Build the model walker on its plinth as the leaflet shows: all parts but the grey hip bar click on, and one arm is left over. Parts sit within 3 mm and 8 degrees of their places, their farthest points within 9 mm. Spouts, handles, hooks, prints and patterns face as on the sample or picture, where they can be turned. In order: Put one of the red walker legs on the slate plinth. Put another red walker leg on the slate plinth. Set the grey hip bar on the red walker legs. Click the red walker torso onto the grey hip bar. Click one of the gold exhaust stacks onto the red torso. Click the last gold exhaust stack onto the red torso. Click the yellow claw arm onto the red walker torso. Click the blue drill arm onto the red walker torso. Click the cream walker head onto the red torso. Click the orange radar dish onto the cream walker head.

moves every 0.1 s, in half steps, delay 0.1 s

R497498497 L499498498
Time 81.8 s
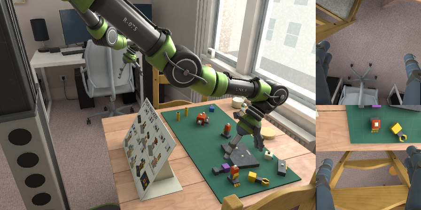C528 R577634420500600500592500538126t500425646i512574647m488574647e513548410 L453634618500600500408500462126t500575645i512426647m488426647e431556550

B501501504
B503503514
B505505529
B507508544
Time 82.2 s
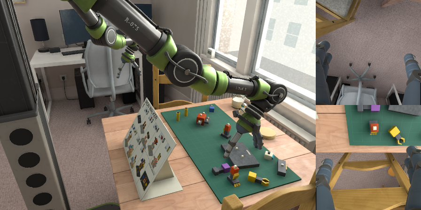C528 R578634425500600500591500541126t500425646i512574647m488574647e514548412 L449634619500600500409500459126t500575645i512426647m488426647e430556551

B509510556
B511512565
B512513572
B512514575
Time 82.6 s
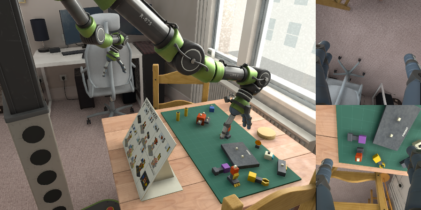C528 R579634460500600500583500556126t500425646i512574647m488574647e519548433 L420634630500600500417500444126t500575645i512426647m488426647e415556558

B512514575
B512514572
B511513567
R498498496 B509511558
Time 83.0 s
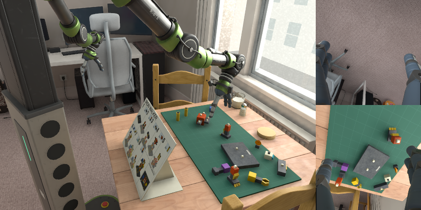C528 R573634504500600500569500572126t500425646i512574647m488574647e519549465 L380634636500600500431500428126t500575645i512426647m488426647e391556564

B507508547
B506506533
B503503518
B503499511
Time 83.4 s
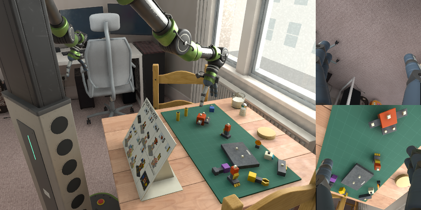C528 R564634528500600499560500580126t500425646i512574647m488574647e516548485 L357634635500600500440500420126t500575645i512426647m488426647e375556565

B509492519
B518484537
B524479551
L505500503 B526478554
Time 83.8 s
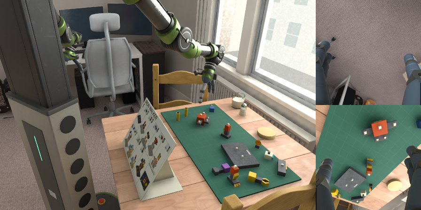C528 R565633544500600500552500586126t500425646i512574647m488574647e521548499 L348634630500600500448500414126t500575645i512426647m488426647e372556563

B523482546
B515488530
hold
hold
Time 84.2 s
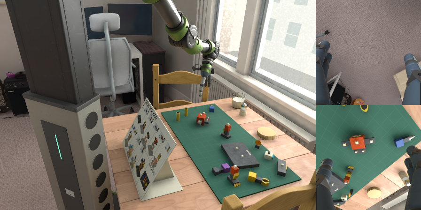C528 R566635562499600499543501590126t500425646i512574647m488574647e525548510 L342634627500600499456499410126t500575645i512426647m488426647e370556561

hold
hold
hold
hold
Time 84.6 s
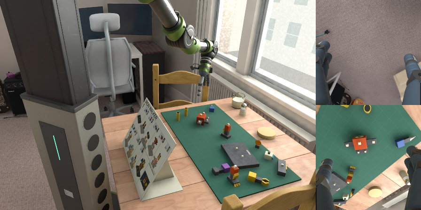C528 R564633560500600500544500590126t500425646i512574647m488574647e524549510 L340634625501600500456500410126t500575645i512426647m488426647e370557560

hold
hold
hold
hold
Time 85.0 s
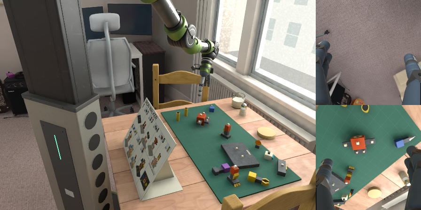C528 R565634561500600500544501590126t500425646i512574647m488574647e524548511 L341634627500600500456500410126t500575645i512426647m488426647e370556561

hold
hold
hold
E505502
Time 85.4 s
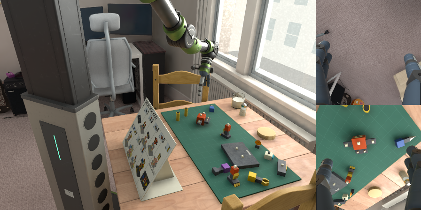C528 R564634560500600500544500590126t500425646i512574647m488574647e524548510 L341634626500600500456500410126t500575645i512426647m488426647e370556561

E526509
E558520
E587529
E601534
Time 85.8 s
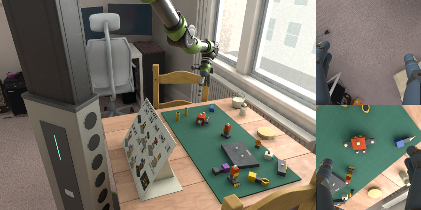C528 R565634561500600500544500590126t500425646i512574647m488574647e524548510 L341634626500600500456500410126t500575645i512426647m488426647e370556561

E593531
E565522
hold
hold
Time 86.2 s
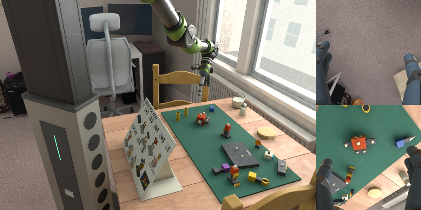C528 R564634560500600500544500590126t500425646i512574647m488574647e524548510 L341634626500600500456500410126t500575645i512426647m488426647e370556561

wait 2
L500498496
hold
Rt500502500i500498500m500498500
R504498500504498498500t500511500i500489500m500489500
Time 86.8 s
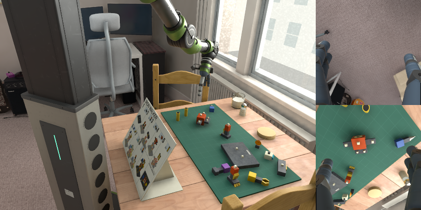C528 R564634560500600500544500590126t500425646i512574647m488574647e524548510 L341634626500600500456500410126t500575645i512426647m488426647e370556561

R512496503508496498500t500512500i500488500m500488500
R522498503514492497500t500511499i500489499m500489499
R532502500520486497500t500510499i500490499m500490499
R542506492524478499500t500511500i500489500m500489500
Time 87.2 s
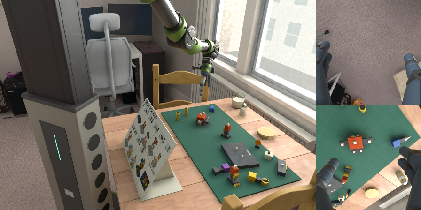C528 R567634562501600506540494591101t500440645i512558647m488558647e524550508 L341634626500600500456500410126t500575645i512426647m488426647e370556561

R549508483528470499500t500512500i500488500m500488500
R553510473528464499500t500513500i500487500m500487500
R552512463526460499500t500512500i500488500m500488500
R552512453522458497500t500512500i500488500m500488500
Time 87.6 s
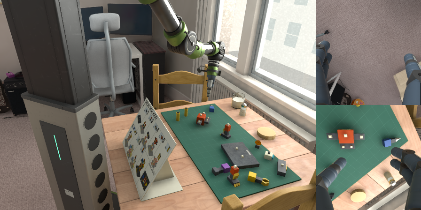C528 R575635560499598520526481595076t500453645i512546646m488546646e525554503 L341634626500600500456500410126t500575645i512426647m488426647e370556561

R549514447520458497500t500512500i500488500m500488500
R545514440516456495500t500512500i500488500m500488500
R543516434514456495500t500503500i500498500m500498500
R540518426510454495500t500512497i500491498m500491498
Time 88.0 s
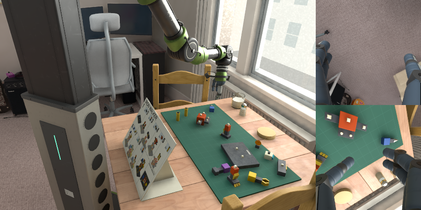C528 R583638552495595530502470596048t500467646i512532647m488532647e525558495 L341634626500600500456500410126t500575645i512426647m488426647e370556561

R538520420508454494500t500504500i500496500m500496500
R534524414504454494500t500511498i500491499m500491499
R530526412502454494500t500499501i500500501m500500501
R527532408500454494500i500500501m500500501
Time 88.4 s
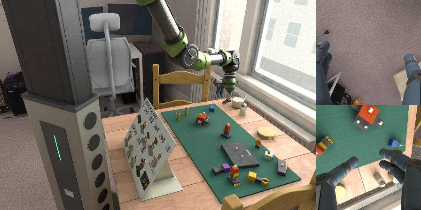C528 R589641539489594532476467591034t500475644i512526646m488526646e524562487 L341634626500600500456500410126t500575645i512426647m488426647e370556561

R525538405498454492500
R521544407496456494500
R516548413494460494500
R510552427494468496500
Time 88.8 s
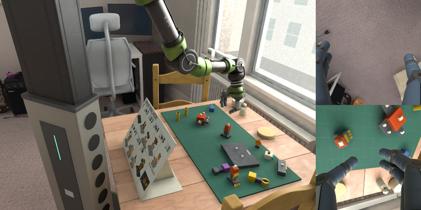C528 R593648524484595527452469582038t500472645i512527647m488527647e522566480 L341634626500600500456500410126t500575645i512426647m488426647e370556561

R505554444494476496500
R500550462496484496500
R497542478
R495526488
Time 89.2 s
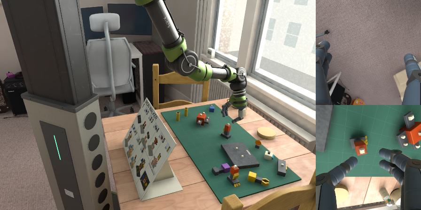C528 R594656515483596522441472576038t500472645i512527647m488527647e522566477 L341634626500600500456500410126t500575645i512426647m488426647e370556561

hold
R498504496500500500500
hold
hold
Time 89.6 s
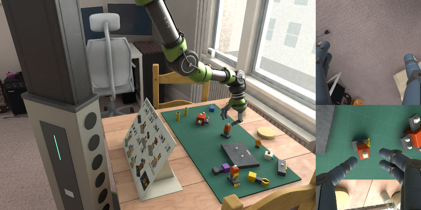C528 R593659514483596521440473575038t500472645i512527647m488527647e523566477 L341634626500600500456500410126t500575645i512426647m488426647e370556561

hold
hold
hold
R500496498
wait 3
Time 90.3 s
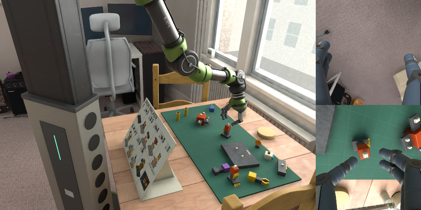C528 R593659514483596521440473575038t500472645i512527647m488527647e523566477 L341634626500600500456500410126t500575645i512426647m488426647e370556561

R500514496
R498528496
R498540496
R498540498
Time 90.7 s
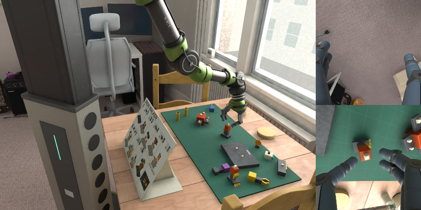C528 R593663514483596521440472575038t500472645i512527647m488527647e524565478 L341634626500600500456500410126t500575645i512426647m488426647e370556561

R500536498
R498528498
R500516498
hold
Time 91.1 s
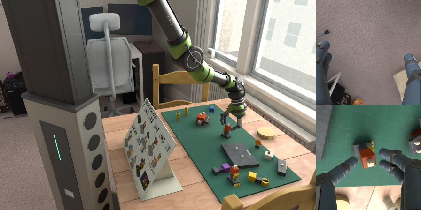C528 R593668514483596521440472575038t500472645i512527647m488527647e528563480 L341634626500600500456500410126t500575645i512426647m488426647e370556561

hold
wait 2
Rt500504501i500494500m500494500
hold
Rt500505500i500494500m500494500
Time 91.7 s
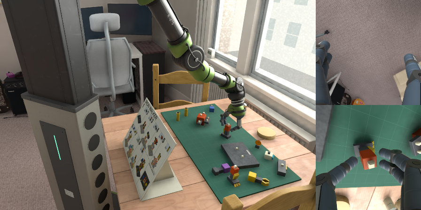C528 R593668514483596521440473575037t500473645i512526647m488526647e529562480 L341634626500600500456500410126t500575645i512426647m488426647e370556561

Rt500506500i500494500m500494500
Rt500506500i500494500m500494500
Rt500506500i500494500m500494500
Rt500502499i500498499m500498499
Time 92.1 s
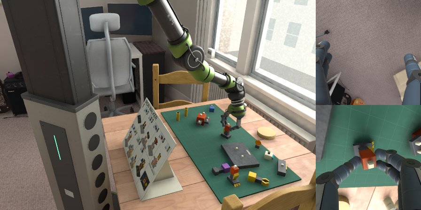C528 R593668514483596521440473575023t500479646i512519647m488519647e529562480 L341634626500600500456500410126t500575645i512426647m488426647e370556561

Rt500513495i500490496m500490496
Rt500524488i500481492m500481492
Rt500531483i500476489m500476489
hold
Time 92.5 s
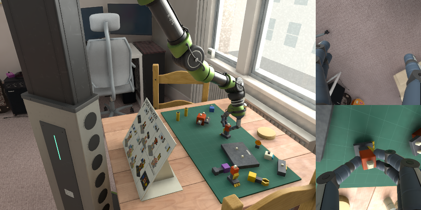C528 R593668514483596521440473575019t500481645i512517646m488517646e529562480 L341634626500600500456500410126t500575645i512426647m488426647e370556561

Rt500529485i500476489m500476489
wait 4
R500492498
R500482498
R500470494500506502500
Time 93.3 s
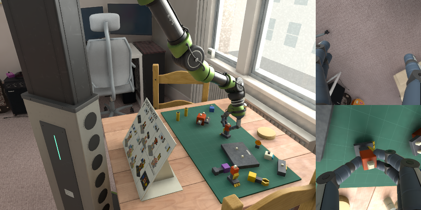C528 R593668514483596521440473575018t500482644i512517646m488517646e529562480 L341634626500600500456500410126t500575645i512426647m488426647e370556561

R499458488500518502500
R499454478500536502500
R500454468498552500500
R500460462498564500500
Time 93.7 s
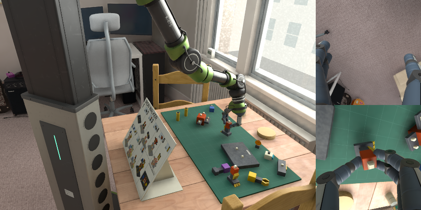C528 R593661512485596523450472582018t500482644i512517646m488517646e523566476 L341634626500600500456500410126t500575645i512426647m488426647e370556561

R502468458498570500500
R502474456498574502500
R502478456498574502500
R502480458498574502500
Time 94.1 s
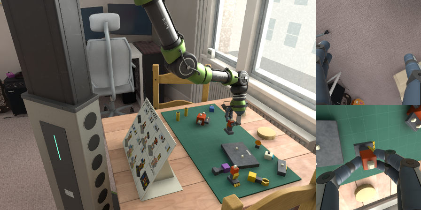C528 R594657507494596526480473594018t500482644i512517646m488517646e521568473 L341634626500600500456500410126t500575645i512426647m488426647e370556561

R502484458498574502500
R502484460498574500500
R502486458498572502500
R502488458498572502500
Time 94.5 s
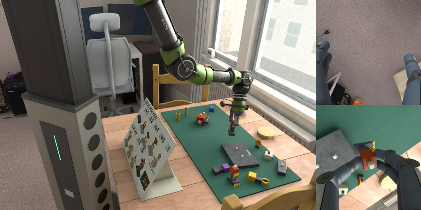C528 R594654500504597526521474594018t500482644i512517646m488517646e520569470 L341634626500600500456500410126t500575645i512426647m488426647e370556561

R502492458498572502500
R502494458496574502500
R502496458496574502500t500528486i500475489m500475489
R502498460498574502500
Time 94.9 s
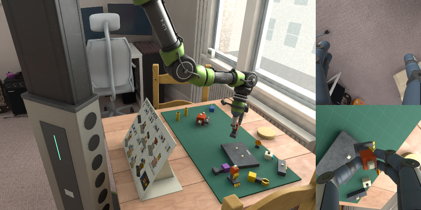C528 R595652493513597521558475578018t500482644i512517646m488517646e520569468 L341634626500600500456500410126t500575645i512426647m488426647e370556561

R502500460498572500500
R502504462498570500500
R502506464498564500500
R502512468498556502500
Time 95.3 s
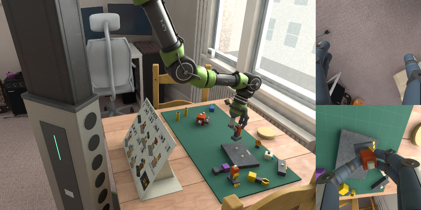C528 R596653487520597512584477548018t500482644i512517646m488517646e520569466 L341634626500600500456500410126t500575645i512426647m488426647e370556561

R503516472498548502500
R501520478498538500500
R501524484500526500500
R499522490500516500500
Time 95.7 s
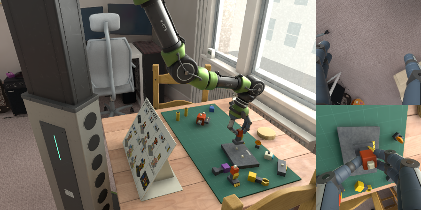C528 R596655482522598505595478522018t500482644i512517646m488517646e521569464 L341634626500600500456500410126t500575645i512426647m488426647e370556561

hold
hold
hold
hold
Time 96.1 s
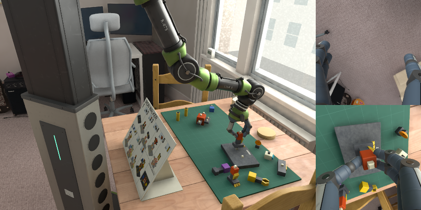C528 R596658481522598503596478515018t500482644i512517646m488517646e522568464 L341634626500600500456500410126t500575645i512426647m488426647e370556561

R498506500500500496500
R496514502500500494500
R496518502500500494500
R498516500
R498512498
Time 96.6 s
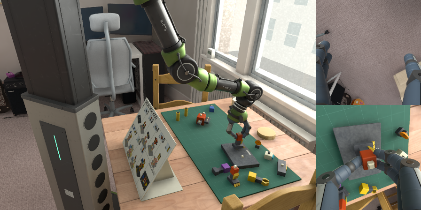C528 R596660481524597503596475515018t500482644i512517646m488517646e521569464 L341634626500600500456500410126t500575645i512426647m488426647e370556561

R500510498
R500510498
R500512498
hold
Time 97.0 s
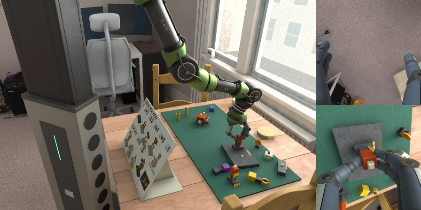C528 R596662481525597503596475515018t500482644i512517646m488517646e522569464 L341634626500600500456500410126t500575645i512426647m488426647e370556561

hold
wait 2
R498504498
R498510498
R496518498
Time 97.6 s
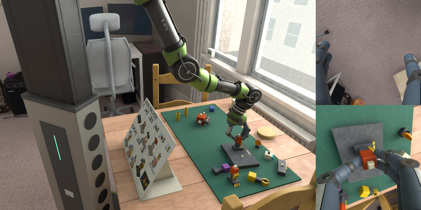C528 R596663481525597503596475515018t500482644i512517646m488517646e523568465 L341634626500600500456500410126t500575645i512426647m488426647e370556561

R494526496t500527487i500475488m500475488
R492532496
R492536496t500528485i500476489m500476489
R492536496
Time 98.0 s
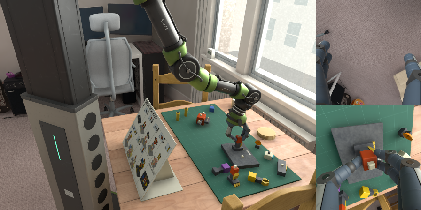C528 R596664481526597503595474515018t500483644i512518646m488518646e524568465 L340634626500600500456500410126t500575645i512426647m488426647e370556561

hold
hold
Rt500523489
hold
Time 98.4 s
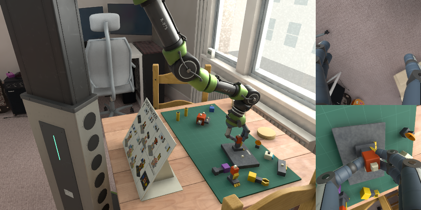C528 R595665481526597503595474515017t500487641i512521646m488521646e524568465 L340634626500600500456500410126t500575645i512426647m488426647e370556561

hold
R498518498
R498510498
R498502500500498500500
R500494500
R500492500
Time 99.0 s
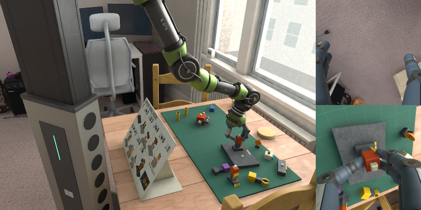C528 R595665481525597503595474515017t500486641i512520646m488520646e523568465 L341634626500600500456500410126t500575645i512426647m488426647e370556561

R500490500500500500500
hold
hold
hold
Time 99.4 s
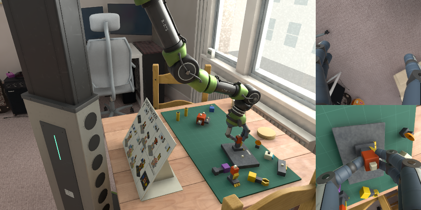C528 R595664481525597503596475515017t500485642i512519647m488519647e522569465 L341634626500600500456500410126t500575645i512426647m488426647e370556561

R498496500t500519491i500480492m500480492
R500500500t500507497i500493498m500493498
R500500500500498500500t500499500i500501500m500501500
Rt500498500i500502500m500502500
Rt500498500i500503500m500503500
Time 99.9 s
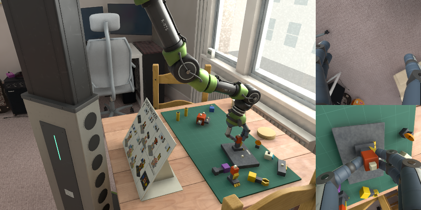C528 R595664481525597503596475516021t500483642i512521647m488521647e523568465 L341634626500600500456500410126t500575645i512426647m488426647e370556561

R498498498t500497500i500504500m500504500
R498486498t500492502i500505500m500506500
R498470496t500490502
R500448492498500498500t500493502m500503499
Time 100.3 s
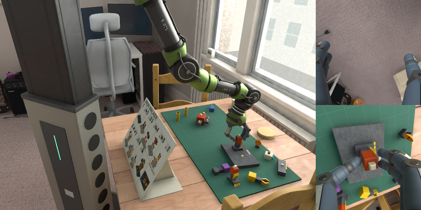C528 R595663482525597503595475516031t500477644i512525647m488526647e523568465 L341634626500600500456500410126t500575645i512426647m488426647e370556561

R501432484498498498500
R504424454496494494500t500499501
R506426422492488492500
R500438392488484493500
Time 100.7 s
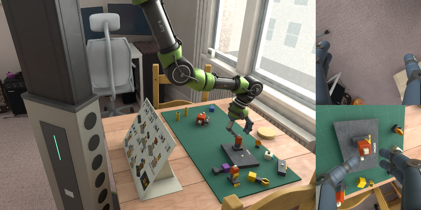C528 R596653478527596502595473519038t500472645i512527647m488527646e518571463 L341634626500600500456500410126t500575645i512426647m488426647e370556561

R492452378486484495500
R481470373484484499500
R469484371482486501500
R457502374480486505500
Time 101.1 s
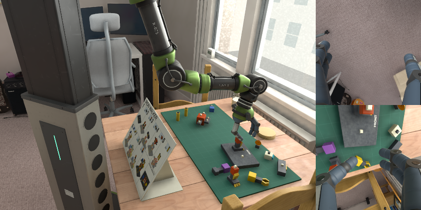C528 R595645458529596498592473529038t500472645i512527647m488528646e511573458 L341634626500600500456500410126t500575645i512426647m488426647e370556561

R450516380480488509500
R445536401485492513500
R444548423489496517500
R449556449493500516500
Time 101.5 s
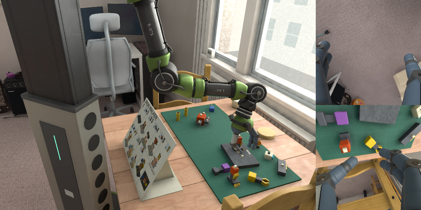C528 R587648440525596490591480537038t500472645i512527647m488528646e505575455 L341634626500600500456500410126t500575645i512426647m488426647e370556561

R458556470495502514500
R467548486499502510500
R478538493498502506500
R486522497500502504500
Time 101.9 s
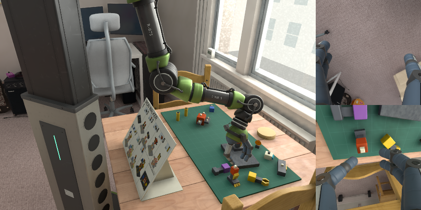C528 R580657435517598488592488537038t500472645i512527647m488528646e504575454 L341634626500600500456500410126t500575645i512426647m488426647e370556561

hold
hold
hold
hold
R498514500500498500500
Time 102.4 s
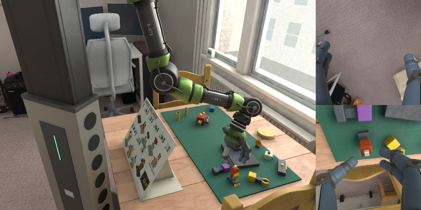C528 R578659435516598488592490537038t500472645i512527647m488528646e505575454 L341634626500600500456500410126t500575645i512426647m488426647e370556561

R498528500
R498540500
R498542500
R498536498
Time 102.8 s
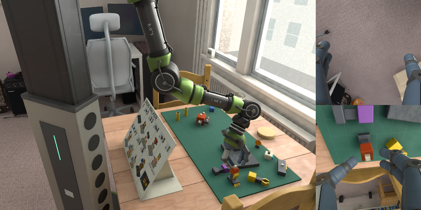C528 R578663435516598488592490537038t500472645i512527647m488528646e506574454 L341634626500600500456500410126t500575645i512426647m488426647e370556561

R500528498
R500516498
hold
hold
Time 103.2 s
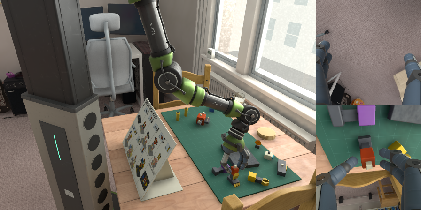C528 R578668435516598488592490537038t500472645i512527647m488528646e508574454 L341634626500600500456500410126t500575645i512426647m488426647e370556561

hold
Rt500504500i500494499m500496500
Rt500505500
Rt500505500i500494499m500496500
Rt500505500i500495500m500496500
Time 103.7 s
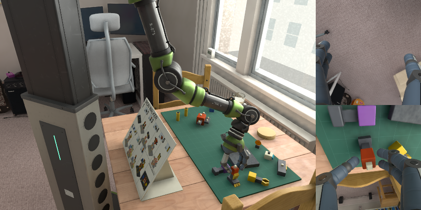C528 R578668435516598488592490537031t500476645i512522646m488524646e508574454 L341634626500600500456500410126t500575645i512426647m488426647e370556561

Rt500505500i500496500m500496500
Rt500505500i500496500m500496500
Rt500505500i500495500m500496500
Rt500499500i500501500m500496500
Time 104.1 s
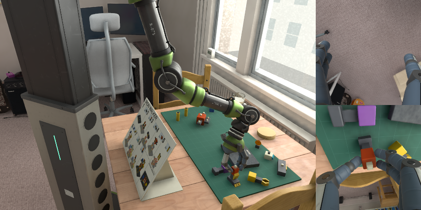C528 R578668435516598488592490537022t500481646i512519647m488520646e508574454 L341634626500600500456500410126t500575645i512426647m488426647e370556561

Rt500501499i500499499m500499500
Rt500513495i500490497m500492498
Rt500525489i500481493m500484494
Rt500531484i500476490m500477490
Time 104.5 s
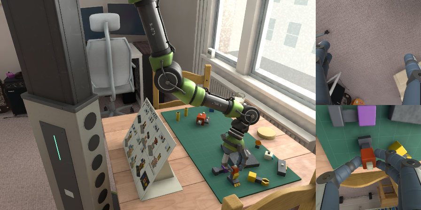C528 R578668435516598488592490537019t500482645i512518646m488519647e508574454 L341634626500600500456500410126t500575645i512426647m488426647e370556561

Rt500529484i500476489
Rt500528485i500475489m500476490
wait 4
R500498498
R500486498
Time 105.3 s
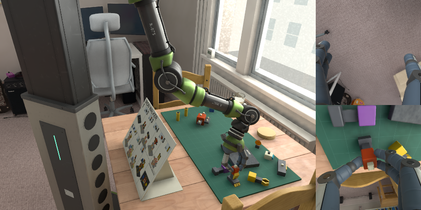C528 R578668435516598488592490537017t500484644i512518646m488519646e508574454 L341634626500600500456500410126t500575645i512426647m488426647e370556561

R500470500500498500500
R500446502500496500500
R504428508500488500500
R513406519500474500500
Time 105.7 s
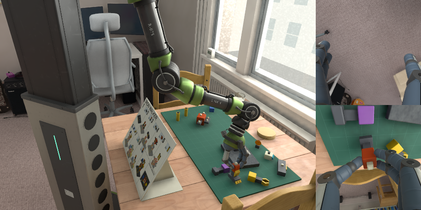C528 R578663435516598488592490539017t500484644i512518646m488519646e506574454 L341634626500600500456500410126t500575645i512426647m488426647e370556561

R522396533500458500500
R530398544500444500500
R533410552500434500500t500525487m500475488
R537426554500430500500
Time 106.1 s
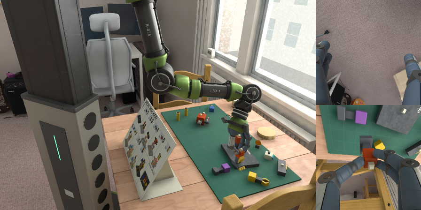C528 R582646441519598492580490559015t500486643i512516646m488519647e501575456 L341634626500600500456500410126t500575645i512426647m488426647e370556561

R537438556500428500500
R537450556500428500500
R537458556500426500500
R539464556500426500500
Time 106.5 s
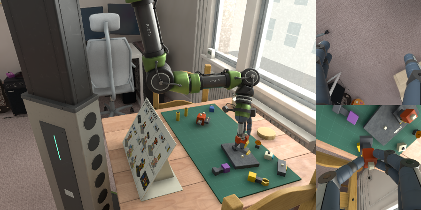C528 R588636451520598500550490586015t500486643i512516646m488519646e500576457 L341634626500600500456500410126t500575645i512426647m488426647e370556561

R539470554500428500500t500519492i500480492m500478491
R537476552500434500500t500515494i500483493m500481492
R532484546500440500500
R526490539502448500500t500516493
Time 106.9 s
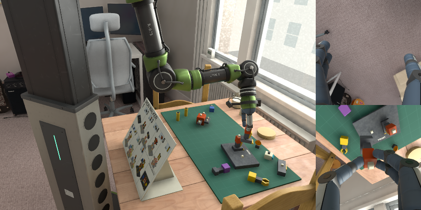C528 R594632460518598508512490599015t500485644i512516646m488519646e501575459 L341634626500600500456500410126t500575645i512426647m488426647e370556561

R522496531502458498500
R515502523502468498500
R511508517500476498500
hold
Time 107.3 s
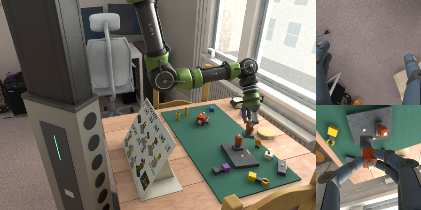C528 R598631465516598512489490599015t500485644i512516646m488519646e502575459 L341634626500600500456500410126t500575645i512426647m488426647e370556561

hold
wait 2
R500500498
R500508498e504508500 L500506498e500506502
R500522498e504522500 L500520498e500520502
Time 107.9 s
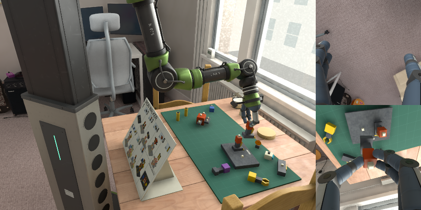C528 R599632466516598513484490598015t500485644i512516646m488519646e502575459 L341634626500600500456500410126t500575645i512426647m488426647e370556561

R500540498e504538500 L500540498e500536502
R500556498e502548500 L500556498e500546504
R500562498e502554500 L500562498e498550506
R500562498e502554500 L500562498e498550506
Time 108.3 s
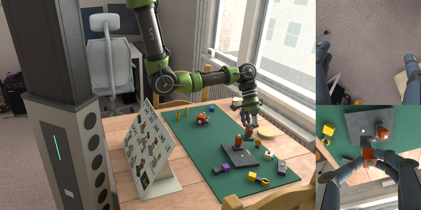C528 R599638466516598513484490598015t500485644i512516646m488519646e503580459 L341640626500600500456500410126t500575645i512426647m488426647e370561561

R500556498e502554500 L500556498e500552504
R500554498t500516494m500481491e502554500 L500554498e500552502
R500552498e502554500 L500552498e500554502
R498552498e502554500 L500552498e500554502
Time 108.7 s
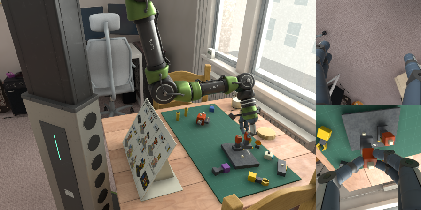C528 R599648466516598513484490598015t500485644i512516646m488519646e503589459 L341650626500600500456500410126t500575645i512426647m488426647e370569562

R498552498e502554500 L500550498e500554502
R498544498e502554500 L498542498e500556498
R500530498e502544500 L498528498e502546496
hold
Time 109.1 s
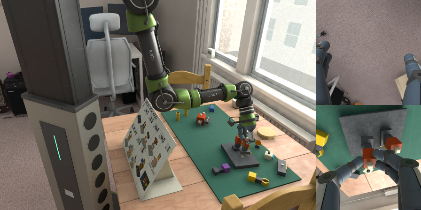C528 R599656466516598513484490598016t500484644i512516646m488518646e503598459 L341658626500600500456500410126t500575645i512426647m488426647e370578562

hold
hold
R500500498500498500500
R498502498500494500500
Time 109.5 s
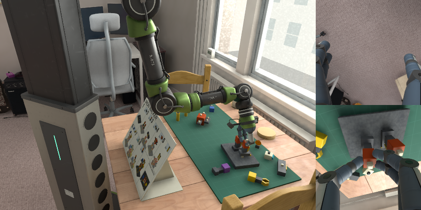C528 R599658466516598513484490598016t500484644i512516646m488518646e503601459 L341660626500600500456500410126t500575645i512426647m488426647e370582561

R494502496498486498500
R492502496496482496500
R490502495494480494500
R494504496
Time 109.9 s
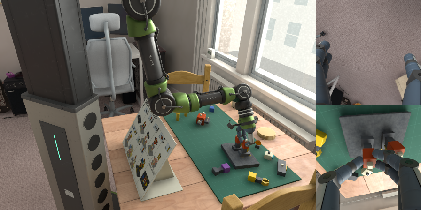C528 R598658466516598513479491597016t500484644i512516646m488518646e501601459 L341660626500600500456500410126t500575645i512426647m488426647e370582561

R496506498
R500510498
R500512498
R500512498
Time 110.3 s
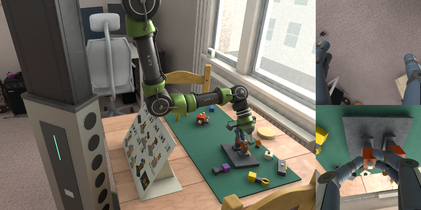C528 R597659466517598511473494596016t500484644i512516646m488518646e499602459 L341660626500600500456500410126t500575645i512426647m488426647e370582561

R500512498
hold
hold
hold
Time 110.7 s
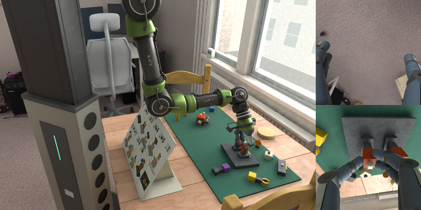C528 R597661466517598511473494596016t500484644i512516646m488518646e499602459 L341660626500600500456500410126t500575645i512426647m488426647e370582561

hold
R500506498
R498514498
R496522498
R494530498t500520492i500482492m500479491
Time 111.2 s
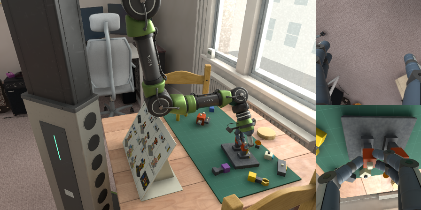C528 R597662466517598512473494596016t500484644i512516646m488518646e499602459 L341660626500600500456500410126t500575645i512426647m488426647e370582561

R494536498t500522490i500480491m500477490 L502498498
R494542498t500528485i500478490m500478491
R494542496t500527485
hold
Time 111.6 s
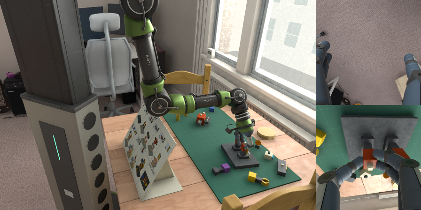C528 R597663466519597512473494596015t500486643i512517646m488519645e499602459 L340660626500600500456500410126t500575645i512426647m488426647e370582561

hold
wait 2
R492524500500500504500
R494514498500498502500
R496504498
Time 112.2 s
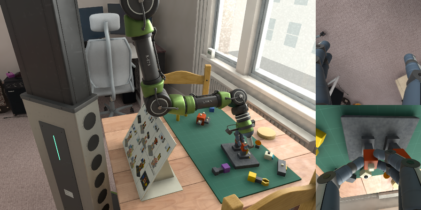C528 R597663466519597513472493596015t500486642i512517646m488519646e498602459 L341660626500600500456500410126t500575645i512426647m488426647e370582561

R498494498500498500500
R498492498
R498490498
R498490500
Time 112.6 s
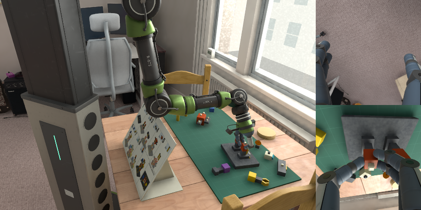C528 R597662466518597513471493595015t500486642i512517647m488519646e497602458 L341660626500600500456500410126t500575645i512426647m488426647e370582561

hold
hold
hold
hold
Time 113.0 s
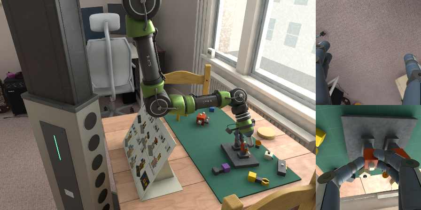C528 R597662466518597513471493595015t500487642i512517647m488520646e497602458 L341660626500600500456500410126t500575645i512426647m488426647e370582561

R498498496502498498500t500519491i500481492m500481493
R496502496504498498500t500507498i500493498m500493498
R496504496t500499500i500501500m500501500
Rt500498500i500503500m500502500
Rt500497500i500504500m500503500
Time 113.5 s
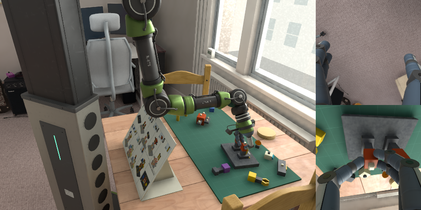C528 R597662465519597514470492595017t500486643i512517647m488521647e496602458 L341660626500600500456500410126t500575645i512426647m488426647e370582561

R498500498t500497500i500505500m500504500
R500488498t500486501i500513500m500510500
R500470498t500486502i500511500m500508500
R502446496500498500500
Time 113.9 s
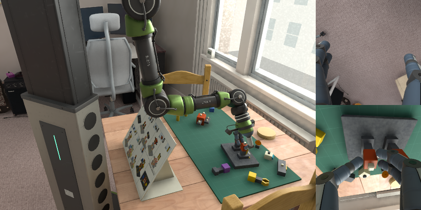C528 R597662466519597515470492595028t500480643i512524647m488526647e496602458 L341660626500600500456500410126t500575645i512426647m488426647e370582561

R504426496500496500500t500495501
R521410489500486496500t500497501
R541404484500476494500
R561420475498466492500
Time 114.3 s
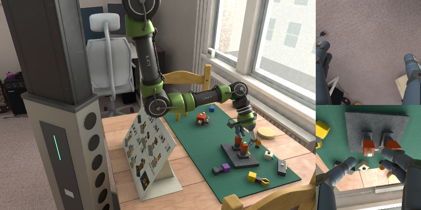C528 R598651465519597515468492594046t500469645i512532647m488531647e497602458 L341660626500600500456500410126t500575645i512426647m488426647e370582561

R573442472497460490500
R579468470497456488500
R580486468497454488500
R578502468497454488500
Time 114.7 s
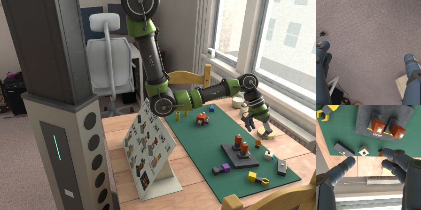C528 R609640461521596518449495586047t500468646i512532647m488531647e504601458 L341660626500600500456500410126t500575645i512426647m488426647e370582561

R578516468497454486500
R579530470497456486500
R579546470497456486500
R577568470497456488500
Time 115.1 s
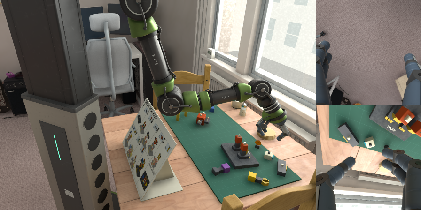C528 R622642457521595522428500569047t500468646i512532647m488531647e512599456 L341660626500600500456500410126t500575645i512426647m488426647e370582561

R573586472497458488500
R561596475499466490500
R545596482499474490500
R527588487500484494500
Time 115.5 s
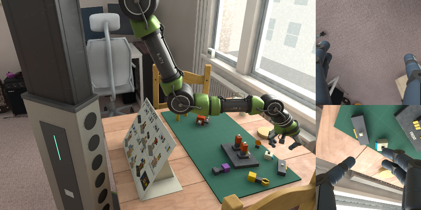C528 R635657452521594527413506548047t500468646i512532647m488531647e524594452 L341660626500600500456500410126t500575645i512426647m488426647e370582561

R514578493500490496500
R504560496
R502544498500498498500
R498526498
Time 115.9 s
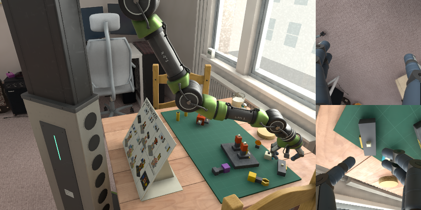C528 R638668451521594528410508543047t500468646i512532647m488531647e528592451 L341660626500600500456500410126t500575645i512426647m488426647e370582561

hold
R498504500
hold
hold
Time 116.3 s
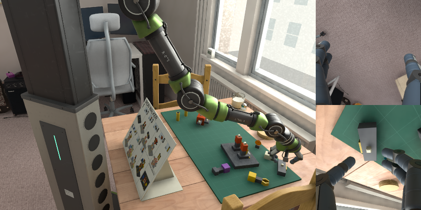C528 R638671451522594528410508543047t500468646i512532647m488531647e529591451 L341660626500600500456500410126t500575645i512426647m488426647e370582561

hold
R500512498
R500526498
R498538496
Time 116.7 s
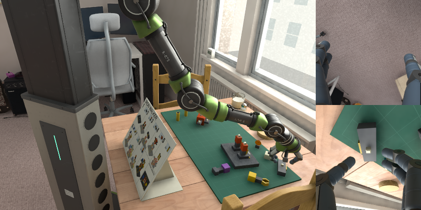C528 R638673451522594528410508543047t500468646i512532647m488531647e530591451 L341660626500600500456500410126t500575645i512426647m488426647e370582561

R498540496498500498500
R498534498
R498526498
R498514500500500500500
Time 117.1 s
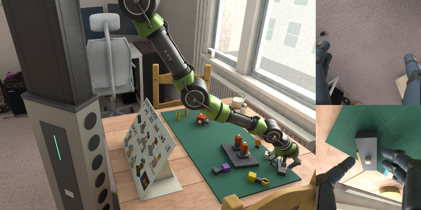C528 R638679451522594527410509543047t500468646i512532647m488531647e533589451 L341660626500600500456500410126t500575645i512426647m488426647e370582561

R500506498
R500500498
hold
hold
Rt500505500i500495500m500496500
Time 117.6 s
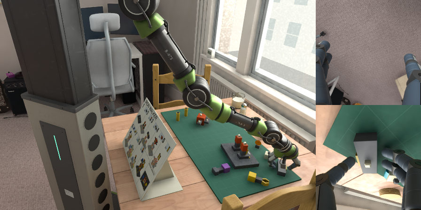C528 R638680451522594527410509543047t500468646i512532647m488531647e534588451 L341660626500600500456500410126t500575645i512426647m488426647e370582561

Rt500512500i500487500m500488500
Rt500512500m500488500
Rt500502499i500498499m500499499
Rt500510495i500493496m500495497
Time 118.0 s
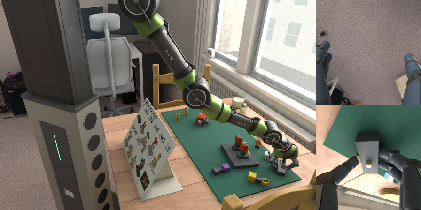C528 R638680451522594527410509543032t500475646i512524648m488524647e534588451 L341660626500600500456500410126t500575645i512426647m488426647e370582561

Rt500522490i500484493m500485494
Rt500528486i500478491m500479492
Rt500526488i500477492m500478492
Rt500526488i500475491m500476491
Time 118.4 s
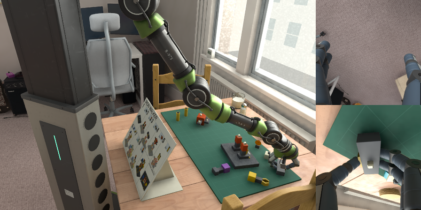C528 R638680451522594527410509543030t500478643i512525646m488525646e534588451 L341660626500600500456500410126t500575645i512426647m488426647e370582561

Rt500526489
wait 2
R498496498
R498482498
R498464498
R500450498
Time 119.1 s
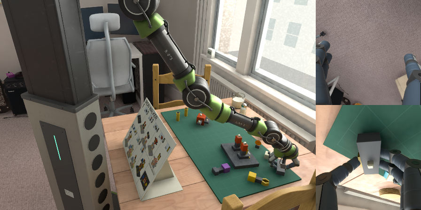C528 R638680451522594527410509543029t500478643i512525646m488524646e534589451 L341660626500600500456500410126t500575645i512426647m488426647e370582561

R498448500
R498462500
R498478500
hold
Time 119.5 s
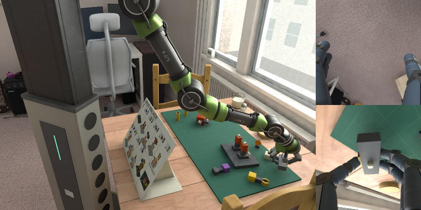C528 R638672451522594527410509543029t500478643i512525646m488524646e529591451 L341660626500600500456500410126t500575645i512426647m488426647e370582561

hold
R500498498
hold
R500494498 L500494498
R500480498e502482500 L500480498e500482502
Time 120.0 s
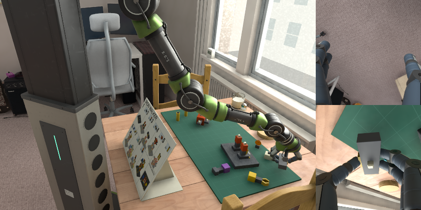C528 R638671451522594527410509543029t500478643i512525646m488524646e529592451 L341660626500600500456500410126t500575645i512426647m488426647e370582561

R500462498e500464500 L500462498e500464502
R498446498e500450500 L498446498e500448502
R498440498e498446500 L498442498e500444502
R498444498e500446500 L498446496e500444502
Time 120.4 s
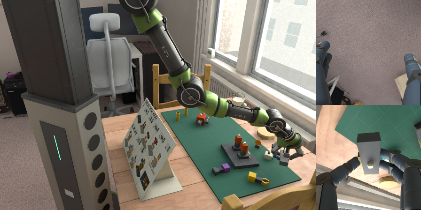C528 R638665451522594527410509543029t500478643i512525646m488524646e529587451 L341654626500600500456500410126t500575645i512426647m488426647e370578561

R498458500e504450500 L498458498e500450504
Rt500525490m500475491
hold
R500496498
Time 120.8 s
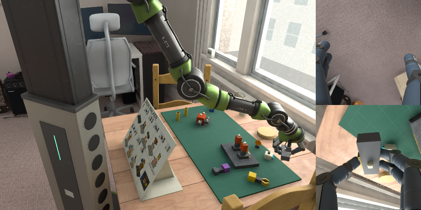C528 R638659451522594527410509543029t500478643i512524646m488524646e529579451 L341648626500600500456500410126t500575645i512426647m488426647e370570561

L500498498
hold
hold
R504486494498502496500
R511472487495506490500
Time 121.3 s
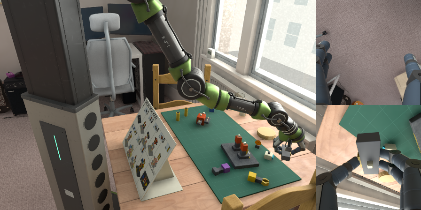C528 R638659451522594527410509543029t500478644i512524646m488524646e529579451 L341647626500600500456500410126t500575645i512426647m488426647e370570561

R525452477491510478500
R536438468486514467500
R546418464484514453500
R552400469483512441500
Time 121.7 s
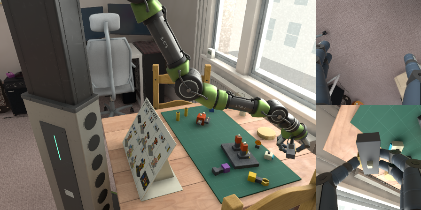C528 R642653448532592522413519546029t500478644i512524646m488524646e526581452 L341647626500600500456500410126t500575645i512426647m488426647e370570561

R547392488485502437500
R538392506487492439500
R523406525489482448500
R510424538494478460500
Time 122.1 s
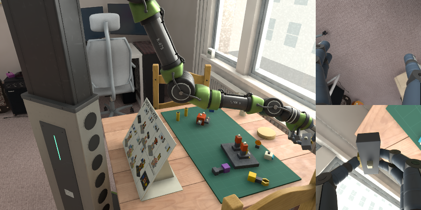C528 R651636444561578512427550546029t500478644i512524646m488524646e520584453 L341647626500600500456500410126t500575645i512426647m488426647e370570561

R500446538497478472500
R497468526
R497484512500492492500
hold
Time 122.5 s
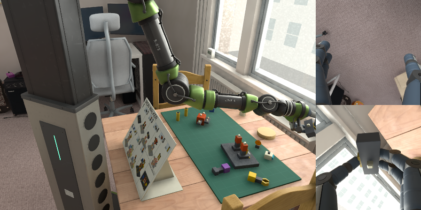C528 R652626450573566517433565536029t500478644i512524646m488524646e515585453 L341647626500600500456500410126t500575645i512426647m488426647e370570561

hold
hold
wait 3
R498496496
hold
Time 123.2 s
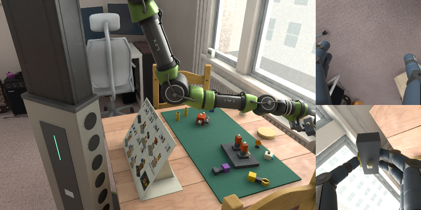C528 R652625451574565518433566535029t500478644i512524646m488524646e515585453 L341647626500600500456500410126t500575645i512426647m488426647e370570561

hold
hold
R498490498500498498500
R500480500500498494500
R500468506497496490500
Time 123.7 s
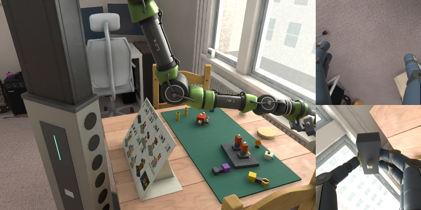C528 R652625451574565518434566535029t500478644i512524646m488524646e514586453 L341647626500600500456500410126t500575645i512426647m488426647e370570561

R501458510497494488500
R501454514497490484500
R499442526499484480500
R494426540497478472500
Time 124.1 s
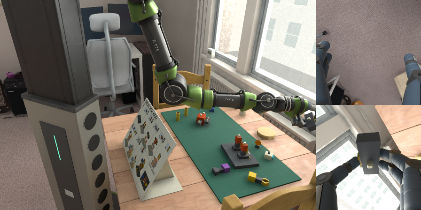C528 R653619453577560519437570533029t500478644i512524646m488524646e513586454 L341647626500600500456500410126t500575645i512426647m488426647e370570561

R485420557497470472500
R475424567495464472500
R464440576495458480500
R454460582493454486500
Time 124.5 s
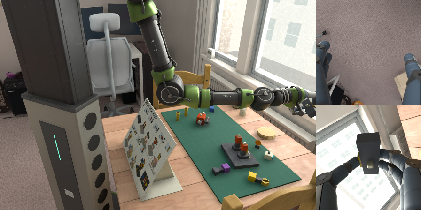C528 R651607461582549530444580522029t500478644i512524646m488524646e510587454 L341647626500600500456500410126t500575645i512426647m488426647e370570561

R444482581492452498500
R438504577490454507500
R433524568489458517500
R429540558487462525500
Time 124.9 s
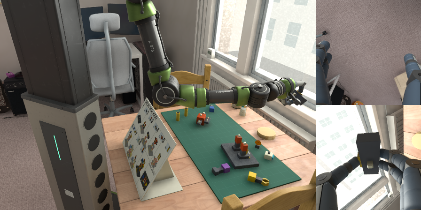C528 R643603475574547548444583504029t500478644i512524646m488524646e506588454 L341647626500600500456500410126t500575645i512426647m488426647e370570561

R426552544486466533500
R426560532486472537500
R425566518484478541500
R426570508484484543500
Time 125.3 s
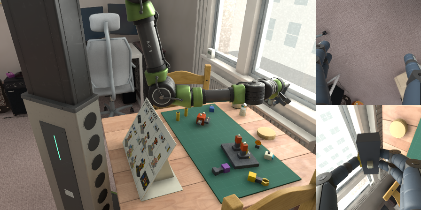C528 R631610484555562557433573486029t500478644i512524646m488524646e502589455 L341647626500600500456500410126t500575645i512426647m488426647e370570561

R428570498484490545500
R431570488484496545500
R433572479484502545500
R435570473482506545500t500525490i500475490m500475490
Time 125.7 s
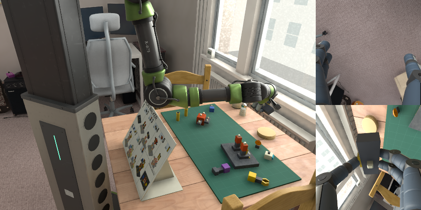C528 R618622485534577554419553475029t500478644i512524646m488524646e499589455 L341647626500600500456500410126t500575645i512426647m488426647e370570561

R436568469482510545500
R438568465482514543500
R442566463484516541500
R448564465484516535500
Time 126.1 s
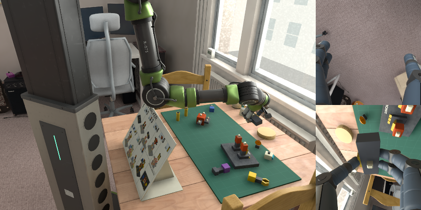C528 R607634480515588545407528475029t500477644i512524646m488524646e497590455 L341647626500600500456500410126t500575645i512426647m488426647e370570561

R456560468485514529500
R464558472489512523500
R473552479491510516500
R481544485495508510500
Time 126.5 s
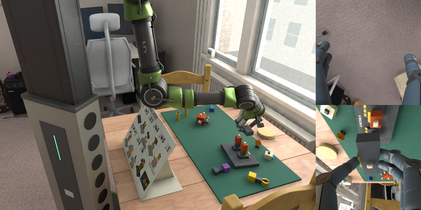C528 R599645475502593537402509482029t500477644i512524646m488524646e495590455 L341647626500600500456500410126t500575645i512426647m488426647e370570561

R490530493
hold
hold
hold
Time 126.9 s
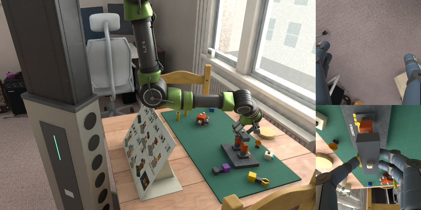C528 R597651473499594534401505485029t500477644i512524646m488524646e494590455 L341647626500600500456500410126t500575645i512426647m488426647e370570561

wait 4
R502500498
hold
hold
hold
R504506500500500502500
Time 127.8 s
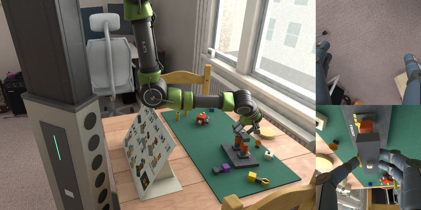C528 R597651473499594534401505485029t500477644i512524646m488524646e495590455 L341647626500600500456500410126t500575645i512426647m488426647e370570561

R506512502500500504500
R506516502
R504514500
R502514498
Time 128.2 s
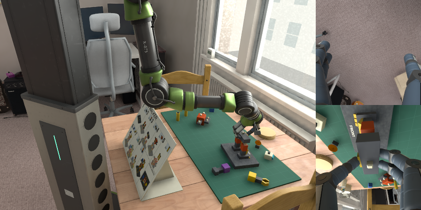C528 R598653474498594534401503485029t500477644i512524646m488524646e497590455 L341647626500600500456500410126t500575645i512426647m488426647e370570561

R500512498
R500512498
R500512498
R500510498
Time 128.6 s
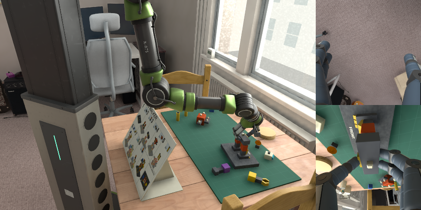C528 R598655474497594534401503485029t500477644i512524646m488524646e497590455 L341647626500600500456500410126t500575645i512426647m488426647e370570561

R500508498
R500506498
hold
Rt500524491
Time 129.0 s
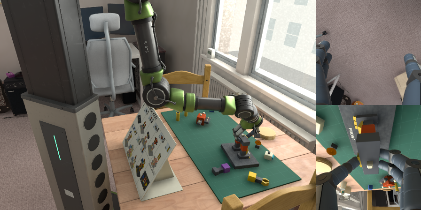C528 R598656474498594534401503485029t500477644i512524646m488524646e497590455 L341647626500600500456500410126t500575645i512426647m488426647e370570561

hold
hold
Rt500513496i500487496m500487496
Rt500501500i500500501m500500501
Rt500499500i500502500m500502500
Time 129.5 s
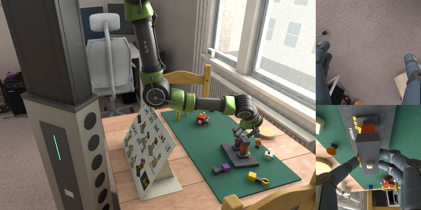C528 R598656474498594534401503485030t500477644i512524646m488523646e497590455 L341648626500600500456500410126t500575645i512426647m488426647e370570561

Rt500498500i500503500m500503500
Rt500497500i500503500m500503500
R500500500t500492500i500508500m500508500
Rt500485501i500513500m500513500
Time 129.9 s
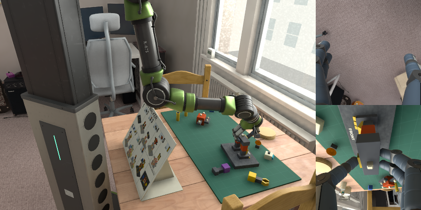C528 R598657474498594534401503485036t500474644i512527646m488527646e497590455 L341648626500600500456500410126t500575645i512426647m488426647e370570561

Rm500512500
Ri500508500
Rt500496500
hold
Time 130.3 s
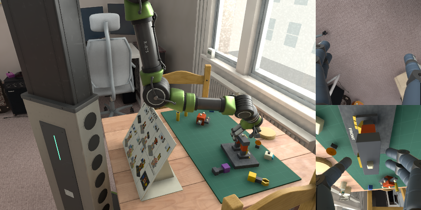C528 R598657474498594534401503485062t500460645i512539646m488539646e497590455 L341647626500600500456500410126t500575645i512426647m488426647e370570561

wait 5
R498492498
R498478498
R496462504500496500500
R493448514500492500500
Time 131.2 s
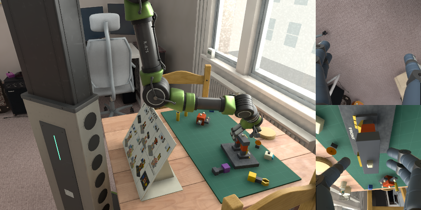C528 R598656474497594534401503485065t500459645i512540646m488540646e497590455 L341647626500600500456500410126t500575645i512426647m488426647e370570561

R480450541498484498500
R466464574496472498500
R453482603494460498500
R448494617492454498500
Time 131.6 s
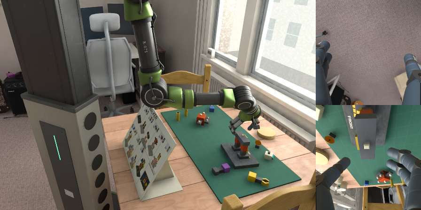C528 R595648480496594533403503477065t500459645i512540646m488540646e495590456 L341647626500600500456500410126t500575645i512426647m488426647e370570561

R444502623492454496500
R444506623492454496500
R442508621494454496500
R444510621494452498500
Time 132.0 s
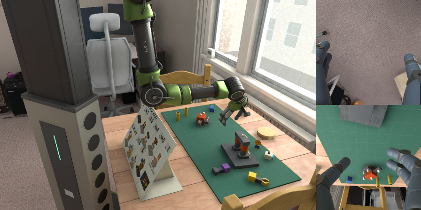C528 R587648499490596526412503453065t500459645i512540646m488540646e493590458 L341648626500600500456500410126t500575645i512426647m488426647e370570561

R444514621494452498500
R444518623492452498500 L500498498
R444522623492454496500
R444526623494454496500
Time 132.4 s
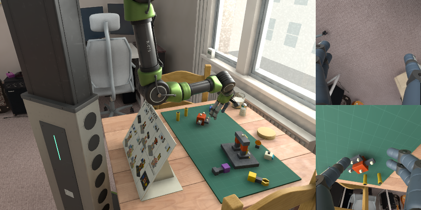C528 R577650519485597518428501431065t500459645i512540646m488540646e495590461 L341648626500600500456500410126t500575645i512426647m488426647e370570561

R446532615494456498500
R451534605494460498500
R458536586496466498500
R468538570498474498500
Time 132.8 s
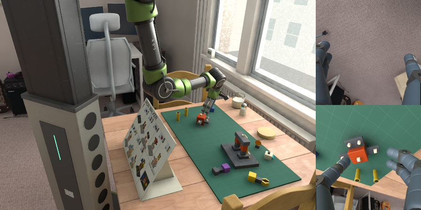C528 R568655539483598509448498415065t500459645i512540646m488540646e500588467 L341648626500600500456500410126t500575645i512426647m488426647e370570561

R477538549498482500500
R486536531500488500500
R491528514500494500500
R496516504
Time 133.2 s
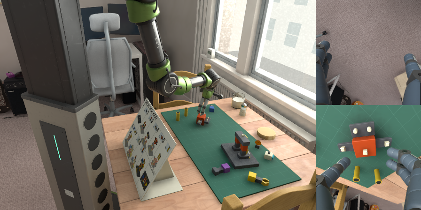C528 R564662549483598504459497409065t500459645i512540646m488540646e504587473 L341648626500600500456500410126t500575645i512426647m488426647e370570561

hold
hold
hold
R502514498
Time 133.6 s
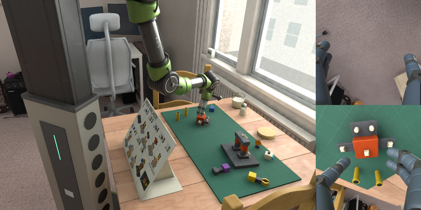C528 R563664549483598504460497409065t500459645i512540646m488540646e504587474 L341648626500600500456500410126t500575645i512426647m488426647e370570561

R504526500
R506538500
R504540500
R502534498
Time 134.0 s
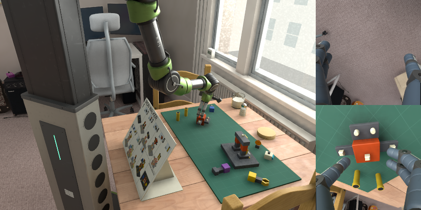C528 R564668550483598504460497409065t500459645i512540646m488540646e505586475 L341648626500600500456500410126t500575645i512426647m488426647e370570561

R500526498
R500516498
hold
hold
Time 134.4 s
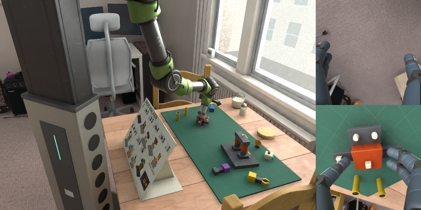C528 R564673550483598504460497409065t500459645i512540646m488540646e507585476 L341648626500600500456500410126t500575645i512426647m488426647e370570561

hold
Rt500504500i500496500m500496500
Rt500512500i500488500m500488500
Rt500512500
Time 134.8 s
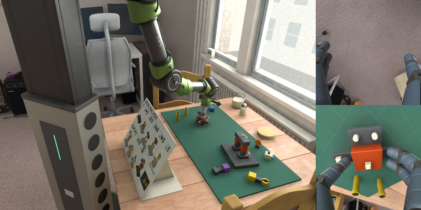C528 R564673550483598505460497409061t500460645i512539646m488538646e507585477 L341648626500600500456500410126t500575645i512426647m488426647e370570561

Rt500503500i500498500m500498500
Rt500511497i500493498m500493498
Rt500524493i500483496m500483496
Rt500531488i500476493m500476493
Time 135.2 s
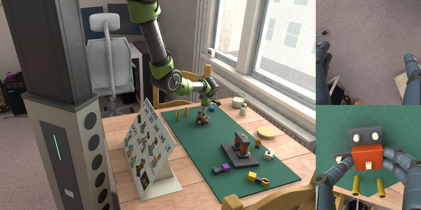C528 R564673550483598504460497409047t500468645i512532646m488532646e507585477 L341648626500600500456500410126t500575645i512426647m488426647e370570561

hold
Rt500530489i500474493m500474493
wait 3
R500496498
R502484498
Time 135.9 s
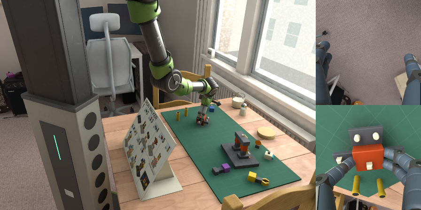C528 R564673550483598504460497409045t500470644i512532646m488532646e507585477 L341648626500600500456500410126t500575645i512426647m488426647e370570561

R504468500502500500500
R513446509508502498500
R523430521514506493500
R542414536525510487500
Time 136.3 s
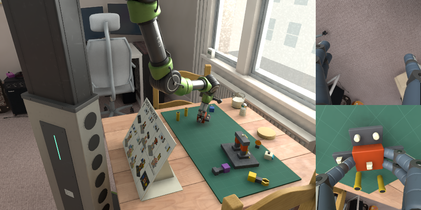C528 R565668551484598507459499409045t500470644i512532646m488532646e506586476 L341648626500600500456500410126t500575645i512426647m488426647e370570561

R559406547535514482500
R573400550541518480500
R579398548545522478500
R582398540545526476500
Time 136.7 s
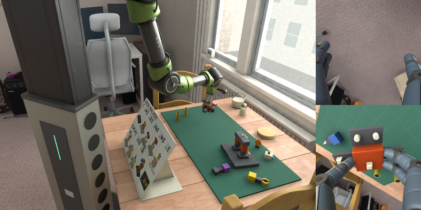C528 R577651560496596529452524416045t500470644i512532646m488532646e505586473 L341648626500600500456500410126t500575645i512426647m488426647e370570561

R584396532545528476500
R585396520545530476500
R589394511545532476500
R588396499543534476500
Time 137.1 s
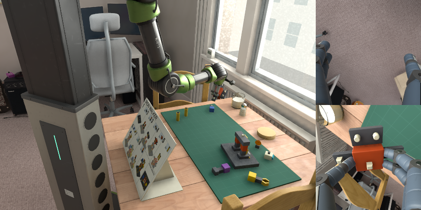C528 R589636565513586549445547431045t500470644i512532646m488532646e505587472 L341648626500600500456500410126t500575645i512426647m488426647e370570561

R589396487541536478500
R589398475539540480500
R588400463539542480500
R586404452537544482500
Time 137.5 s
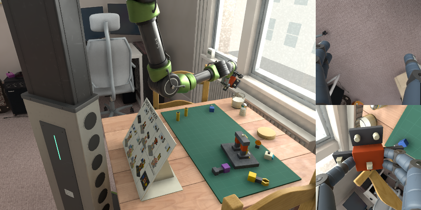C528 R604619564534571562440567456045t500470644i512532646m488532646e505587471 L341648626500600500456500410126t500575645i512426647m488426647e370570561

R585410440537546484500
R580416428535548486500
R576424418534550490500
R571432408532552492500
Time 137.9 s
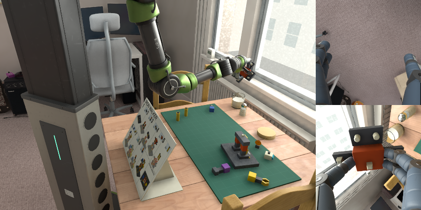C528 R619604554556554563439578487045t500470644i512532646m488532646e505587469 L341648626500600500456500410126t500575645i512426647m488426647e370570561

R567442398530552496500
R562454387528556501500
R556462379528556505500
R546476373526558509500
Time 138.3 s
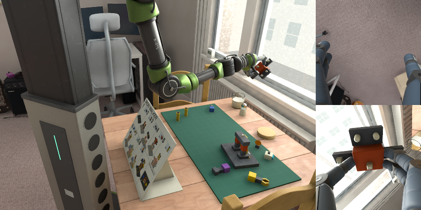C528 R631595538574543552442579519045t500470644i512532646m488532646e505587468 L341647626500600500456500410126t500575645i512426647m488426647e370570561

R537488370527560511500
R527504368525560517500t500529490i500473492m500473492
R517518367525560521500
R505532368523558527500
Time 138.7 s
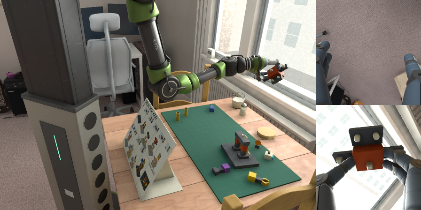C528 R637593516585542531448570549045t500470644i512532646m488532646e504588467 L341647626500600500456500410126t500575645i512426647m488426647e370570561

R493542370522558531500
R480554377522556535500
R468564385522554539500
R453574398522552543500
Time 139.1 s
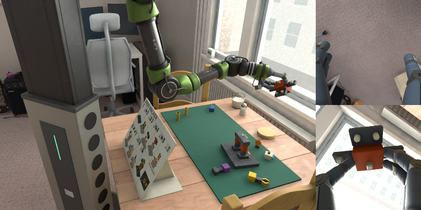C528 R636601495583554510456553573045t500470644i512532646m488532646e504588465 L341647626500600500456500410126t500575645i512426647m488426647e370570561

R441578409523548549500
R428582424523544553500
R418584434523542555500
R409584449523538557500
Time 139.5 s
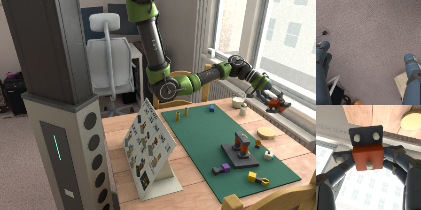C528 R626615480567575498467532589045t500470644i512532646m488532646e504588464 L341647626500600500456500410126t500575645i512426647m488426647e370570561

R402580461521534559500
R403572475521528557500
R409560485519522551500
R435540491514516537500
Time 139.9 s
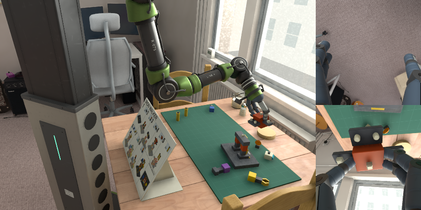C528 R610629474539592498477511597045t500470644i512532646m488532646e503588463 L341647626500600500456500410126t500575645i512426647m488426647e370570561

hold
hold
hold
hold
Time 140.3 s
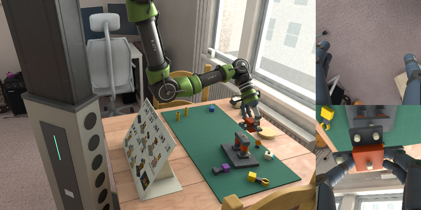C528 R603633473527596501482504598045t500470644i512532646m488532646e504588462 L341647626500600500456500410126t500575645i512426647m488426647e370570561

R482510499505502510500
R466522500507506518500
R460530500509506520500
R468528500507506516500
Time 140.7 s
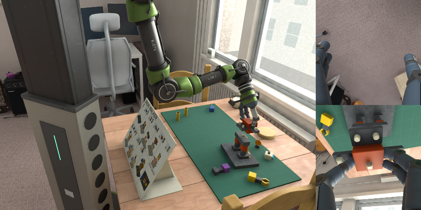C528 R600635474522598503483501599045t500470644i512532646m488532646e504588462 L341647626500600500456500410126t500575645i512426647m488426647e370570561

R480518499
R492508498
hold
hold
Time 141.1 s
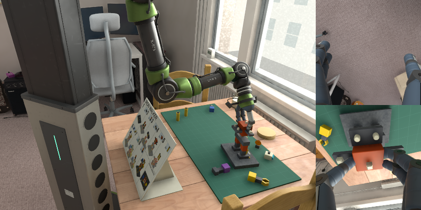C528 R597638474517598504485498599045t500470644i512532646m488532646e503588462 L341647626500600500456500410126t500575645i512426647m488426647e370570561

hold
R500504498504498500500
R500508498506496500500
R500512496
R500512498504498498500
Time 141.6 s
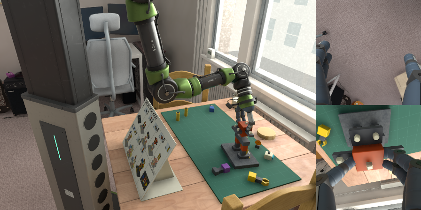C528 R597639474517598507484496599045t500470644i512532646m488532646e503588462 L341647626500600500456500410126t500575645i512426647m488426647e370570561

R498512498
R498510498
R498510498
R500510498
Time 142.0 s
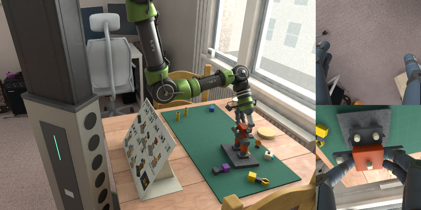C528 R597641474517598508484495599045t500470644i512532646m488532646e502589461 L341647626500600500456500410126t500575645i512426647m488426647e370570561

R500508498
hold
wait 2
R498504498
R498512498
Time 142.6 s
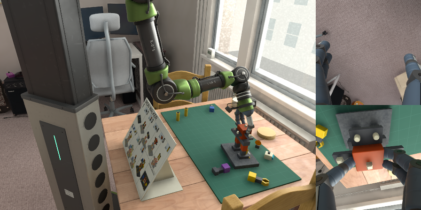C528 R597643474517598508484495599045t500470644i512532646m488532646e502589461 L341647626500600500456500410126t500575645i512426647m488426647e370570561

R496520498
R494526496
R494534496
R494540496t500530489i500475493m500474493
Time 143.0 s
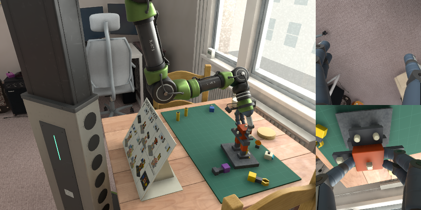C528 R597643474519598508484495599045t500470644i512532646m488532646e502589461 L341648626500600500456500410126t500575645i512426647m488426647e370570561

R494540496
hold
hold
R496528498
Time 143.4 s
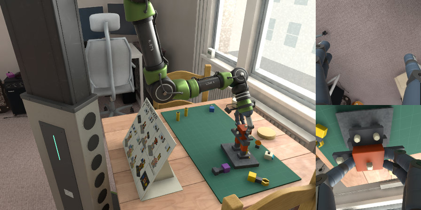C528 R597644474519598507483496599045t500470643i512532646m488532646e502588461 L340648626500600500456500410126t500575645i512426647m488426647e370570561

R496518498
R498506498500500502500
R498498498500500500500
R498494498
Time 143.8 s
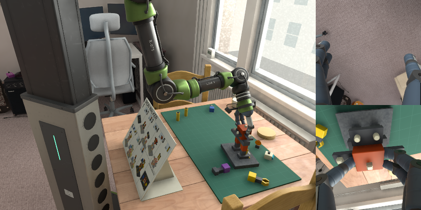C528 R597643474519598507483496599045t500470644i512532646m488532646e502589461 L341648626500600500456500410126t500575645i512426647m488426647e370570561

R498492496
hold
R500492496
hold
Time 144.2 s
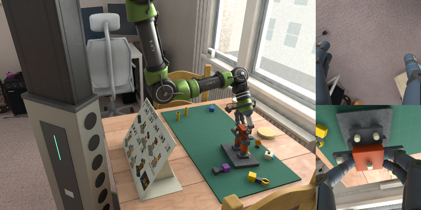C528 R597643474519598507483496599045t500470644i512532646m488532646e501589461 L341647626500600500456500410126t500575645i512426647m488426647e370570561

R500496498
hold
hold
R500502498t500516496i500487498m500487498
R500506498t500500501i500499500m500499500
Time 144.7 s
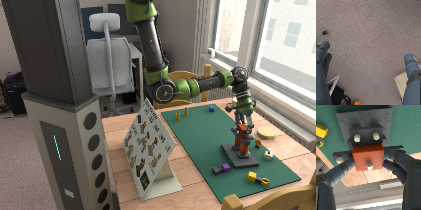C528 R597642474519598507483496599045t500470644i512532646m488532646e501589461 L341647626500600500456500410126t500575645i512426647m488426647e370570561

Rt500498500i500501500m500501500
Rt500498500i500502500m500502500
Rt500497500i500504500m500504500
R498498498t500495500i500505500m500505500
R498486498t500495501i500504500m500504500
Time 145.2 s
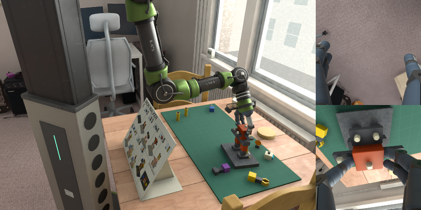C528 R597643474519598507484496599053t500466644i512536646m488535647e502589461 L341647626500600500456500410126t500575645i512426647m488426647e370570561

R498468498i500502500m500502500
R498444502500498500500t500498501
R493426512500494500500
R478424539500482502500t500499500
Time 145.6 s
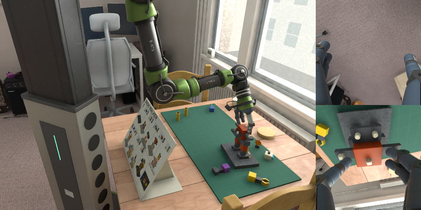C528 R597637474519598507483496598060t500461645i512538646m488538647e501589461 L341647626500600500456500410126t500575645i512426647m488426647e370570561

R461432568498468504500
R449454589496456506500
R443472599496452508500
R441490603496450508500
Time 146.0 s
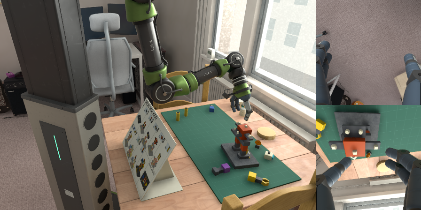C528 R592628483516598509469497595061t500460645i512538646m488538647e500589462 L341647626500600500456500410126t500575645i512426647m488426647e370570561

R441502605498450508500
R441510605498450508500
R441514603498450508500
R441518603496450506500
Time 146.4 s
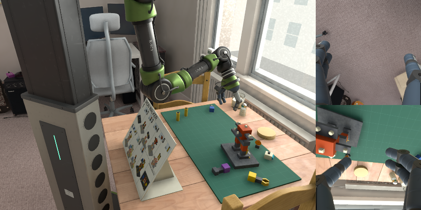C528 R582627500509599510444497583061t500460645i512538646m488538647e496589464 L341648626500600500456500410126t500575645i512426647m488426647e370570561

R441522603496450506500
R441526605498452508500
R441530605498452508500
R441534605498450508500
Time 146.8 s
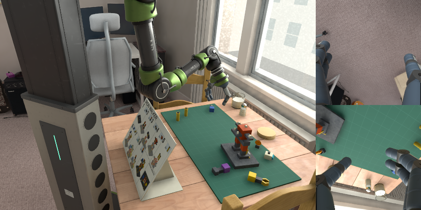C528 R573630518503600509423496564061t500460645i512538646m488538647e495589466 L341648626500600500456500410126t500575645i512426647m488426647e370570561

R441538603498450508500
R441540603498450508500
R441544603498450508500
R441548605498450506500
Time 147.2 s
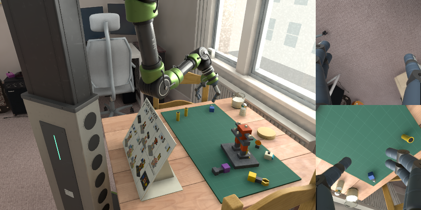C528 R563637535496600507409493540061t500460645i512538646m488538647e496589471 L341648626500600500456500410126t500575645i512426647m488426647e370570561

R441552605498450506500
R441560605496452506500
R441568601496452508500
R449572591498456506500
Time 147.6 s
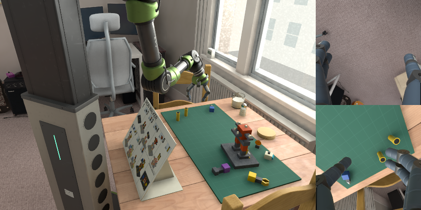C528 R553645553491600503401490513061t500460645i512538646m488538647e498587479 L341648626500600500456500410126t500575645i512426647m488426647e370570561

R456572578500462506500
R467568560500472504500
R474562541500480504500
R485554523500488502500
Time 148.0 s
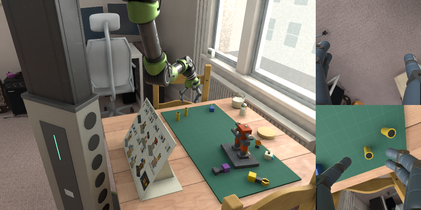C528 R544659568487599498401487489061t500460645i512538646m488538647e500582491 L341648626500600500456500410126t500575645i512426647m488426647e370570561

R491542513
R498526504
hold
hold
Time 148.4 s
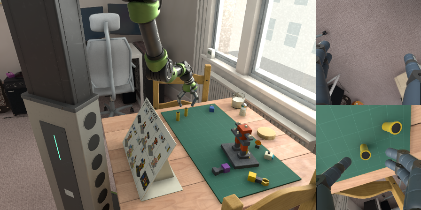C528 R543665571486599497402486485061t500460645i512538646m488538647e501581494 L341648626500600500456500410126t500575645i512426647m488426647e370570561

hold
hold
R502504498t500508500i500492500m500492500
R502512500t500503500i500498500m500498500
R504520500t500514498i500490499m500490499
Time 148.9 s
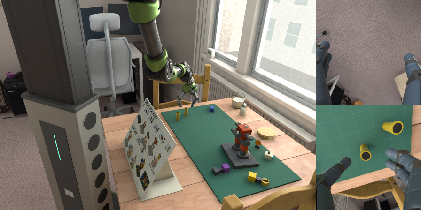C528 R543666571486599497402486486058t500462645i512537646m488537647e501581494 L341648626500600500456500410126t500575645i512426647m488426647e370570561

R504524500t500505500i500495500m500495500
R502526498502500502500t500504500m500495500
R502526498t500501500m500499500
R502524496t500513497i500491498m500490498
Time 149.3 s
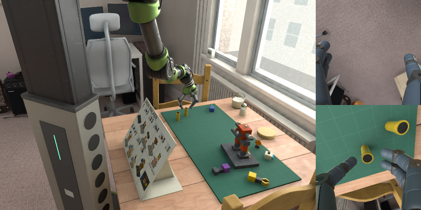C528 R543670571486599498402486486042t500470645i512530646m488529646e502580496 L341648626500600500456500410126t500575645i512426647m488426647e370570561

R502520498t500502500i500497500m500498500
R500516498t500506499i500494499m500494499
R500512498t500495502i500502501m500503501
R500506498m500502501
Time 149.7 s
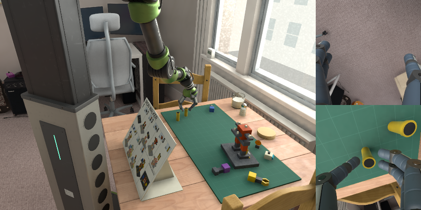C528 R543673571486599498402485485032t500476644i512525646m488525646e503579497 L341648626500600500456500410126t500575645i512426647m488426647e370570561

hold
hold
Rt500499500
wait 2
Rt500505500i500496500m500495500
hold
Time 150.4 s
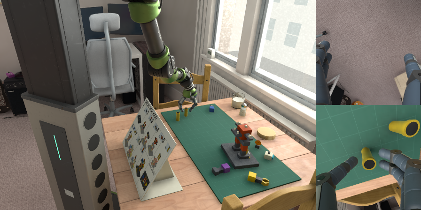C528 R543674571486599498402486485037t500472645i512526646m488526647e503578498 L341648626500600500456500410126t500575645i512426647m488426647e370570561

Rt500505500i500496500m500495500
Rt500505500i500496500m500495500
Rt500505500i500496500m500495500
Rt500505500i500496500m500495500
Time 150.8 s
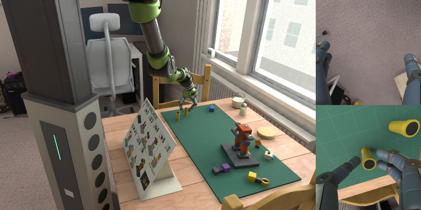C528 R543674571486599498402486485026t500478645i512522646m488521647e503578498 L341648626500600500456500410126t500575645i512426647m488426647e370570561

Rt500505500i500496500m500495500
Rt500505500i500496500m500495500
Rt500505500i500496500m500495500
Rt500501500i500496500m500497500
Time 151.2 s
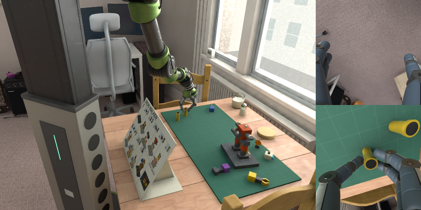C528 R543674571486599498402486485015t500484646i512517646m488515647e503578498 L341648626500600500456500410126t500575645i512426647m488426647e370570561

Ri500496500m500499499
Rt500507498i500497499m500494498
Rt500519491i500489495m500486494
Rt500528484i500482491m500478490
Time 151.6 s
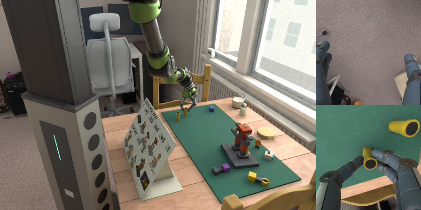C528 R543674571486599498402486485013t500485646i512515647m488514647e503578498 L341648626500600500456500410126t500575645i512426647m488426647e370570561

Rt500522489i500485494m500481492
Rt500520490
Rt500519491
Ri500485494
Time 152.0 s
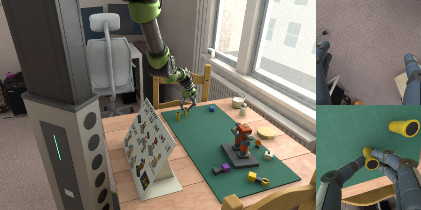C528 R543674571486599498402486485009t500488644i512514646m488514647e503578498 L341648626500600500456500410126t500575645i512426647m488426647e370570561

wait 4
R500490496
R500476496
R504456492
R507436486500502500500
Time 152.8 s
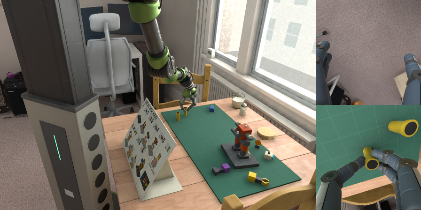C528 R543673571486599498402486485009t500488644i512514646m488514647e503579497 L341648626500600500456500410126t500575645i512426647m488426647e370570561

R516418467500504500500
R525406445500508500500
R536404420500512500500t500522489i500483492m500478490
R543412404500516500500t500524487i500480491m500476489
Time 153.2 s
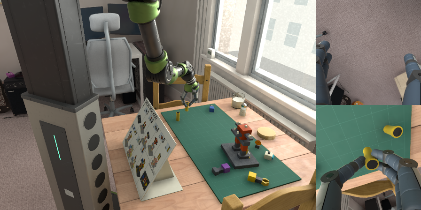C528 R545661567486599499402486487009t500488644i512514646m488514647e500583489 L341648626500600500456500410126t500575645i512426647m488426647e370570561

R548422391498516500500t500527484i500478489m500474487
R552432383498518500500t500527485
R556440381498518500500
R556448377498518500500i500479490
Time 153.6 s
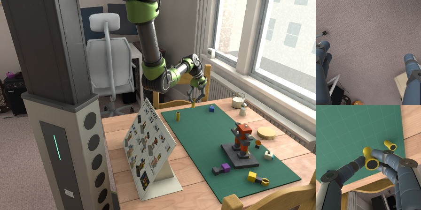C528 R553648551486599500401486496008t500489644i512513645m488513646e497587477 L341648626500600500456500410126t500575645i512426647m488426647e370570561

R558454377500520500500
R558460373500520500500
R558462373500520500500
R558466373498520500500
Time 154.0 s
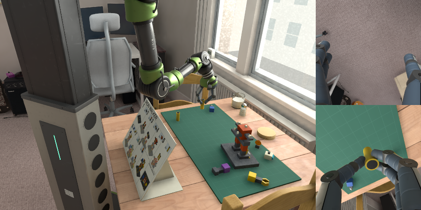C528 R562640531486599502401486507008t500489644i512513645m488513646e495589467 L341648626500600500456500410126t500575645i512426647m488426647e370570561

R558468373498520500500
R558472373498520500500
R559476371498520500500
R559480371498520500500
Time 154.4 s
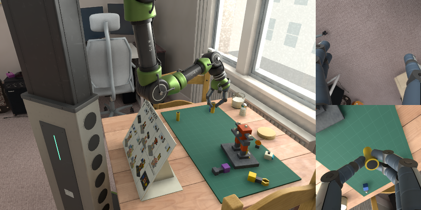C528 R571634511486599503403486518008t500489644i512513645m488513646e493590462 L341648626500600500456500410126t500575645i512426647m488426647e370570561

R556484375498518500500
R552486385498516498500
R545490400498514498500
R538494414500514498500
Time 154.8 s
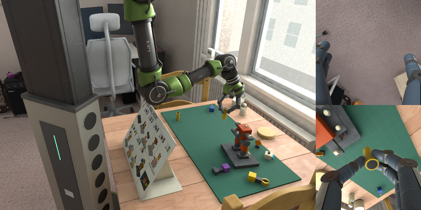C528 R581632490486599504405485529008t500489644i512513645m488513646e494590460 L341647626500600500456500410126t500575645i512426647m488426647e370570561

R531500432t500521489i500482492m500478490
R523506449500508500500t500518492i500485494m500481492
R514506465
R507506482
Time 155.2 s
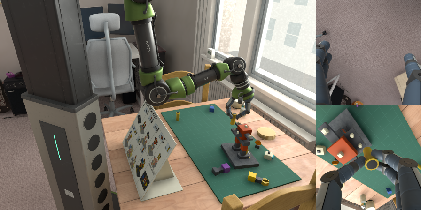C528 R587631478487599505407486535008t500488644i512513645m488513647e496590459 L341647626500600500456500410126t500575645i512426647m488426647e370570561

hold
hold
hold
R504504496502500496500
R508510494504502494500
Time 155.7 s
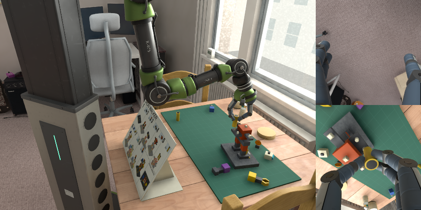C528 R587632476487599505408486536008t500488645i512513645m488513647e496590459 L341647626500600500456500410126t500575645i512426647m488426647e370570561

R508514494
R506514496504500496500
R502512498
R500512498
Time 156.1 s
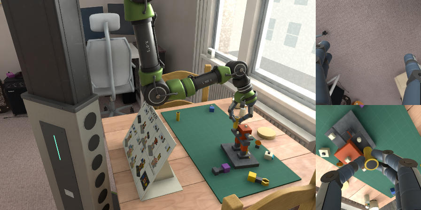C528 R589634476489599507408488536008t500488645i512513645m488513647e496590458 L341647626500600500456500410126t500575645i512426647m488426647e370570561

R500510498
R500510498
hold
R500504498
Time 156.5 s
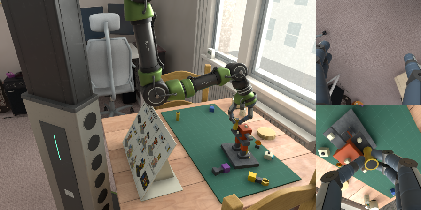C528 R589636476490599507407488536008t500488645i512513645m488513647e495590458 L341648626500600500456500410126t500575645i512426647m488426647e370570561

hold
hold
hold
R500504498500500502500
R502510498500500504500
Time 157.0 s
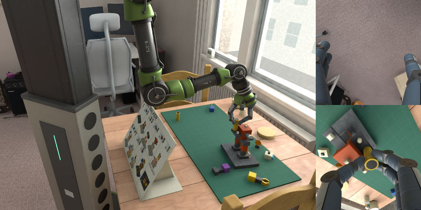C528 R589636476490599507407488536008t500488645i512513645m488513647e495590458 L341647626500600500456500410126t500575645i512426647m488426647e370570561

R504514498498500506500
R506518498499500510500t500520490i500484493m500480490
R508522500499500510500t500523488i500482492m500477489
R510528499499500512500t500524487i500479490m500475487
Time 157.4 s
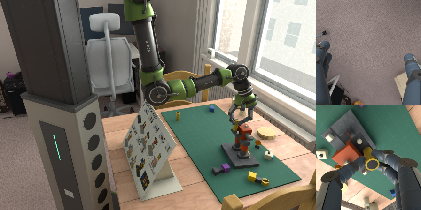C528 R589637476486599507408485536008t500489644i512514645m488514646e497590459 L341648626500600500456500410126t500575645i512426647m488426647e370570561

R510534499499500512500t500524487i500477489m500473487
R510538499499500512500t500526485i500478490m500475488
R508536500499500510500
hold
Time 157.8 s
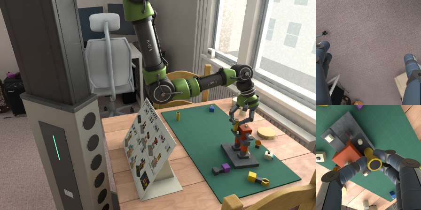C528 R590638476481598506409480536007t500493642i512517645m488515646e502589460 L340648626501600500456500410126t500575645i512426647m488426647e370569561

R504534502t500521487
hold
R502530502
hold
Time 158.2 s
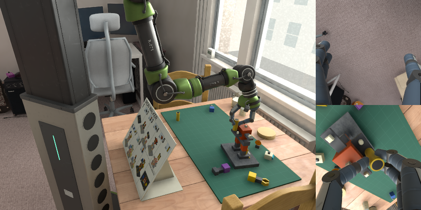C528 R590639476478597506409477535006t500495640i512519646m488517646e504588460 L340648626500600500456500410126t500575645i512426647m488426647e370570561

R502524502
R500516500500500496500
R498508500500500494500
R496500498502500494500
R496494498500500494500
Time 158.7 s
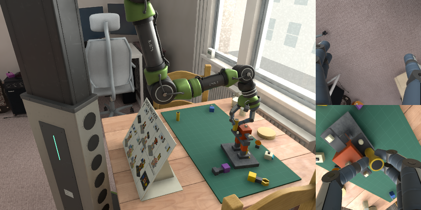C528 R590638476479598506409479535006t500494640i512519646m488516647e503589460 L341648626500600500456500410126t500575645i512426647m488426647e370570561

R496492498
R498492498
hold
Rt500523487i500477491m500475489
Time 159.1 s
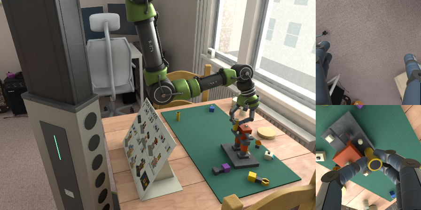C528 R590638476481598506409480535007t500492641i512517646m488515647e501589460 L341647626500600500456500410126t500575645i512426647m488426647e370570561

hold
hold
hold
R498500498500500498500
R496502500498498496500t500524485m500475488
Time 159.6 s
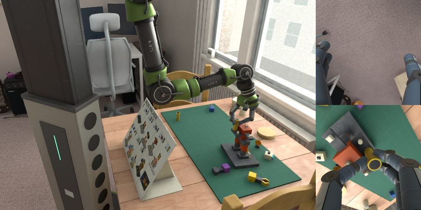C528 R590637476481598506409480535007t500492642i512516646m488515647e500589459 L341647626500600500456500410126t500575645i512426647m488426647e370570561

hold
Rt500523487i500479491m500477489
R498500498t500517491i500484494m500482492
hold
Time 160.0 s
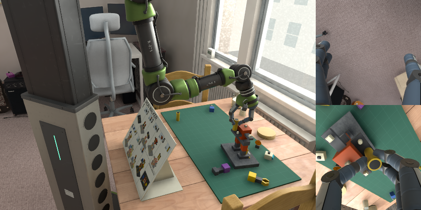C528 R589638476483598505408482535007t500492642i512517646m488515647e499589459 L341647626500600500456500410126t500575645i512426647m488426647e370570561

hold
Rt500487500i500513500m500500499
Rt500487498i500512499
Rt500489497m500499498
Rt500488499i500509499
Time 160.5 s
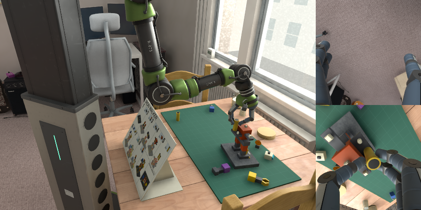C528 R589638476483598505408482535018t500484641i512523646m488515647e499589459 L341647626500600500456500410126t500575645i512426647m488426647e370570561

Rt500496502i500502501
Rt500500503i500499501m500499500
Rt500503502i500497501m500499501
Rm500499502
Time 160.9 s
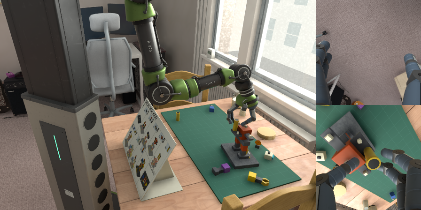C528 R589638476483598505408482535029t500476642i512529646m488515646e499589459 L341647626500600500456500410126t500575645i512426647m488426647e370570561

Ri500498500
Rm500498501
Rm500497500
Rm500497499
Rm500497497
Rm500498496
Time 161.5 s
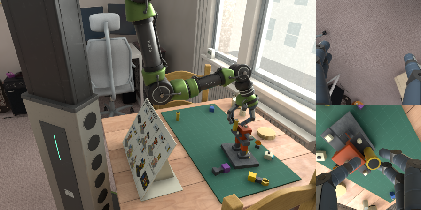C528 R589638476483598505408482535025t500479642i512527646m488514648e499589459 L341648626500600500456500410126t500575645i512426647m488426647e370570561

Rt500493503m500515499
Rm500518500
Rm500518500
Rt500498501m500505500
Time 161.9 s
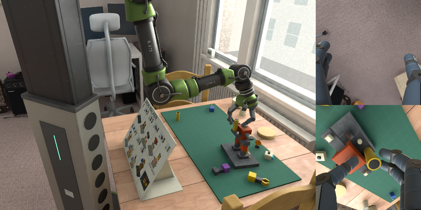C528 R589638476483598505408482535037t500473645i512527646m488527646e499589459 L341647626500600500456500410126t500575645i512426647m488426647e370570561

Rm500498500
Rm500496501
R500492498
R500478498
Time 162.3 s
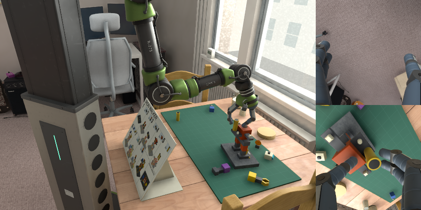C528 R589638476483598505408482535039t500472646i512527646m488528646e499589459 L341647626500600500456500410126t500575645i512426647m488426647e370570561

R500456500
R500436506502502500500
R497426528504506502500
R493430562510512503500
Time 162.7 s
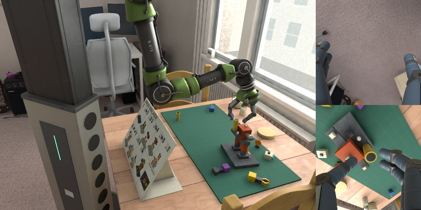C528 R589629477483598506408482536038t500472646i512527646m488527647e501589460 L341647626500600500456500410126t500575645i512426647m488426647e370570561

R485444597514518505500
R478464617516524509500
R470482626516526509500
R465494628517528511500
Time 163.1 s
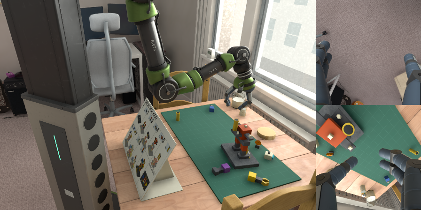C528 R587622492481597514413477543038t500472646i512527646m488527647e504588462 L341647626500600500456500410126t500575645i512426647m488426647e370570561

R459504628517528511500
R454508627514530509500
R450516625513530509500
R446520623509532510500
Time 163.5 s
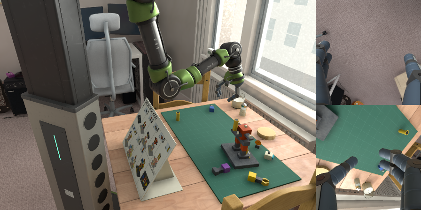C528 R580623514479595525422468554038t500472646i512527646m488527647e506587467 L341647626500600500456500410126t500575645i512426647m488426647e370570561

R440526619507534510500
R436530615505534510500
R430536612502534508500
R425540606500536508500
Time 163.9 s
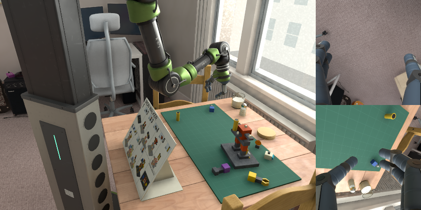C528 R570627534480593532435463567038t500472646i512527646m488527647e506587473 L341648626500600500456500410126t500575645i512426647m488426647e370570561

R421546600498538506500
R415552593496538504500
R410560583492538502500
R406568571488538501500
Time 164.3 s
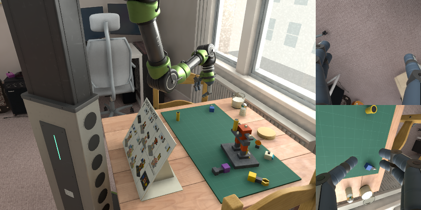C528 R557635551484593534452462579038t500472646i512527646m488527647e504586478 L341648626500600500456500410126t500575645i512426647m488426647e370570561

R403576557486540497500
R402584543482538495500
R407586523480536495500
R420584504480530495500
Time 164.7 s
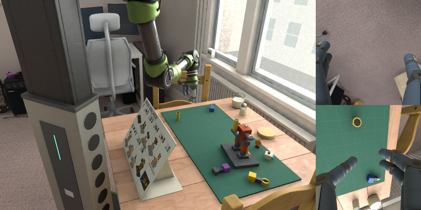C528 R542648561493596528470471591038t500472646i512527646m488527647e500585484 L341648626500600500456500410126t500575645i512426647m488426647e370570561

R435578489480524497500
R453568478482518499500
R467556476486512501500
R479542475490508501500
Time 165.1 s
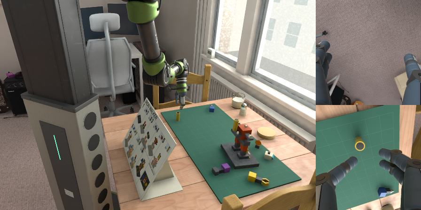C528 R531661559498598518483482597038t500472646i512527646m488527647e498584488 L341648626500600500456500410126t500575645i512426647m488426647e370570561

R487528481492504500500
hold
R498506494
hold
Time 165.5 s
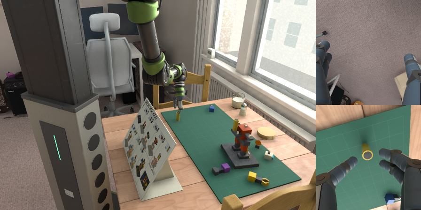C528 R529665557498599513485487598038t500472646i512527646m488527647e497584489 L341648626500600500456500410126t500575645i512426647m488426647e370570561

hold
hold
R504512500502500502500
R504526500
R504536500
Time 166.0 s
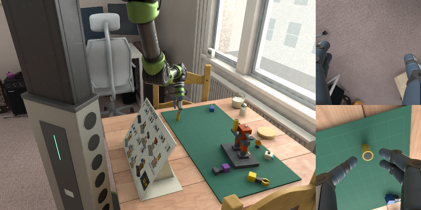C528 R529666557498599513485486598038t500472646i512527646m488527647e497584489 L341648626500600500456500410126t500575645i512426647m488426647e370570561

R504538500
R502534500
R502526498
R500516498
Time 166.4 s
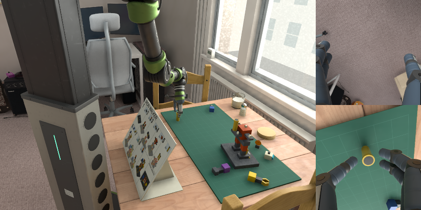C528 R529672557497599514485486598038t500472646i512527646m488527647e499582492 L341648626500600500456500410126t500575645i512426647m488426647e370570561

hold
hold
hold
Rt500504500i500496500m500495500
Rt500505500
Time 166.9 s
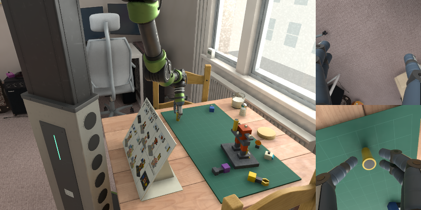C528 R529674557498599514485486598038t500472646i512527646m488527647e499582493 L341648626500600500456500410126t500575645i512426647m488426647e370570561

Rt500505500i500495500m500494500
Rt500505500i500496500m500494500
Rt500505500i500496500m500494500
Rt500505500i500496500m500494500
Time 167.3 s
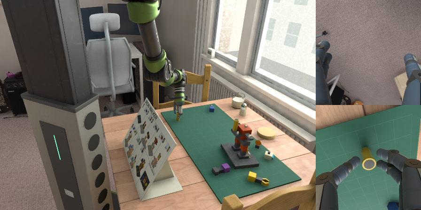C528 R529674557498599514485486598027t500477646i512522646m488521647e499582493 L341648626500600500456500410126t500575645i512426647m488426647e370570561

Rt500505500i500496500m500494500
Rt500505500i500496500m500494500
Rt500505500i500496500m500494500
Rt500501500i500496501m500499500
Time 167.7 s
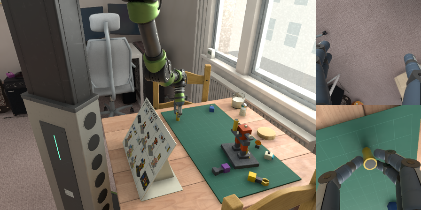C528 R529674557498599514485486598016t500483646i512517646m488515647e499582493 L341648626500600500456500410126t500575645i512426647m488426647e370570561

Ri500496500
Ri500495500
Rt500502499i500499499m500497499
Rt500514495i500491497m500489496
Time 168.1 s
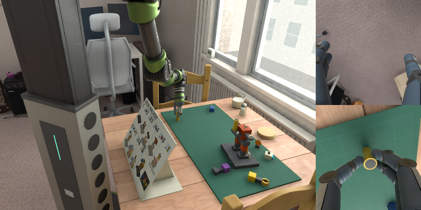C528 R529674557498599514485486598014t500483646i512514647m488514647e499582493 L341648626500600500456500410126t500575645i512426647m488426647e370570561

Rt500523489i500485493m500482492
Rt500523489i500483493m500482492
Ri500482492m500481492
Rt500521489m500481491
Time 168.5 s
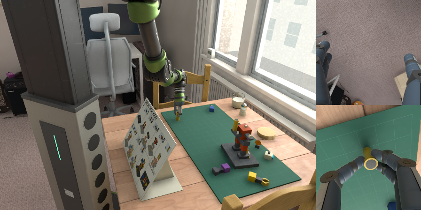C528 R529674557498599514485486598009t500487645i512513646m488512647e499582493 L341648626500600500456500410126t500575645i512426647m488426647e370570561

Rt500522489i500481492m500480491
Rt500522488i500481491
Rt500523488
Ri500480491m500479491
Rm500479490
Rt500524487i500479490m500478490
R502496498m500478489
R502484500t500525486i500478489m500477489
R506470504502500500500
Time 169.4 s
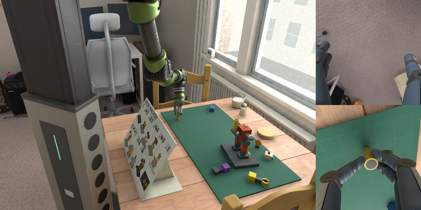C528 R529674557498599514485486598008t500487644i512512646m488512647e499582493 L341648626500600500456500410126t500575645i512426647m488426647e370570561

R515452517508502496500t500526486
R530436531514504493500t500526485i500477489m500476488
R550420541521512487500t500527485
R570408544527522483500t500527484i500476488m500475487
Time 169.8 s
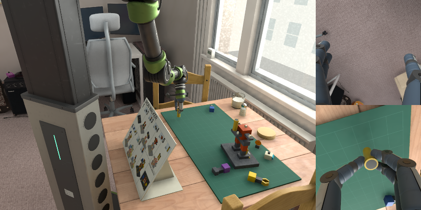C528 R531668560500599517486483597008t500487644i512512646m488512647e499583491 L341648626500600500456500410126t500575645i512426647m488426647e370570561

R588406535531534478500
R601406523533546476500
R610412504533556476500
R616418490533564478500
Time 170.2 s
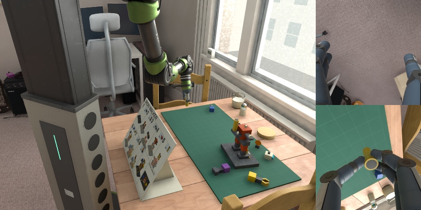C528 R547651567517593533502466594008t500488644i512512646m488512647e500584487 L341648626500600500456500410126t500575645i512426647m488426647e370570561

R615426474533568480500
R612430462531572482500
R610436450529574482500
R605442442529574484500
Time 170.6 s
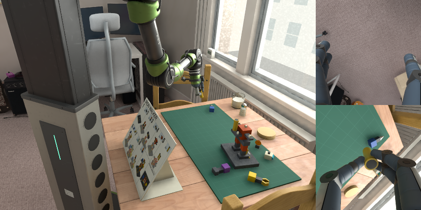C528 R566639564541583538531448580008t500488644i512512646m488512647e503585483 L341648626500600500456500410126t500575645i512426647m488426647e370570561

R599448433527574487500
R592452425527574489500
R586456417528574491500
R580460412526576491500
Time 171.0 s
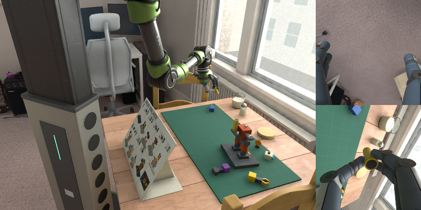C528 R583630553561574528555435552008t500488644i512512646m488512647e504585479 L341648626500600500456500410126t500575645i512426647m488426647e370570561

R571466406526576493500
R565470401526576493500
R557474399526576495500
R551476397526576495500
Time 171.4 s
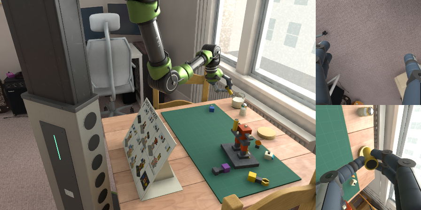C528 R595624537572568510567427515008t500488644i512512646m488512647e505586475 L341648626500600500456500410126t500575645i512426647m488426647e370570561

R543480396526576497500
R535484394526576499500t500526485
R527488394526576501500
R521490395526576501500
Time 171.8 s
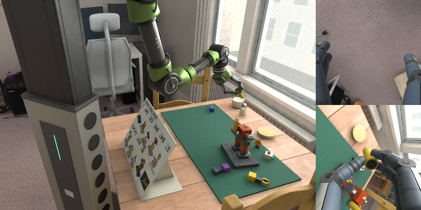C528 R601621522573567491565427480008t500488644i512512646m488512647e505587472 L341648626500600500456500410126t500575645i512426647m488426647e370570561

R513494397526576503500
R507498400526576503500
R501502404526576503500
R495504408526574505500
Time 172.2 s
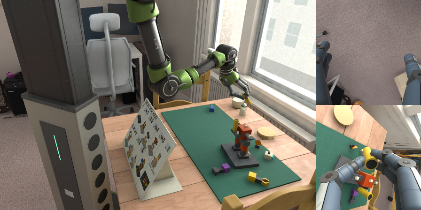C528 R604620505564571471549433444008t500488644i512512646m488512647e505587468 L341648626500600500456500410126t500575645i512426647m488426647e370570561

R491504412528574505500
R486506417528574507500
R482510423528574507500
R478510429528574507500
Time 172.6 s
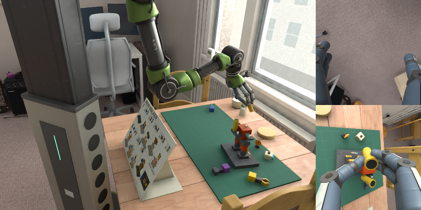C528 R602621490547578459521445419008t500488644i512512646m488512647e504588464 L341647626500600500456500410126t500575645i512426647m488426647e370570561

R475512433530574508500
R473512439530574508500
R473514445532574508500
R474514453530568508500
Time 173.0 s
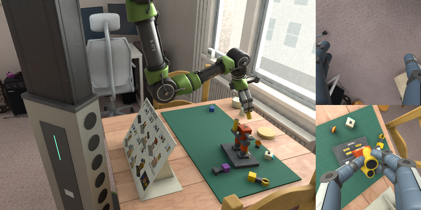C528 R598623479525587458486460409008t500488644i512512646m488512647e502589461 L341647626500600500456500410126t500575645i512426647m488426647e370570561

R480510467522550507500
hold
hold
Rt500526486i500475487
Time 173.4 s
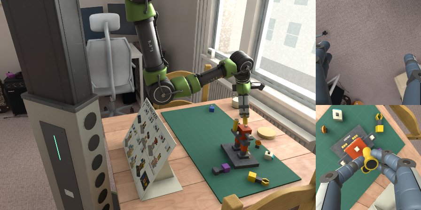C528 R594625474509593465459472413008t500488644i512512646m488512647e501589459 L341647626500600500456500410126t500575645i512426647m488426647e370570561

R500500498
hold
R496502492506512502500
R487508481516534505500
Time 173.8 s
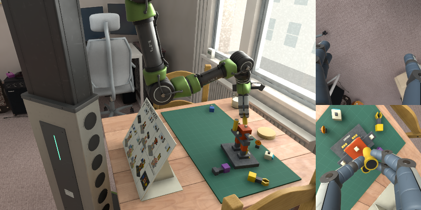C528 R594625474508593465459472414008t500487644i512512646m488512647e500589459 L341647626500600500456500410126t500575645i512426647m488426647e370570561

R481512475526550509500
R479516475528556509500
R481516479526552509500
R483516483524546507500
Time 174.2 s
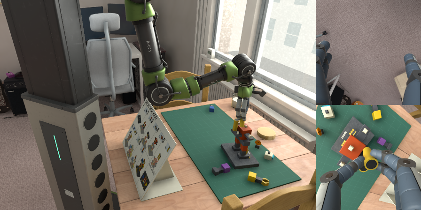C528 R591628471497597477438480424008t500487644i512512646m488512647e499589458 L341647626500600500456500410126t500575645i512426647m488426647e370570561

R487518487518536507500
R491520490514528505500
R494518494508518504500
R496512496
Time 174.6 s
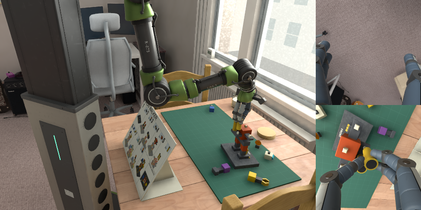C528 R589631469490599489424485436008t500487644i512512646m488512647e497590457 L341647626500600500456500410126t500575645i512426647m488426647e370570561

R498506498
hold
hold
hold
R502506500502500502500
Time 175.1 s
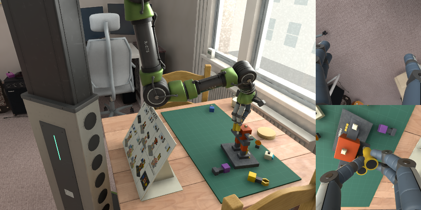C528 R589632469489599491423486438008t500487644i512512646m488512647e497590457 L341647626500600500456500410126t500575645i512426647m488426647e370570561

R506512500
R506514500
R504514500
R502512500
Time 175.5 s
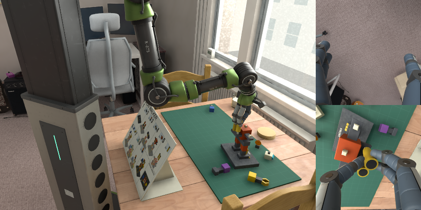C528 R589634469488599491423485438008t500487644i512512646m488512647e497590457 L341647626500600500456500410126t500575645i512426647m488426647e370570561

R500512498
R500510498
R500510498
hold
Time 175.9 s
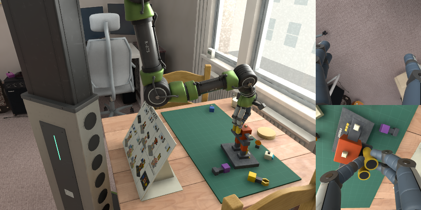C528 R589636469488599491423485438008t500487644i512512646m488512647e497590457 L341647626500600500456500410126t500575645i512426647m488426647e370570561

R500504498
hold
Rt500525487i500475486m500474486
hold
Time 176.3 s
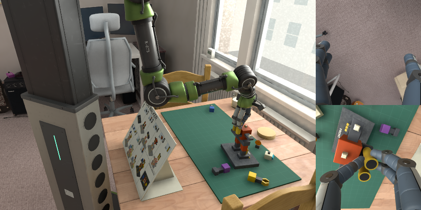C528 R589636469488599491423485438008t500487644i512512646m488512646e497590457 L341647626500600500456500410126t500575645i512426647m488426647e370570561

hold
R500504498500500502500
R502510498500500504500
R504516498498500506500
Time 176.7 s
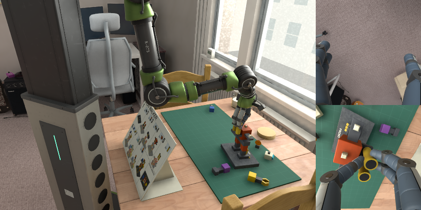C528 R589637469488599491423485438008t500487644i512512646m488512646e497590457 L341647626500600500456500410126t500575645i512426647m488426647e370570561

R506518498498500508500
R508524498499500510500
R508530498499500512500
R510536497499500514500t500527484i500477489m500475488
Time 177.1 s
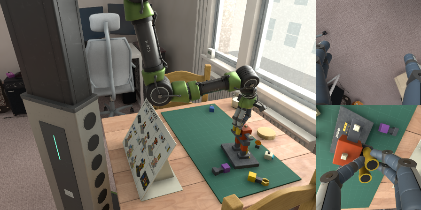C528 R590637470484598491423482438007t500488644i512512645m488513646e500589457 L340648626500600500456500410126t500575645i512426647m488426647e370570561

R510538497499500514500
R508538498
Rt500523488
hold
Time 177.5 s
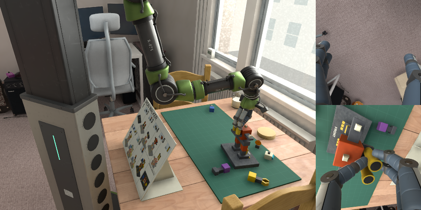C528 R591638470478597490425476439006t500493641i512515646m488516647e506588458 L340648626500600500456500410126t500575645i512426647m488426647e370570561

R504532494
hold
hold
R502522494
R500514496502500496500
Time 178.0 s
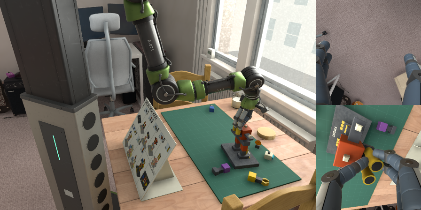C528 R591639470477597490425476439006t500494640i512516646m488517647e506588458 L340648626500600500456500410126t500575645i512426647m488426647e370570561

R498506496502498494500
R496498496502498492500
R496494496
R496494496
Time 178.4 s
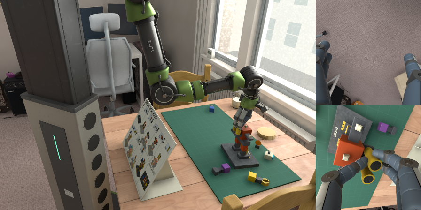C528 R591638470480597490425478438006t500492642i512515646m488516647e504588457 L341648626500600500456500410126t500575645i512426647m488426647e370570561

R498494496
hold
hold
hold
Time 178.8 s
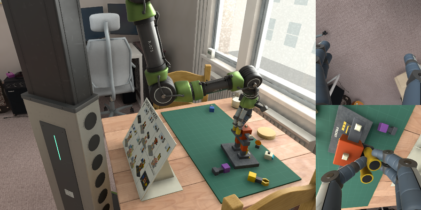C528 R591638470481598490425479438006t500491642i512514647m488515648e503589457 L341647626500600500456500410126t500575645i512426647m488426647e370570561

R498500498
R498502498498500498500
hold
Rt500524486i500476489m500473488
R498500498
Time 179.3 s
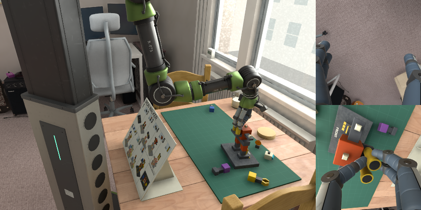C528 R590638470481598490424479438006t500491642i512514647m488515648e502589457 L341647626500600500456500410126t500575645i512426647m488426647e370570561

R498500498500498500500
hold
R500500498
hold
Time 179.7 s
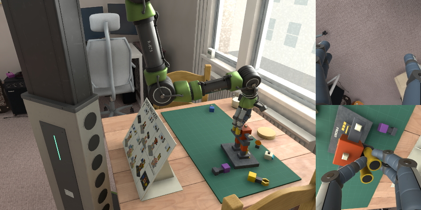C528 R590638470482598489425479438006t500491642i512515647m488515648e502589457 L341647626500600500456500410126t500575645i512426647m488426647e370570561

Rt500492499i500500499m500513500
Rt500487498m500511499
Rt500489497m500510498
Rt500485499m500512499
Rt500494502m500505501
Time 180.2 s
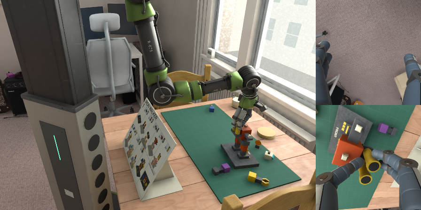C528 R590638470482598489425479438021t500482640i512515646m488524647e502589457 L341647626500600500456500410126t500575645i512426647m488426647e370570561

Rt500499503i500500501m500501502
Rt500503502
Rt500503501i500499501
hold
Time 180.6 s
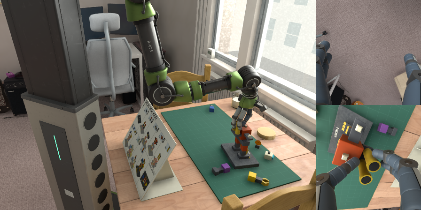C528 R590638470482598489425479438028t500477642i512515647m488528648e502589457 L341647626500600500456500410126t500575645i512426647m488426647e370570561

Ri500498500m500499500
Ri500497499
hold
Ri500498498
Ri500498498
Rt500494503i500513500m500499499
Rt500490503i500521500m500503498
Ri500520500
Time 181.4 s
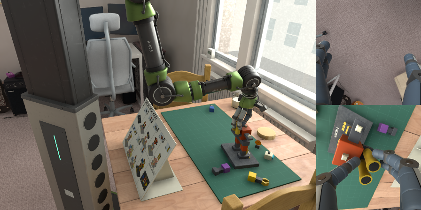C528 R590638470482598489425479438030t500475644i512519646m488526648e502589457 L341647626500600500456500410126t500575645i512426647m488426647e370570561

Ri500509500
Rt500498500i500501500m500502500
Rt500498500i500498500
Ri500498500
Rt500498500
R500498498
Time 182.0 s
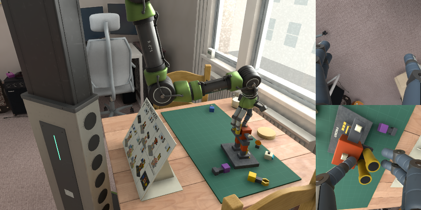C528 R590638470482598489425479438044t500469645i512531646m488530647e502589457 L341647626500600500456500410126t500575645i512426647m488426647e370570561

R500484498t500498500
R500466498
R502442492502498498500
R505428482502494498500
R513432447506484494500t500501500
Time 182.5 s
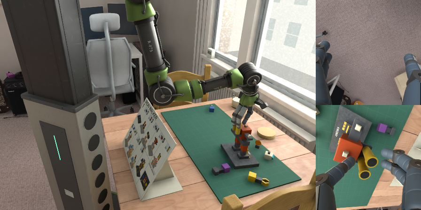C528 R590633470482598489425479437046t500468645i512531646m488530647e502589457 L341647626500600500456500410126t500575645i512426647m488426647e370570561

R521452411508470492500
R528492384509462489500
R532532376509460487500
R530572388509462489500
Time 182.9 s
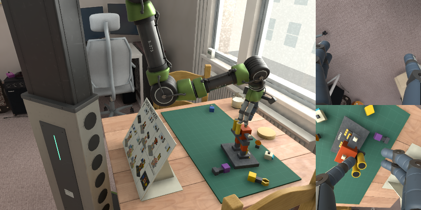C528 R593625459488599491433485427045t500468645i512531646m488530647e505588455 L341648626500600500456500410126t500575645i512426647m488426647e370570561

R525600405507468490500
R520618425506474492500
R513628441504480492500
R508626460502486494500
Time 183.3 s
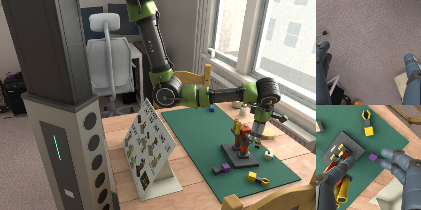C528 R598639442494600494448492415045t500469645i512531646m488530647e508587450 L341647626500600500456500410126t500575645i512426647m488426647e370570561

R505616472502492496500
R503600482
R501584488500498498500
R500566494500498498500
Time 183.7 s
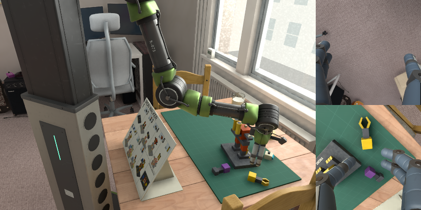C528 R599659437497600495453494412045t500469645i512531646m488530647e512586448 L341647626500600500456500410126t500575645i512426647m488426647e370570561

R498548498
R498528498
hold
hold
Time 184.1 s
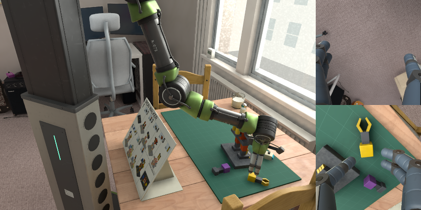C528 R599668436498600495454495411045t500469645i512531646m488530647e514585447 L341647626500600500456500410126t500575645i512426647m488426647e370570561

hold
R500514500
R502528502
R502540502
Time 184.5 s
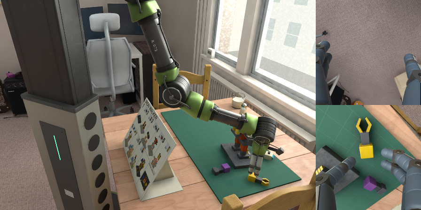C528 R600670436498600495454495411045t500469645i512531646m488530647e514585447 L341647626500600500456500410126t500575645i512426647m488426647e370570561

R500542500
R498536498500502500500
R500528498
R500516498
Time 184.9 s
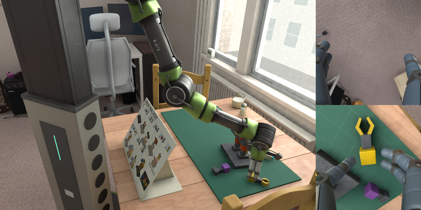C528 R600676436498600495454495412045t500469645i512531646m488530647e517584446 L341647626500600500456500410126t500575645i512426647m488426647e370570561

hold
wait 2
Rt500504500i500496500m500496500
Rt500512500i500488500m500488500
Rt500512500m500488500
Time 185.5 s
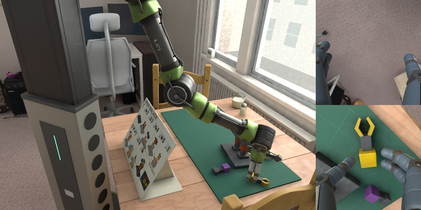C528 R600678436498600495453495412044t500469645i512530646m488530647e519583446 L341647626500600500456500410126t500575645i512426647m488426647e370570561

Rt500507500i500493500m500493500
Rt500508497i500494498m500494498
Rt500519491i500486495m500485494
Rt500529485i500478491m500477490
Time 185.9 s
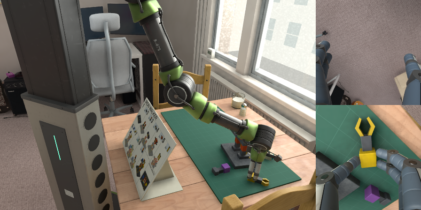C528 R600678436498600495453495412026t500478646i512522647m488521647e519583446 L341647626500600500456500410126t500575645i512426647m488426647e370570561

Ri500477491m500476490
Rt500528486i500476490m500475489
Rt500527487
hold
hold
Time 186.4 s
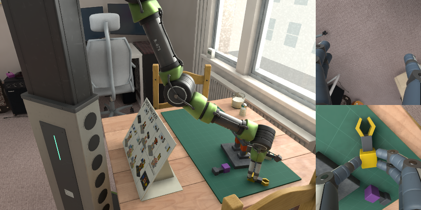C528 R600678436498600495453495412023t500481644i512521646m488521646e519583446 L341647626500600500456500410126t500575645i512426647m488426647e370570561

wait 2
R498498500
R500484500
R504468500
R514446499502500500500
R522426501504498500500
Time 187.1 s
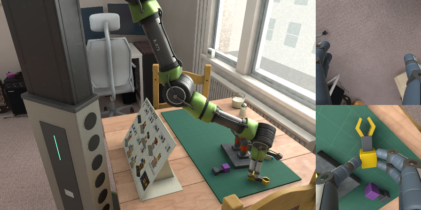C528 R600675437498600495453495412023t500481644i512521646m488521646e518584446 L341647626500600500456500410126t500575645i512426647m488426647e370570561

R532402504506496498500
R535382510506496498500
R531368518506494498500
R523364527504490500500
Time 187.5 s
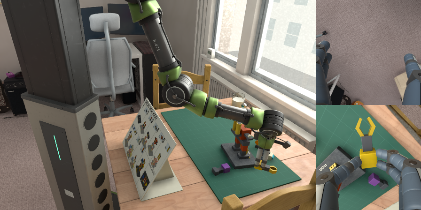C528 R606656438499600498455498411023t500481644i512521646m488521646e517584446 L341647626500600500456500410126t500575645i512426647m488426647e370570561

R514366539502486500500
R505370552500482502500
R494378568498476502500
R484390583498470502500
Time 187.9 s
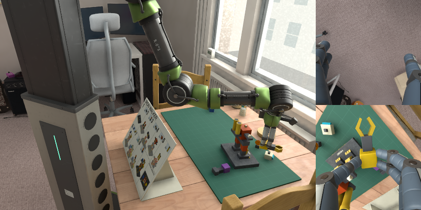C528 R608637445499600499462498407023t500481644i512521646m488521646e518584448 L341647626500600500456500410126t500575645i512426647m488426647e370570561

R473412600496464502500
R468436614496458500500
R462466624496454500500
R460494626498452500500
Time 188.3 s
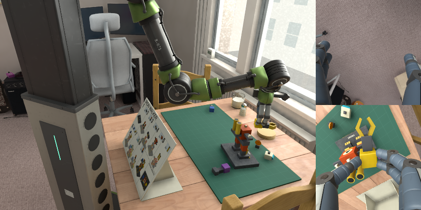C528 R604623461500600496482496402023t500481644i512521646m488521646e517584452 L341647626500600500456500410126t500575645i512426647m488426647e370570561

R462520618498456502500
R465536602500462502500
R472546578500470502500
R477550557502478500500
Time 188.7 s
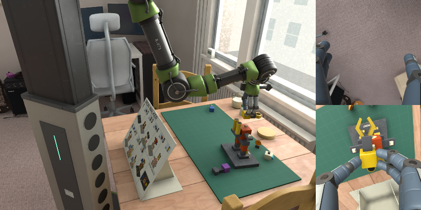C528 R598626480500600494506494400023t500481644i512521646m488521646e515585458 L341647626500600500456500410126t500575645i512426647m488426647e370570561

R484546535502486500500
R489540519502492500500
R494524506
R496512502t500526488i500475489
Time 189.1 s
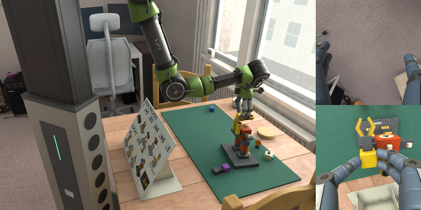C528 R595633487500600494515494401023t500481644i512521646m488521646e513586460 L341647626500600500456500410126t500575645i512426647m488426647e370570561

hold
hold
hold
R502504502498500496500
R504510506494500492500
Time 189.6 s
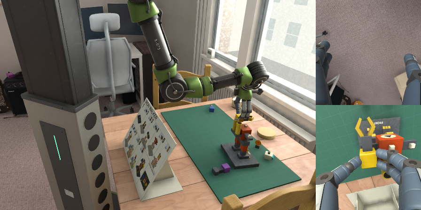C528 R595634487500600495515495401023t500480644i512521646m488521646e513586460 L341647626500600500456500410126t500575645i512426647m488426647e370570561

R504512506
R502512502
R500512500
R500512498
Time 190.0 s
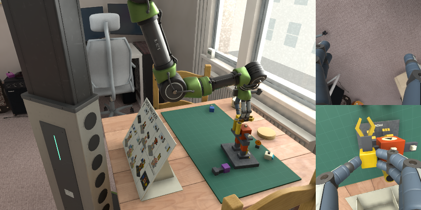C528 R596636488504600492515491401023t500480644i512521646m488521646e512586460 L341647626500600500456500410126t500575645i512426647m488426647e370570561

R500512498
R498510498
hold
hold
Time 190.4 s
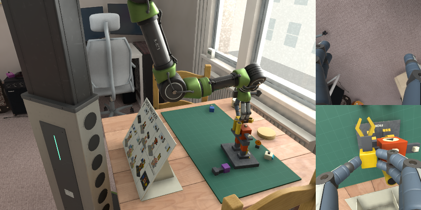C528 R596638488504600492515491401023t500480644i512521646m488521646e512586460 L341647626500600500456500410126t500575645i512426647m488426647e370570561

R500500498
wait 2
R500506496
R498514494
R498522492
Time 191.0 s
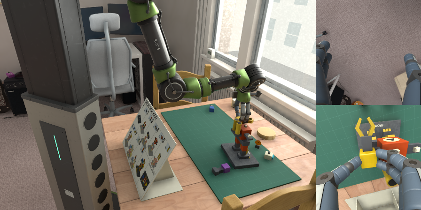C528 R596639488504600492515491401023t500480644i512521646m488521646e511586460 L341647626500600500456500410126t500575645i512426647m488426647e370570561

R495528490
R495536488
R495542488t500528486i500477491m500477491
R495540488
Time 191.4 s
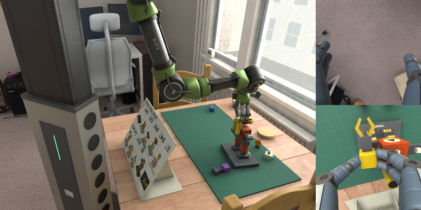C528 R596640488505600492515492401023t500480644i512520645m488520645e511586460 L340648626500600500456500410126t500575645i512426647m488426647e370570561

hold
R495538488
hold
hold
R495526490498500502500
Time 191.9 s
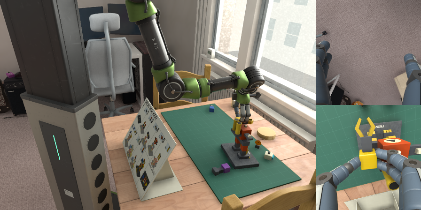C528 R596640488505600493515492401023t500480642i512520645m488520645e512586460 L340648626500600500456500410126t500575645i512426647m488426647e370570561

R498514494
R498504496500500500500
R500496498500500498500
R500492498
R500490498
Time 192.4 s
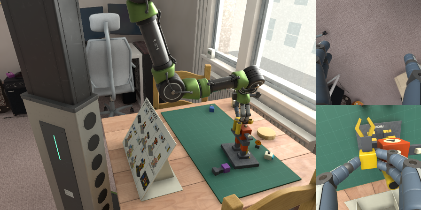C528 R596640488506600493515492401023t500480643i512520645m488520645e511587460 L341648626500600500456500410126t500575645i512426647m488426647e370570561

hold
hold
hold
hold
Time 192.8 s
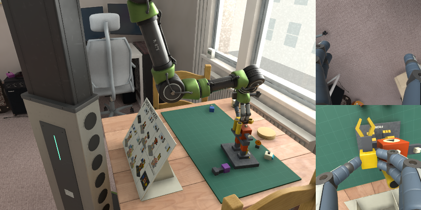C528 R596639488506600492515492401023t500481643i512521646m488521646e510587460 L341647626500600500456500410126t500575645i512426647m488426647e370570561

R498500500498500498500t500521492i500481493m500481493
R498504502496500496500t500507498i500493498m500493498
R498504502494500494500t500499500i500501500m500501500
R498502500496500496500t500498500i500502500m500502500
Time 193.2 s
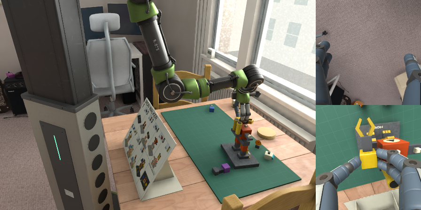C528 R596640488508599491514490402026t500479643i512522647m488522646e509587460 L341647626500600500456500410126t500575645i512426647m488426647e370570561

Rt500497500i500503500m500503500
R500498498t500497500i500504500m500504500
R500486498t500492501i500506500m500507500
R500470500
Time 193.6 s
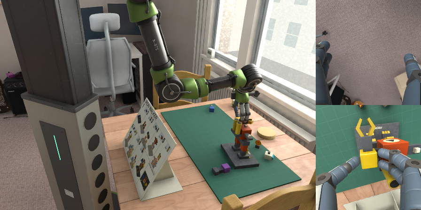C528 R596639488508599490514489402032t500476643i512526647m488526647e509587460 L341647626500600500456500410126t500575645i512426647m488426647e370570561

R498450508t500494502
R497438522502502502500m500501500
R495440556504504504500
R491450591506508508500
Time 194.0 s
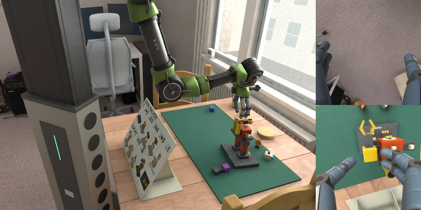C528 R596632490508599490514489402044t500469645i512530647m488530647e510587461 L341647626500600500456500410126t500575645i512426647m488426647e370570561

R488464619507510510500
R487474629509510510500
R487480633509510510500
R487484633509510510500
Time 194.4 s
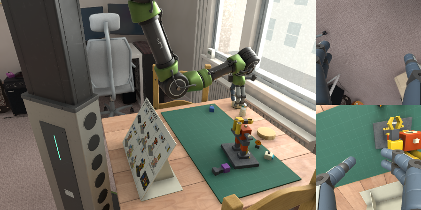C528 R594626509503600493509493401044t500469646i512530647m488530647e514585466 L341647626500600500456500410126t500575645i512426647m488426647e370570561

R487486633509512512500
R487488633511512511500
R487492633511512509500
R487494635511512509500
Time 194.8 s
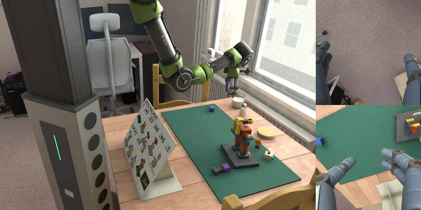C528 R592624531496600498503498400044t500469646i512530647m488530647e519582473 L341647626500600500456500410126t500575645i512426647m488426647e370570561

R487494635509510510500
R487494635509510510500
R487496633509512510500
R487500631511512509500
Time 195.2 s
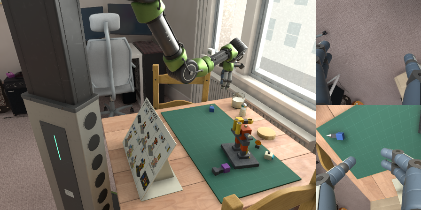C528 R590623554491600502497502400044t500469646i512530647m488530647e524577483 L341647626500600500456500410126t500575645i512426647m488426647e370570561

R488502621510510507500
R490502609508510508500
R491504593506508506500
R492506577506506506500
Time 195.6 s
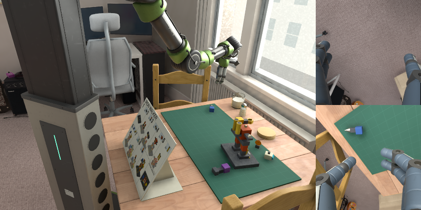C528 R588624574486599507491506401044t500469646i512530647m488530647e529570494 L341648626500600500456500410126t500575645i512426647m488426647e370570561

R493508556504504504500
R494510540504504502500
hold
R498504508
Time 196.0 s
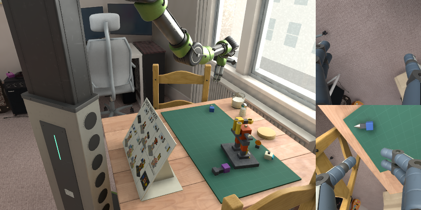C528 R587625584484598510488508401044t500469646i512530647m488530647e531565501 L341648626500600500456500410126t500575645i512426647m488426647e370570561

hold
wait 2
R500500498 L500502498
R500510498e502506504 L500510498e500508506
R500522496e502520504 L500522498e500520504
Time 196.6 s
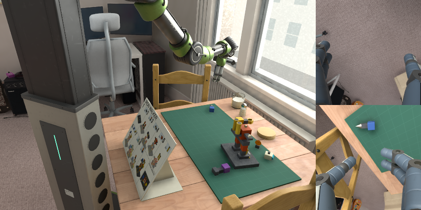C528 R587626585484598510487508401044t500469646i512530647m488530647e531564501 L341648626500600500456500410126t500575645i512426647m488426647e370570561

R498538496e502536504 L500536498e500538504
R500550496e502544504 L500550498e500546506
R500564498e504548504 L500562498e498548508
R500564498e504550506 L500564498e498548508
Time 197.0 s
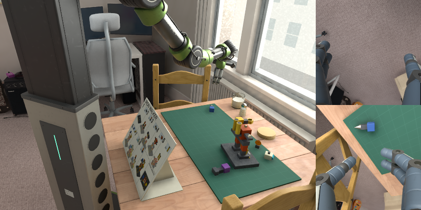C528 R587631585484598510487508401044t500469646i512530647m488530647e531569501 L341653626500600500456500410126t500575645i512426647m488426647e370575561

R500560498e504550504 L500560498e500550506
R500554498e502550504 L500554498e500552504
R500554498e502550504 L500552498e500552504
R498550498e502552504 L500550496e500552504
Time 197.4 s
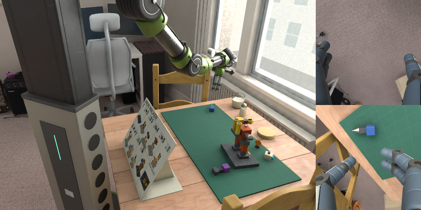C528 R587642585484598510487508401044t500469646i512530647m488530647e532578502 L341664626500600500456500410126t500575645i512426647m488426647e370584562

R498552498e502550504 L500552498e500552504
R498552498e502552504 L500552498e500552504
R500554496e502552504 L500552498e500552504
R500552496e504552502 L500550498e500552504
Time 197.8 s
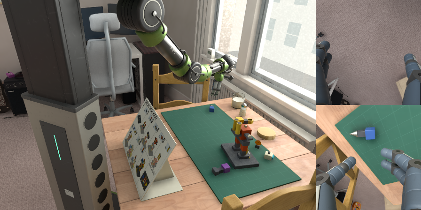C528 R586651585484598510487508401044t500469646i512530647m488530647e532587502 L341673626500600500456500410126t500575645i512426647m488426647e370593562

R500552496e504550504 L500552498e500552504
R500552498e504550504 L500552496e500552504
R500552498e504550504 L500552498e500552504
R500552498e502550504 L500552498e500552504
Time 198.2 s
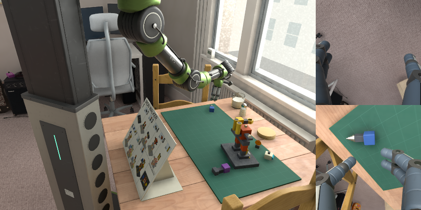C528 R587660585484598510487508401044t500469646i512530647m488530647e532596502 L341681626500600500456500410126t500575645i512426647m488426647e370602562

R500548498e502552502 L500548498e500554502
R500538498e502550502 L502538498e502554500
R500524498e502536502 L502524498e502540500
hold
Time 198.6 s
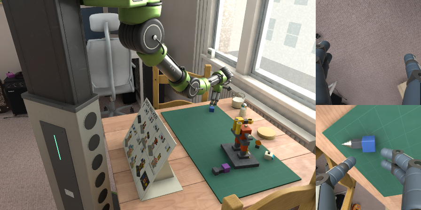C528 R587668585484598510487508401044t500469646i512530647m488530647e532605502 L341690626500600500456500410126t500575645i512426647m488426647e370611561

hold
L500500496
hold
hold
hold
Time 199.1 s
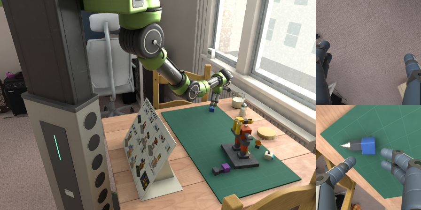C528 R587669585484598510487508401044t500469646i512530647m488530647e532608501 L341691626500600500456500410126t500575645i512426647m488426647e370614561

R502512498500502500500
R504526498502504500500
R504538498
R504540500
R502534500
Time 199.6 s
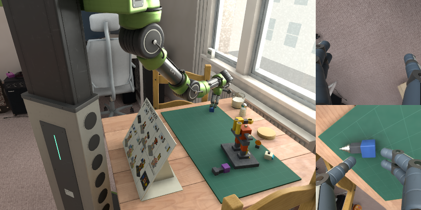C528 R587673585484598511486509401044t500469646i512530647m488530647e532607502 L341691626500600500456500410126t500575645i512426647m488426647e370614561

R500526498
R498516496
hold
hold
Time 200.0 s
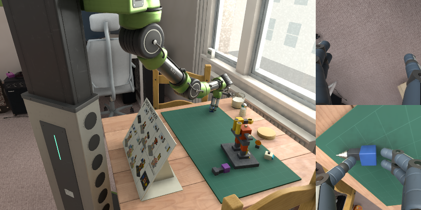C528 R587678585484598511486509401044t500469646i512530647m488530647e533606502 L341691626500600500456500410126t500575645i512426647m488426647e370614561

hold
R500500498t500499500
Rt500504500i500496500m500496500
Rt500512500i500488500m500488500
Rt500512500i500488500m500488500
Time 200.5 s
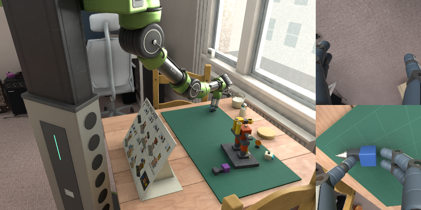C528 R587678585484598512486509401041t500470646i512528647m488528647e533606502 L341691626500600500456500410126t500575645i512426647m488426647e370614561

Rt500503500i500499500m500499500
Rt500509497i500493498m500494498
Rt500520491i500484494m500485494
Rt500530485i500476490m500476490
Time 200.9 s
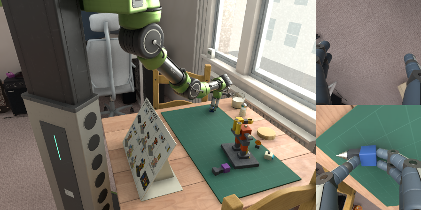C528 R587678585484598512486509401027t500478645i512521647m488521646e533606502 L341691626500600500456500410126t500575645i512426647m488426647e370614561

hold
Ri500476490m500477491
hold
hold
L500498498
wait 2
R498498496
R500482496
R500466498t500525489i500478491m500479492
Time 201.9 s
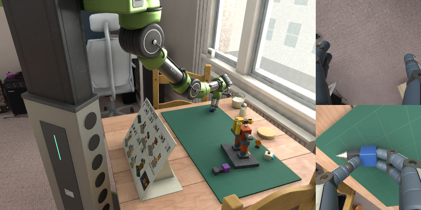C528 R587678585484598511486509401024t500480644i512521646m488520646e533606503 L341691626500600500456500410126t500575645i512426647m488426647e370614561

R500450498t500519493i500482494m500483495
R500446498i500483494
R498460498
R500476498
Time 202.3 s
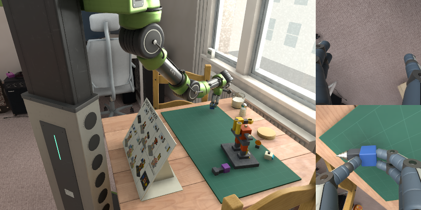C528 R587671585484598511485509401024t500479644i512521646m488520646e532608501 L341691626500600500456500410126t500575645i512426647m488426647e370614561

hold
hold
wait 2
R498496498 L500496498
R498488498e504482504 L500488498e500484504
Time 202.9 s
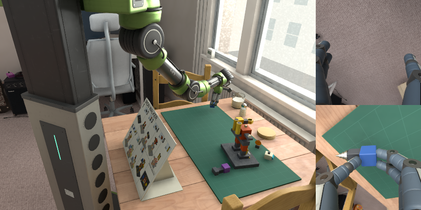C528 R587669585484598511486509401024t500479644i512521646m488520646e532608501 L341691626500600500456500410126t500575645i512426647m488426647e370614561

R500474498e504470504 L500474498e500472504
R500460498e504454504 L500458498e500456504
R500446498e504446504 L500444498e500450502
R500434496e502442504 L500432496e502446500
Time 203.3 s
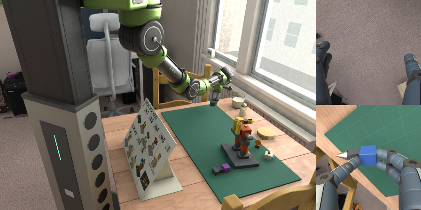C528 R587665585484598511486509401024t500479644i512521646m488520646e532602501 L341687626500600500456500410126t500575645i512426647m488426647e370609561

R500430498e502440504 L500432496e500444500
R500436496e502440504 L500436496e500442502
R500442498e502440504 L500442498e500440504
R500444498e502440504 L500444498e500440504
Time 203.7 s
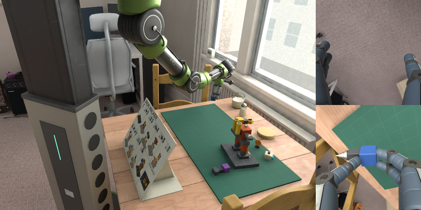C528 R587655585484598511486509401024t500479644i512521646m488520646e532596501 L341677626500600500456500410126t500575645i512426647m488426647e370602560

R498442498e502440504 L500442498e500440504
R498442498e502438504 L500442498e500440504
R498442498e502438504 L500442498e500440504
R500444498e504438504 L500444498e500440506
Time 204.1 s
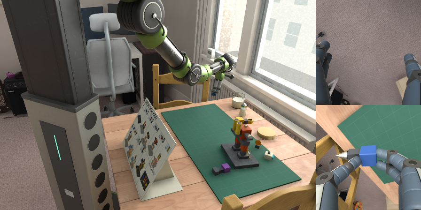C528 R587646585484598511486509401024t500479644i512521646m488520646e532586501 L341668626500600500456500410126t500575645i512426647m488426647e370593560

R500442498e504440504 L500442498e500442504
R500444496e504440504 L500444498e500442504
R500442496e504440504 L500442498e500442504
R500444496e504440504 L500444498e500440504
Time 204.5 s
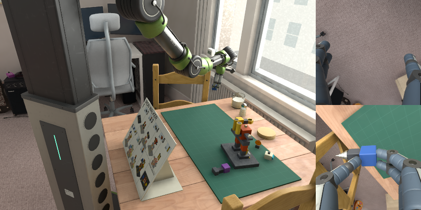C528 R587637585484598511486509401024t500479644i512521646m488520646e532577501 L341659626500600500456500410126t500575645i512426647m488426647e370584560

R500444498e504438504 L500444498e500440506
R500450498e504438506 L500450498e500438506
R500462498e504444506 L500460498e498444508
R498476498e504462504 Le500462508
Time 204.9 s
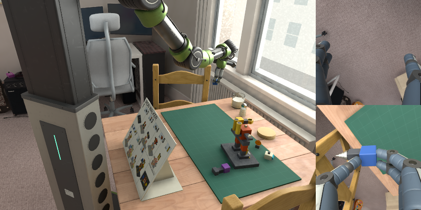C528 R587628585484598511486509401024t500479644i512521646m488520646e532568501 L341650626500600500456500410126t500575645i512426647m488426647e370574561

L502488496
Rt500519493m500483493
R500496498
L500496498
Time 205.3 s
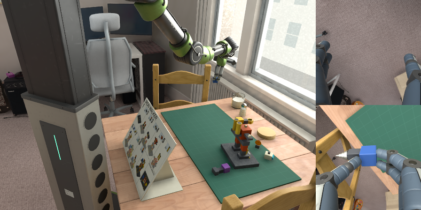C528 R587626585484598511486509401024t500479644i512521646m488520646e532564501 L341648626500600500456500410126t500575645i512426647m488426647e370570561

hold
hold
R507492486500504500500
R519488471500506500500
R533484450498512500500
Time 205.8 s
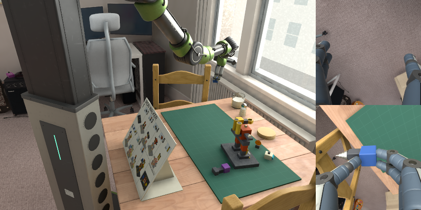C528 R588625585484598511485509402024t500479644i512521646m488520646e532564501 L341648626500600500456500410126t500575645i512426647m488426647e370570561

R546484430498516500500
R559484407498524500500
R566486386498528500500
R565488372498532500500
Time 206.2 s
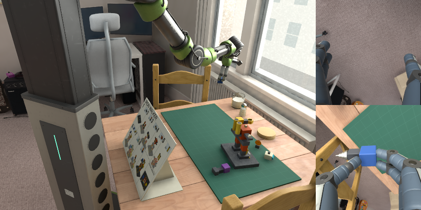C528 R594623576485598512477508403024t500479644i512521646m488520646e532567496 L341648626500600500456500410126t500575645i512426647m488426647e370570561

R563488365496534500500
R555490361496534500500
R549490359496536498500t500520492i500481493m500482493
R541492356496536500500
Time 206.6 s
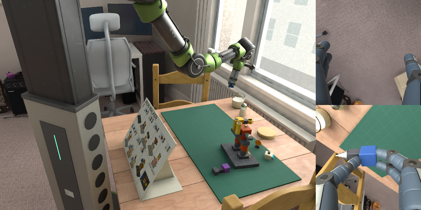C528 R605621555488598513459507409024t500479644i512521646m488520646e532572485 L341647626500600500456500410126t500575645i512426647m488426647e370570561

R537492354496536500500
R528494352498538500500t500523491i500479492m500480492
R520494351498538500500t500522491i500480492
R512496351498540500500t500523491i500479492
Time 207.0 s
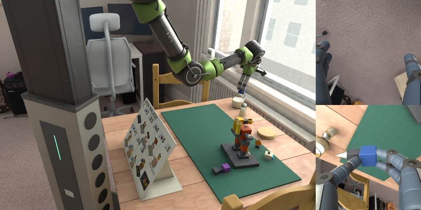C528 R612620531490599514441506419024t500479644i512520646m488520646e528578475 L341647626500600500456500410126t500575645i512426647m488426647e370570561

R504496350496540500500t500526488i500477490m500477490
R496498350496542500500t500527488i500476490m500476490
R488500350498542500500
R480502353498544500500
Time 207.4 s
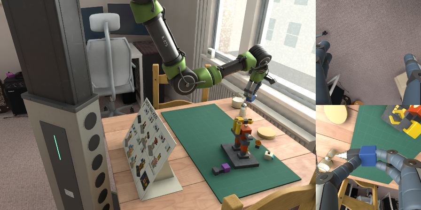C528 R613620507494599515424505435024t500479644i512520646m488520646e521582465 L341647626500600500456500410126t500575645i512426647m488426647e370570561

R472506353500546500500
R464512356500546500500t500524489i500478491m500479491
R457518360500546500500t500527488i500476490m500477490
R453528374500544502500
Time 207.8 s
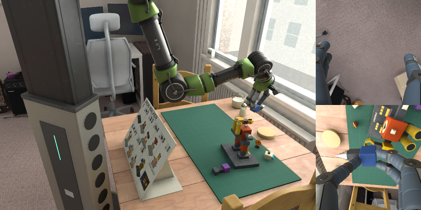C528 R609621483498599516410505456024t500479644i512520646m488520646e511586458 L341647626500600500456500410126t500575645i512426647m488426647e370570561

R454538394500540502500
R462550420502532502500
R469554446502524502500t500525489i500478491m500478491
R476552467502516502500t500519493i500483493m500483493
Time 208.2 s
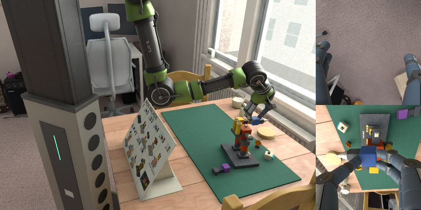C528 R602626464501599517403505478024t500479644i512520646m488520646e501589455 L341647626500600500456500410126t500575645i512426647m488426647e370570561

R483544483i500483494
R492528492500504500500
Rt500519493m500483494
hold
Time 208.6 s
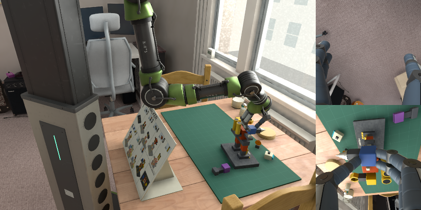C528 R599634461501598518401504485024t500479644i512520646m488520646e496590455 L341647626500600500456500410126t500575645i512426647m488426647e370570561

hold
hold
R498502500498500496500
R498506502496500492500
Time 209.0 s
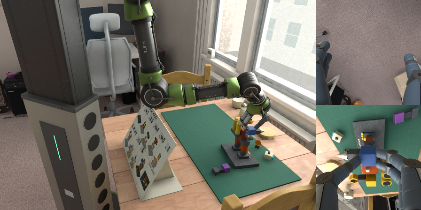C528 R599634460502598518401504485024t500479645i512520646m488520646e495590455 L341647626500600500456500410126t500575645i512426647m488426647e370570561

R498510502496500492500
R498512500
R500512498
R500512498
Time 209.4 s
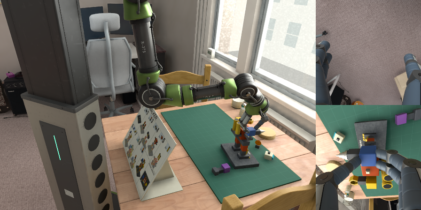C528 R599636461505599516401507485024t500479645i512520646m488520646e493590455 L341647626500600500456500410126t500575645i512426647m488426647e370570561

R500512498
R500510498
hold
hold
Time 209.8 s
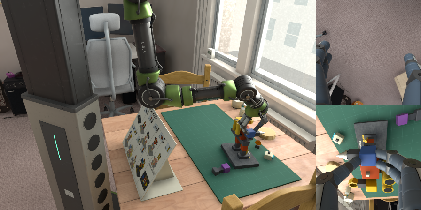C528 R599638461505599516401507485024t500479645i512520646m488520646e493590455 L341647626500600500456500410126t500575645i512426647m488426647e370570561

hold
R498508498
R496516500
R494526502
R492532504t500520492i500482493m500482493
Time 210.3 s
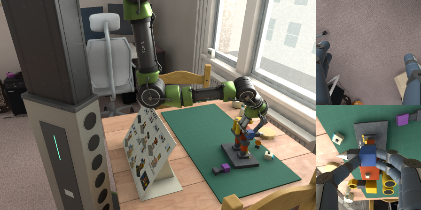C528 R599639461505599516401508485024t500479644i512520646m488520646e493590455 L341647626500600500456500410126t500575645i512426647m488426647e370570561

R490538507t500523491i500480492m500480492
R488544507t500528487i500478492m500479492
R488544507500500504500t500529486i500477491m500478491
hold
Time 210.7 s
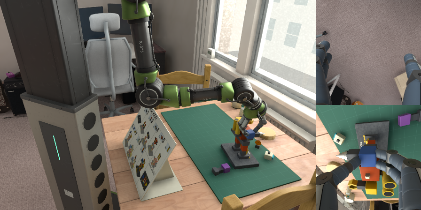C528 R599640461509598515402511486024t500479644i512520646m488519645e492590455 L340648626500600500456500410126t500575645i512426647m488426647e370569561

hold
R490542507
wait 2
R492530504498500508500
R496520502496500508500
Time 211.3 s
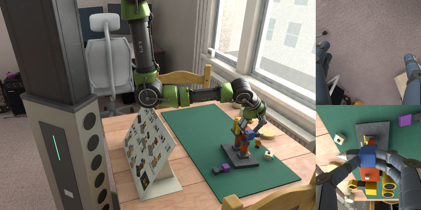C528 R599640461509598515402512486024t500478643i512519645m488519645e491590455 L340648626500600500456500410126t500575645i512426647m488426647e370570561

R498508502496500506500
R500498500496500504500
R500494500496500502500
R500494500
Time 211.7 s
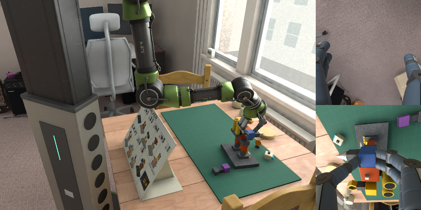C528 R599639461507599513402509485024t500479643i512519646m488519645e492590455 L341647626500600500456500410126t500575645i512426647m488426647e370570561

R500494500
hold
Rt500523491i500481493m500482494
Rt500520493i500484494m500484495
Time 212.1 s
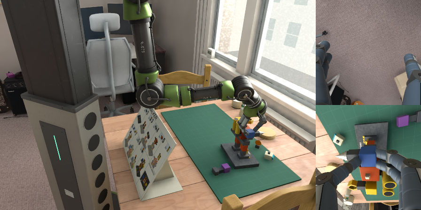C528 R599639461507599512401509485024t500479643i512520646m488519645e492590456 L341647626500600500456500410126t500575645i512426647m488426647e370570561

hold
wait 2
R500500498498500502500t500515495i500487496m500488496
R500502498496502504500t500505499i500496499m500496499
Rt500499500i500501500m500501500
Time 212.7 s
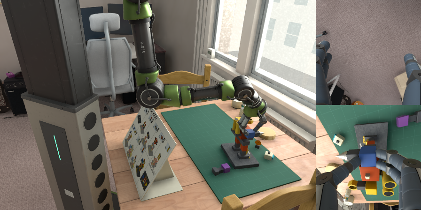C528 R599639461507599512401508485025t500478644i512520646m488520646e492590456 L341647626500600500456500410126t500575645i512426647m488426647e370570561

R500502498498500504500t500498500i500502500m500502500
R500502498498500502500t500497500i500503500m500503500
R500498498t500496500i500504500m500504500
R500486498t500491501i500509500m500509501
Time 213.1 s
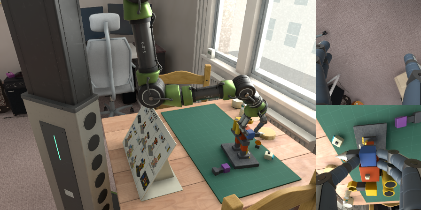C528 R599639461505599510401506486030t500476644i512523647m488523646e493590455 L341647626500600500456500410126t500575645i512426647m488426647e370570561

R500470498t500491501
R506452498498496500500t500494501i500506500m500506500
R512440499496490502500i500503500m500503500
R528440503490478503500m500502500
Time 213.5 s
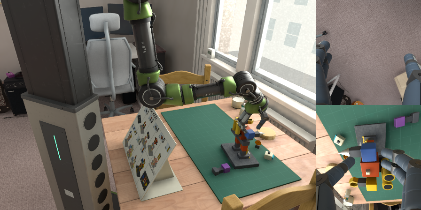C528 R599634461505599509401506485047t500467645i512531647m488531647e493590456 L341647626500600500456500410126t500575645i512426647m488426647e370570561

R544448506486468505500
R557458509482462505500
R563466511482458505500
R563472513482458503500
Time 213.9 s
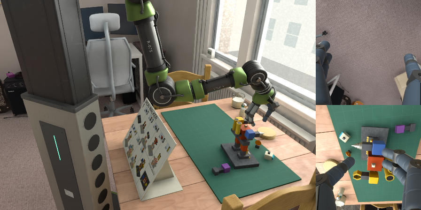C528 R606626462501600502405502468048t500467645i512532647m488532647e503589456 L341647626500600500456500410126t500575645i512426647m488426647e370570561

R563476515484456503500
R563482515484456501500
R565488519486456501500
R567498521486456501500
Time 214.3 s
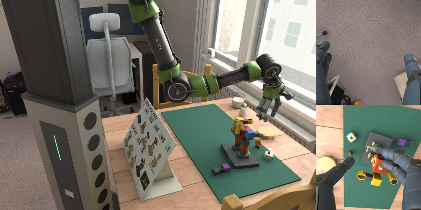C528 R617622465500600492416496445048t500467645i512532647m488532647e516585457 L341647626500600500456500410126t500575645i512426647m488426647e370570561

R567508523488456501500
R567526525488456499500
R563548527490456499500
R553578525490460499500
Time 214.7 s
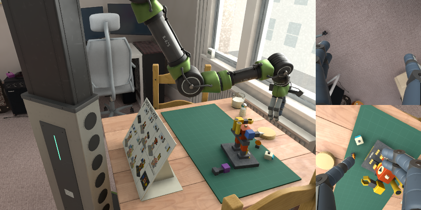C528 R628624468503599485432491427048t500467645i512532647m488532647e528580458 L341647626500600500456500410126t500575645i512426647m488426647e370570561

R539600520492466498500
R519610513494476496500
R502606506496486496500
R488592501
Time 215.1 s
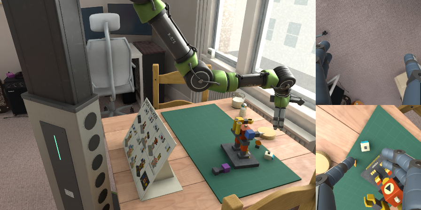C528 R635640472506598481447487416048t500467645i512532647m488532647e536575460 L341647626500600500456500410126t500575645i512426647m488426647e370570561

R484576497498496498500
R484558495
R486542495498500500500
R492524494
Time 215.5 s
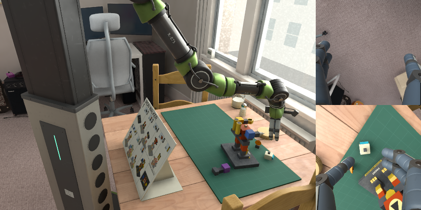C528 R632653472508598480449486415048t500467645i512532647m488532647e536575460 L341647626500600500456500410126t500575645i512426647m488426647e370570561

hold
R498502498
hold
hold
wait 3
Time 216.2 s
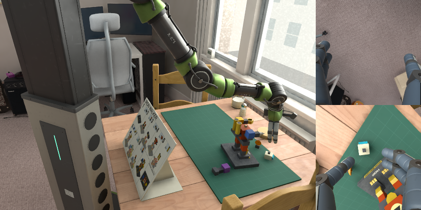C528 R632655471507598479448486415048t500467645i512532647m488532647e536575460 L341647626500600500456500410126t500575645i512426647m488426647e370570561

R498498498
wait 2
R498500498 L498500498
R498508500e500510502 L498510498e500508502
R498526500e500526502 L498526498e500524502
R498544500e502542502 L500546498e500540504
R498558498e504550502 L500558498e500548506
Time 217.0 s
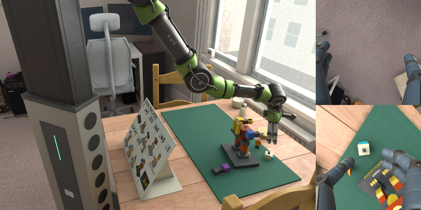C528 R632658471507598479448486416048t500467645i512532647m488532647e536577460 L341650626500600500456500410126t500575645i512426647m488426647e370571561

R500564498e506552502 L500564498e498550506
R500562498e504552502 L500560498e500552504
R500548498e500556500 L498548498e500554500
R500528498e496546500 L498528498e502544498
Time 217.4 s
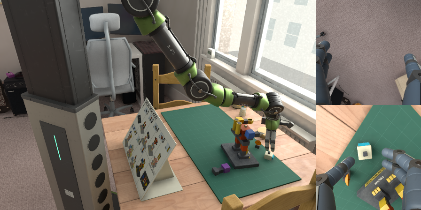C528 R632668471507598479448486416048t500467645i512532647m488532647e536585460 L341660626500600500456500410126t500575645i512426647m488426647e370579562

L498512498
hold
hold
hold
R500514500
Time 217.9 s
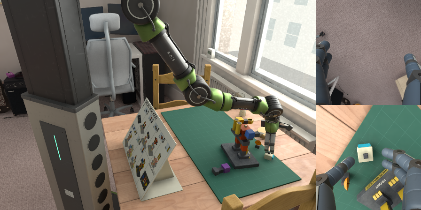C528 R632670471507598479448486416048t500467645i512532647m488532647e536591460 L341663626500600500456500410126t500575645i512426647m488426647e370585561

R500528502
R500538502500500498500
R502540500
R500536498
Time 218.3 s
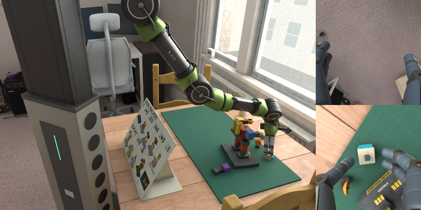C528 R632675472508598479448486416048t500467645i512532647m488532647e537590460 L341663626500600500456500410126t500575645i512426647m488426647e370585561

R498528498
R498516498
hold
hold
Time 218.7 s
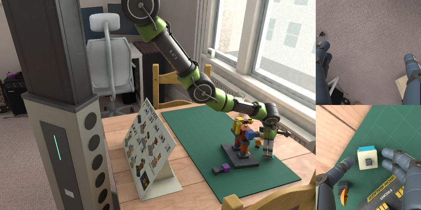C528 R632679472508598479448486416048t500467645i512532647m488532647e539588461 L341663626500600500456500410126t500575645i512426647m488426647e370585561

hold
Rt500504500i500496500m500496500
Rt500512500i500488500m500488500
Rt500512500i500488500m500488500
Rt500503499i500498499m500497499
Rt500512496i500491497m500491497
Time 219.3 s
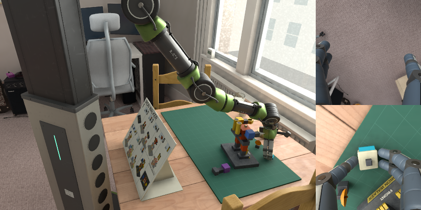C528 R632680472508598479448486416031t500475646i512524647m488523647e540588461 L341663626500600500456500410126t500575645i512426647m488426647e370585561

Rt500524490i500482494m500482494
Rt500530486i500476491m500476491
hold
Ri500476491m500476491
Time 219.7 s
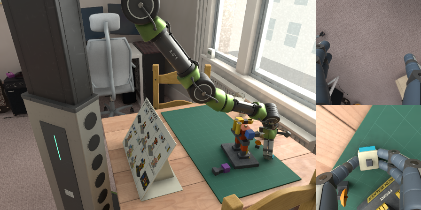C528 R632680472508598479448486416028t500478644i512523646m488522646e540588461 L341663626500600500456500410126t500575645i512426647m488426647e370585561

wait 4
R500484500
R502468500
R508442504502498500500
R514422507
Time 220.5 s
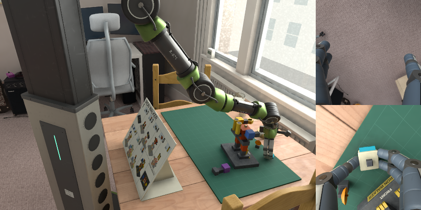C528 R632677472508598479448486415028t500478644i512523646m488523646e538589461 L341663626500600500456500410126t500575645i512426647m488426647e370585561

R516394509504494500500
R511376509504490502500
R496362506504486502500
R478358505502482502500
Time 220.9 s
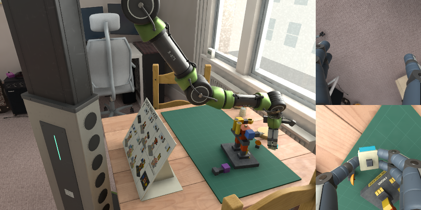C528 R635663473509598481451488414028t500478644i512523646m488523646e536590460 L341663626500600500456500410126t500575645i512426647m488426647e370585561

R454364502500474502500
R434374499500468504500
R414390496500460502500
R402410495498456502500
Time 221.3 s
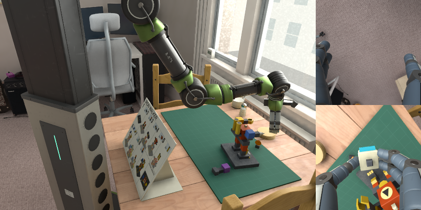C528 R629641474510598483462488408028t500478644i512523646m488523646e531593460 L341663626500600500456500410126t500575645i512426647m488426647e370585561

R396434497498452502500
R398454497498450500500
R406476499500452500500
R418494500502458500500
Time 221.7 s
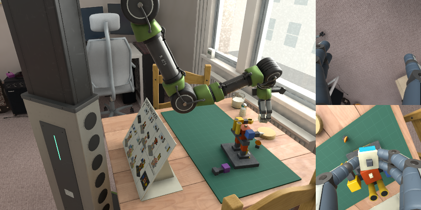C528 R613628474515598486487488402028t500478644i512523646m488523646e522598458 L341663626500600500456500410126t500575645i512426647m488426647e370585561

R434510501502464500500
R446522503502472500500
R462530502502480500500
R476532501502486500500
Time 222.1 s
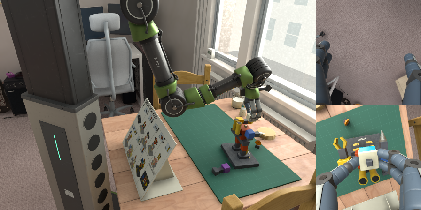C528 R602628474518598490509488401028t500478644i512523646m488523646e513602457 L341663626500600500456500410126t500575645i512426647m488426647e370585561

R488524499
hold
hold
hold
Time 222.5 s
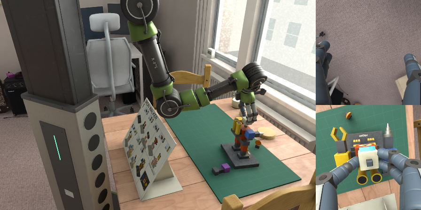C528 R599632475519598492515489402028t500478644i512523646m488523646e509603457 L341663626500600500456500410126t500575645i512426647m488426647e370585561

hold
R500504500496504502500
R502508502494506502500
R502512502494506500500
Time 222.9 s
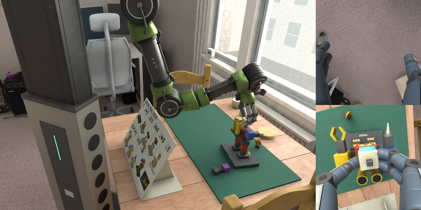C528 R598633475518598491514488402028t500478644i512523646m488523646e509603457 L341663626500600500456500410126t500575645i512426647m488426647e370585561

R502512500
R500512500
R500512498
R498512498
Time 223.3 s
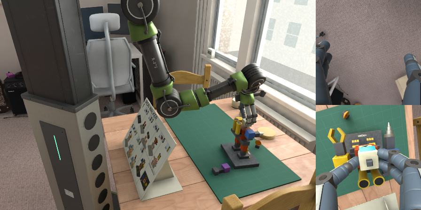C528 R599635475518598488512486402028t500478644i512523646m488523646e509603458 L341663626500600500456500410126t500575645i512426647m488426647e370585561

R498512498
Rt500527488i500475490
R500508498
hold
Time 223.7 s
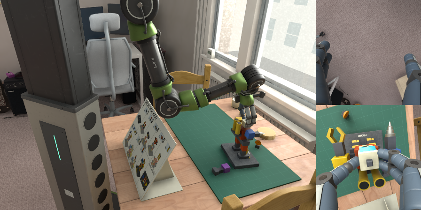C528 R599636475519598488512486402027t500478644i512523646m488523646e508603458 L341663626500600500456500410126t500575645i512426647m488426647e370585561

hold
hold
R498510498
R498518498
R498526496
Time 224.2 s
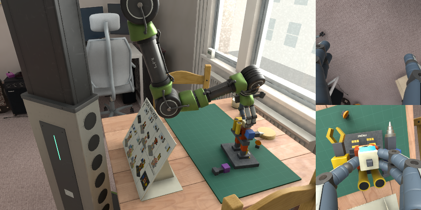C528 R599636475519598488512486402027t500478644i512523646m488523646e508603458 L341663626500600500456500410126t500575645i512426647m488426647e370585561

R498532496500500502500
R498538496
R496536496t500528487i500476491
R496538496
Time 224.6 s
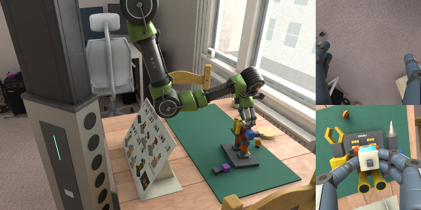C528 R599638475519597488512486402027t500479643i512523646m488523646e508603458 L340663626500600500456500410126t500575645i512426647m488426647e370585561

hold
hold
hold
hold
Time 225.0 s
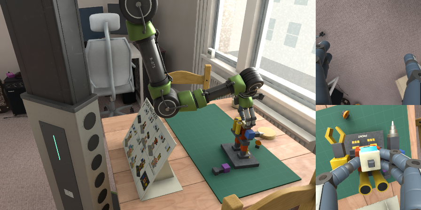C528 R599638476520597488512486402027t500481642i512525646m488525646e507603458 L340663626500600500456500410126t500575645i512426647m488426647e370585561

R498522494
R498512496
R500502496
R500494498500500502500
R500492498
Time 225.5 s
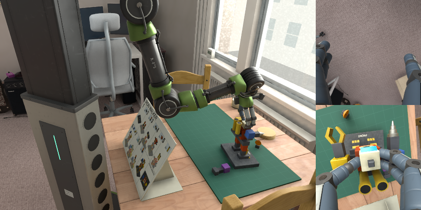C528 R599638475518598488512486402027t500480642i512525646m488524646e508603458 L341663626500600500456500410126t500575645i512426647m488426647e370585561

R500492498
R500492498
hold
hold
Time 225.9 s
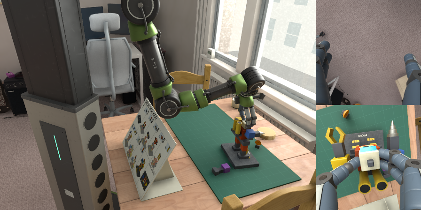C528 R599637475518598488512486402027t500480643i512524646m488524646e508603458 L341663626500600500456500410126t500575645i512426647m488426647e370585561

hold
hold
R500500496502500500500t500514495i500487497m500487496
R500502494502500502500t500501500i500499500m500499500
Rt500499500i500501500m500501500
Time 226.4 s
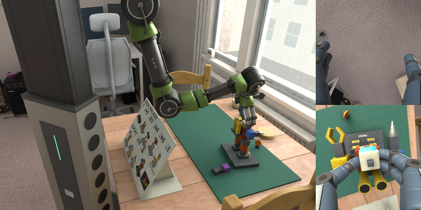C528 R599637475518598489512486402028t500479643i512524646m488524647e508603458 L341663626500600500456500410126t500575645i512426647m488426647e370585561

R500500496502500502500t500498500i500502500m500503500
Rt500497500i500503500m500503500
R500498498m500503500
R498488498t500498500
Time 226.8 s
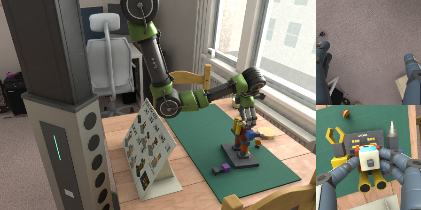C528 R599637475517598490512488402035t500476644i512527647m488528647e508603457 L341663626500600500456500410126t500575645i512426647m488426647e370585561

R500472498t500497501
R506450502500502500500t500496501i500501500
R516436505500506500500t500496502i500501500m500501500
R545440518500518500500t500496501
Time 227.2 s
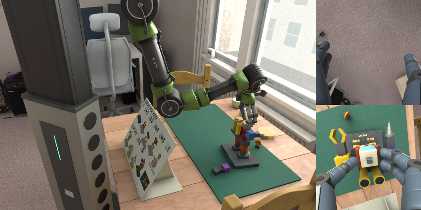C528 R599633475517598490512488401039t500472644i512529647m488529647e509602457 L341663626500600500456500410126t500575645i512426647m488426647e370585561

R574454530500530500500i500501500
R592476543498540500500
R599494549498544502500
R595510553498546502500
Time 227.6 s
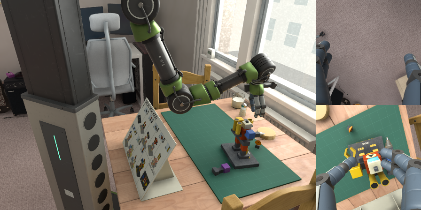C528 R611626480515598486495487401043t500469645i512529647m488530647e520599460 L341663626500600500456500410126t500575645i512426647m488426647e370585561

R589522553498546500500
R581536554496546500500
R575550552494546500500
R565570547492544500500
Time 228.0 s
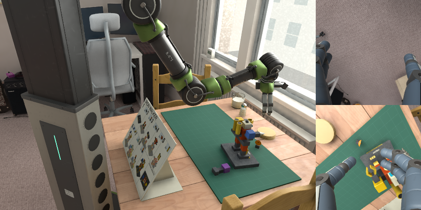C528 R627631490508598480467484407043t500469645i512530647m488530647e534591466 L341663626500600500456500410126t500575645i512426647m488426647e370585561

R550588541490542501500
R527608527486538501500
R505618512484532503500
R486616497484522503500
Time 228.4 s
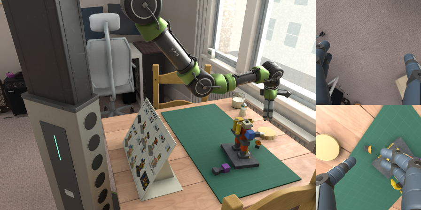C528 R633644495502596473449478417043t500469645i512530647m488530647e540586471 L341663626500600500456500410126t500575645i512426647m488426647e370585561

R473604485486516505500
R469586480488508505500
R469570480492506504500
R475554483494502504500
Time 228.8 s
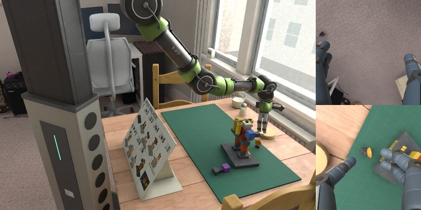C528 R630661493496594466442470424043t500469645i512530647m488530647e541585473 L341663626500600500456500410126t500575645i512426647m488426647e370585561

R481538487
R490522493
hold
hold
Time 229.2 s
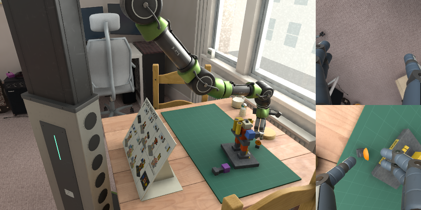C528 R627667492494593464442468425043t500469645i512530647m488530647e541585473 L341663626500600500456500410126t500575645i512426647m488426647e370585561

R498500498
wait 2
R500512498500502500500t500505500i500495500m500494500
R500526498
R500536498i500495500m500494500
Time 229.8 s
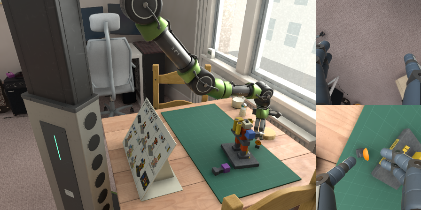C528 R627668492494593464442468425042t500470645i512529647m488529647e541585473 L341663626500600500456500410126t500575645i512426647m488426647e370585561

R500538498m500497499
R498534498t500510497i500492498m500492497
R498526498t500502499i500498499m500497499
R498516498t500508498i500494499m500494499
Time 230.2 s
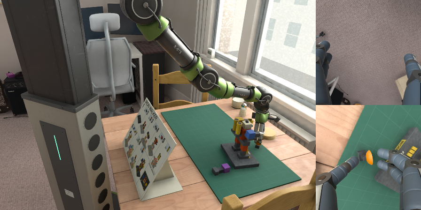C528 R627674491494593464442467426030t500476645i512523646m488522646e544582474 L341663626500600500456500410126t500575645i512426647m488426647e370585561

Rt500497502i500502501m500503502
hold
Rm500504501
hold
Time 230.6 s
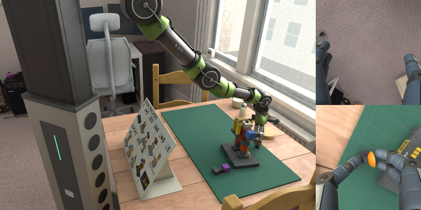C528 R627676491494593464442467425026t500478645i512521646m488521646e546580475 L341663626500600500456500410126t500575645i512426647m488426647e370585561

hold
Rt500505500i500496500m500495500
hold
Rt500505500i500495500m500495500
Rt500505500i500496500m500495500
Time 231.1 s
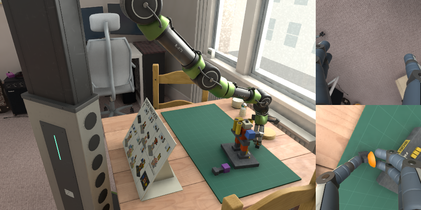C528 R627676491494593464442467425021t500480646i512519646m488519647e546580475 L341663626500600500456500410126t500575645i512426647m488426647e370585561

Rt500505500i500496500m500495500
Rt500505500i500496500m500495500
Rt500501500i500495500m500495500
Rt500506497i500496498m500495498
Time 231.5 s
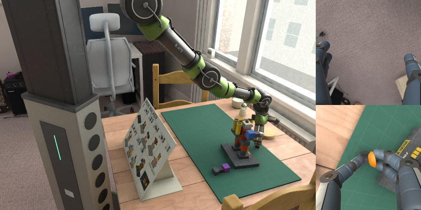C528 R627676491494593464442467425014t500484646i512516647m488515647e546580475 L341663626500600500456500410126t500575645i512426647m488426647e370585561

Rt500518491i500488495m500487494
Rt500528484i500481491m500479490
Rt500530483i500478490m500478489
Rt500528484
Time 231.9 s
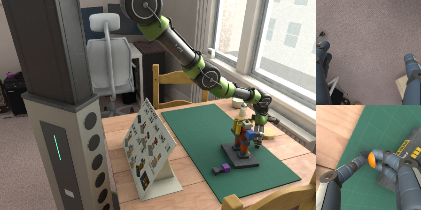C528 R627676491494593464442467425009t500487644i512514646m488513646e546580475 L341663626500600500456500410126t500575645i512426647m488426647e370585561

Rm500477489
Rt500527485i500478490
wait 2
R498492498
R498482498
R500464498498494500500
R504446498494484500500
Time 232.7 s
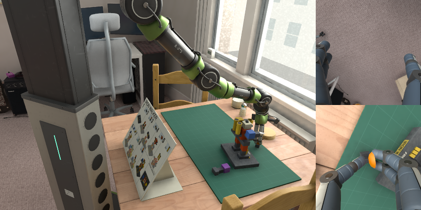C528 R627675491494593464442468425009t500487644i512514646m488513646e545581475 L341663626500600500456500410126t500575645i512426647m488426647e370585561

R506434498488466503500
R506432498484450505500
R506438500482436507500
R504448502480430507500
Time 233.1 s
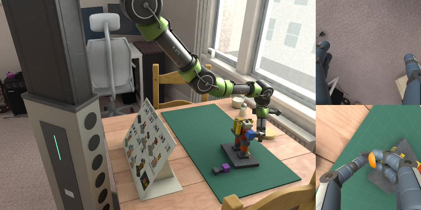C528 R628665491500591458458462418009t500487644i512514646m488513646e541584474 L341663626500600500456500410126t500575645i512426647m488426647e370585561

R506456508482428507500
R505462512484426507500
R505466516486426507500
R505470520488426507500
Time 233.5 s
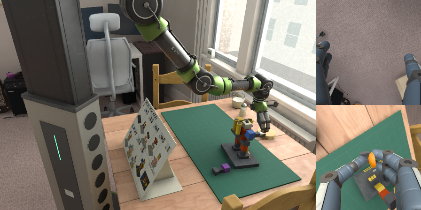C528 R630658492516586452495452412009t500487644i512514646m488513646e540586475 L341663626500600500456500410126t500575645i512426647m488426647e370585561

R503474526490426509500
R502478530492426508500
R500480534492426508500
R496484538494426508500
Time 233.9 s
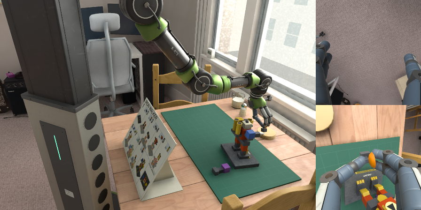C528 R631654497532585458533448421009t500487644i512514646m488513646e539586476 L341663626500600500456500410126t500575645i512426647m488426647e370585561

R492486542497426510500
R488490545501426512500
R484492547503426512500
R479494549505426512500
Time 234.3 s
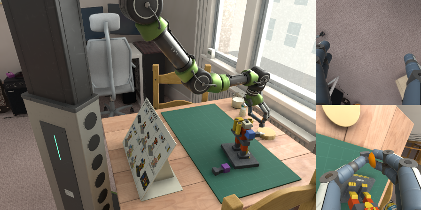C528 R629652505543587475568450447009t500487644i512514646m488513646e538586477 L341663626500600500456500410126t500575645i512426647m488426647e370585561

R473494551505426512500
R467496554507426514500
R461498554509426516500t500526486i500478489m500477488
R457502552511426517500
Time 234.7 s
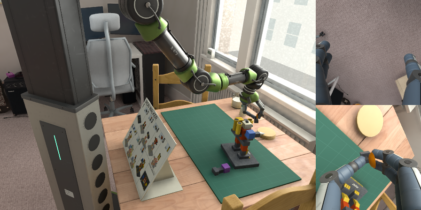C528 R625651514544590493586456474009t500487644i512514646m488513646e537586478 L341663626500600500456500410126t500575645i512426647m488426647e370585561

R450504549511430517500
R450506543511436517500
R450508535511446517500
R451512527509456518500
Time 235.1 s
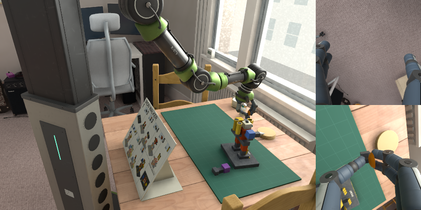C528 R617652522533593514594466508009t500487644i512513645m488512646e537586480 L341663626500600500456500410126t500575645i512426647m488426647e370585561

R457516516507466516500
R464518508505476514500
R476516501503484510500
R486510497
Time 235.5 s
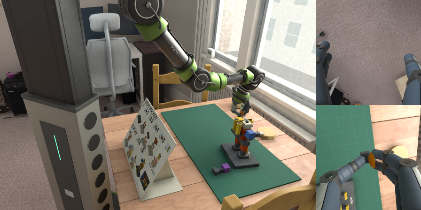C528 R610655526521595523593473524009t500487644i512513645m488512646e537586480 L341663626500600500456500410126t500575645i512426647m488426647e370585561

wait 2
R498498498
hold
L500498498
R500492498e502490502 L500492498e500490504
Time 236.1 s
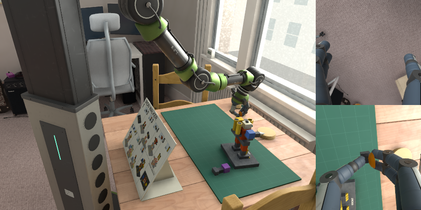C528 R609656525519595523593475527009t500487644i512513645m488512646e537586481 L341663626500600500456500410126t500575645i512426647m488426647e370585561

R500480498e502478502 L500478498e500476504
R500462498e502460502 L500462498e500460504
R500446498e502450502 L500446498e500450502
R498432498e500446502 L500434498e500446500
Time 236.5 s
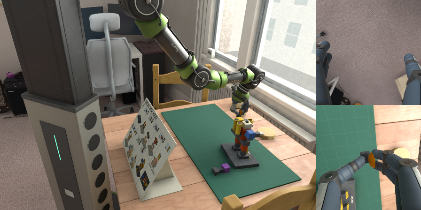C528 R609652525519595523593475527009t500487644i512513645m488512646e537583481 L341659626500600500456500410126t500575645i512426647m488426647e370583561

R498434498e500444502 L500434498e500444502
R498436498e502444502 L500436498e500444502
R498446498e502442502 L498444498e500442504
R500444498e502442502 L498444498e500442504
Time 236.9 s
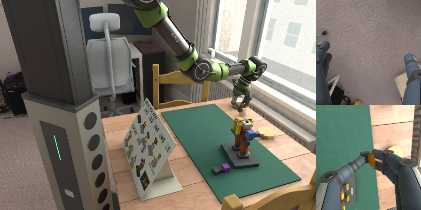C528 R609642525519595523593474527009t500487644i512513645m488512646e537574480 L341648626500600500456500410126t500575645i512426647m488426647e370574561

R500444498e502442502 L498444498e500442504
R500444498e502442502 L500444498e500442504
R498444498e502442502 L500444498e500442504
R498444498e502442502 L500444496e500442504
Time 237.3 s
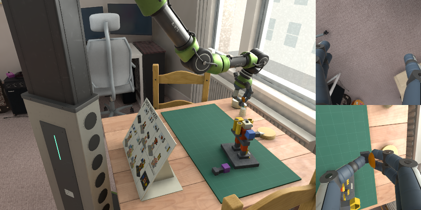C528 R609633525519595523593474527009t500487644i512513645m488512646e537565480 L341640626500600500456500410126t500575645i512426647m488426647e370565561

R498444498e502442502 L500444498e500442504
R500448498e504442502 L500448498e500442504
R500456498e504442504 L500458498e498440508
R500470498e504454504 L500472498e498454508
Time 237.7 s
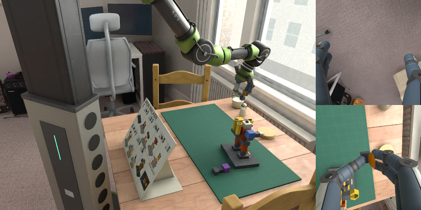C528 R609624526519595523593475527009t500487644i512513645m488512646e537556480 L341631626500600500456500410126t500575645i512426647m488426647e370556561

hold
hold
hold
hold
B495500497
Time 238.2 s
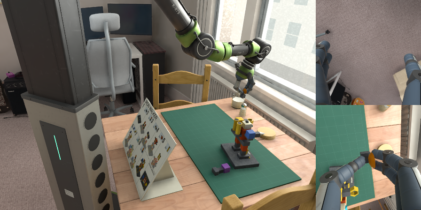C528 R609621525519595523593475527009t500487644i512513645m488512646e538551481 L341629626500600500456500410126t500575645i512426647m488426647e370551561

B483501490
L498496494 B466501481
B453502474
B446502470
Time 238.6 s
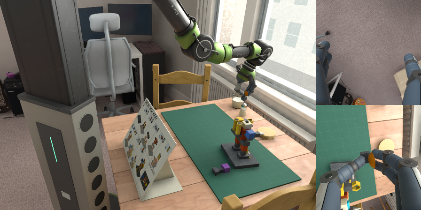C528 R609622516520596522594475524009t500487644i512513645m488512646e534551471 L343629624500600499454499411126t500575645i512426647m488426647e370551556

B447503470
B455502474
B469502482
R505506517 B486501491
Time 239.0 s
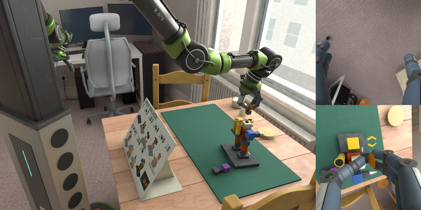C528 R600620478522595522595474516009t500487644i512513645m488512646e524551444 L345627608500600501447501415126t500575645i512426647m488426647e367551542

hold
hold
hold
hold
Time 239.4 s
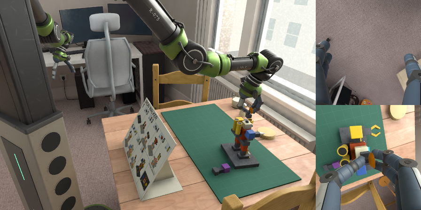C528 R600622476522595520596475515009t500487644i512513645m488512646e523551440 L347629610500600499445499416126t500575645i512426647m488426647e367550541

Rt500525487i500478489m500476488
hold
hold
hold
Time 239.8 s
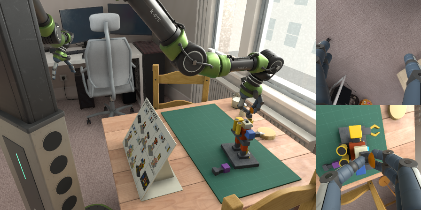C528 R599621474522595521596474515009t500487644i512513645m488512646e522551439 L346628608500600500445500416126t500575645i512426647m488426647e367551540

hold
hold
hold
hold
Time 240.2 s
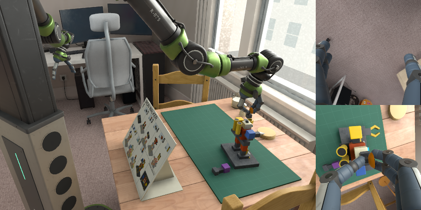C528 R600622475522595521596475515009t500487644i512513645m488512646e523551439 L346629609500600500445500416126t500575645i512426647m488426647e367551540

R494506491499502506500
R494516489500502510500
R495520493
R497518496
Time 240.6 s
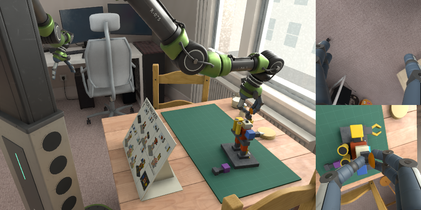C528 R599623474520596520596477514009t500487644i512513645m488512646e524550439 L346628608500600500445500416126t500575645i512426647m488426647e367551540

R498514498498500502500
R497510496
R497510496
R497510496
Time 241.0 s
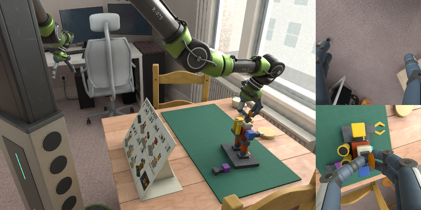C528 R599626474518596520597479514009t500487644i512513645m488512646e526549440 L346628609500600500445500416126t500575645i512426647m488426647e367551540

L500498498
hold
R500500498
hold
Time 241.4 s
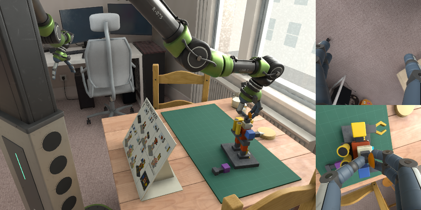C528 R599627474518596520597479514009t500487644i512513645m488512646e526548440 L346628608500600500445500416126t500575645i512426647m488426647e367551540

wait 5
R497498496
hold
hold
R499498496
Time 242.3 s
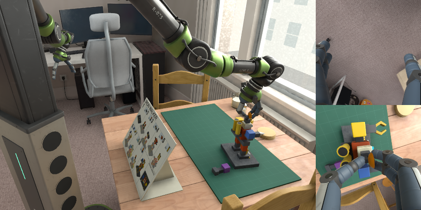C528 R599627474518596520597479514009t500487644i512513645m488512646e526548440 L346628609500600500445500416126t500575645i512426647m488426647e367551540

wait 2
R497504496
R497512496
R495520497
R493530495
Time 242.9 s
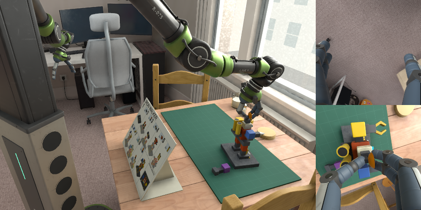C528 R599627474518596520597479514009t500487644i512513645m488512646e526548440 L346628609500600500445500416126t500575645i512426647m488426647e367551540

R493536493
R491542494t500528484i500480491m500478490
R493540493
hold
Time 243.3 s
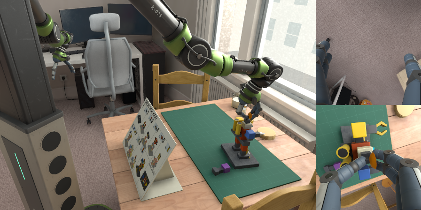C528 R599629474519596520597478514008t500490642i512515645m488514646e527547440 L345629608500600500445500416126t500575645i512426647m488426647e367550540

hold
Rt500523488i500476490
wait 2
R495522493498500502500
R495512493498500500500
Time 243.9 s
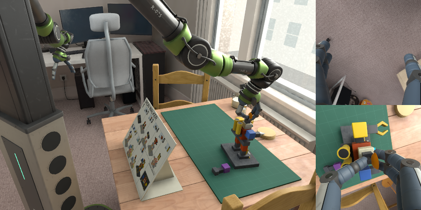C528 R599629474519596520597478514008t500492641i512517645m488516647e527547440 L346629609500600500445500416126t500575645i512426647m488426647e367551540

R495502495500500498500
R495492495500500498500
R497488494
R497488494
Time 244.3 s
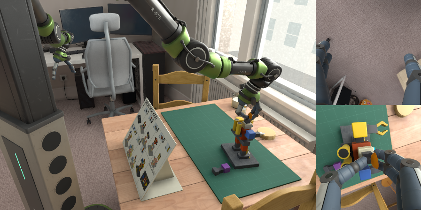C528 R598629474520596520596477514008t500491641i512517646m488515647e525550439 L346629609500600500445500416126t500575645i512426647m488426647e367551540

R497488496
hold
hold
hold
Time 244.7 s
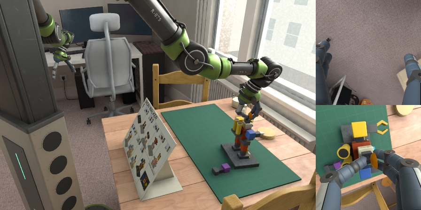C528 R598628473520596520596477514008t500490642i512516646m488515647e523551439 L347628608500600500445500416126t500575645i512426647m488426647e367551540

hold
hold
R500500498498500500500t500513494i500488496m500487495
R500502498496500501500t500499500i500499500m500499500
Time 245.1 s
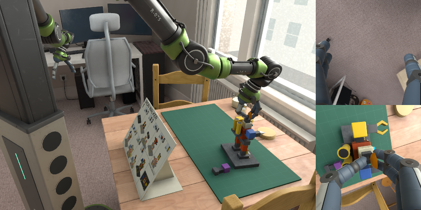C528 R598628474520596520596477514008t500490642i512516646m488515647e523550439 L346628609500600500445500416126t500575645i512426647m488426647e367551540

R498502500t500499500i500501500m500501500
Rt500498500i500502500m500503500
R498500498498500500500t500498499i500504499m500504499
R497498496t500491501i500508500m500510499
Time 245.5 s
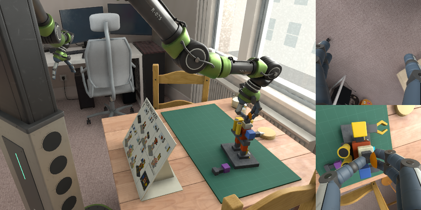C528 R598628474519596518596478514013t500488643i512518647m488517648e524550440 L346628609500600500445500416126t500575645i512426647m488426647e367551540

R497492496t500480502i500516500m500516499
R500484498t500477503i500518501m500518500
R502470500i500513500
R504458501502500498500t500491501
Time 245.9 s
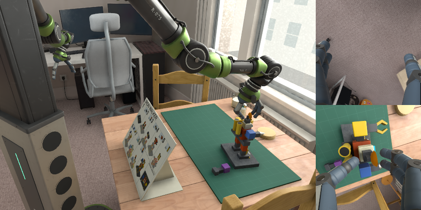C528 R598627474519597518596478515050t500468645i512534647m488534647e524550440 L346628608500600500445500416126t500575645i512426647m488426647e367551540

R511450502503502495500t500496500
R519446503504502491500
R540436507506506487500
R561426509509510482500
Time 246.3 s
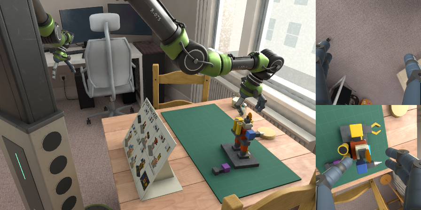C528 R600620474522596519596476514059t500462645i512538647m488538647e523551440 L346628609500600500445500416126t500575645i512426647m488426647e367551540

R580416506513514481500
R589414500515514483500
R588422490514516489500
R582434483513516496500
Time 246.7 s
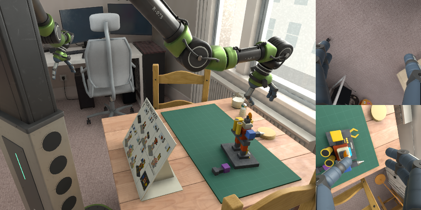C528 R612607476532592522594466506060t500461645i512538647m488538647e527547439 L346628609500600500445500416126t500575645i512426647m488426647e367551540

R573450475512516500500
R560466473511514504500
R542486474509510504500
R525500481505508503500
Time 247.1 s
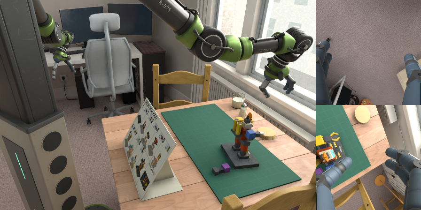C528 R625598473535590526594465495060t500461645i512538647m488538647e537538438 L346628609500600500445500416126t500575645i512426647m488426647e367551540

R510504488502504502500
R503502495
hold
hold
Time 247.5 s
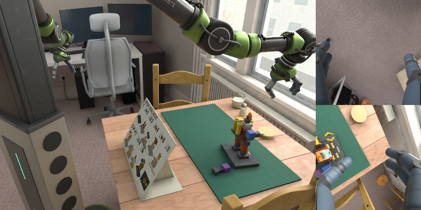C528 R628599471534590527594467491060t500461645i512538647m488538647e541533436 L346628608500600500445500416126t500575645i512426647m488426647e367551540

hold
hold
hold
hold
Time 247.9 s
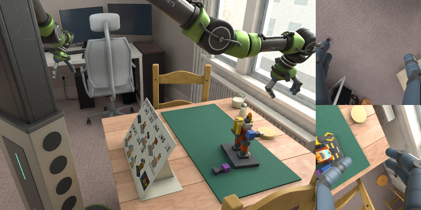C528 R628599471534590527594467491060t500461645i512538647m488538647e541533436 L346628608500600500445500416126t500575645i512426647m488426647e367551540

hold
hold
hold
hold
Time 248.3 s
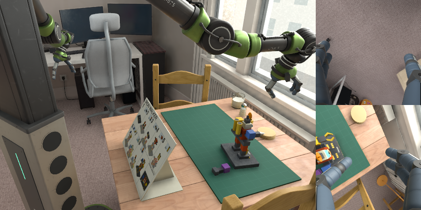C528 R628599471534590527594467491060t500461645i512538647m488538647e541533436 L346628608500600500445500416126t500575645i512426647m488426647e367551540

done
